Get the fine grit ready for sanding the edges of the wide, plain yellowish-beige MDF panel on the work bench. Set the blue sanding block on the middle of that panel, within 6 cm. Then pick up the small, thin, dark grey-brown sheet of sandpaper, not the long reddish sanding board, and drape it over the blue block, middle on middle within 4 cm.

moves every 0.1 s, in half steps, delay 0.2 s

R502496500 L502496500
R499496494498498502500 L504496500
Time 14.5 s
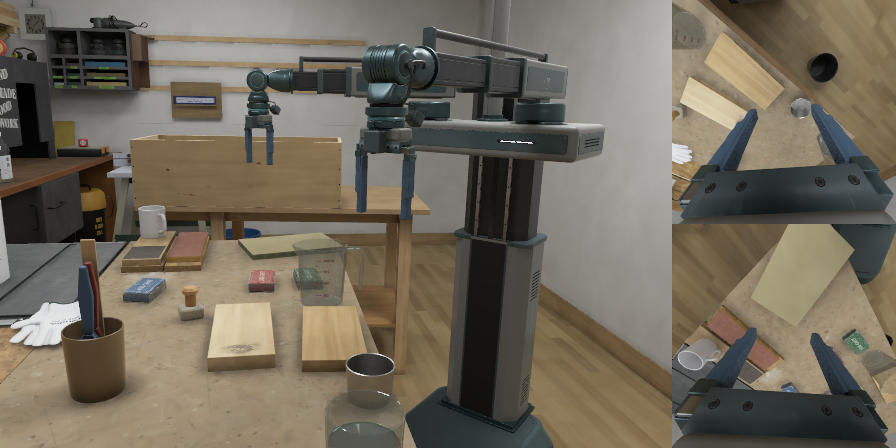C513 R441546669500600500578500437080e467484670 L521546479500600500577500437080e537484498

R492496481493496505500 L506496499498500504500
R480496461487494511500 L513496495493498505500
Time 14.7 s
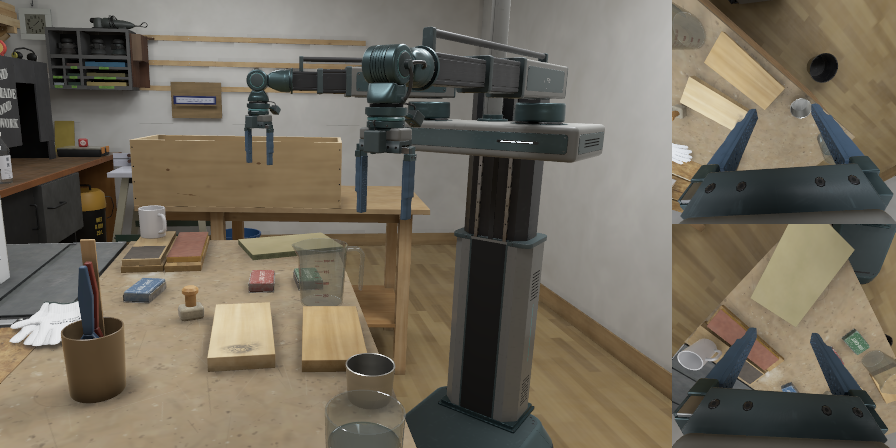C513 R441546669500600500578500437080e467484670 L521546479500600500577500437080e537484498

R469492440480490516500 L517496492491496507500
R460488425476488519500 L519494488489496509500
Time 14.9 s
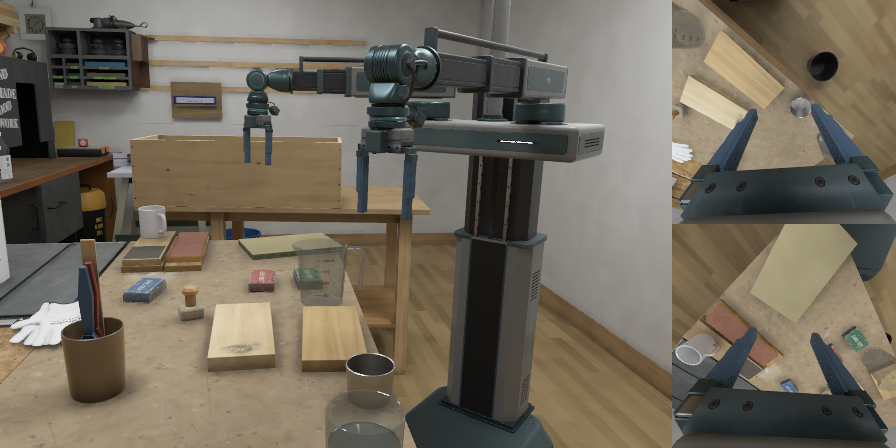C513 R440546666498600497579500439080e467484670 L521546478499600499577500437080e538484498

R457482418472486519500 L524494485487496511500
R454478414470486519500 L530492483482496512500
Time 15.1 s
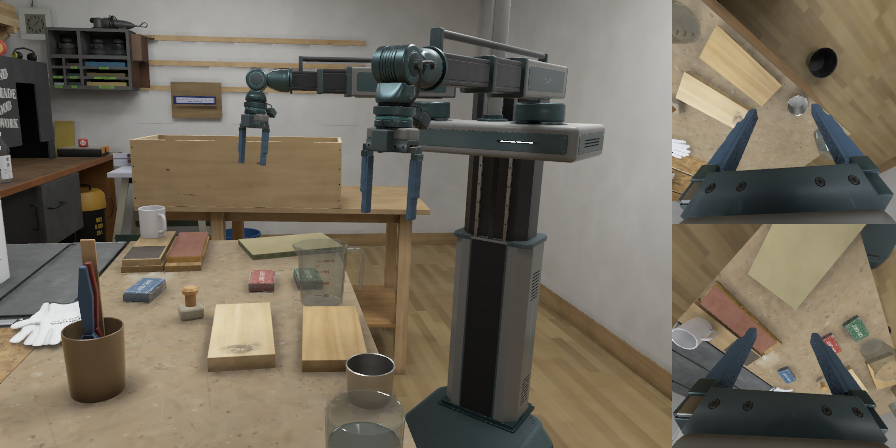C513 R436546659492599488581500442080e467484668 L523546477496600495578500438080e541484499

R452472410470484519500 L532488482482496514500
R451468406470484519500 L533486480482494514500
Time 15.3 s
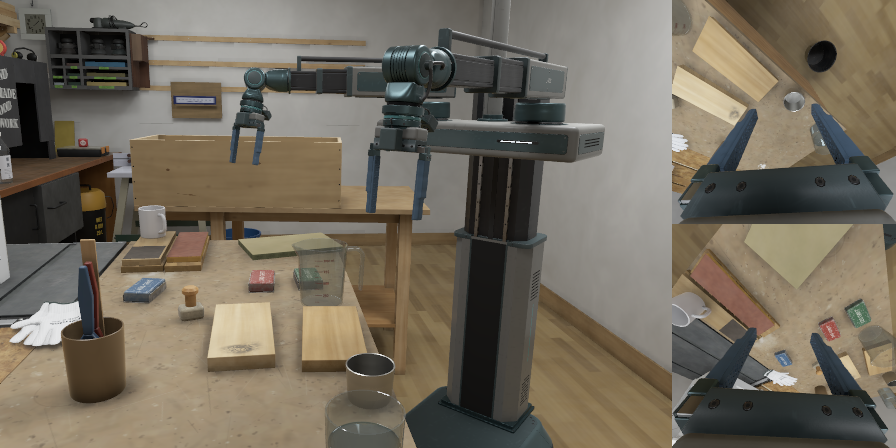C513 R431544650486596477584500446080e466484666 L525546475492599490579500439080e545484501

R449464403468484516500 L533484480480494514500
R449462405470484515500 L535482480480494514500
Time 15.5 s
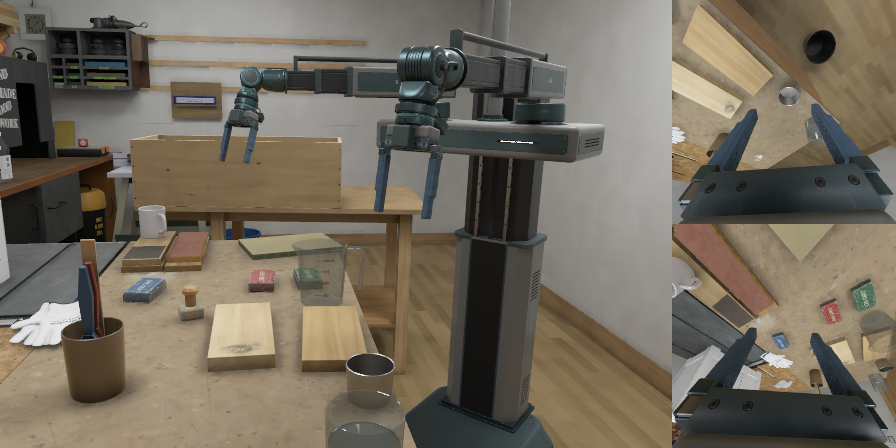C513 R425541639481592466587500451080e463484664 L529545473487598483580500440080e551484503

R449460403470484515500 L535480480480494514500
R449460403472484513500 L537480478480494512500
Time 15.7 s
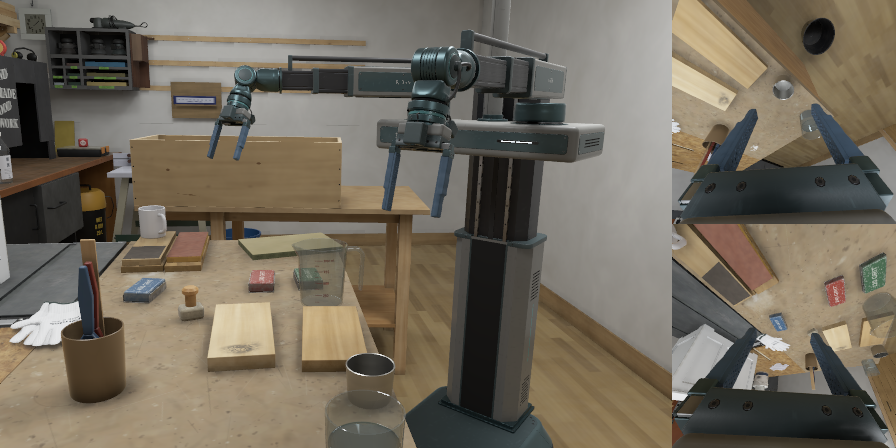C513 R419538629479586455590500457080e460484661 L532543471483595475582500442080e556484506

R449462405475484509500 L539478476481492512500
R449464405479482508500 L541476473481492512500
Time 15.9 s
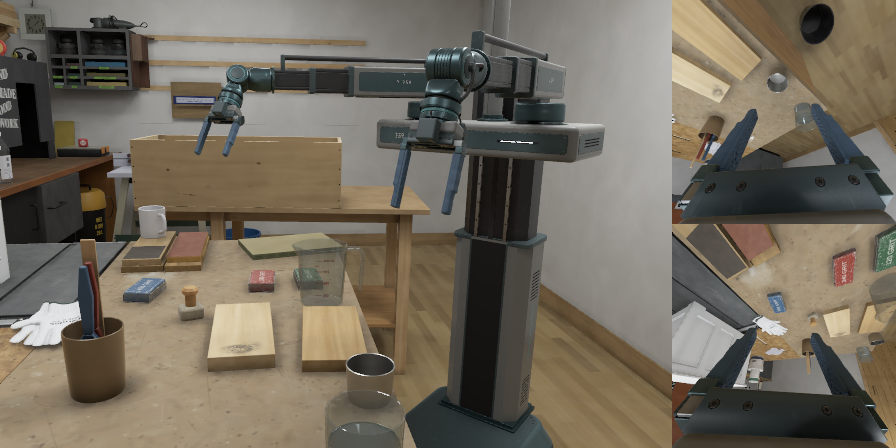C513 R413534618477580445593500462080e454484658 L536542468479592468583500444080e562484508

R449468405481482506500 L546474471481492512500
R449472403483484504500 L550474470482492512500
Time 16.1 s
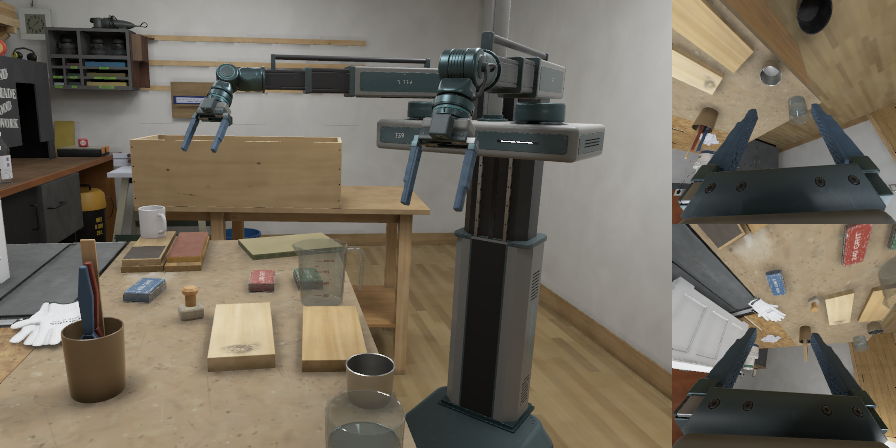C513 R408531608479575437595500468080e448484653 L540539466476589461585500447080e567484510

R449476405487484505500 L552474470485490510500
R450482408492484503500 L548480471487492507500
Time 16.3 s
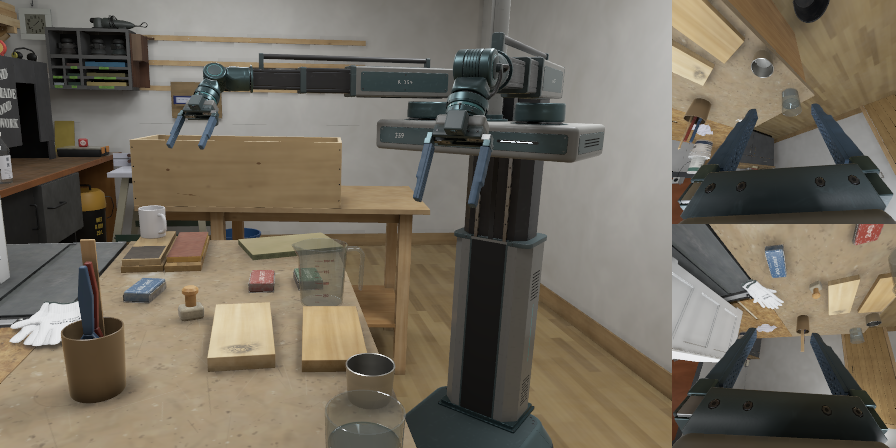C513 R402528597482570431597500475080e440484647 L545537462473585455586500449080e573484512

R450486410494486501500 L543484473490492503500
R455490416496486502500 L535488476494494503500
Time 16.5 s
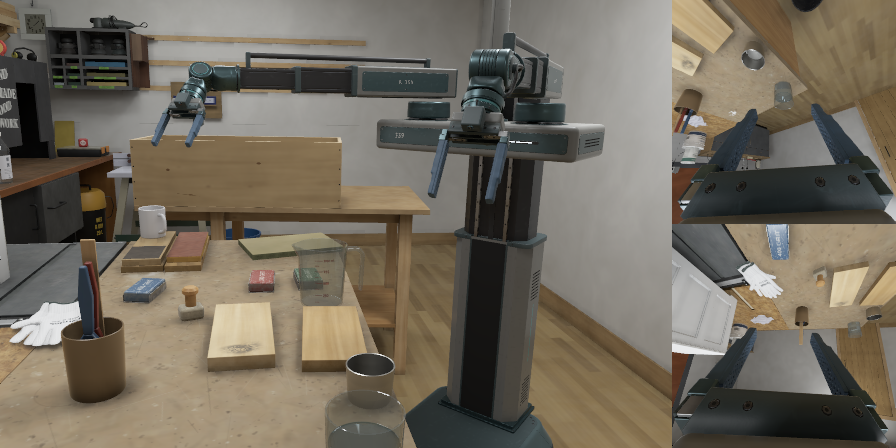C513 R394526584487567427598500482080e428484637 L551534458472581448588500453080e581484512

R462494429498488500500 L528492481498494502500
R472494446500490500500 L521494488498496502500
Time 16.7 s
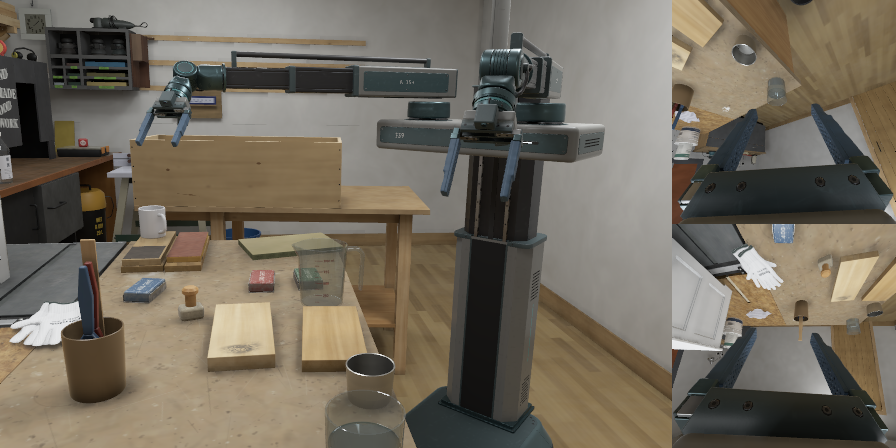C513 R389525575490566425599500487080e420484629 L555533455473579446589500455080e584484512

R482496466 L515494494498498500500
R492494483500498500500 L510496497
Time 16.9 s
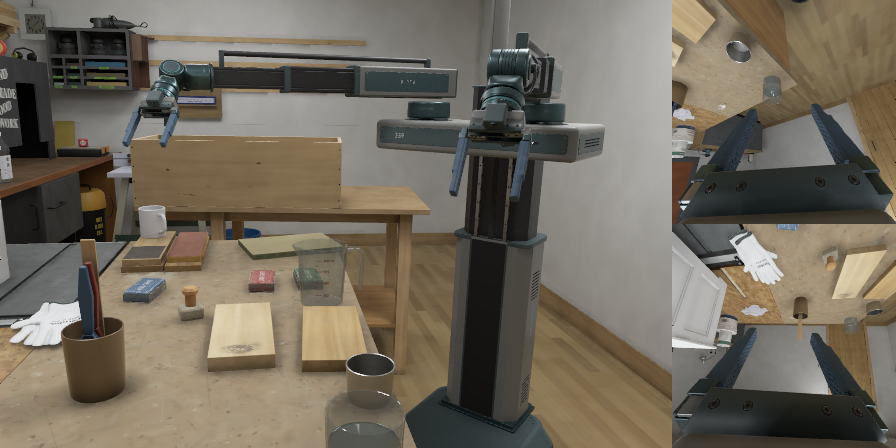C513 R386525569493566425600500490080e417484626 L557533454473579445590500456080e585484511

R499494494
L504498500
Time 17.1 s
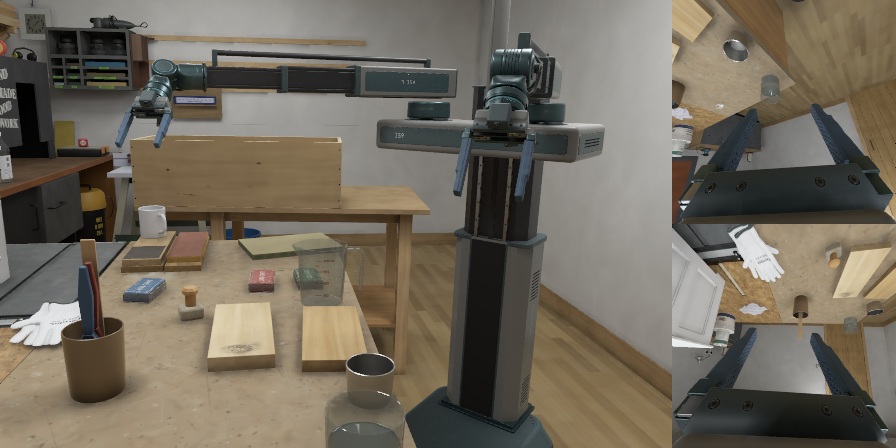C513 R384525566494566425600500492080e413484622 L558533453473579444590500457080e586484511

hold
hold
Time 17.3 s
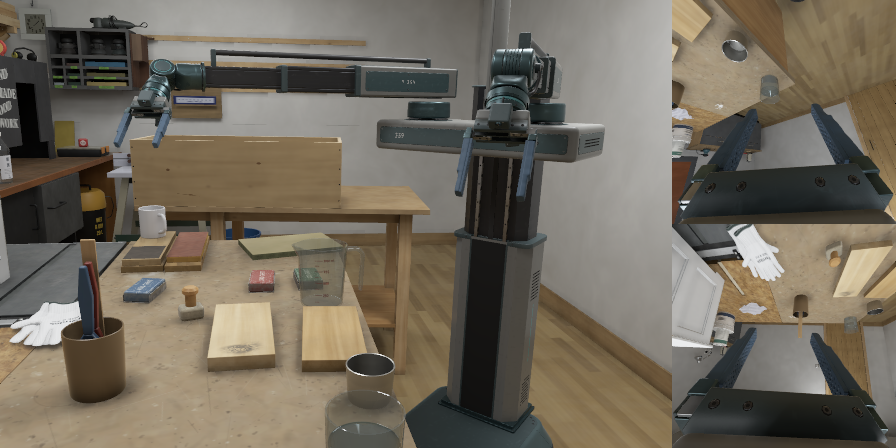C513 R384525566494566425600500492080e412484621 L558533453474579444590500457080e586484510

hold
R502496502
R502500502 L502500500
R502508502e498512500 L502508500e500512500
R502516502e498520500 L502518502e500520500
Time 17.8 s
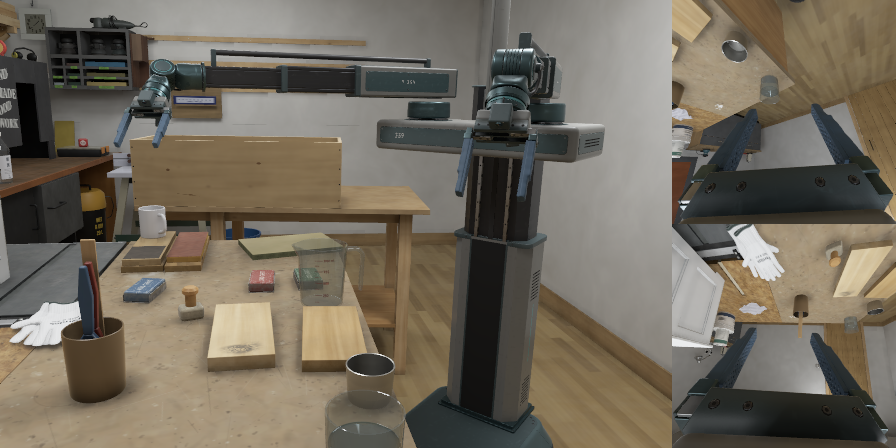C513 R384525566494566425600500492080e412484621 L558533453474579444590500457080e586484510

R502524500e500528500 L502526502e500528500
R502530500e500534500 L502532502e498534500
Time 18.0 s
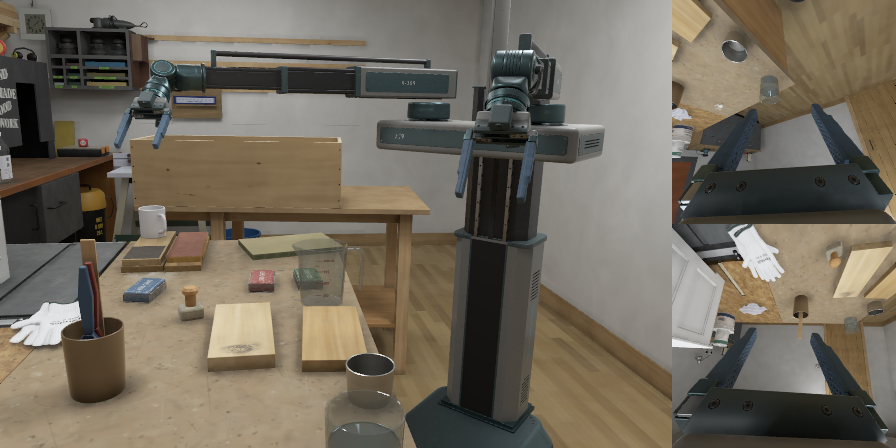C513 R384526566494566425600500492080e412485621 L558534453474579444590500457080e586485510

R502536500e500540498 L502538500e498540498
R502544502e498542498 L502544500e498542496
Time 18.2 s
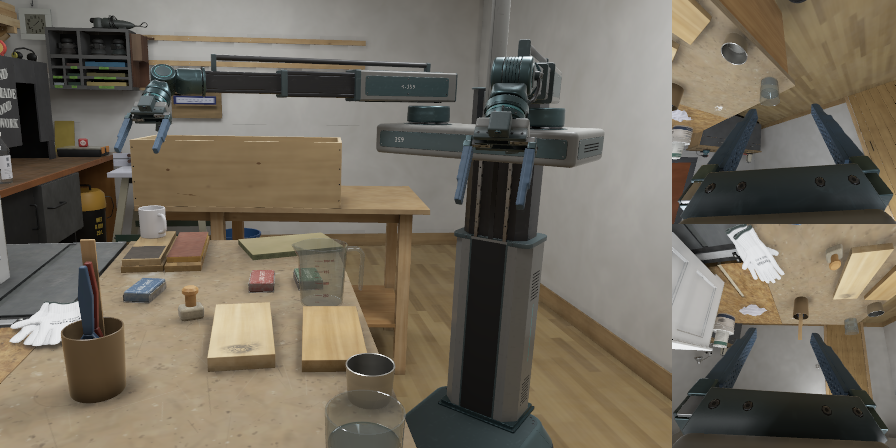C513 R384530566494566425600500492080e412490621 L558538453474579444590500457080e586490510

R504550502e499544494 L502552500e497544492
R504550500e499544494 L504552502e497544494
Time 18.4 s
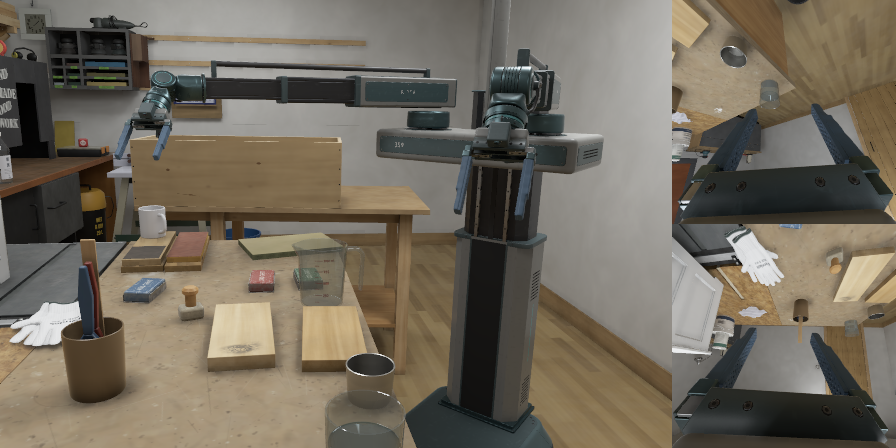C513 R384533566494566425600500492080e412492621 L558542453474579444590500457080e586492510

R502548500e498544496 L504550502e498544496
R502548502e498544498 L502550502e498544496
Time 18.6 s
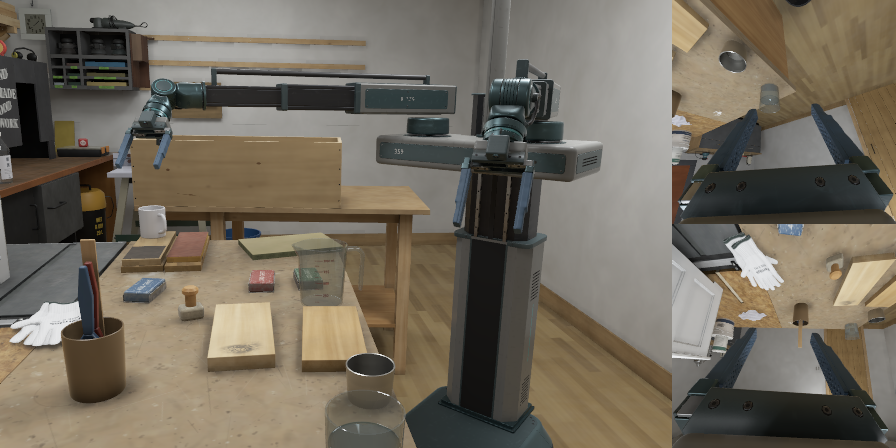C513 R384539566494566425600500492080e412497621 L558547453474579445590500457080e586497510

R502546502e498544500 L502548500e498544496
R502546500e498544498 L502550500e498544496
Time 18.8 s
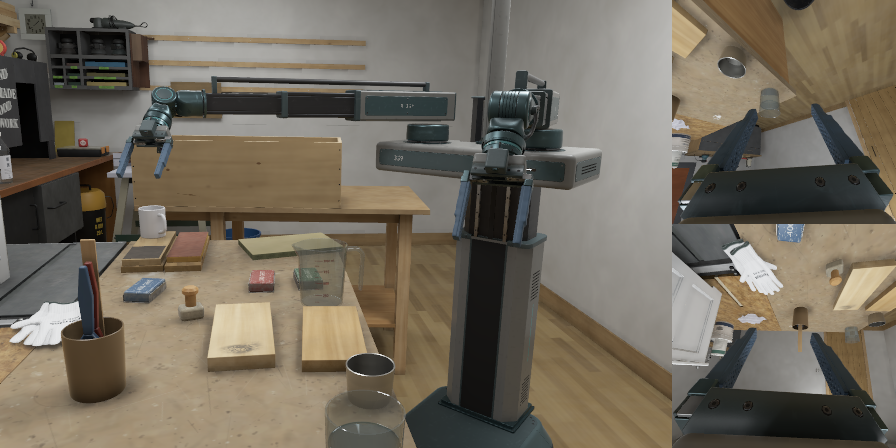C513 R384544566494567426600500492080e412502620 L558552453474580446590500457080e586502510

R502546500e498544498 L502550500e498544498
R502546502e498544498 L502548502e498544498
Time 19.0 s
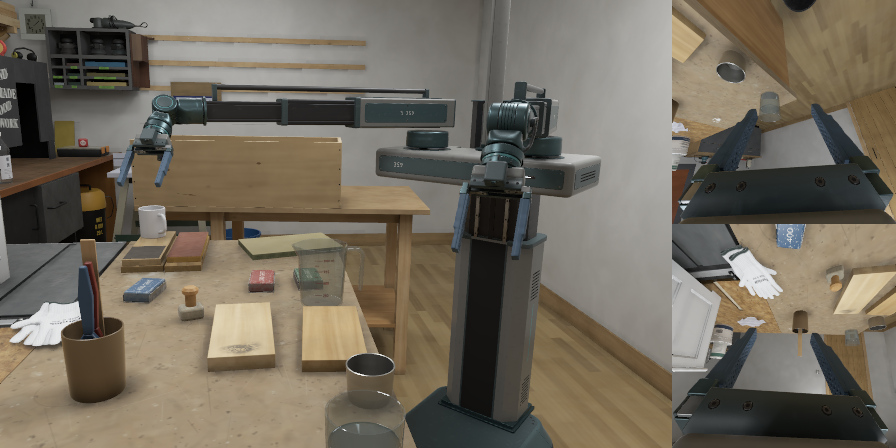C513 R384551566494567426600500492080e412509620 L558558453474580446590500457080e586509509

R502546502e498544500 L502548502e498544498
R502546502e498544498 L502548502e498544498
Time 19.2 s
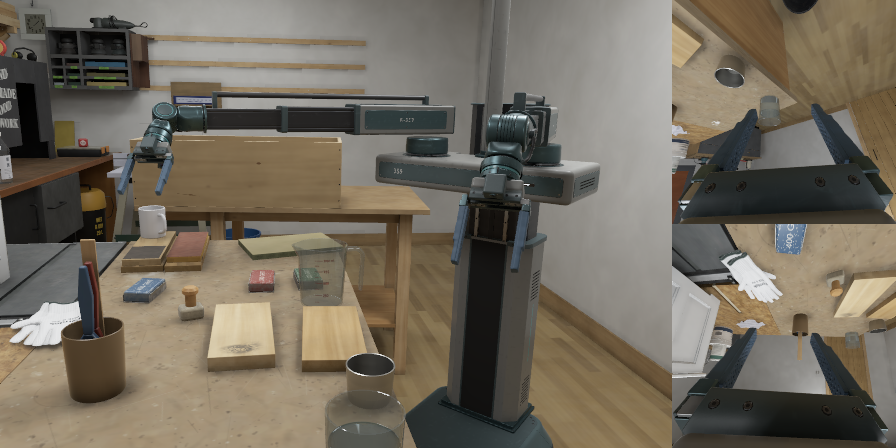C513 R384556566494567426600500492080e412514620 L558564453474580446590500457080e586514509

R502548500e498544498 L502550500e498544496
R502548500e498544498 L502550500e498544496
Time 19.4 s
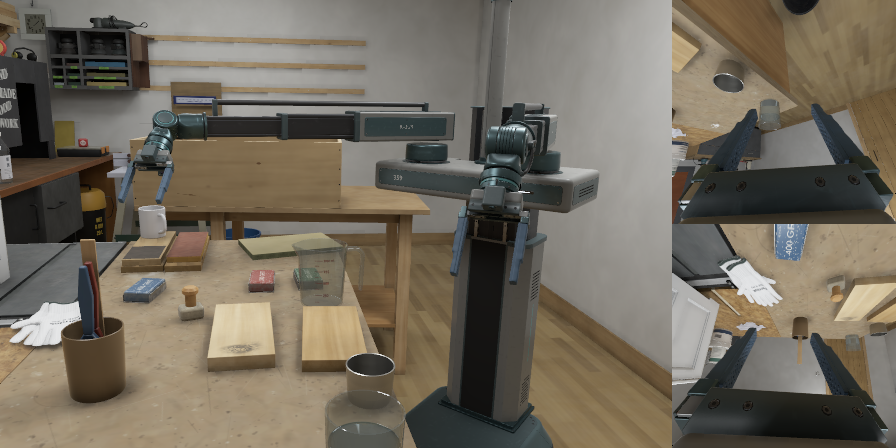C513 R384559566494567426600500492080e412517620 L558567453474580446590500457080e586517510

R502548500e500544498 L502550500e498544496
R502544502e500544500 L502546502e500544500
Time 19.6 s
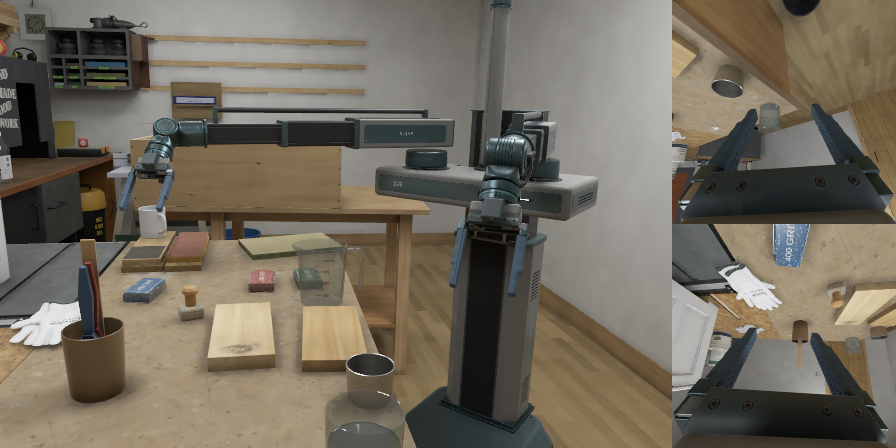C513 R384564566494567426600500492080e412522620 L558572453474580446590500457080e586522509

R502542502e500544500 L502546502e500544500
R502548502e500544498 L502550502e498544496
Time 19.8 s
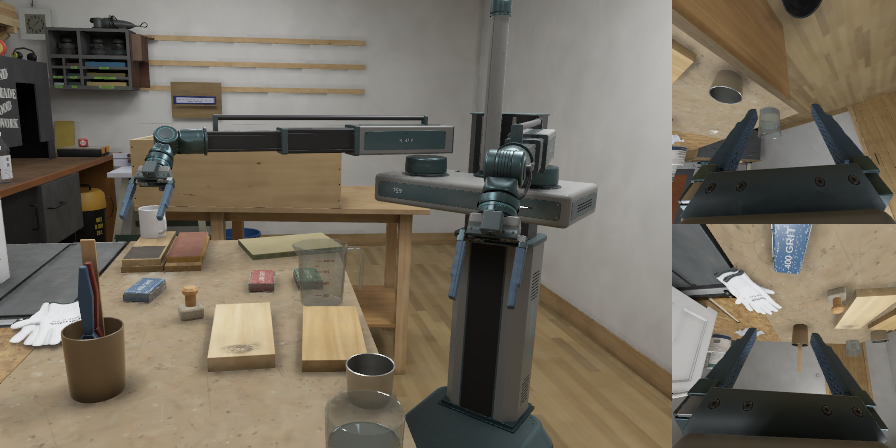C513 R384569566494567426600500492080e412527620 L558577453474580446590500457080e586527509

R502548500e498544498 L502550500e498544496
R502546500e500544498 L502548500e498544498
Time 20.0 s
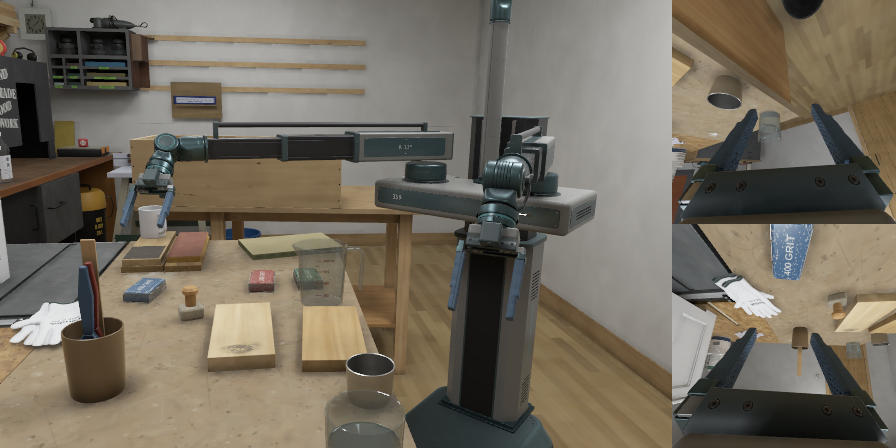C513 R384575566494567426600500492080e412534620 L558583453474580446590500457080e586534510

R502546500e500544500 L502548500e498544498
R502546502e500544498 L502550500e498544496
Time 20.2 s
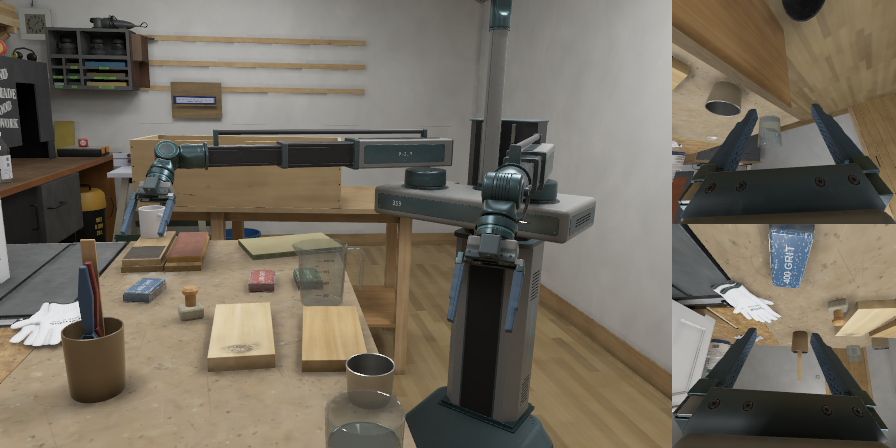C513 R384579566494567426600500492080e412537620 L558587453474580446590500457080e586537509

R502546502e500544498 L502550500e498544498
R502544502e500544500 L502548502e500544500
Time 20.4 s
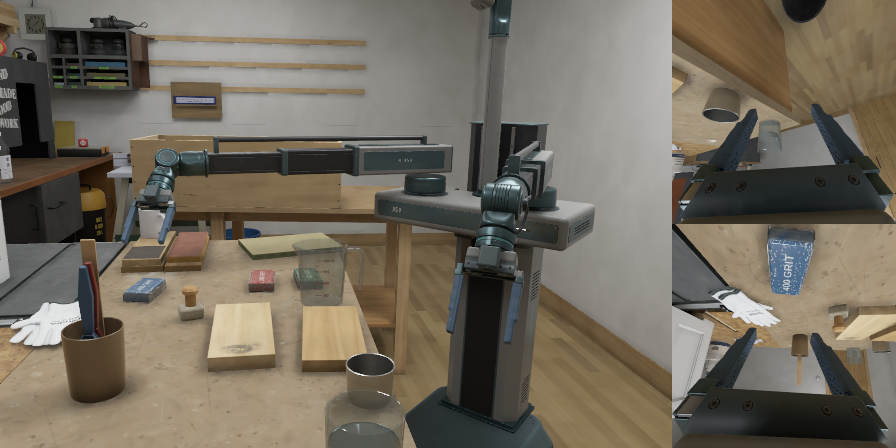C513 R384584566494567426600500492080e412542620 L558592453474580446590500457080e586542509

R502546500e498544498 L502548502e498544498
R502544500e500544498 L502546500e498544498
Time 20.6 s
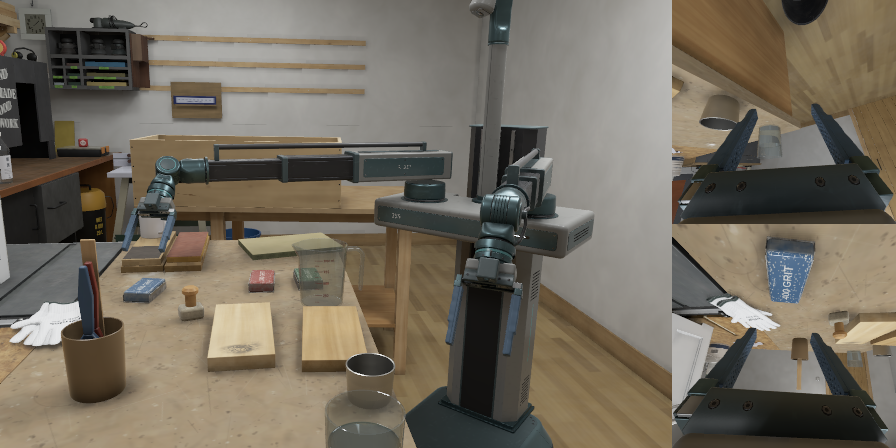C513 R384589566494567426600500492080e412547620 L558597453474580446590500457080e586547509

R502544500e500544500 L502546500e498544498
R502542502e500544502 L502544502e500544500
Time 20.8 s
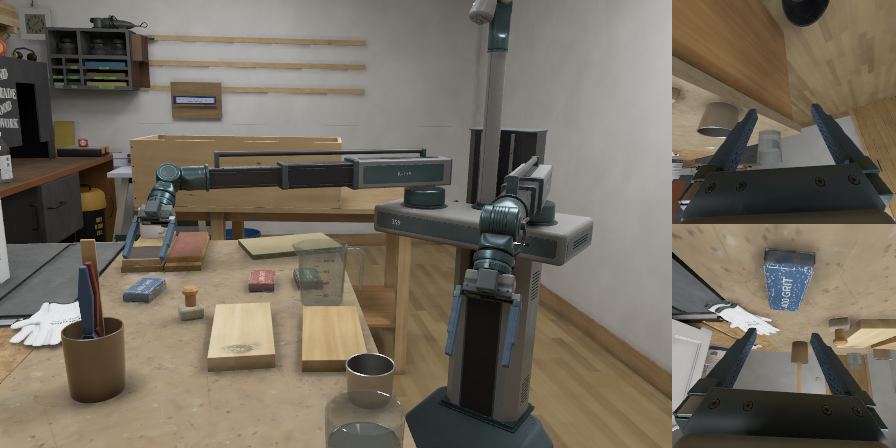C513 R384594566494567426600500492080e412552620 L558602453474580446590500457080e586552509

R502536502e500544504 L502538502e502544504
R502528502e500536504 L502530500e502536504
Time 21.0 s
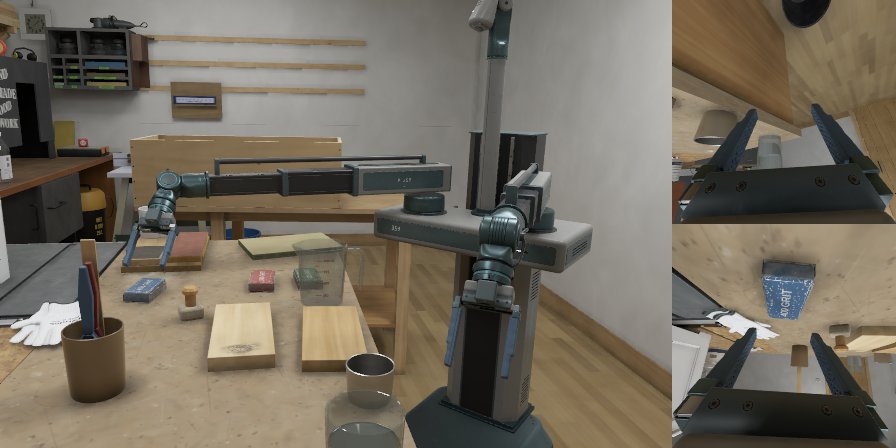C513 R384599566494567426600500492080e412557620 L558607453474580445590500457080e586557510

R502518500e500524500 L502520500e500524500
R502508500e498512500 L502510500e498512498
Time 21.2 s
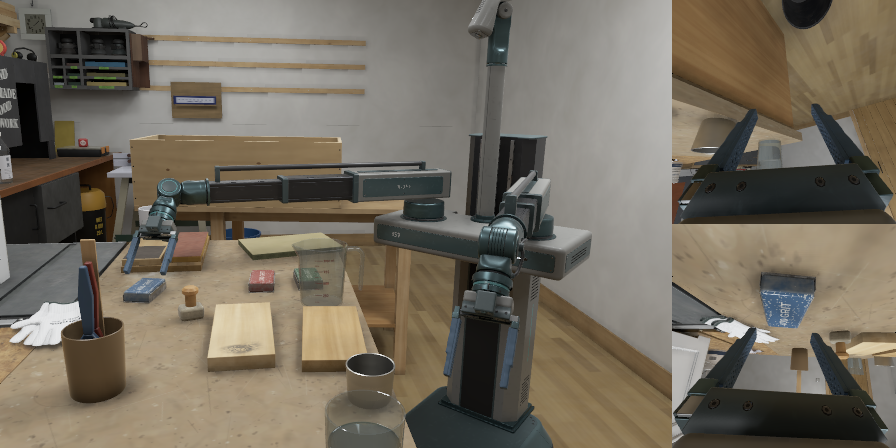C513 R384604566494566425600500492080e412562621 L558612453474579445590500457080e586562510

hold
hold
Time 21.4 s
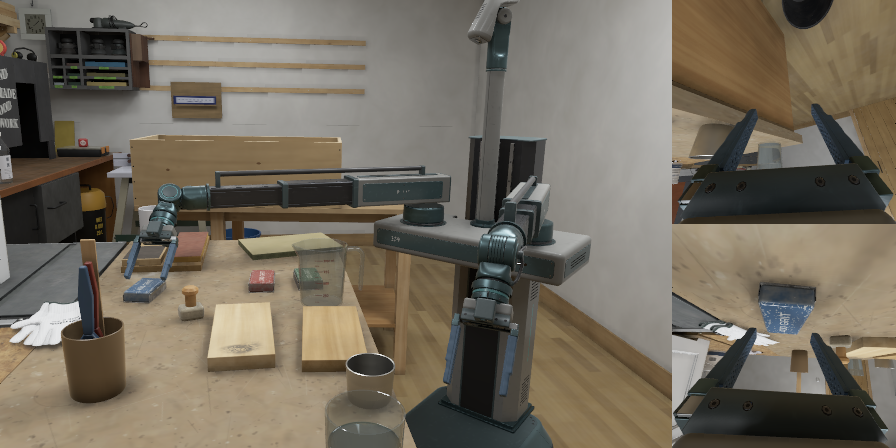C513 R384607566494566425600500492080e412565621 L558615453474579444590500457080e586565510

hold
R500496498
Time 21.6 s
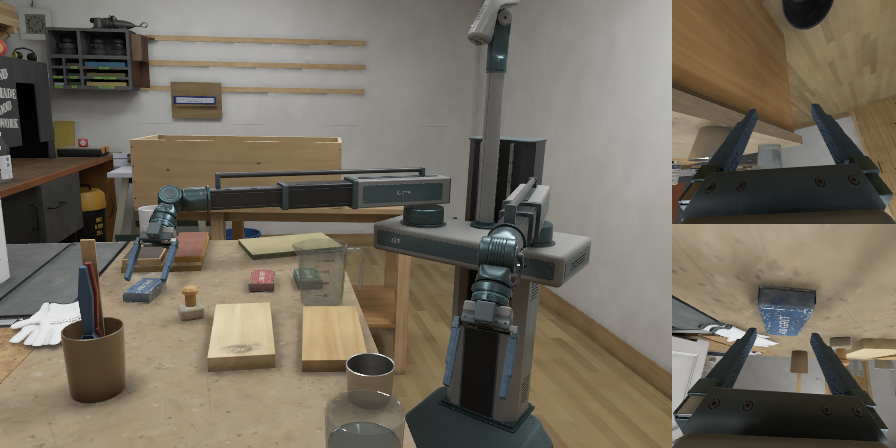C513 R384607566494566425600500492080e412565621 L558615453474579444590500457080e586565510

R498498496502498502500
R499502494504498500500
R500504496504500500500
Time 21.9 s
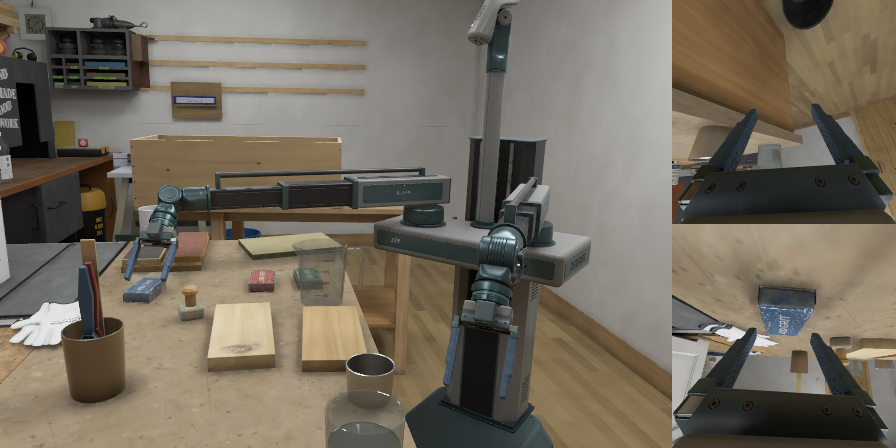C513 R384607566494566425600500492080e412565621 L558615453474579444590500457080e586565510

R500506498506500501500
R502506498506500501500
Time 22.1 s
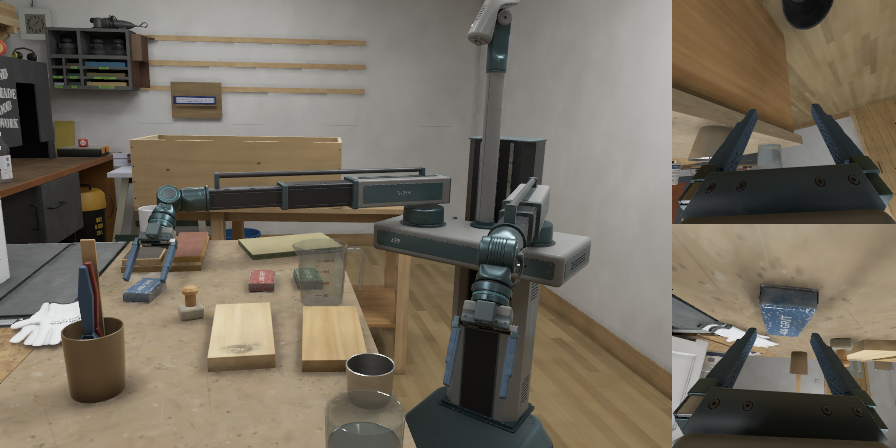C513 R384607565495567426600500493080e412565620 L558615453474579444590500457080e586565510

R502506498506500499500
R502506500506500499500
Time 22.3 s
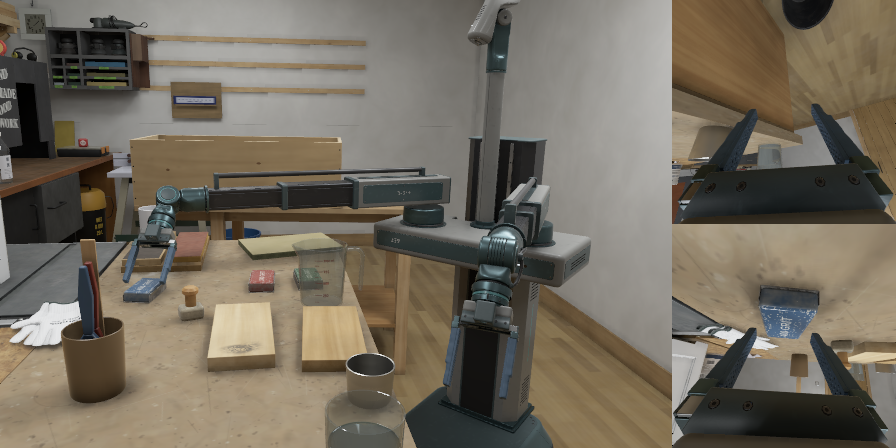C513 R384608565494568427600501493080e412565619 L558615453474579444590500457080e586565510

R502506500506500499500
R502508500508500501500
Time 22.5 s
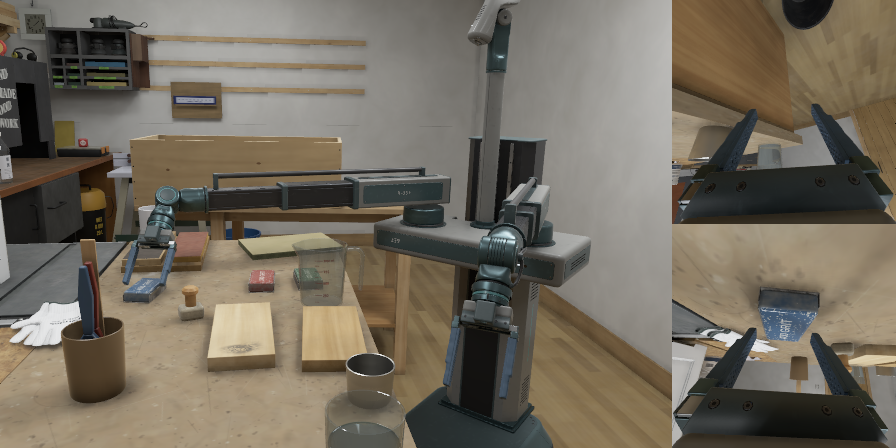C513 R384610564495570429600500493080e411565617 L558615453474579444590500457080e586565510

R502508500508500501500
R502506500508500499500
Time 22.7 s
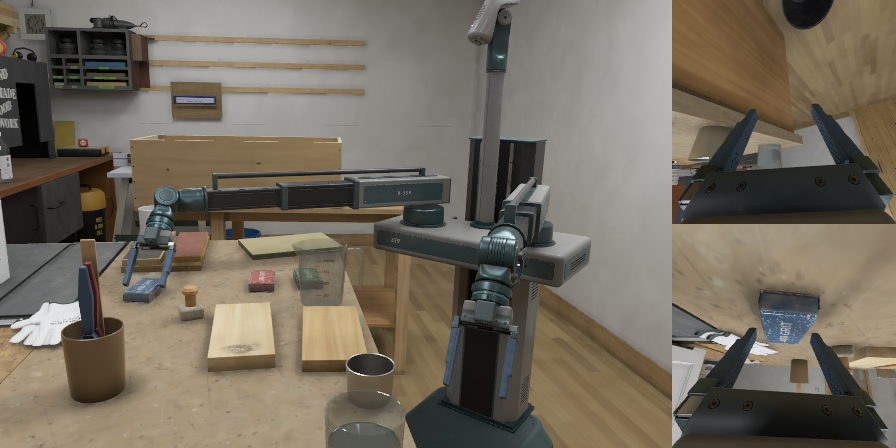C513 R384611564495572430600500493080e411565616 L558615453474579444590500457080e586565510

R502506502506500499500
R500506502508500499500
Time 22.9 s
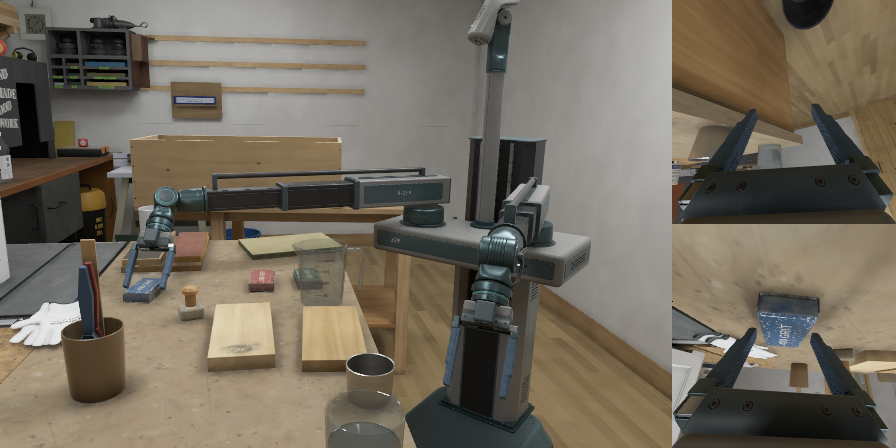C513 R384612564495574433600501493080e411565615 L558615453474579444590500457080e586565510

R500504502
R502500500
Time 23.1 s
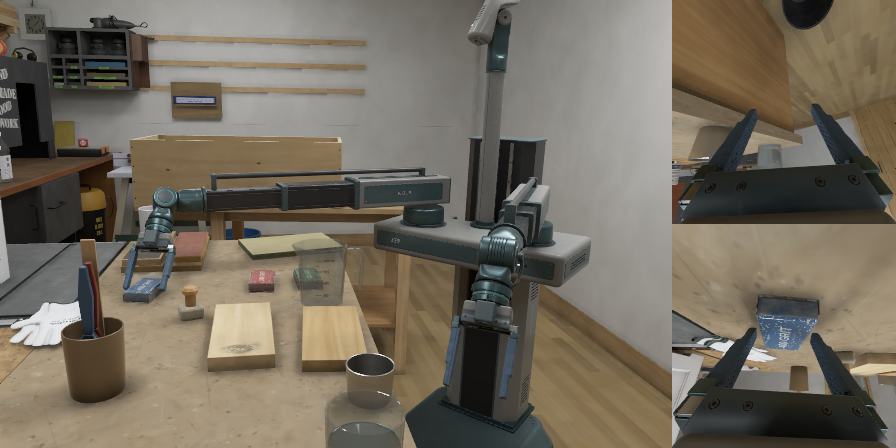C513 R384613564495575434600500493080e411565614 L558615453474579444590500457080e586565510

hold
hold
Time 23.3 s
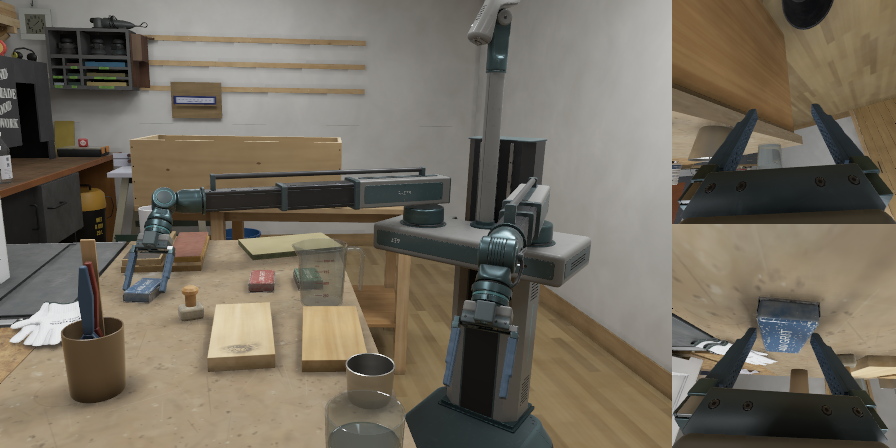C513 R383614564495577436600500493080e411565613 L558615453474579444590500457080e586565510

hold
R500496500500500500468
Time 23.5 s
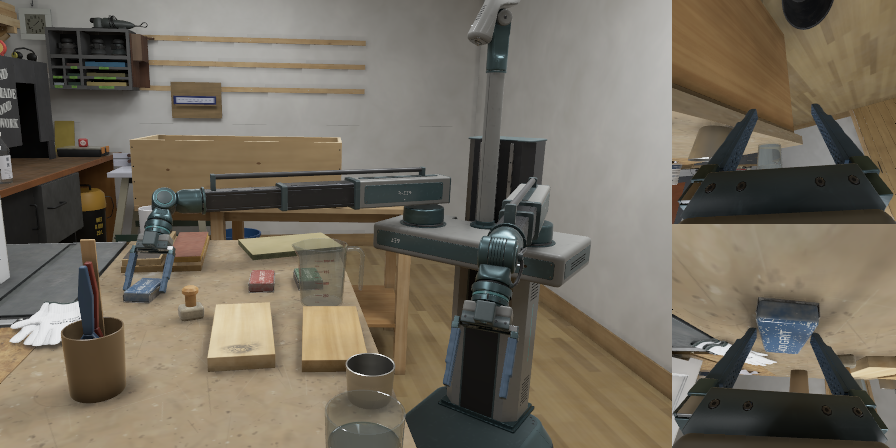C513 R384614564495577436600500493080e411565613 L558615453474579444590500457080e586565510

hold
hold
hold
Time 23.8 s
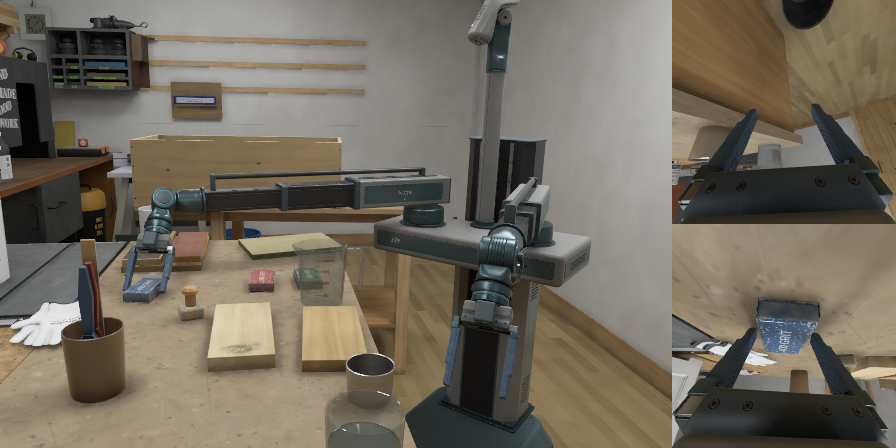C513 R384614564496577437600500493080e411565613 L558615453474579444590500457080e586565510

R502496502
hold
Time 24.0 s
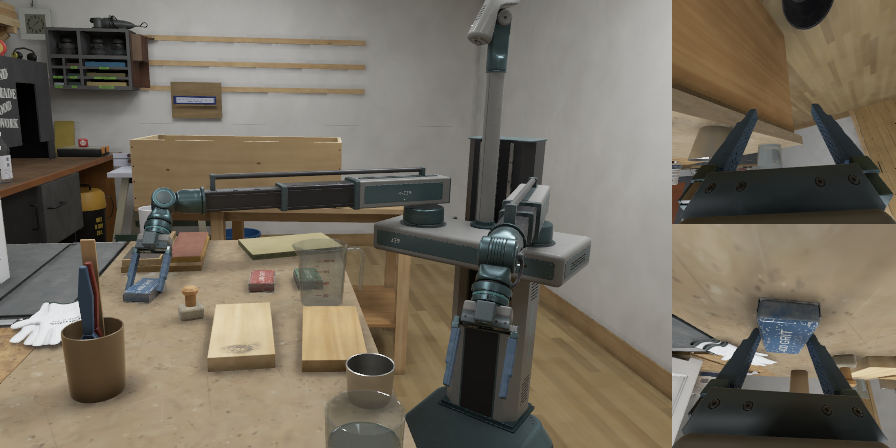C513 R384614564496577437600500493061e410565613 L558615453474579444590500457080e586565510

hold
hold
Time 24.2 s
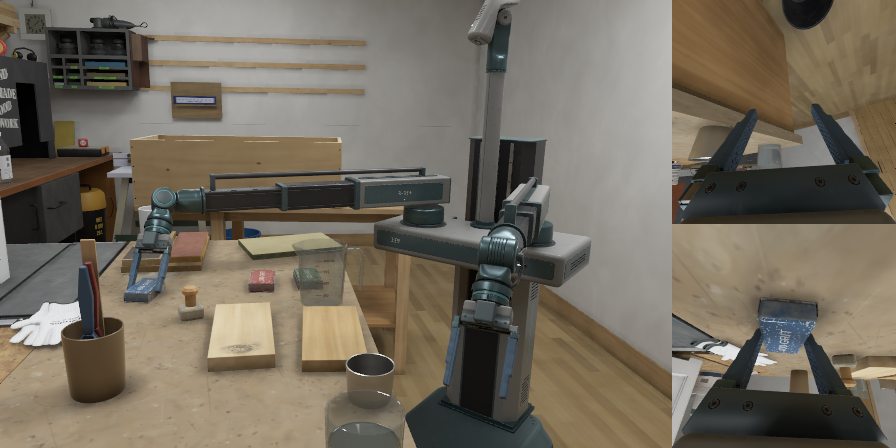C513 R384614564496577436600500493057e411565613 L558615453474579444590500457080e586565510

hold
R502496502
R502486502e502490498 L502486500e498490500
R502470502e502474498 L502470500e498474500
R502452500e502462500 L502454502e500462502
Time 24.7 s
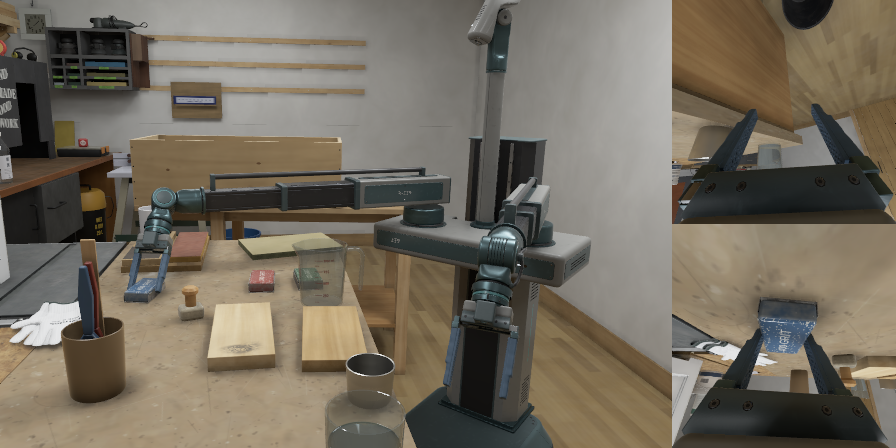C513 R384614564496577436600500493057e411565613 L558615453474579444590500457080e586565510

R502442500e502456502 L502444502e502456504
R502442500e502454504 L502442502e502454504
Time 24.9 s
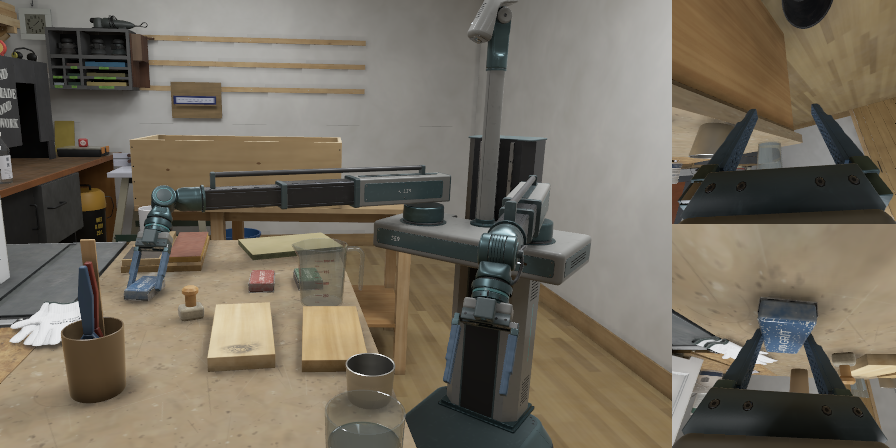C513 R384612564496577437600500493057e411563613 L558612453474579444590500457080e586563510

R502448502e502456500 L502450500e500456500
R502460500e500462496 L502462500e497462494
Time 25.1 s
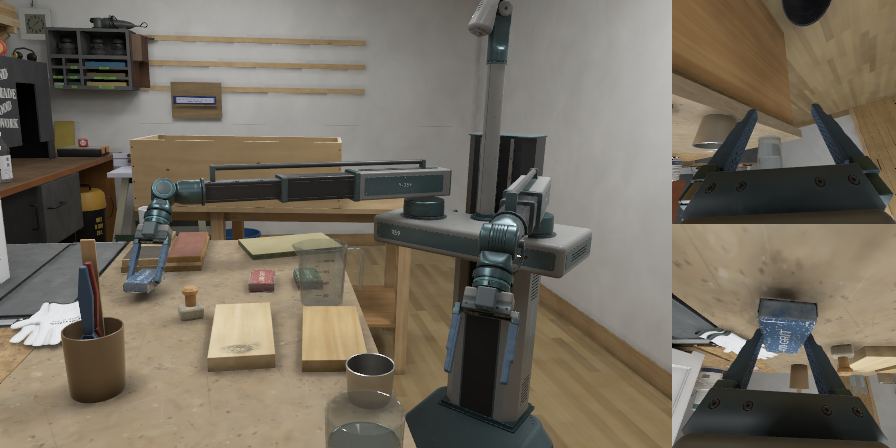C513 R384606564496577436600500493057e411558613 L558607453473578444590500457080e586558511

R502478500e500480496 L502480500e496480496
hold
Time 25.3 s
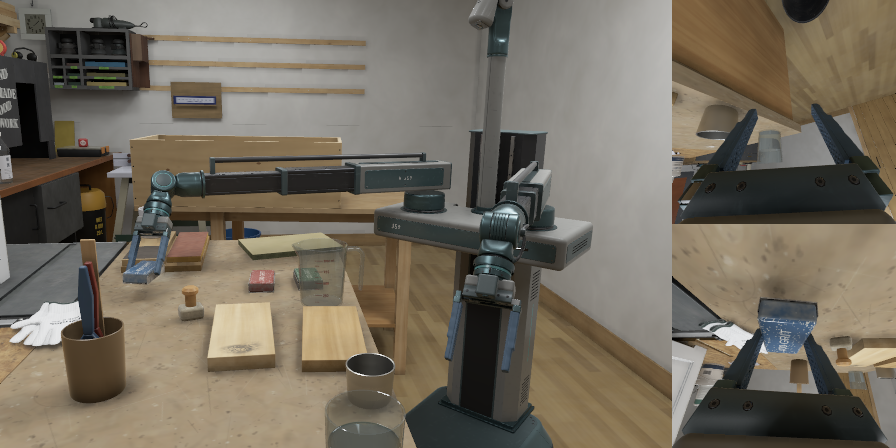C513 R384601564495577436600500493057e411553613 L558602453473578444590500457080e586553511

hold
hold
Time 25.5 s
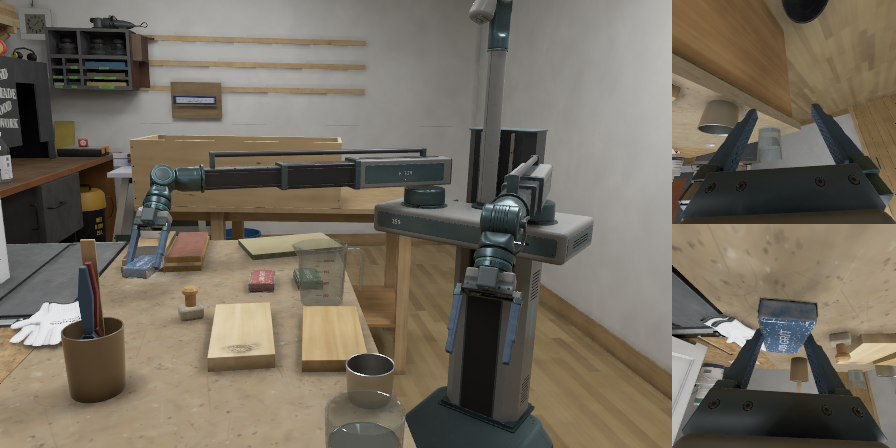C513 R384599564496577437600500493057e411550613 L558600453474579444590500457080e586550510

hold
R511496513500502502500
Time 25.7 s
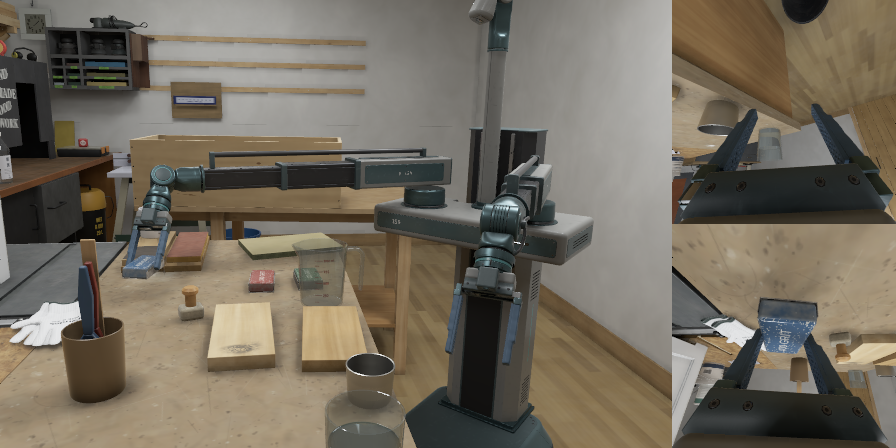C513 R384599564496577437600500493057e411550613 L558600453474579444590500457080e586550510

R521496531
R536494553500504500500
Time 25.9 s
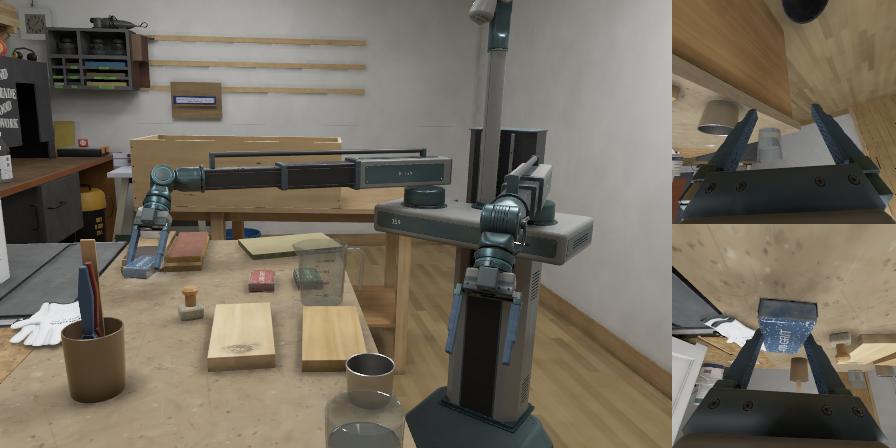C513 R384599565495577437600500492057e412550614 L558600453474579444590500457080e586550510

R548494568500506500500
R557496581500506500500
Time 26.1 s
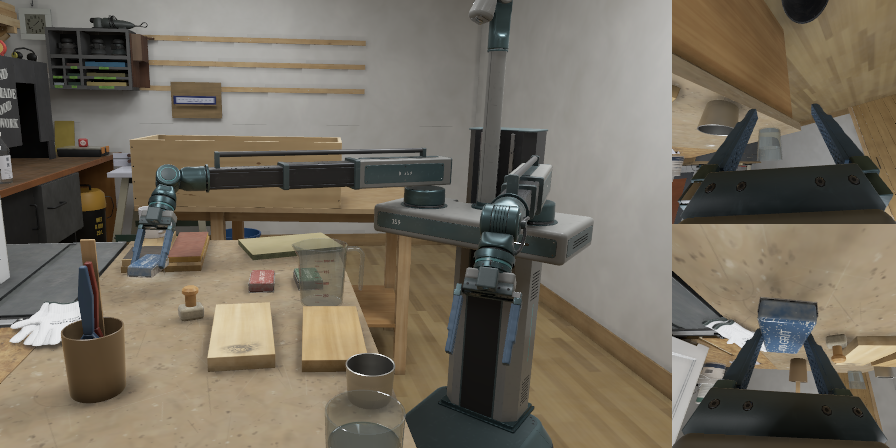C513 R386599569494577437600501492057e413550616 L558600453474579444590500457080e586550510

R561496586500506500500
R562496588500506500500
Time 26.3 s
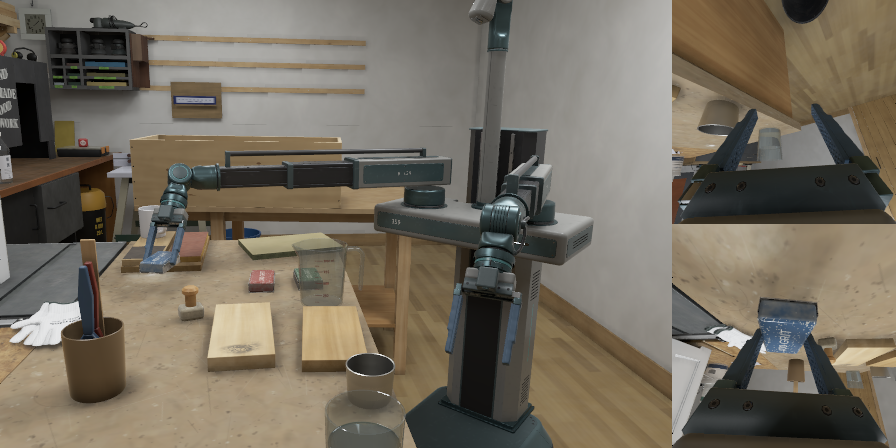C513 R392599576493577437599501489057e419550622 L558600453474579444590500457080e586550510

R564496590500508500500
R562496590500508500500
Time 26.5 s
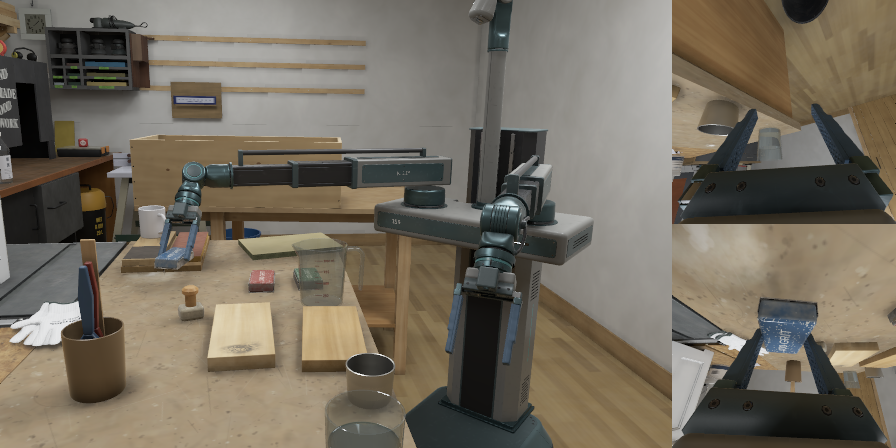C513 R398599586491577437599501487057e427550630 L558600453474579444590500457080e586550510

R560498588500506500500
R562498588500506500500
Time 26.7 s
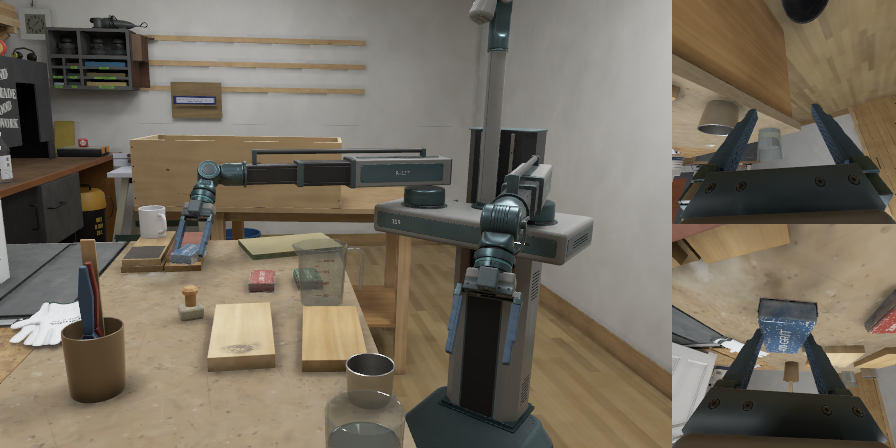C513 R405599596489577437599501484057e435550639 L558600453474579444590500457080e586550510

R562498588500508500500
R562498590500508500500
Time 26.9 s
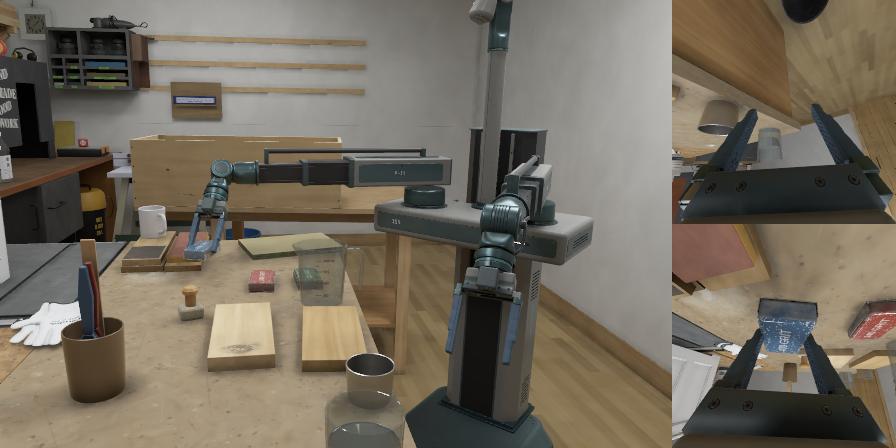C513 R412599605488577437598501481057e443550647 L558600453474579444590500457080e586550510

R562498590500506500500
R562498590500506498500
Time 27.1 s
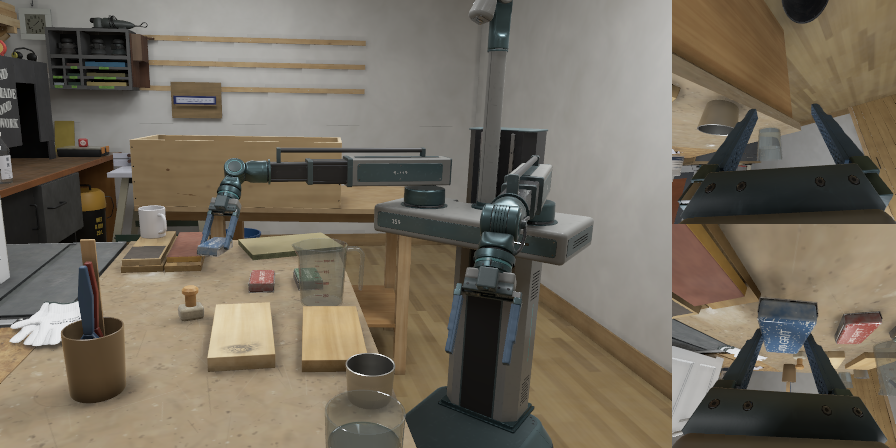C513 R418599615485577438598501478057e451550656 L558600453474579444590500457080e586550510

R562498588500508498500
R560498588502508500500
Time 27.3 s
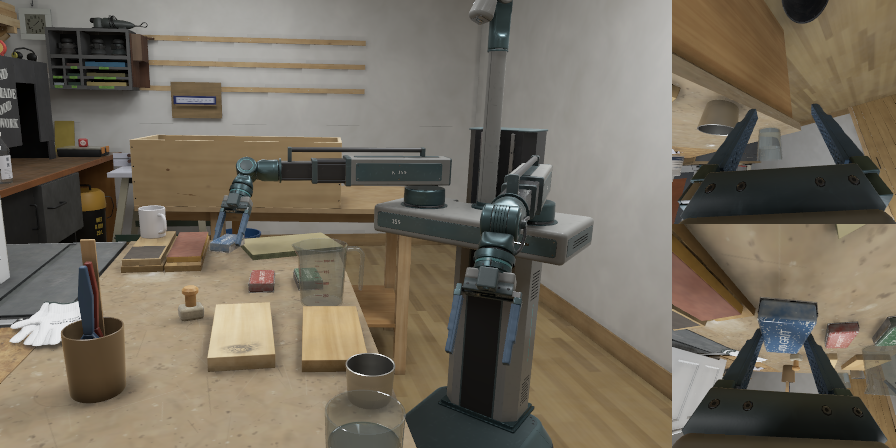C513 R425599625484577438597501476057e459550664 L558600453474579444590500457080e586550510

R562498590502506500500
R562498590500506500500
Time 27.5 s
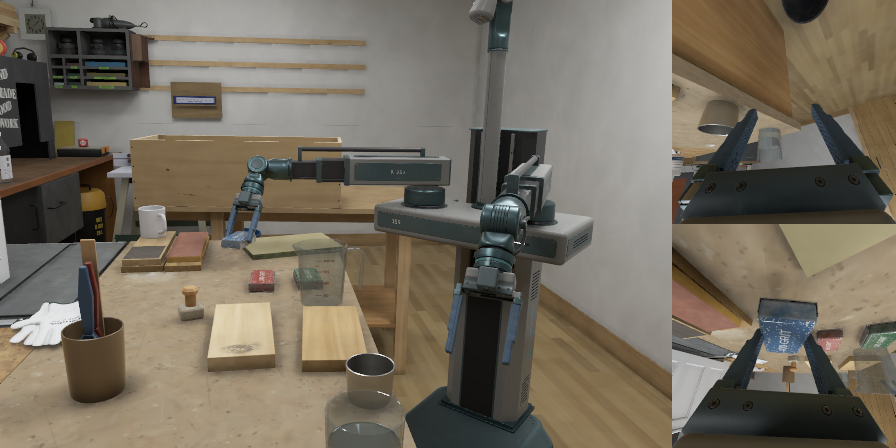C513 R431599634482577438596500473057e466550671 L558600453474579444590500457080e586550510

R562498590500508500500
R562498588502508500500
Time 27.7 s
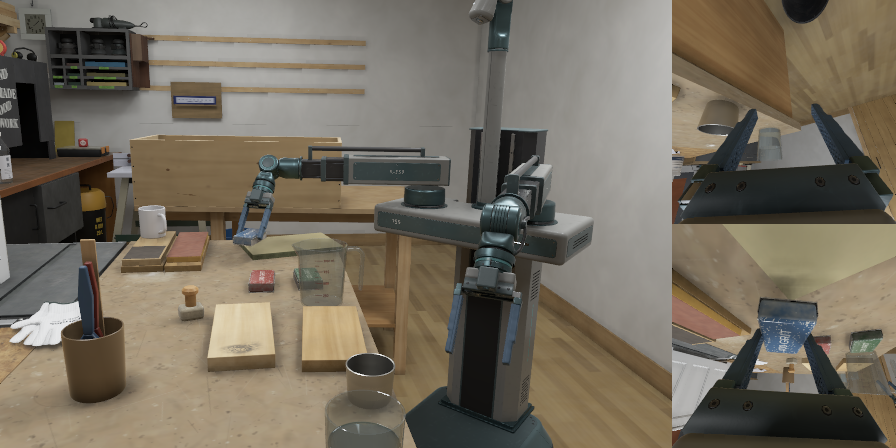C513 R438599644481577439596501471057e474550679 L558600453474579444590500457080e586550510

R562498588502506500500
R561498586500506498500
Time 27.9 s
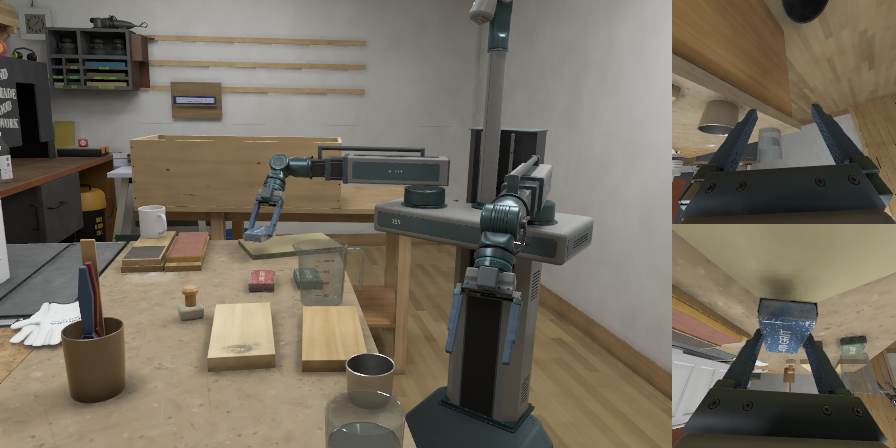C513 R445599654479577440595501468057e481550686 L558600453474579444590500457080e586550510

R559498583500506498500
R550498574502506500500
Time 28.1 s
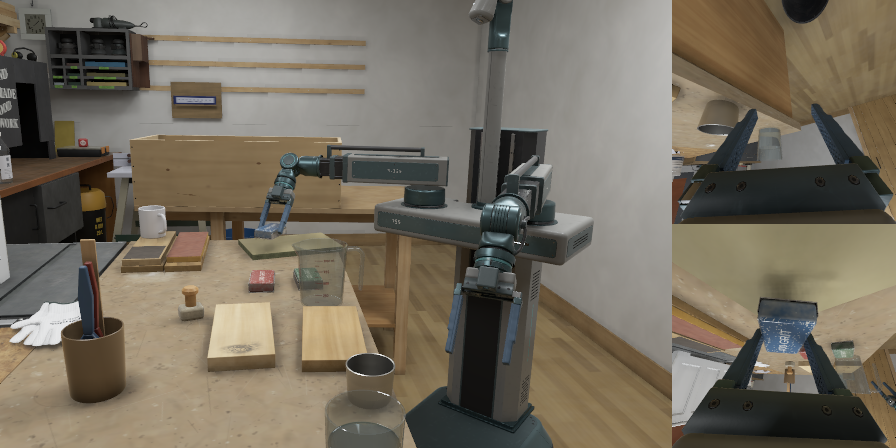C513 R451599663477577440594501466057e489550693 L558600453474579444590500457080e586550510

R541500561502504500500
R531500544502504498500
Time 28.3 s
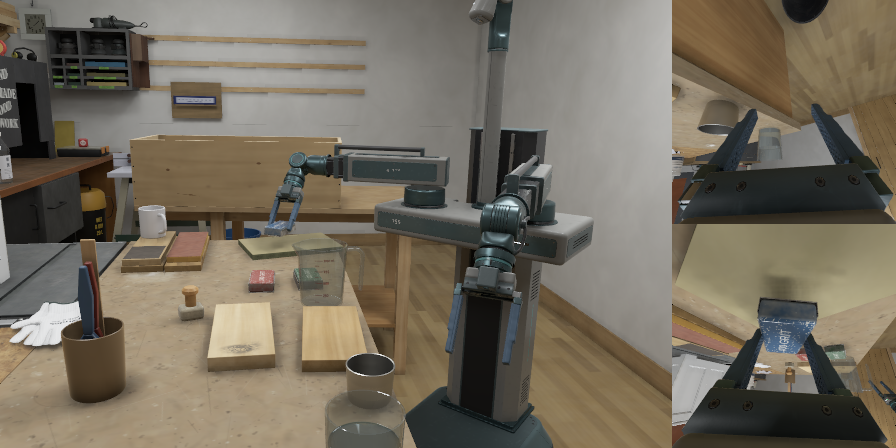C513 R457599672476577440593500463057e495550700 L558600453474579444590500457080e586550510

R519498528
R511498513500500500500
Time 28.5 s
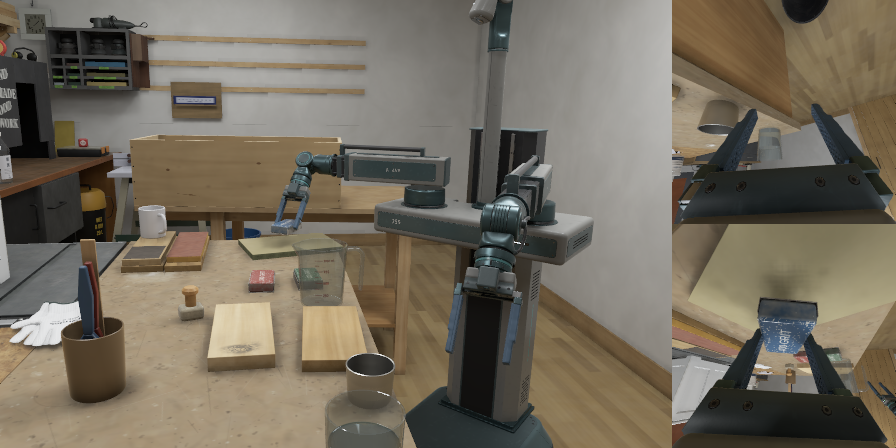C513 R461599678475577441592501462057e500550704 L558600453474579444590500457080e586550510

hold
hold
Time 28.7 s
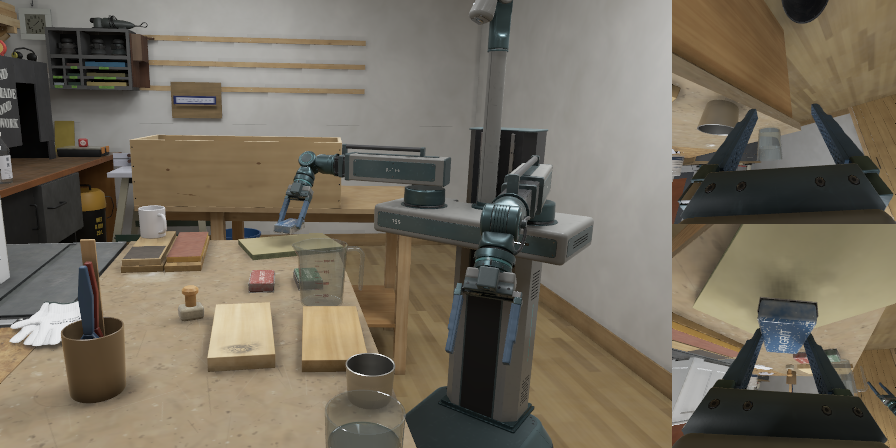C513 R463599680475577442592500461057e502550706 L558600453474579444590500457080e586550510

hold
R500502500 L500502500
R500514500e500518500 L500516500e500518500
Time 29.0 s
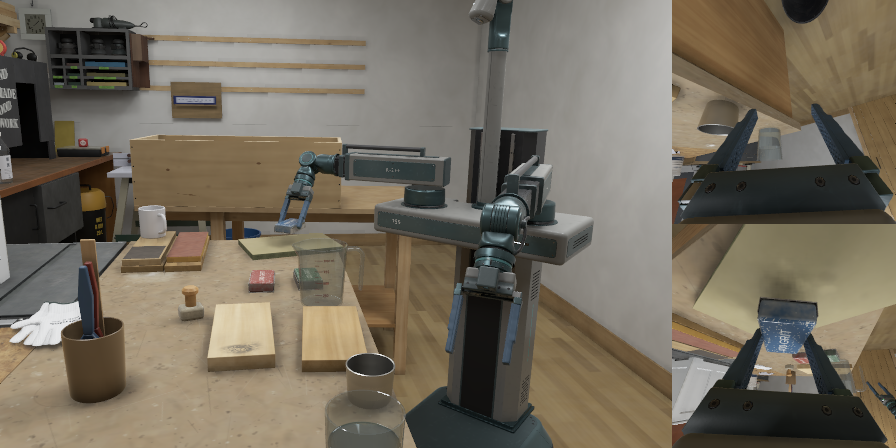C513 R463599680475577441592500461057e502550707 L558600453474579444590500457080e586550510

R502532500e502534500 L502532500e500534500
R502542502e502542500 L502542500e500542500
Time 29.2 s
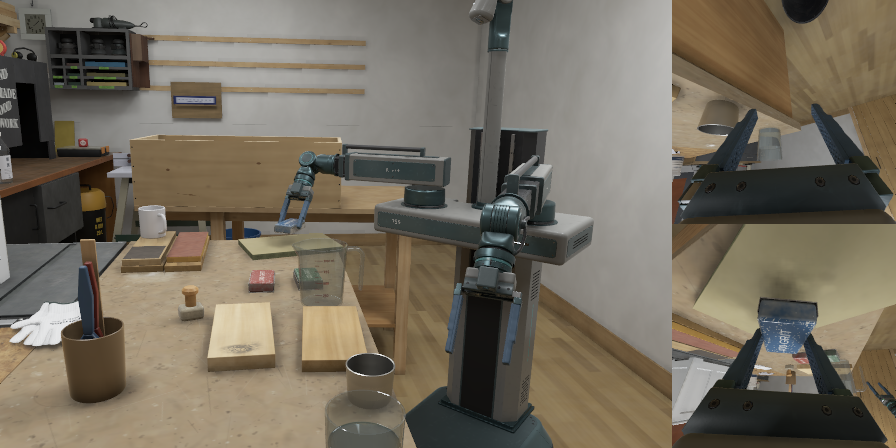C513 R463599680475577441592500461057e502551707 L558600453474579444590500457080e586551510

R502542502e502544500 L502544500e500544500
R502532500e500536500 L502534502e500536500
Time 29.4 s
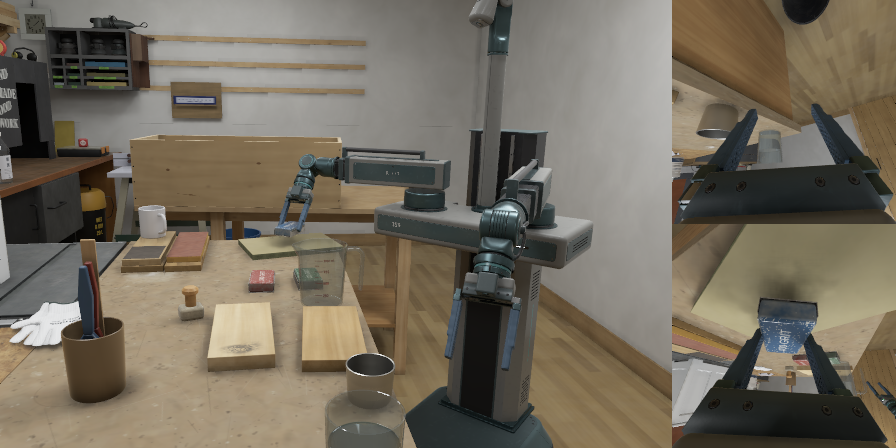C513 R463602680475577441592500461057e502554707 L558604453474579444590500457080e586554510

R502516500e500518498 L502516502e500518502
hold
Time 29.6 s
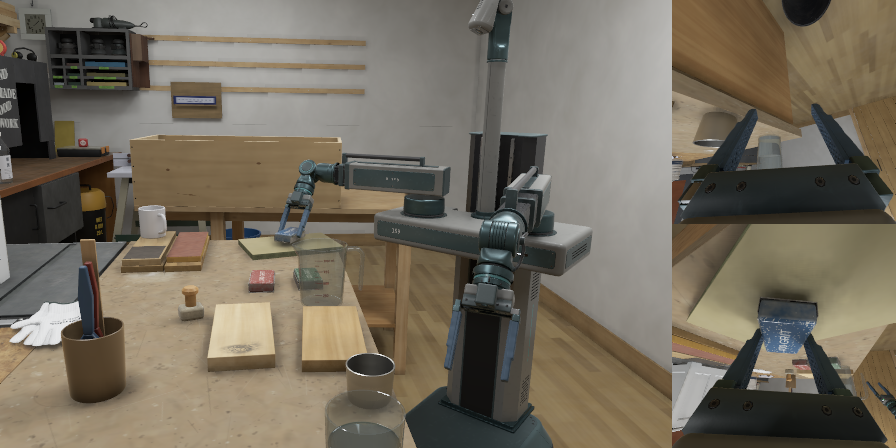C513 R463607680475577441592500461057e502559707 L558609453474579444590500457080e586559510

hold
L500498500
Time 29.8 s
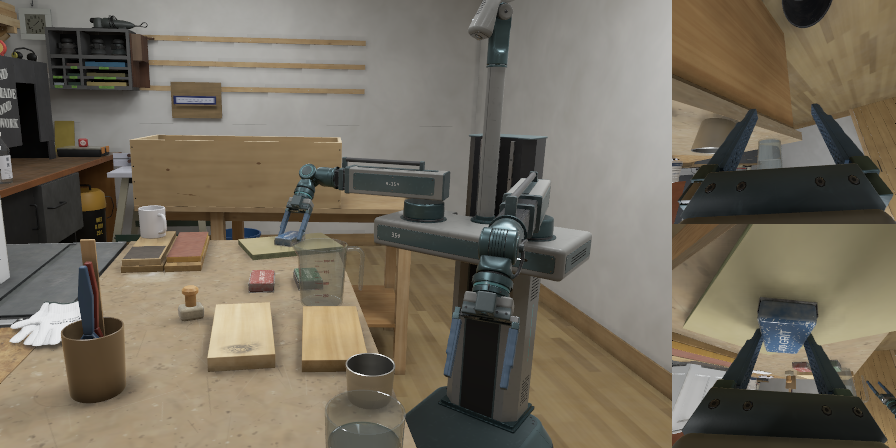C513 R463610680475577441592500461057e502561707 L558611453474579444590500457080e586561510

hold
R502500500502500500519
hold
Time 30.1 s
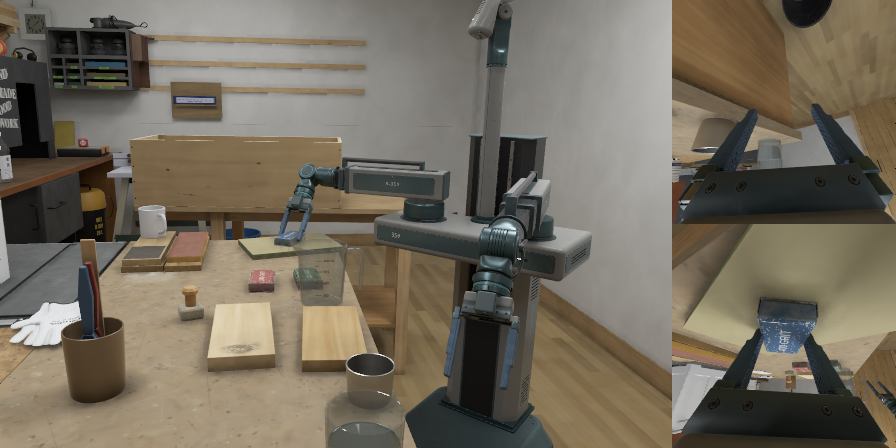C513 R463610680475577441592500461057e502561707 L558611453474579444590500457080e586561510

hold
hold
hold
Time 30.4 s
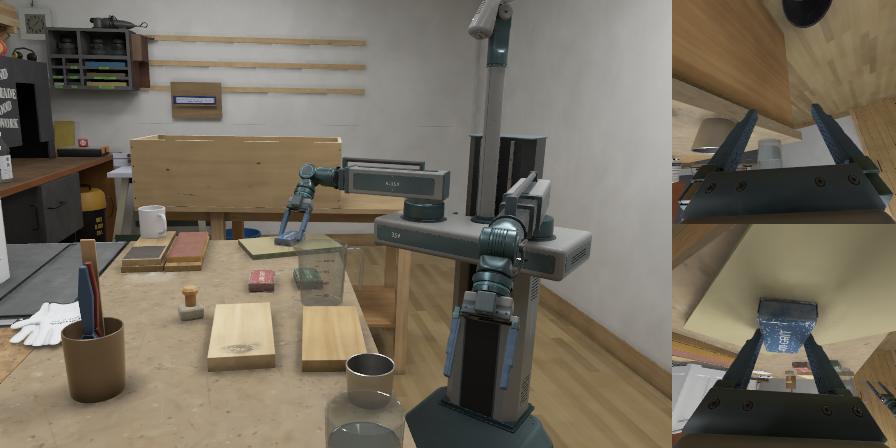C513 R463609680475577441592500461057e502561707 L558611453474579444590500457080e586561510

hold
hold
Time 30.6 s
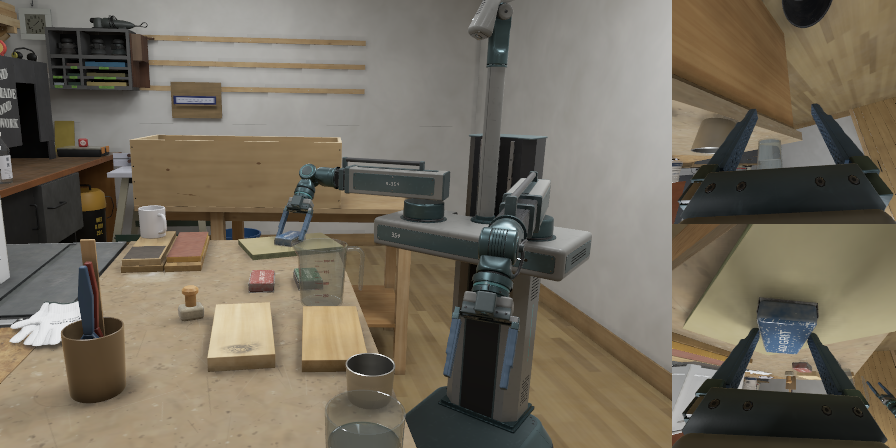C513 R463610680475577441592501461076e502561707 L558611453474579444590500457080e586561510

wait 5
R502492502496500502500
R502484502490500503500
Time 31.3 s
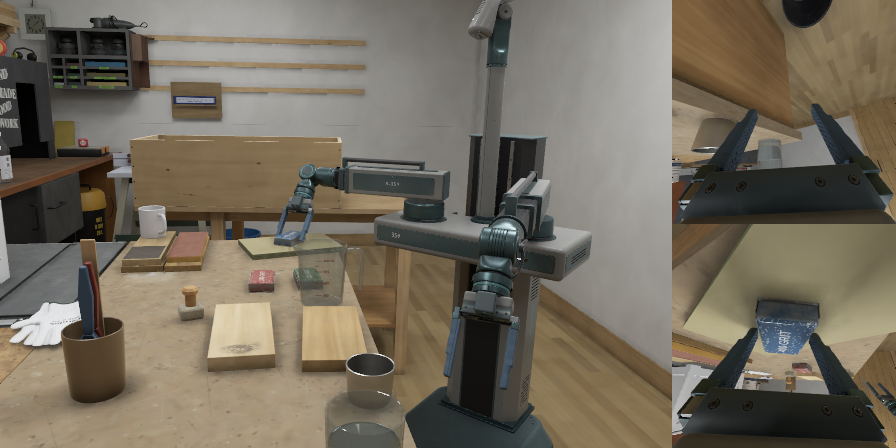C513 R463610680475577442592501461076e502561706 L558611453474579444590500457080e586561510

R502474502483500504500
R496466500479502508500
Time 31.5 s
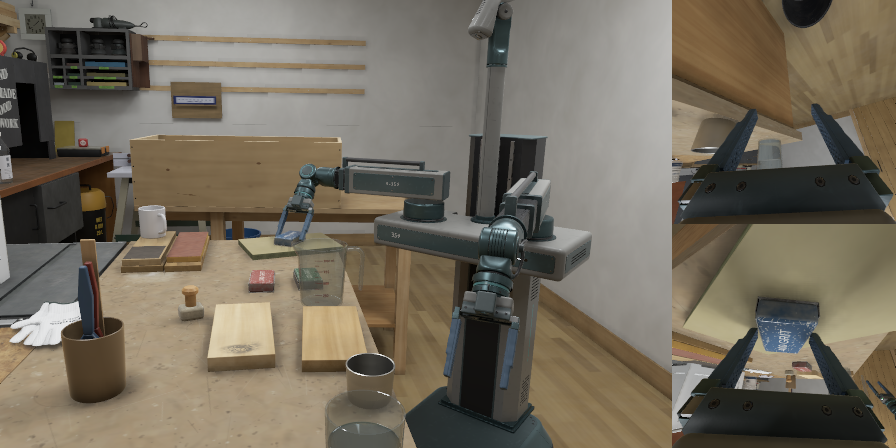C513 R463609680474576440592500461076e503561707 L558611453474579444590500457080e586561510

R471462487479510510500
R443464473481518510500
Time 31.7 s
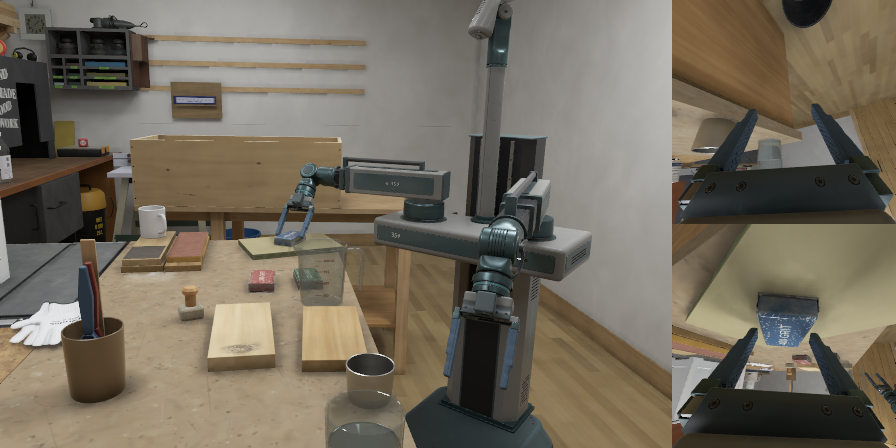C513 R463606680473571435592499461076e503561709 L558611453474579444590500457080e586561510

R418474462487522507500
R405486455494528503500
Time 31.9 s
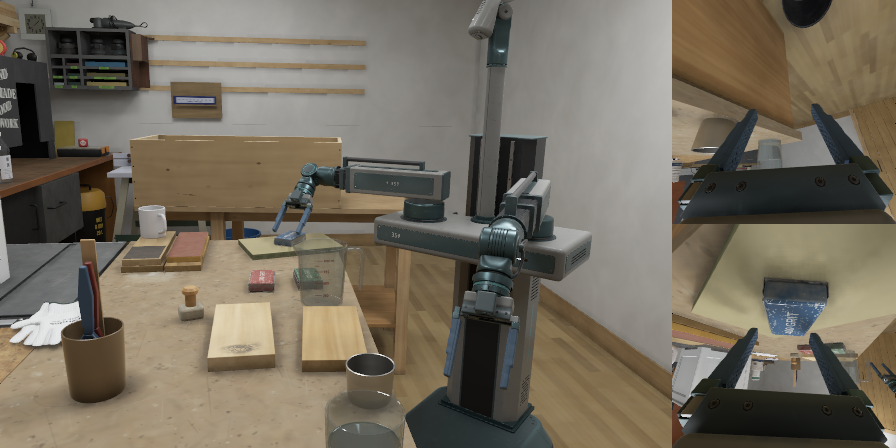C513 R459602678467565432590500457076e503561710 L558611453474579444590500457080e586561510

R401492452498530502500
R401494454500530502500
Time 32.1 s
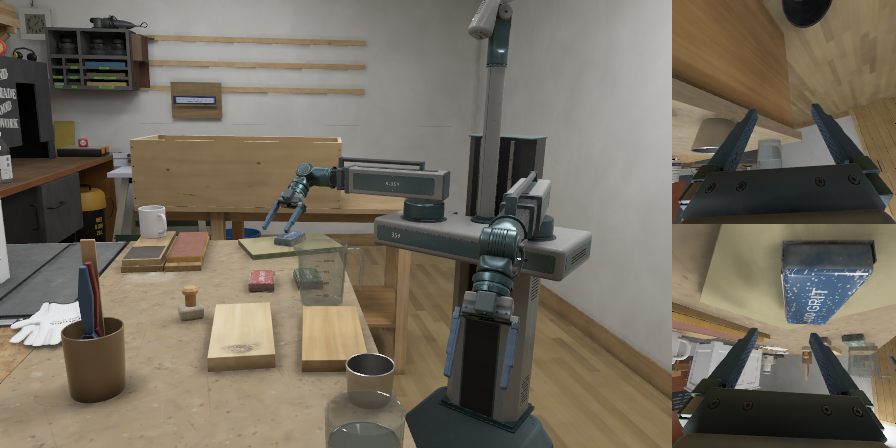C513 R449600674460562432586499449076e499561708 L558611453474579444590500457080e586561510

R400496456500530502500
R403496454500530502500
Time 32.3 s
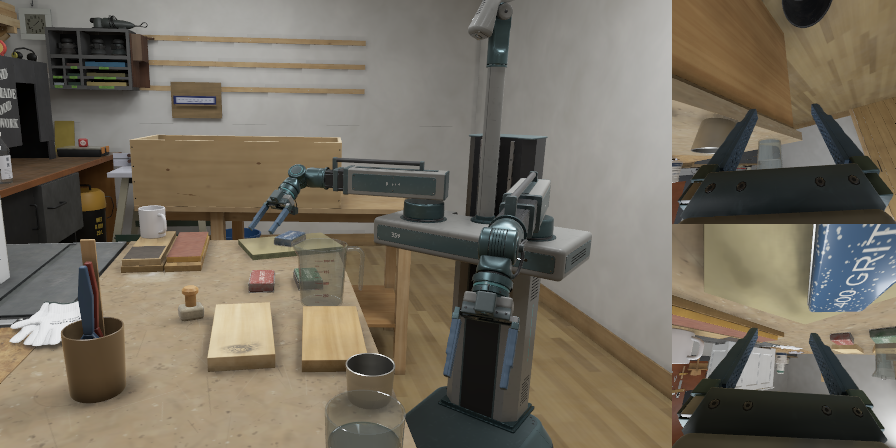C513 R435600667451561438578499437076e491561699 L558611453474579444590500457080e586561510

R403496452500530502500
R401498454500530500500
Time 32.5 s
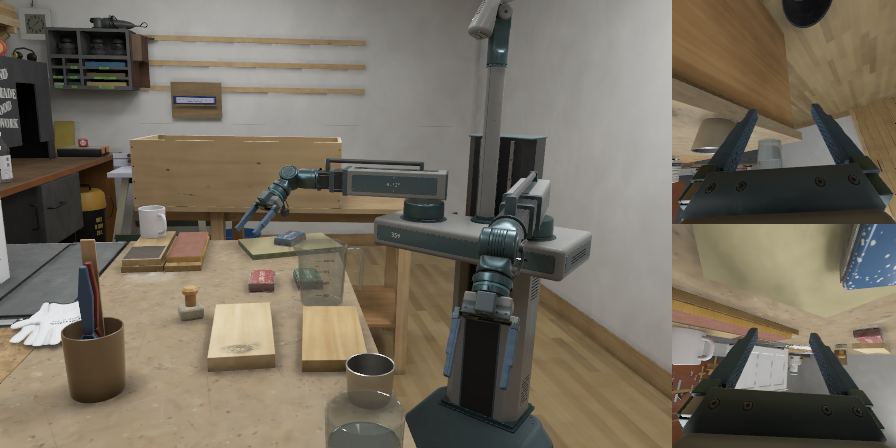C513 R427600664446561442573499431076e488561696 L558611453474579444590500457080e586561510

R401498454500530500500
R401496454500530502500
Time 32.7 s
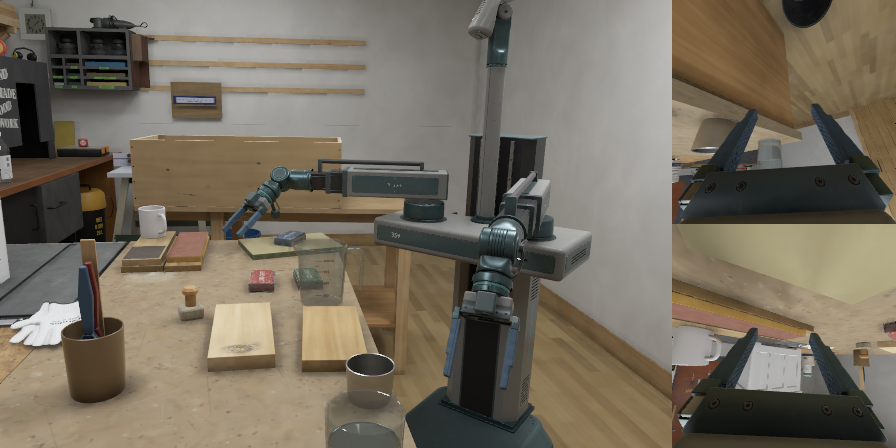C513 R417600658440561449565499424076e481561689 L558611453474579444590500457080e586561510

R405496455500528502500
R405496455500528502500
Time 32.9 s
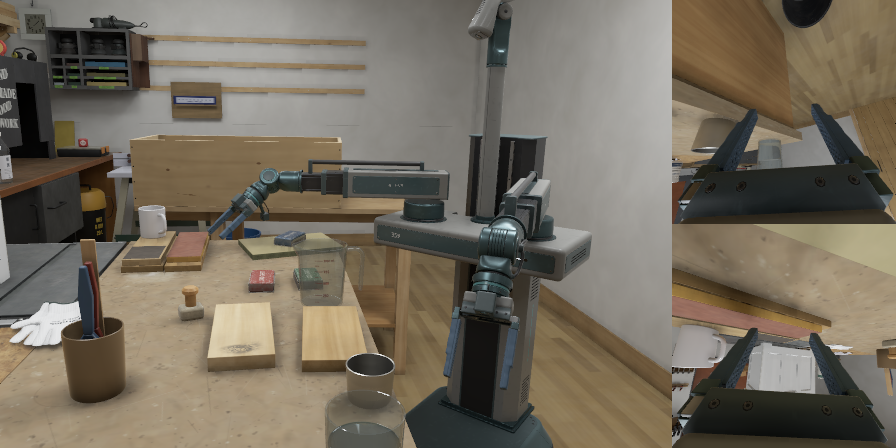C513 R406600653435562456556499417076e474561682 L558611453474579444590500457080e586561510

R403496454500528502500
R405496455500528500500
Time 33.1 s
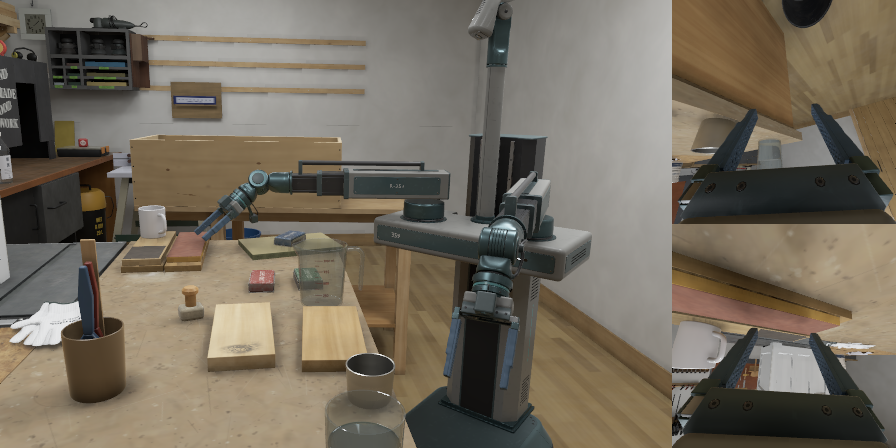C513 R395600648431562463547499412076e466561674 L558611453474579444590500457080e586561510

R406498457500528500500
R410498457500528500500
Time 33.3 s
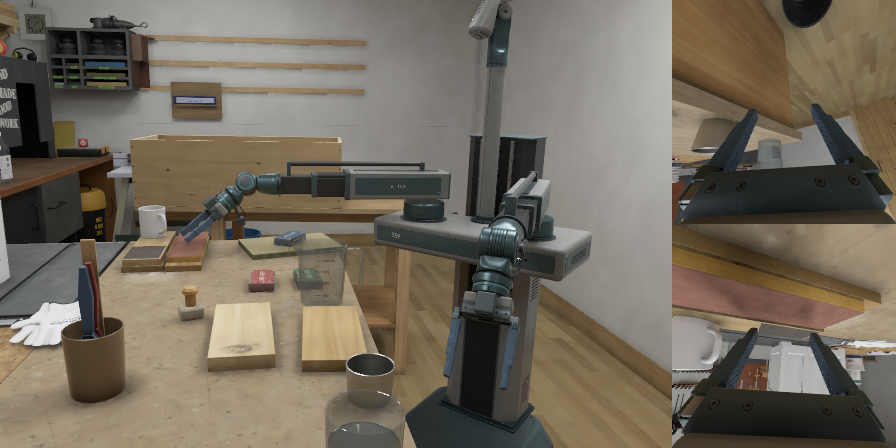C513 R384600643427561470537500407076e458561666 L558611453474579444590500457080e586561510

R424498463500524500500
R441500471500518498500
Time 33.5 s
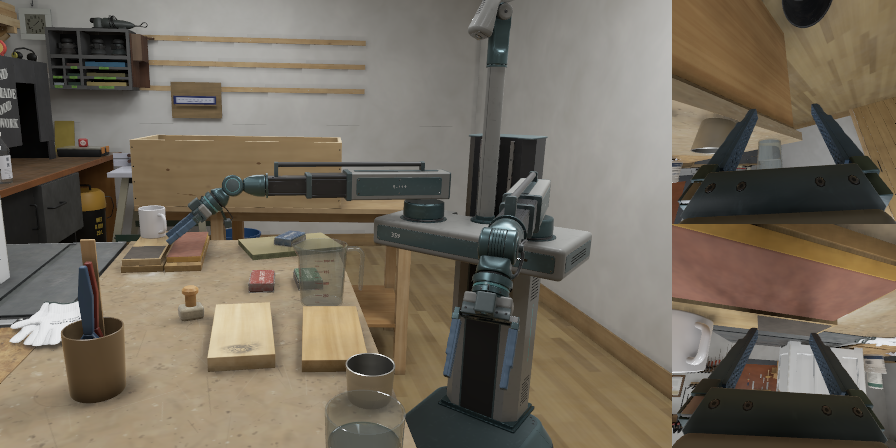C513 R371600637424562480525500403076e444561654 L558611453474579444590500457080e586561510

R462502481500512498500
R479502491500508496500
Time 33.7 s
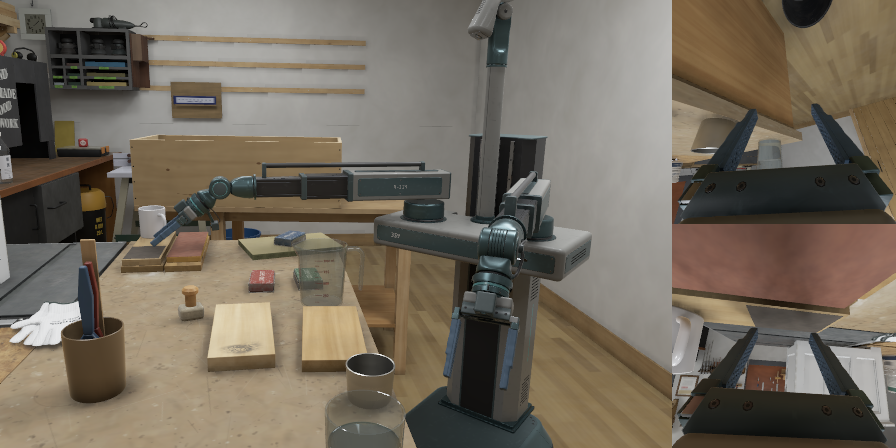C513 R366601634423562485519500402076e441561650 L558611453474579444590500457080e586561510

R492500497
hold
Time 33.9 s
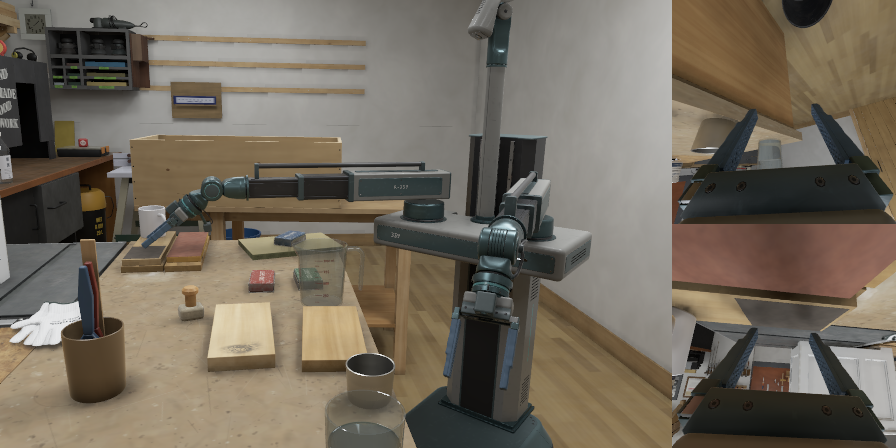C513 R362601633423563488516500401076e436561646 L558611453474579444590500457080e586561510

hold
hold
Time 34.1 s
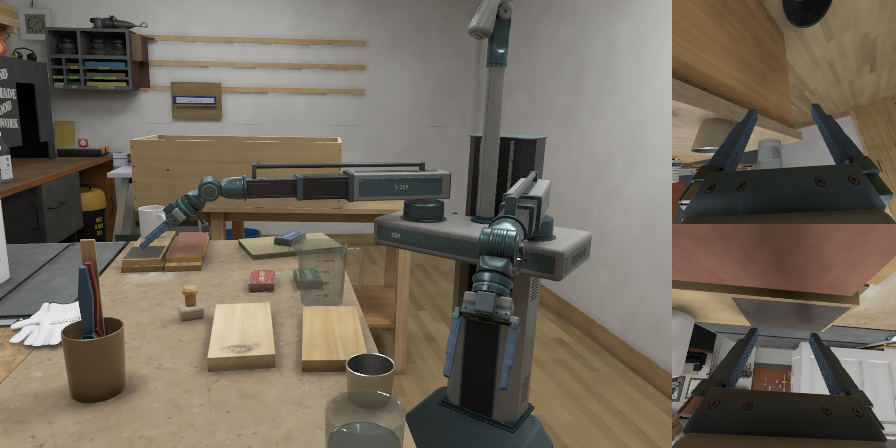C513 R361602632424564489515500401076e434561645 L558611453474579444590500457080e586561510

hold
R500498500500500500460
R498500498500498498460
R496504496500498496460
R496504498500500496500
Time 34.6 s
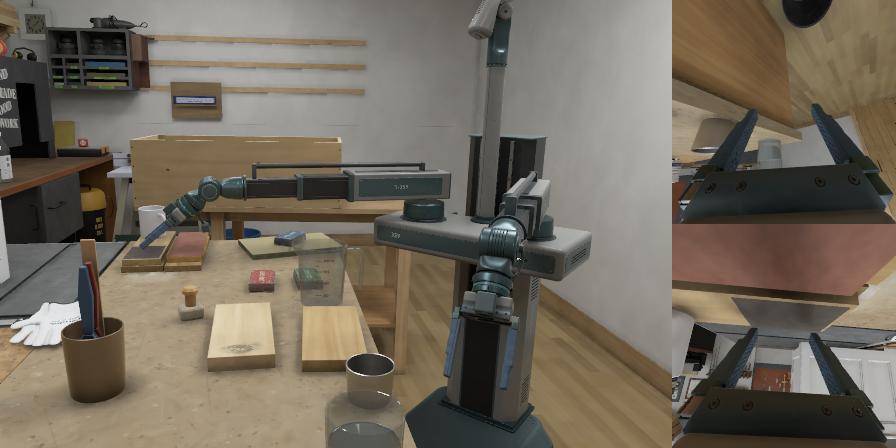C513 R361602632424564489515500401076e434561645 L558611453474579444590500457080e586561510

R498506498501500494460
R498506498501498494469
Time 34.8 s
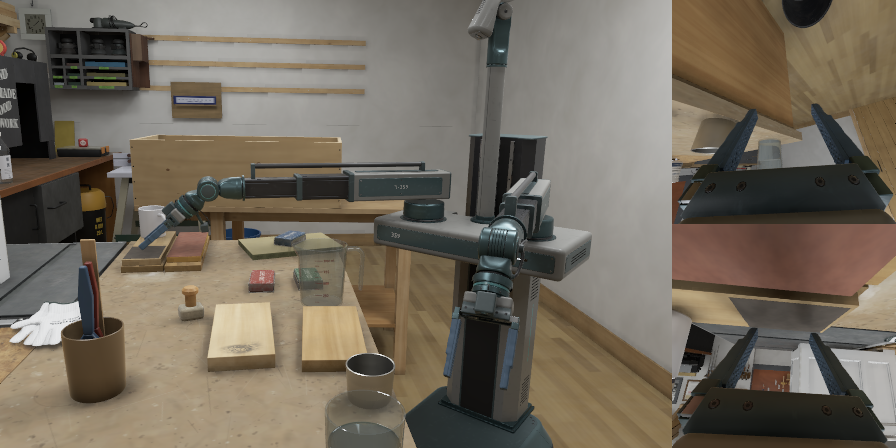C513 R361602632425565488515500401071e433561644 L558611453474579444590500457080e586561510

R498506498501498494500
R500506500501500494500
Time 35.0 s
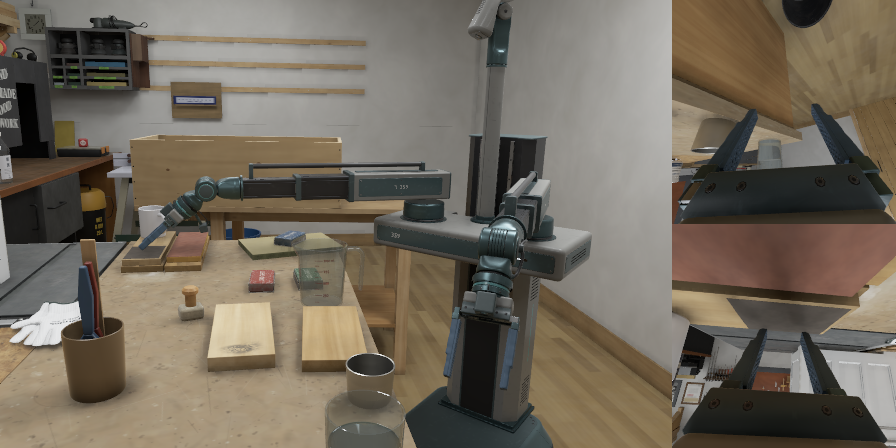C513 R360603631426567488515500401042e431561644 L558611453474579444590500457080e586561510

R502506500501500494500
R502506500501500494500
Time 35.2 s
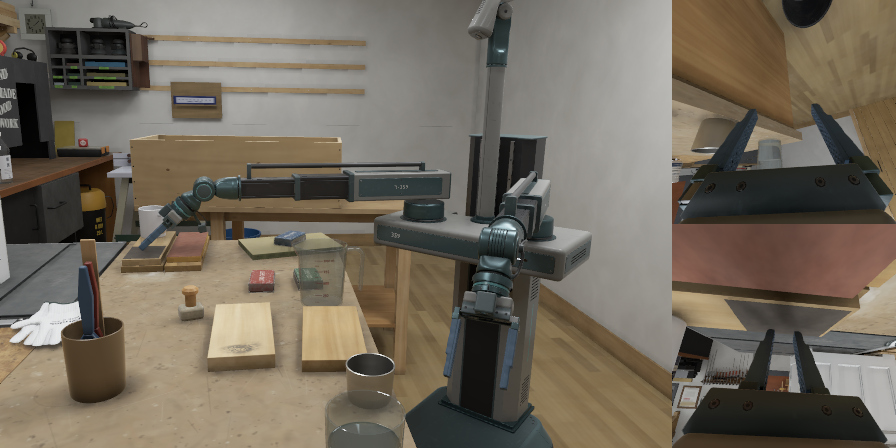C513 R360604631428568488516500401025e430561644 L558611453474579444590500457080e586561510

R502508500501500494500
R500508500501500494500
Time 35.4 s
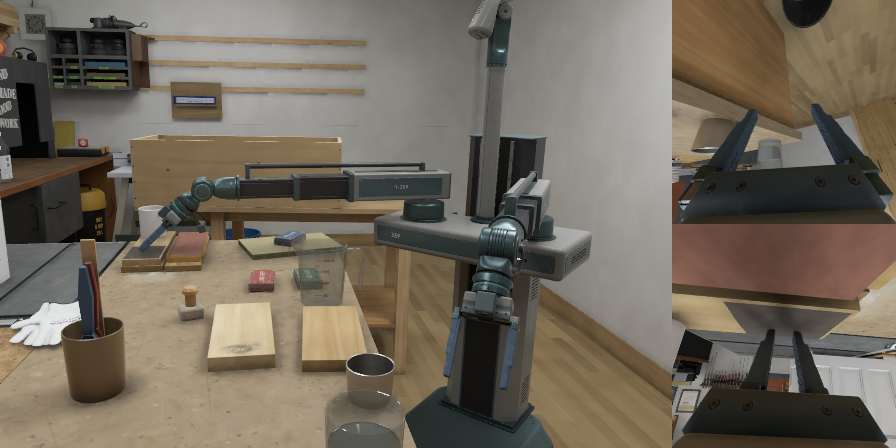C513 R360606631430570488516500401025e429561643 L558611453474579444590500457080e586561510

R502496500500500500500
hold
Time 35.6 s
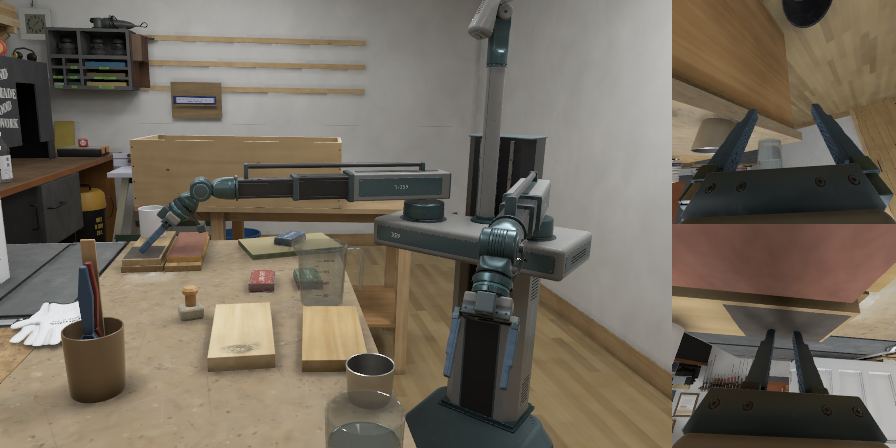C513 R360606631431572489516500401025e428561643 L558611453474579444590500457080e586561510

hold
hold
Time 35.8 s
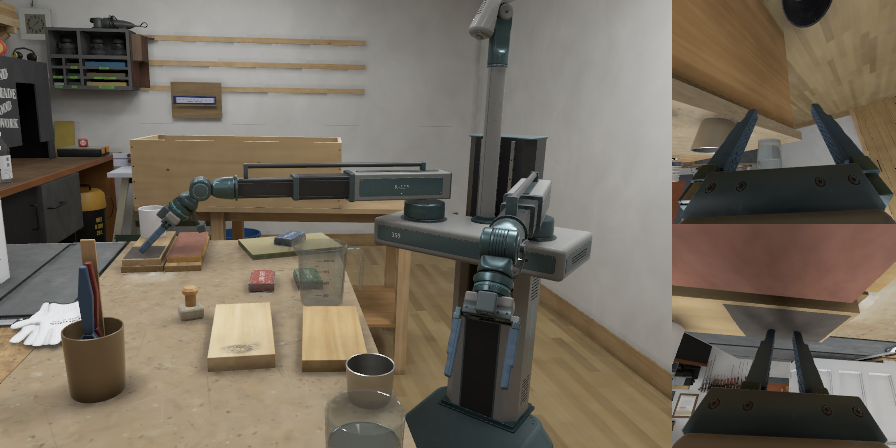C513 R360606631431571489516500401025e428561643 L558611453473579444590500457080e586561510

hold
hold
R500498502
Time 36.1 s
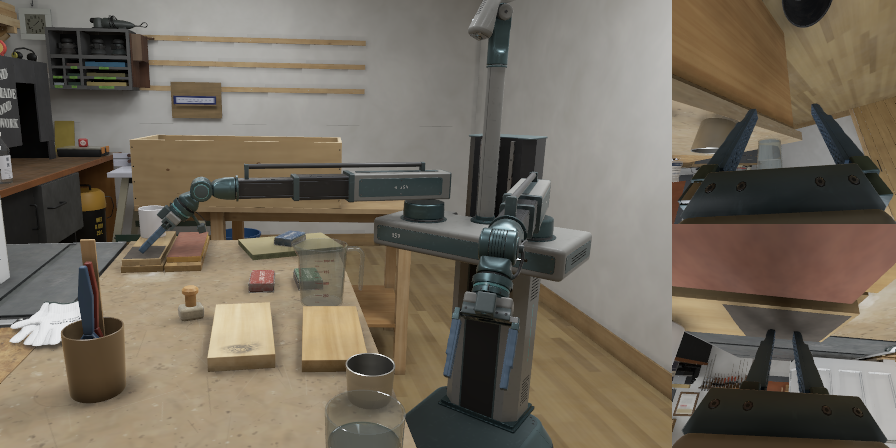C513 R360606631431571489516500401025e429562643 L558611453473579444590500457080e586562510

hold
hold
R500498500500500498496
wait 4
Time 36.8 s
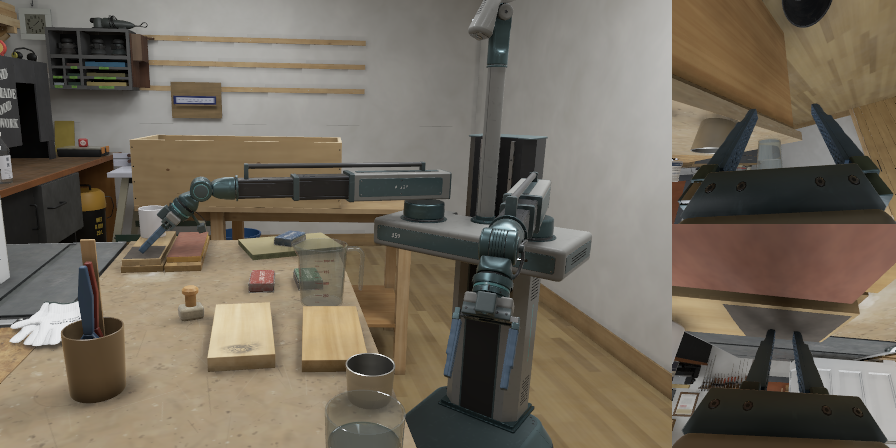C513 R360606631431571489516500401025e428561643 L558611453473579444590500457080e586561510

R500498500498500498496
hold
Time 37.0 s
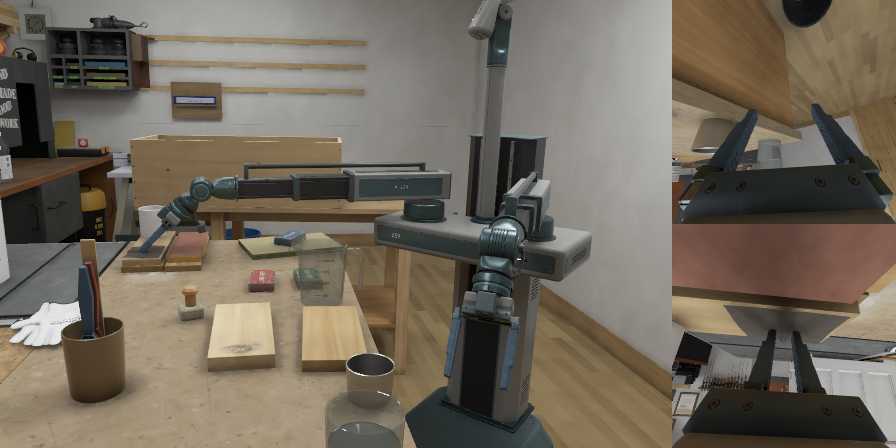C513 R360606631431571489516500401022e428561643 L558611453473579444590500457080e586561510

R500498500500500498496
hold
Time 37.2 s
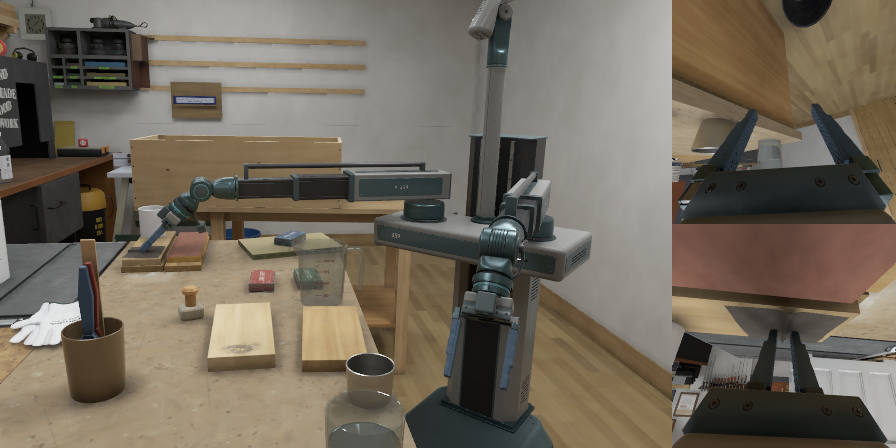C513 R360606631431571489516500401018e428561643 L558611453473579444590500457080e586561510

R502498500500500498496
hold
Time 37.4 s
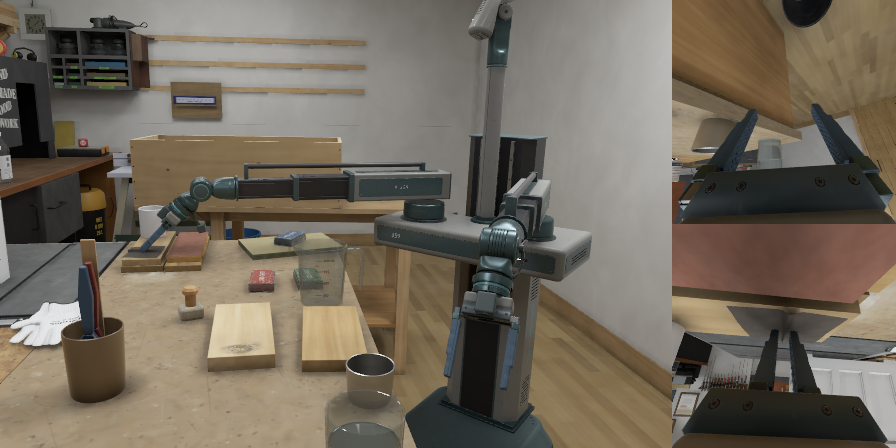C513 R360606631431571489516500401015e428561643 L558611453473579444590500457080e586561510

R500498500498500498497
hold
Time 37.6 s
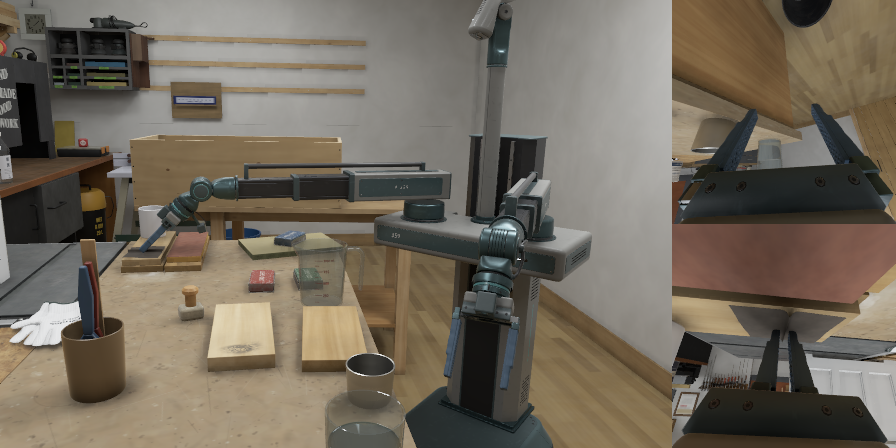C513 R360606631431571489516500401012e428561643 L558611453473579444590500457080e586561510

R502498500500500498497
hold
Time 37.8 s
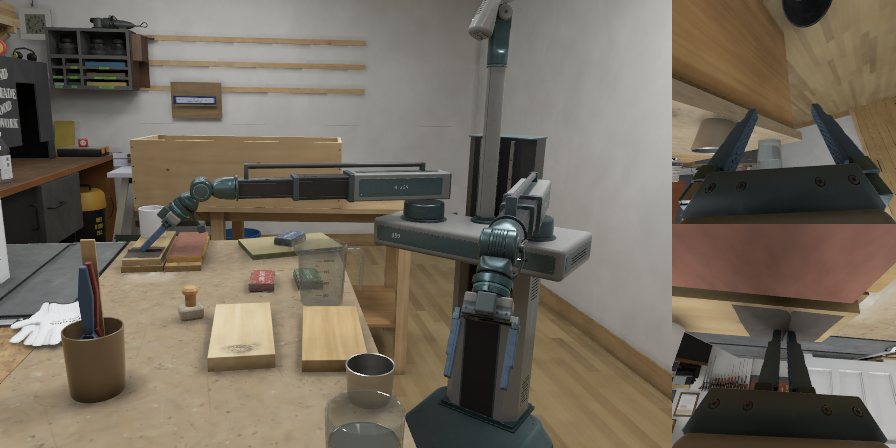C513 R360606631431571489516500401008e428561643 L558611453473579444590500457080e586561510

R500498502500500498497
hold
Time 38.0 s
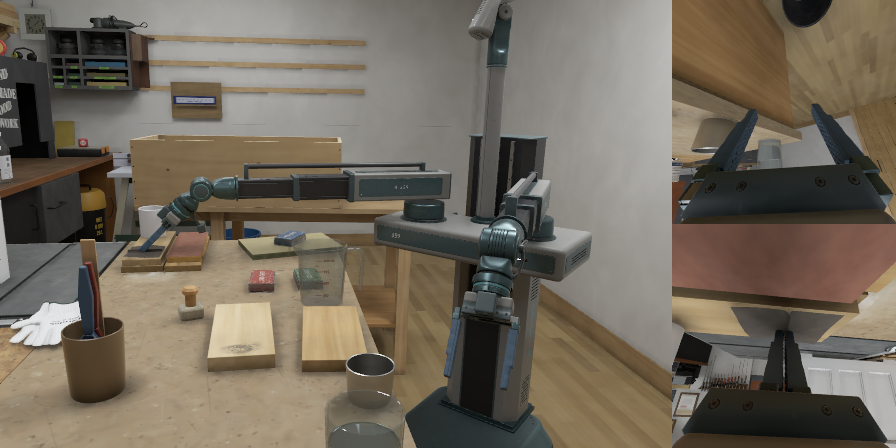C513 R360606631431571489516500401002e428561643 L558611453473579444590500457080e586561510

hold
R500498502500500498506
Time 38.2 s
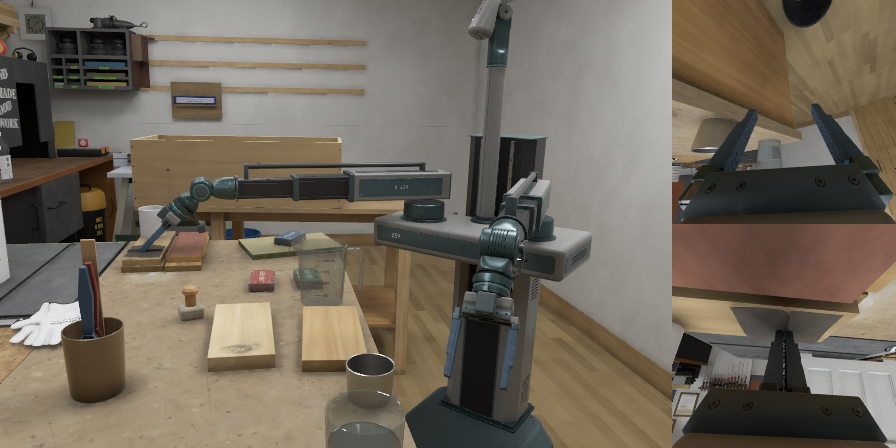C513 R360606631431571489516500401001e428561643 L558611453473579444590500457080e586561510

hold
hold
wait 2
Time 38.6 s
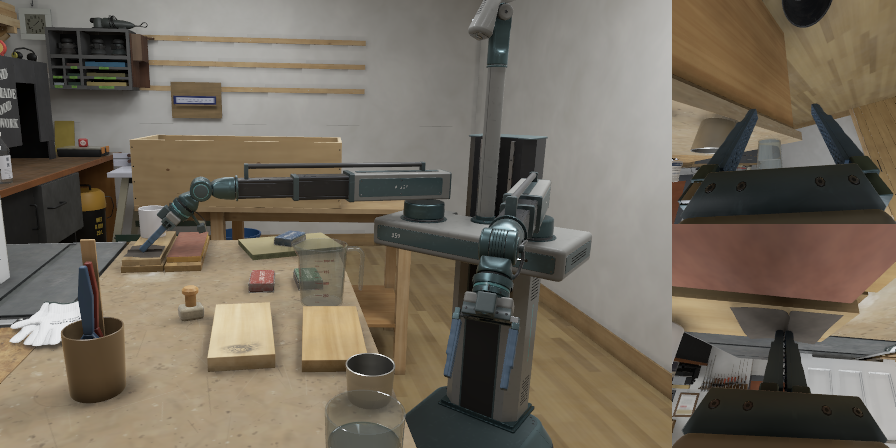C513 R360606631431571489516500401001e428561643 L558611453473579444590500457080e586561510

hold
R500494502e498494500 L502492502e500494498
R500480502e498480500 L502478502e500480498
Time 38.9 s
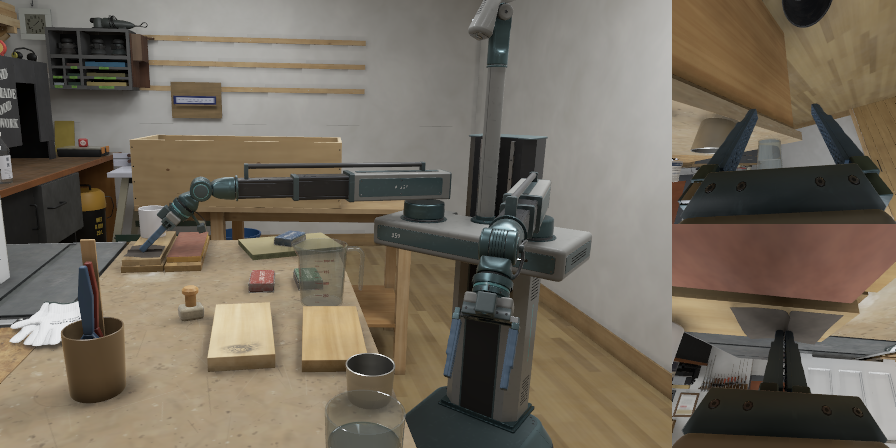C513 R360606631431571489516500401001e428561643 L558611453473579444590500457080e586561510

R502464502e498468500 L502464500e500468498
R504458502e500462500 L502460500e498462498
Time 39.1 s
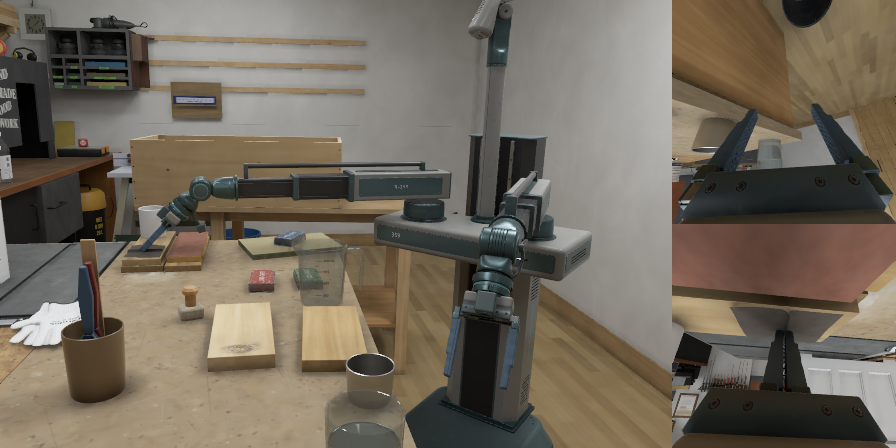C513 R360606631431572489516500401001e428561643 L558610453474579444590500457080e586561510

R502466500e500470500 L502466500e498470500
R502480500
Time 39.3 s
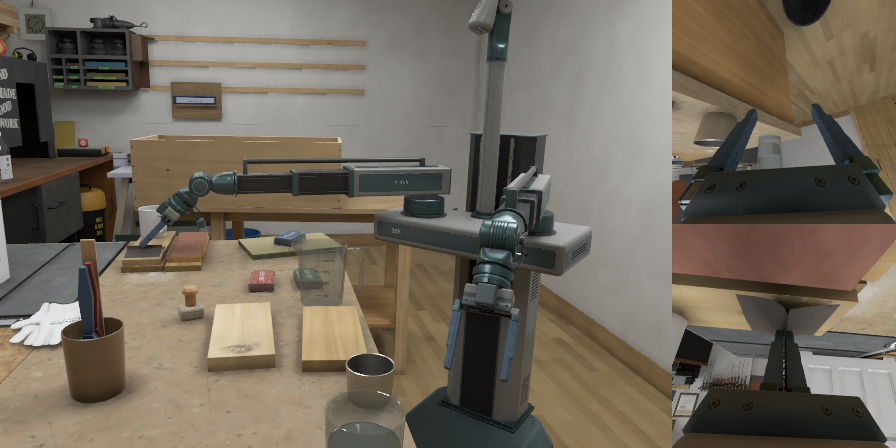C513 R360602631431572489516500401001e428558643 L558606453474579444590500457080e586558510

R502492500
hold
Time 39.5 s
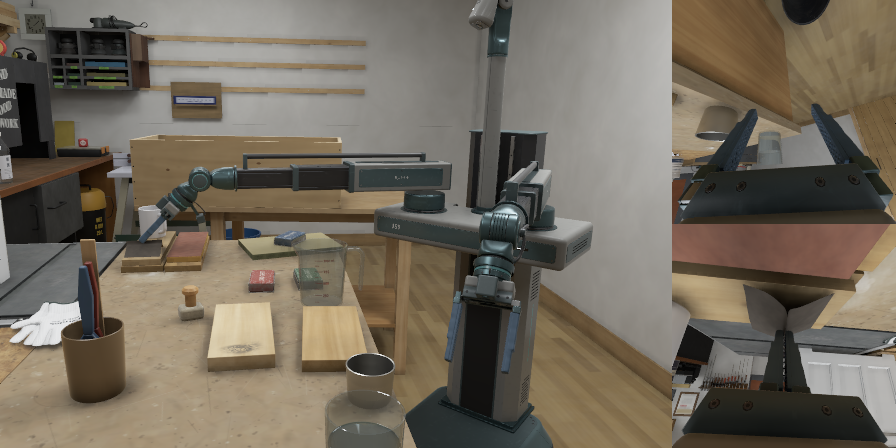C513 R360599631431572489516500401001e428554643 L558603453474579444590500457080e586554510

hold
hold
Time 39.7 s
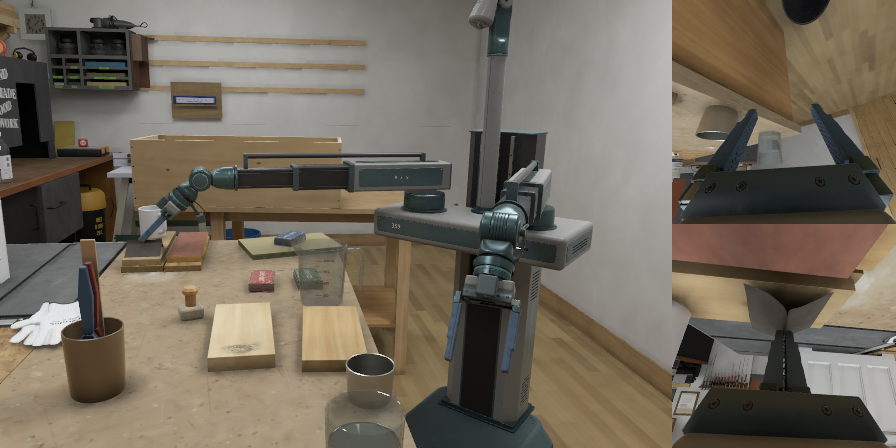C513 R360599631431572489516500401001e428554643 L558603453474579444590500457080e586554510

R502490500500500504500
R502484500499500508500
R506474503498498514500
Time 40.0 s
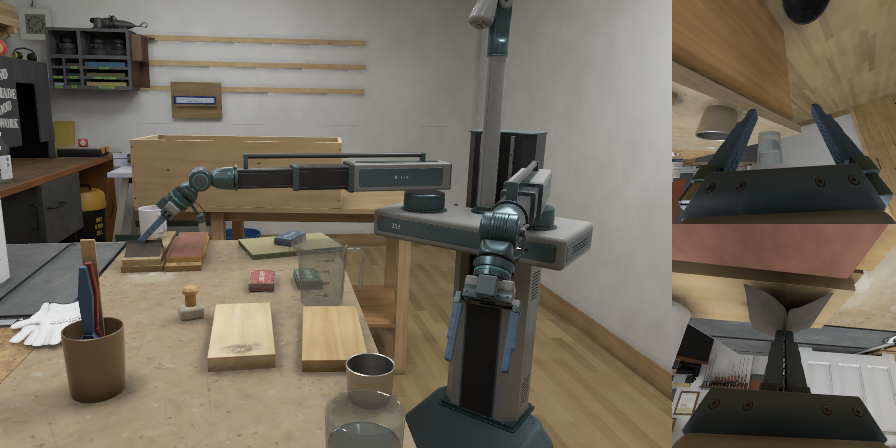C513 R360599631431571489516500401001e428554643 L558603453474579444590500457080e586554510

R517468508496496518500
R548470524496488516500
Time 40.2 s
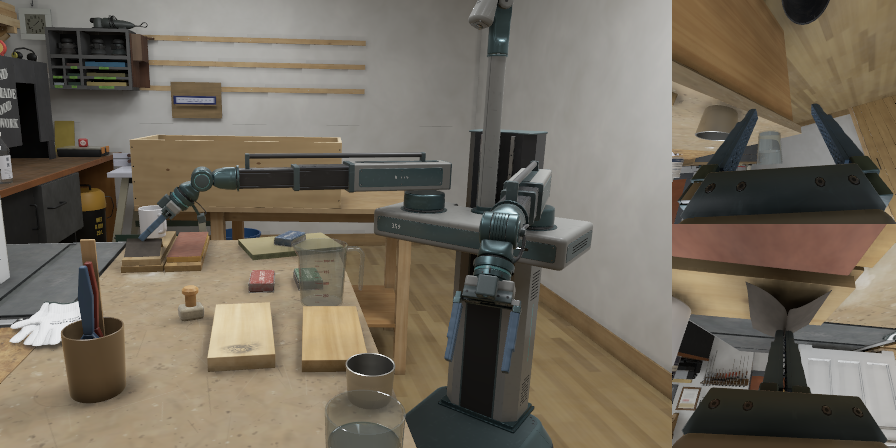C513 R360597631428569488516500401001e429554643 L558603453474579444590500457080e586554510

R576476537499478512500
R593484545499474506500
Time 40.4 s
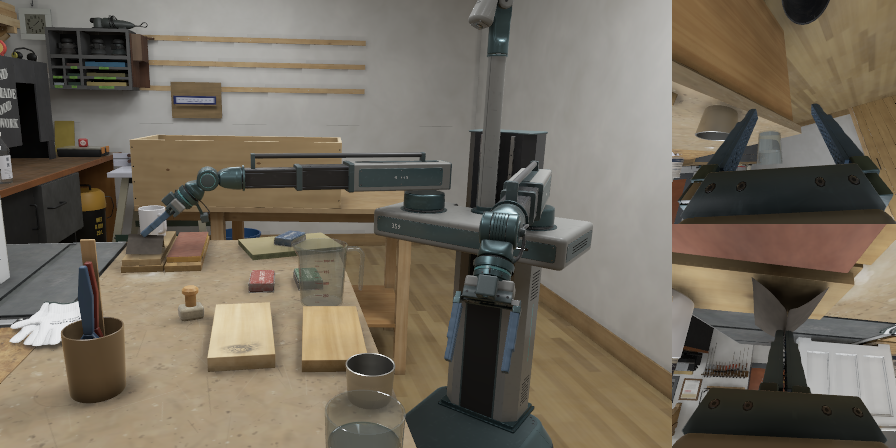C513 R362594632425564486518500402001e433554645 L558603453474579444590500457080e586554510

R597492546498474502500
R595496545500474500500
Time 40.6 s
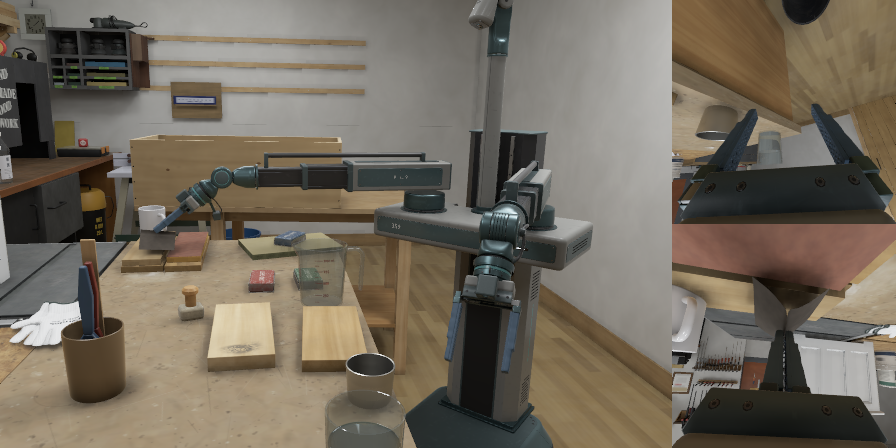C513 R372592636424561479527500404001e442554652 L558603453474579444590500457080e586554510

R595498547500472498500
R595498547500472498500
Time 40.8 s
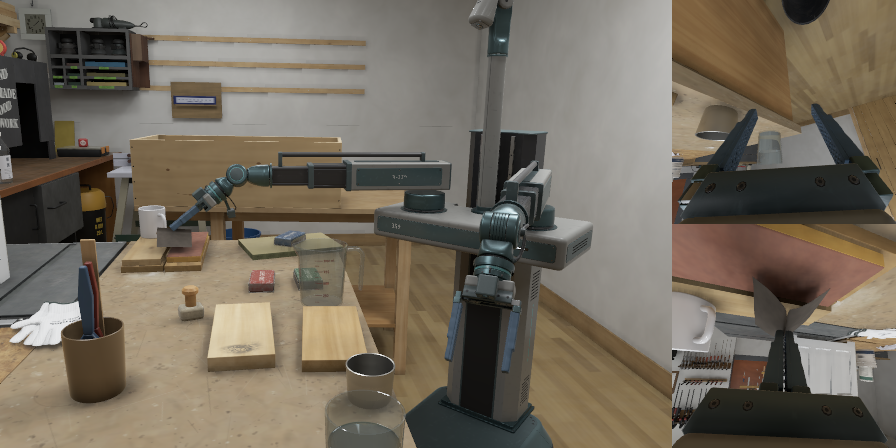C513 R382592641426561471536500407001e452554660 L558603453474579444590500457080e586554510

R595498545500472500500
R597498546500472500500
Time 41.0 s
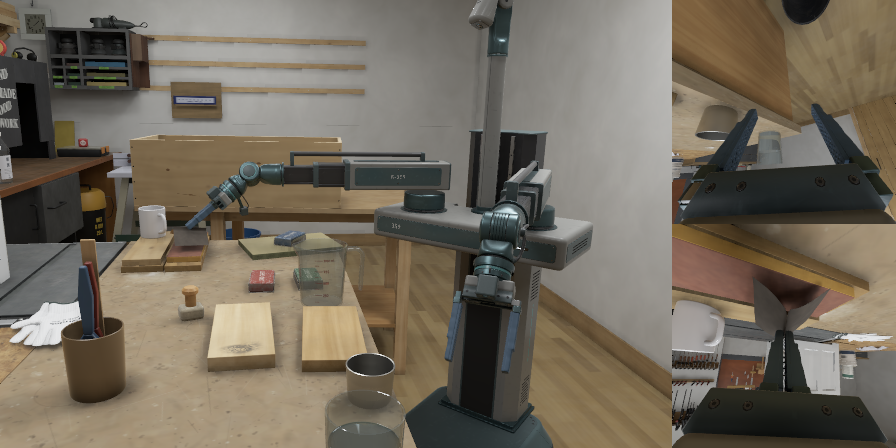C513 R392592646429561463546500411001e460554668 L558603453474579444590500457080e586554510

R597498546500472500500
R597498546500472500500
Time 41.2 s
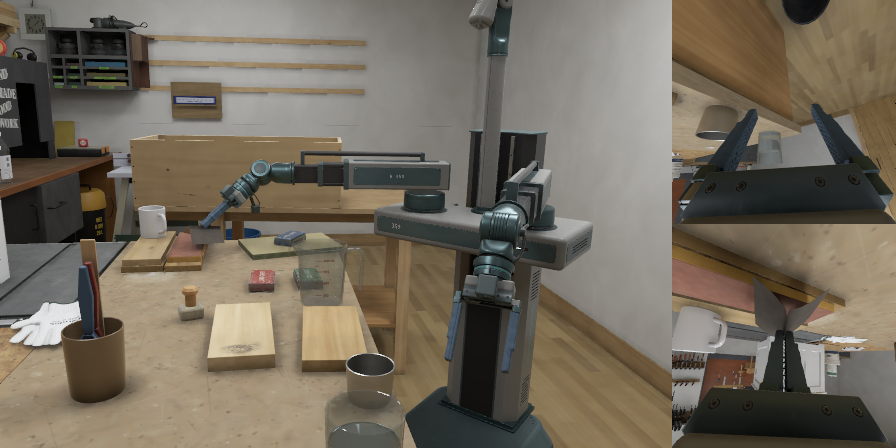C513 R402592651433561456555500416001e468554676 L558603453474579444590500457080e586554510

R597498546500472500500
R597498548500472500500
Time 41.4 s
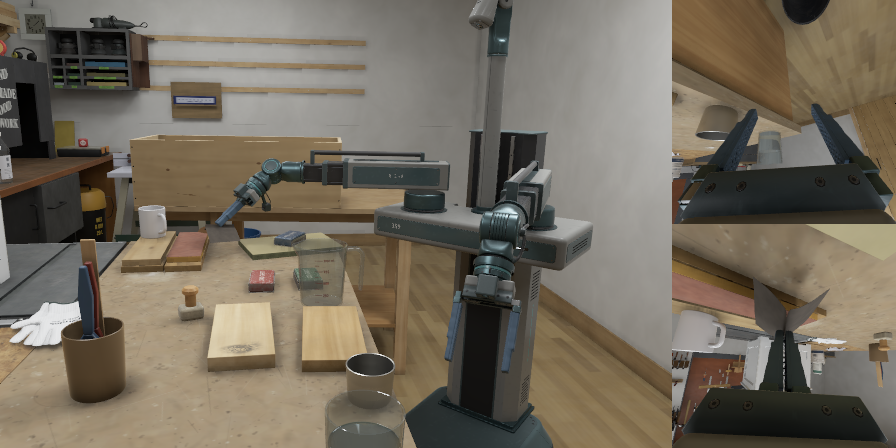C513 R413592656438561450563500422001e475554683 L558603453473579444590500457080e586554510

R597498548500472498500
R597500548500472498500
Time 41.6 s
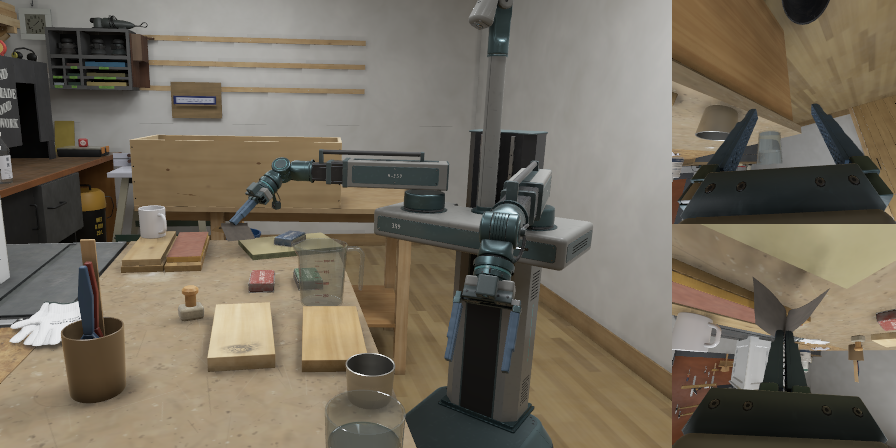C513 R424592661444560444571500429001e482554690 L558603453473579444590500457080e586554510

R597500548502472498500
R597500546502472498500
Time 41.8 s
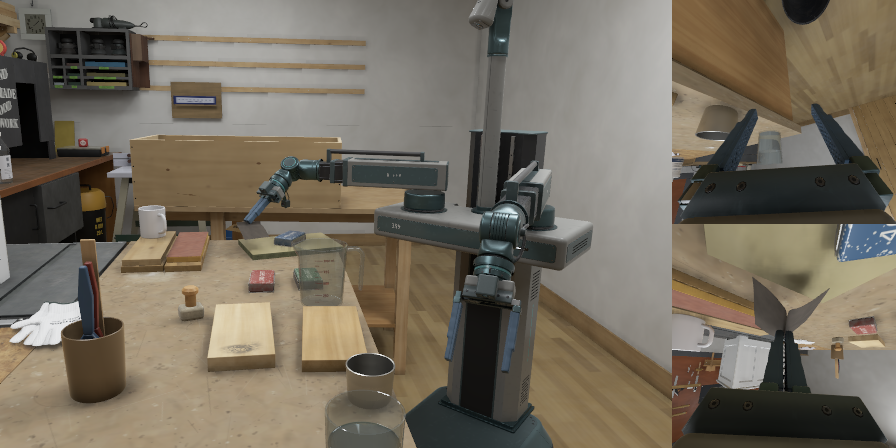C513 R434592666450560438578500437001e489554697 L558603453473579444590500457080e586554510

R597502546502472498500
R589512545507474495500
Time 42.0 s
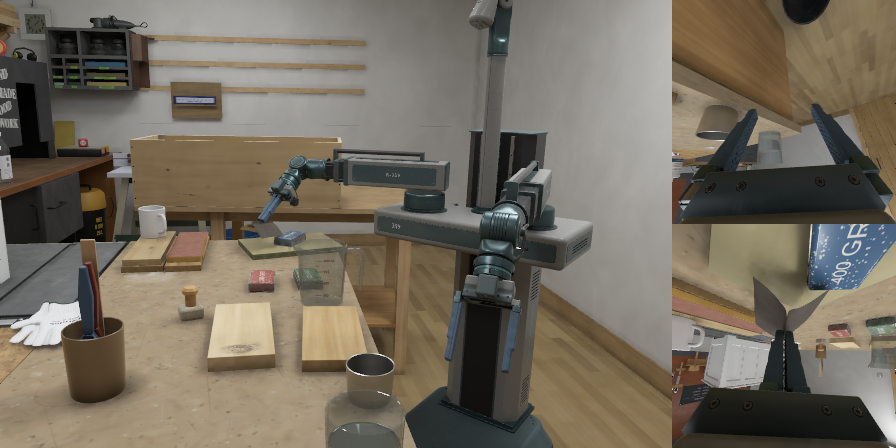C513 R445592671456560433584500445001e494554703 L558603453473579444590500457080e586554510

R576524537513478491500
R546532521519486490500
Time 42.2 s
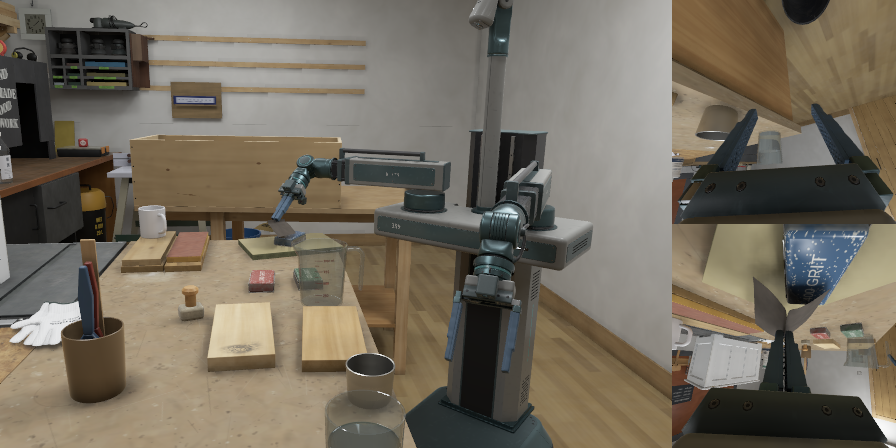C513 R455592676463561430589500454001e500554708 L558603453473579444590500457080e586554510

R515536508523496491500
R502534502523500491500
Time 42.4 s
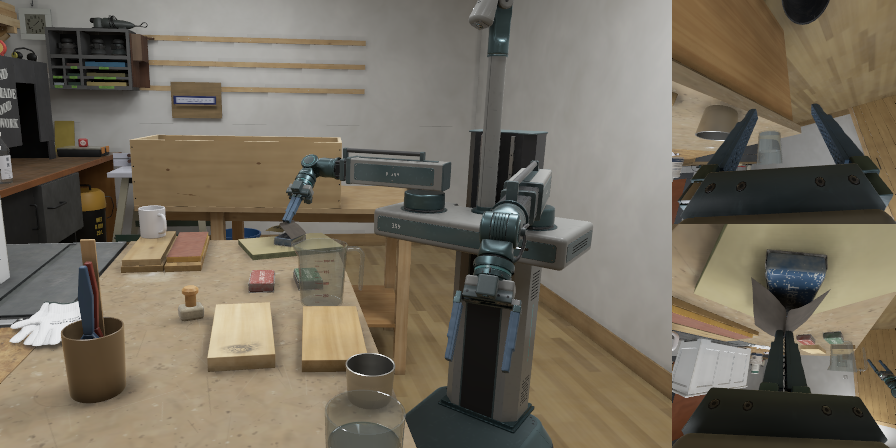C513 R462595680470566431592500460001e503554711 L558603453473579444590500457080e586554510

R500528502519500492500
R500518500515500494500
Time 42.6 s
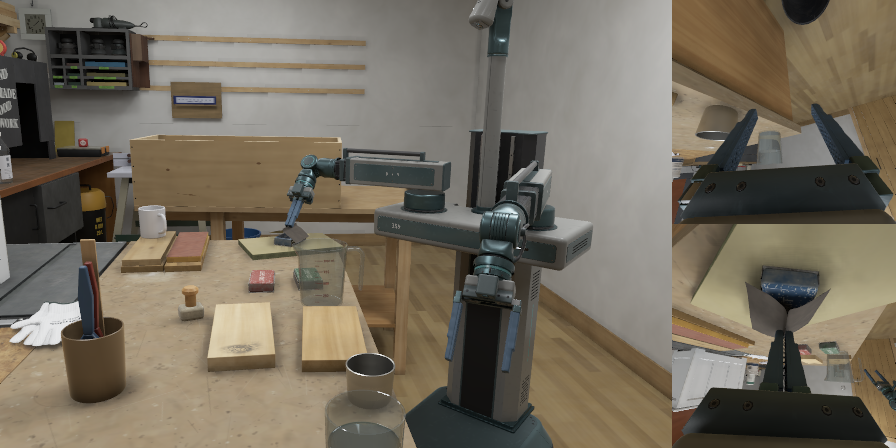C513 R463599680473572436592500461001e503554709 L558603453474579444590500457080e586554510

R500512500509500495500
R502504500504500498500
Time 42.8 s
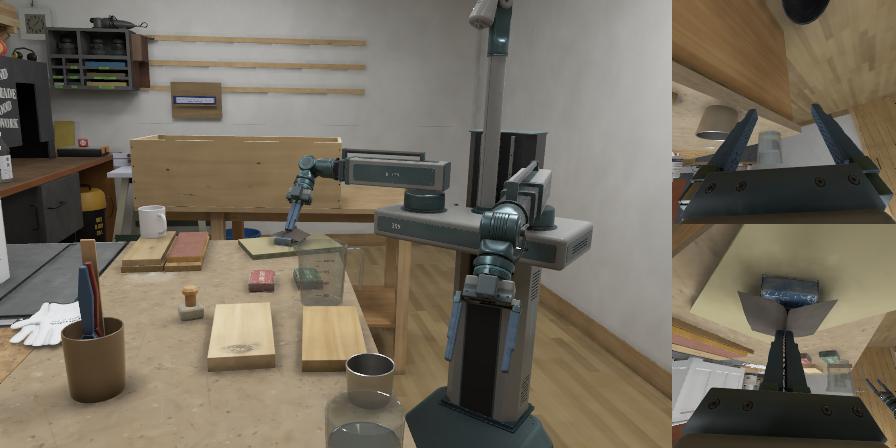C513 R463603680476577442592500461001e502554706 L558603453474579444590500457080e586554510

R502500502502500500500
hold
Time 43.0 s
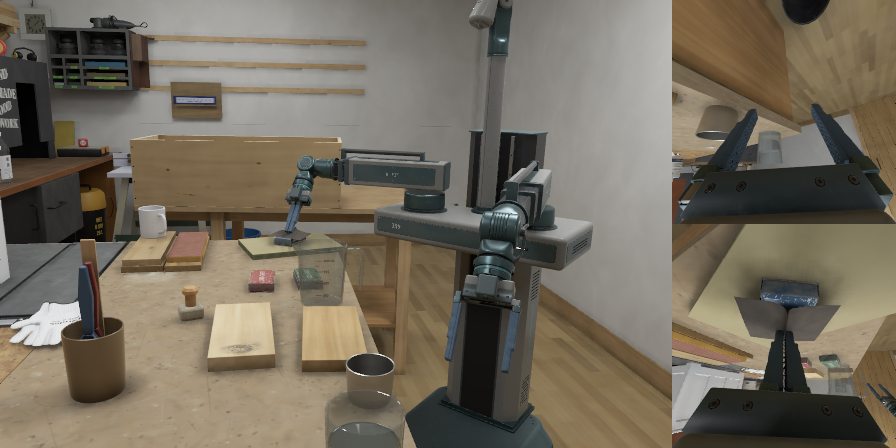C513 R463603680477579443592499461001e501554706 L558603453474579444590500457080e586554510

hold
R500498500500500500540
R500498500500500500540
R502498500500500500540
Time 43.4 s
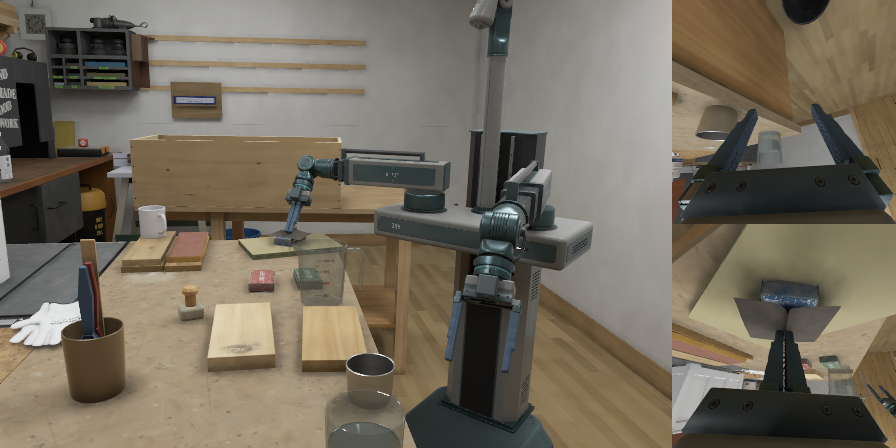C513 R463603680476579443592500461001e501554706 L558603453474579444590500457080e586554510

R502496500500500500540
R502496500500500500540
R500496500500500500536
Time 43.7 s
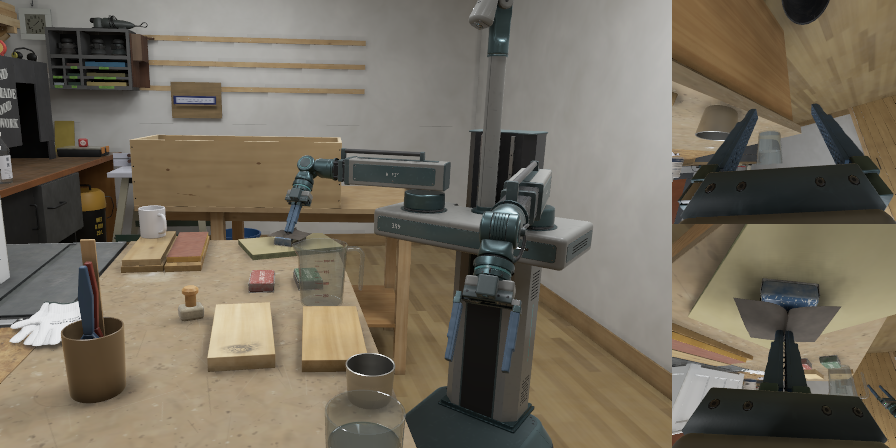C513 R463603680476579443592500461001e501554705 L558603453474579444590500457080e586554510

hold
hold
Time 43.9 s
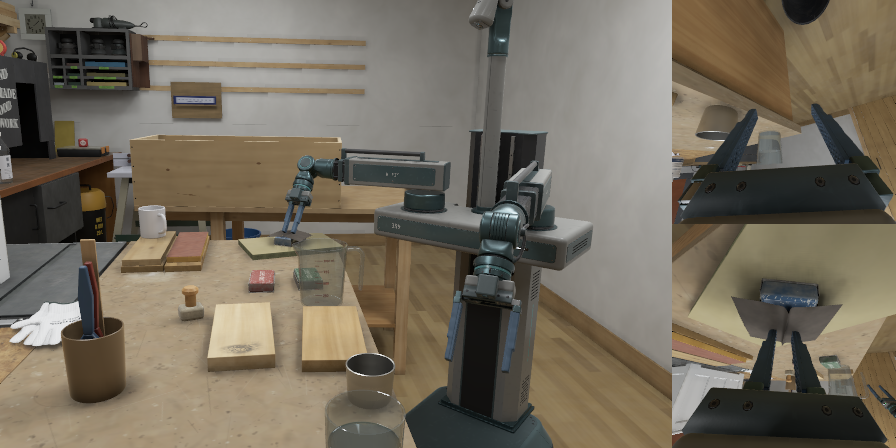C513 R463604680476579443592500461028e501554705 L558603453474579444590500457080e586554510

R502498502
hold
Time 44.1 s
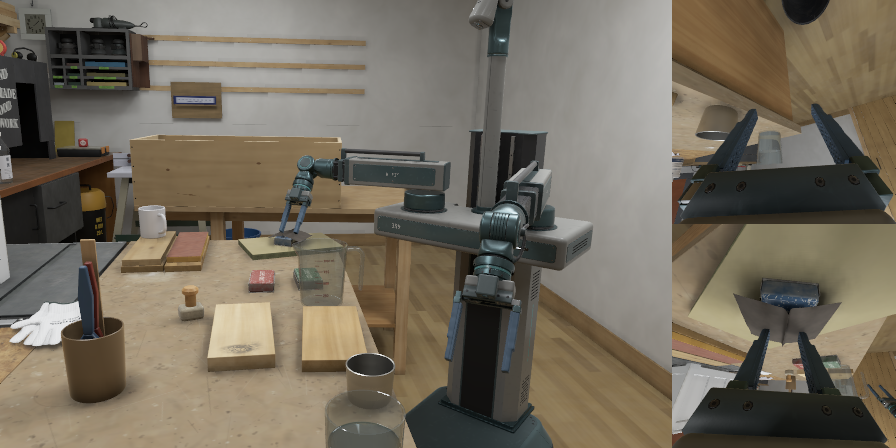C513 R463603680476579443592500461041e501554705 L558603453474579444590500457080e586554510

hold
hold
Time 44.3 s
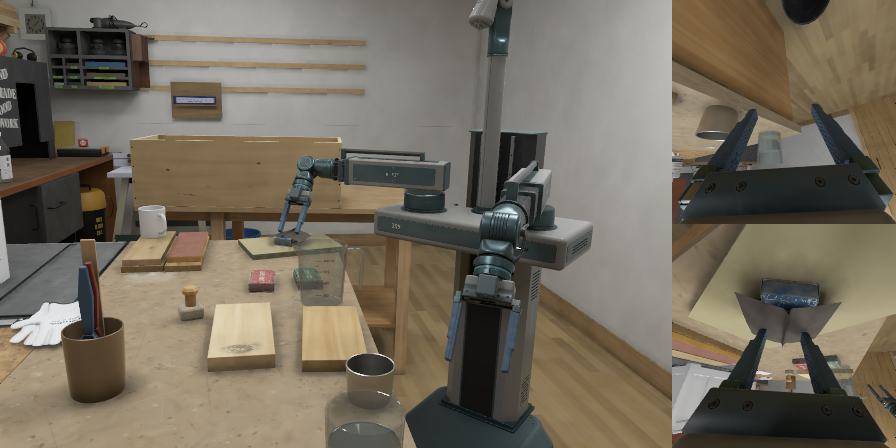C513 R463603680476579443592500461050e501554706 L558603453474579444590500457080e586554510

R502494500 L502494500
R502482500e500484498 L502482502e500484500
R502468500e500470500 L502468502e500470500
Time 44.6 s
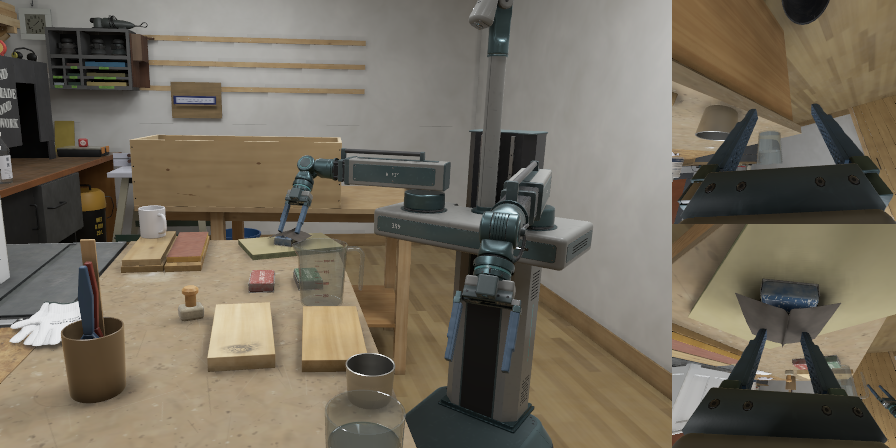C513 R463603680476579443592500461050e501554706 L558603453474579444590500457080e586554510

R502454500e500462502 L500454500e500462502
R500444500e502456504 L500444500e502456504
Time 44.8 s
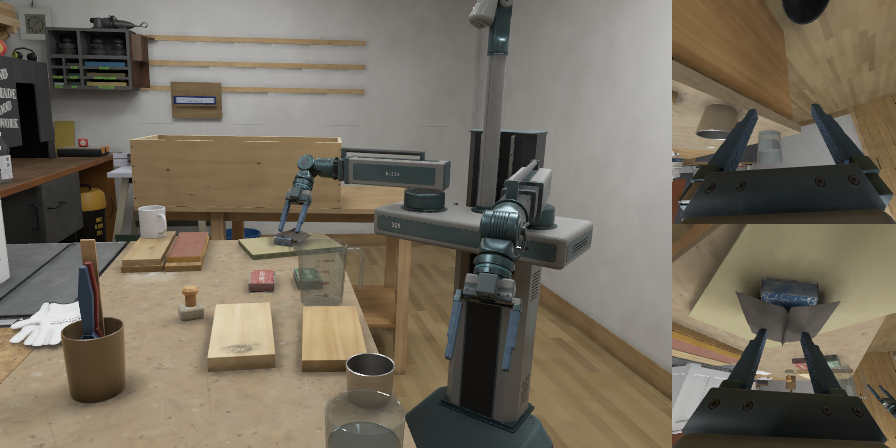C513 R463602680477579443592500461050e501553705 L558602453474579444590500457080e586553510

R500440500e502456504 L502442500e503456506
R502444502e502456504 L502444502e502456504
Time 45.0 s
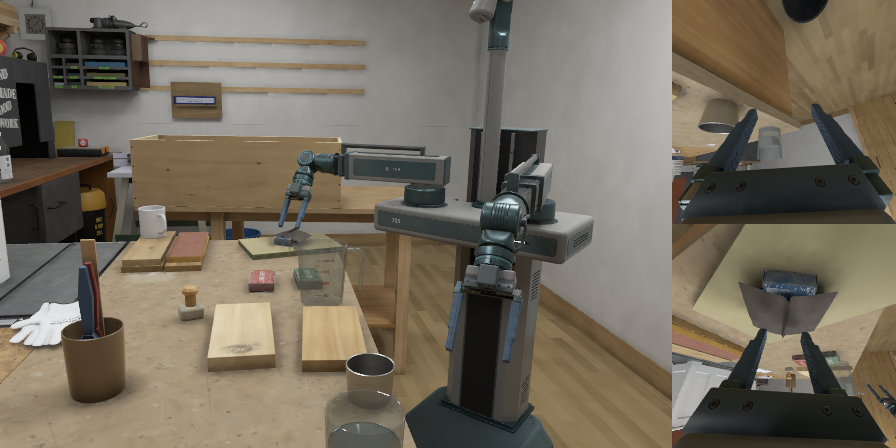C513 R463598680476579443592500461050e501548706 L558598453473579444590500457080e586548510

R502444500e502456502 L502444500e502456502
R502446500e500456500 L502446500e500456500
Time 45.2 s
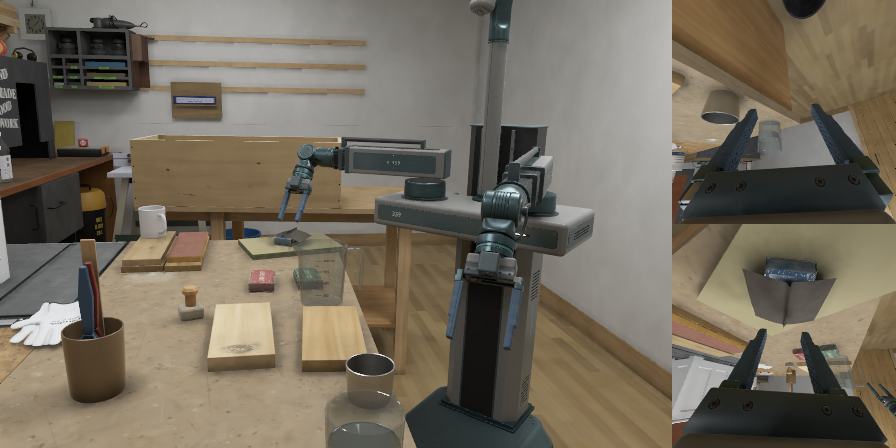C513 R463592680476578442592500461050e501543706 L558592453473578443590500457080e586543511

R502446500e500456500 L502446500e500456500
R502448500e500456500 L500448500e500456500
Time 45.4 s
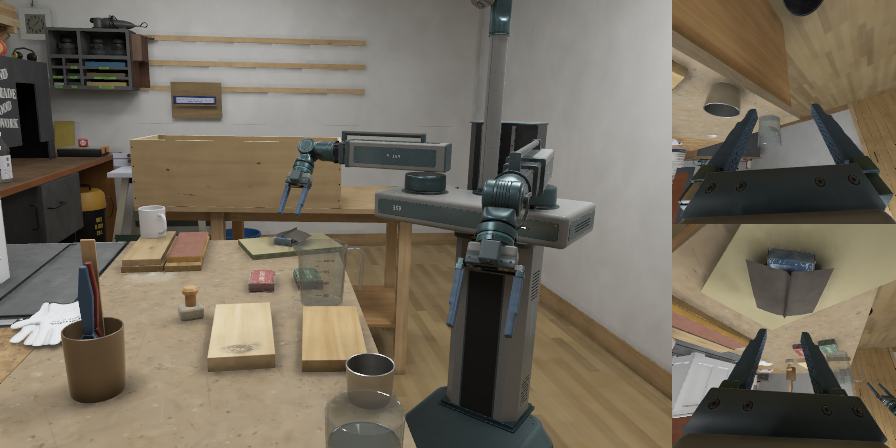C513 R463587680476578442592500461050e501538706 L558587453473577443590500457080e586538511

R500456500e498456498 L500456500e496456496
R500470500e496466496 L502470500e497466494
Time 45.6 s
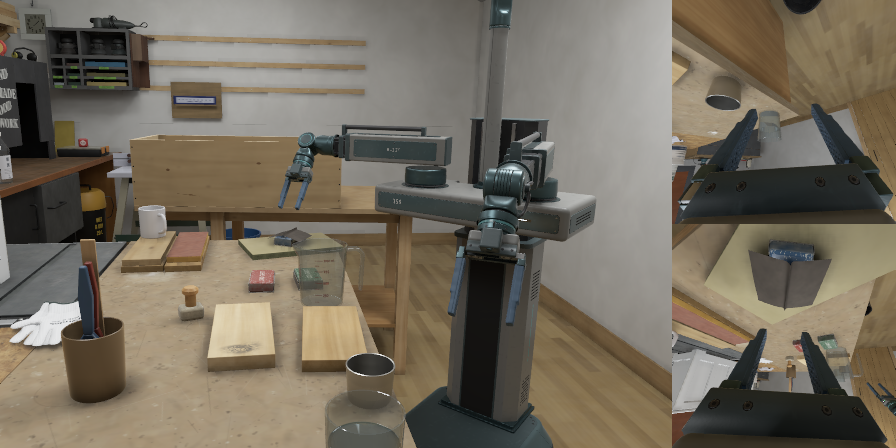C513 R463582680476578442592500461050e502533706 L558582453473578443590500457080e586533511

Re498484498 L502486500e498484496
R502496502
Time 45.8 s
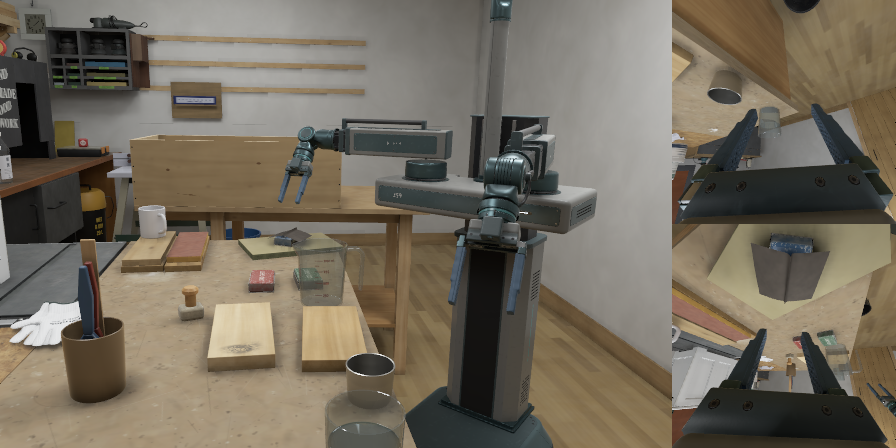C513 R463577680476578443592500461050e501528706 L558577453473578444590500457080e586528510

hold
hold
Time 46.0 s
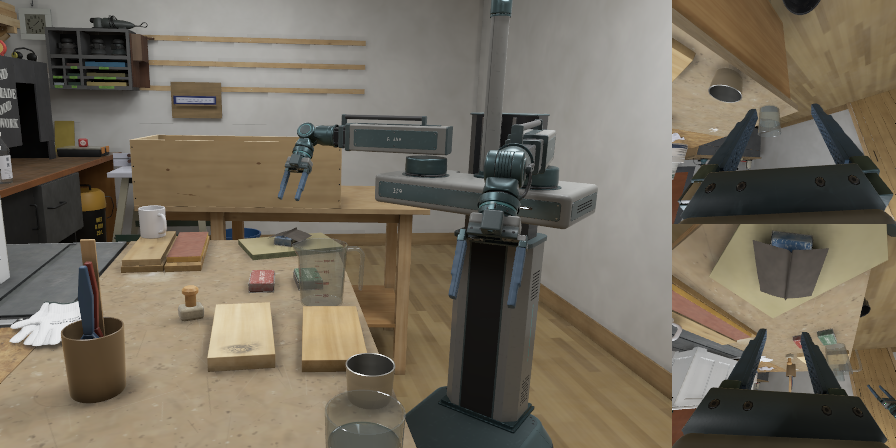C513 R463576680477579443592500461050e501526705 L558576453474579444590500457080e586526510

hold
hold
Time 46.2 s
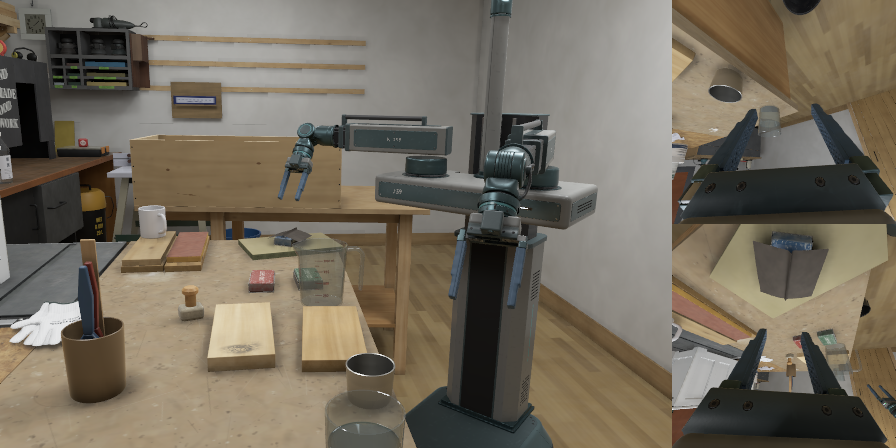C513 R463576680476579443592500461050e501526706 L558576453474579444590500457080e586526510

hold
hold
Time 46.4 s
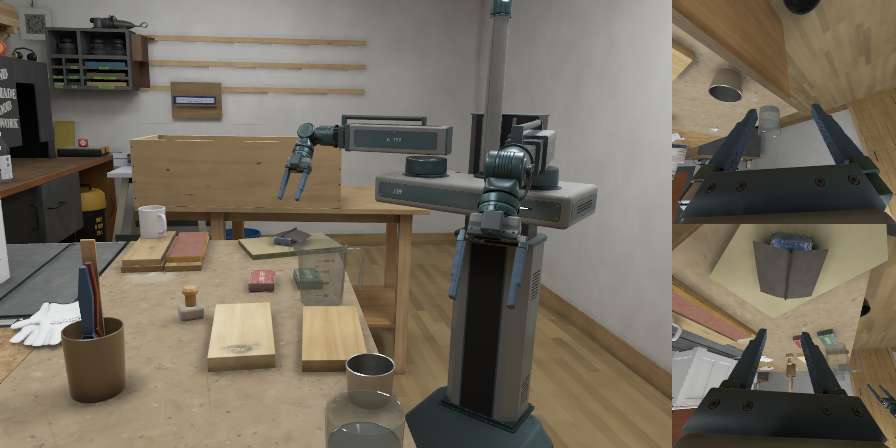C513 R463576680476579443592500461050e501526706 L558576453474579444590500457080e586526510

hold
hold
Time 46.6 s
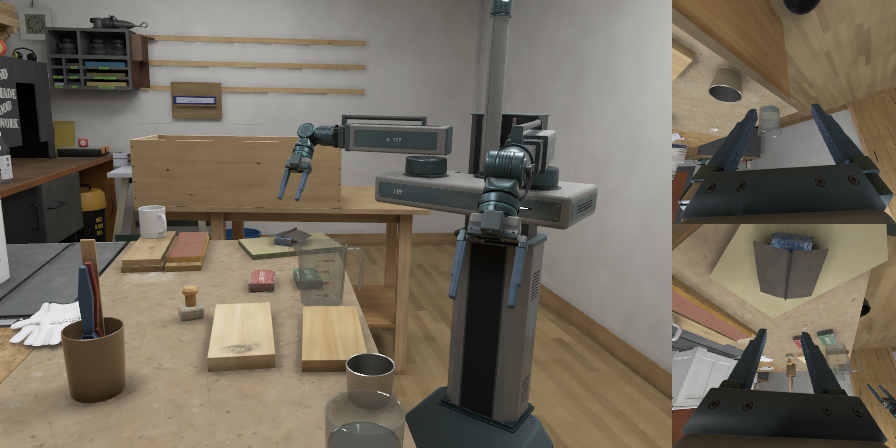C513 R463576680476579443592500461050e501526706 L558576453474579444590500457080e586526510

hold
hold
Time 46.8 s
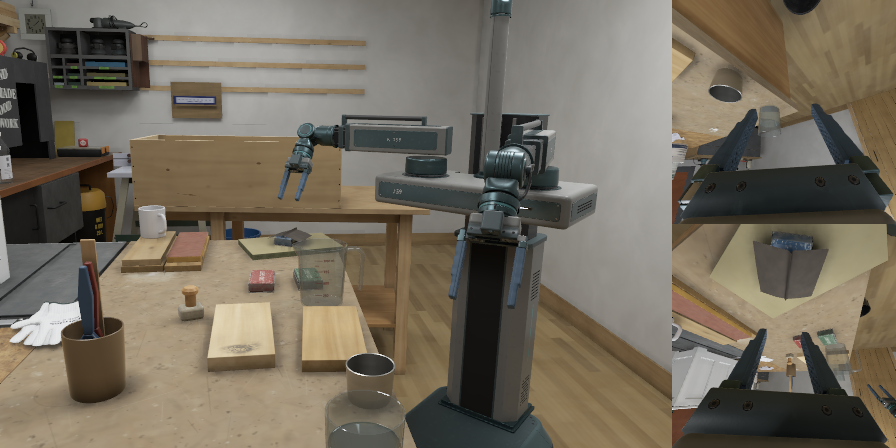C513 R463576680476579443592500461050e501526706 L558576453474579444590500457080e586526510

done
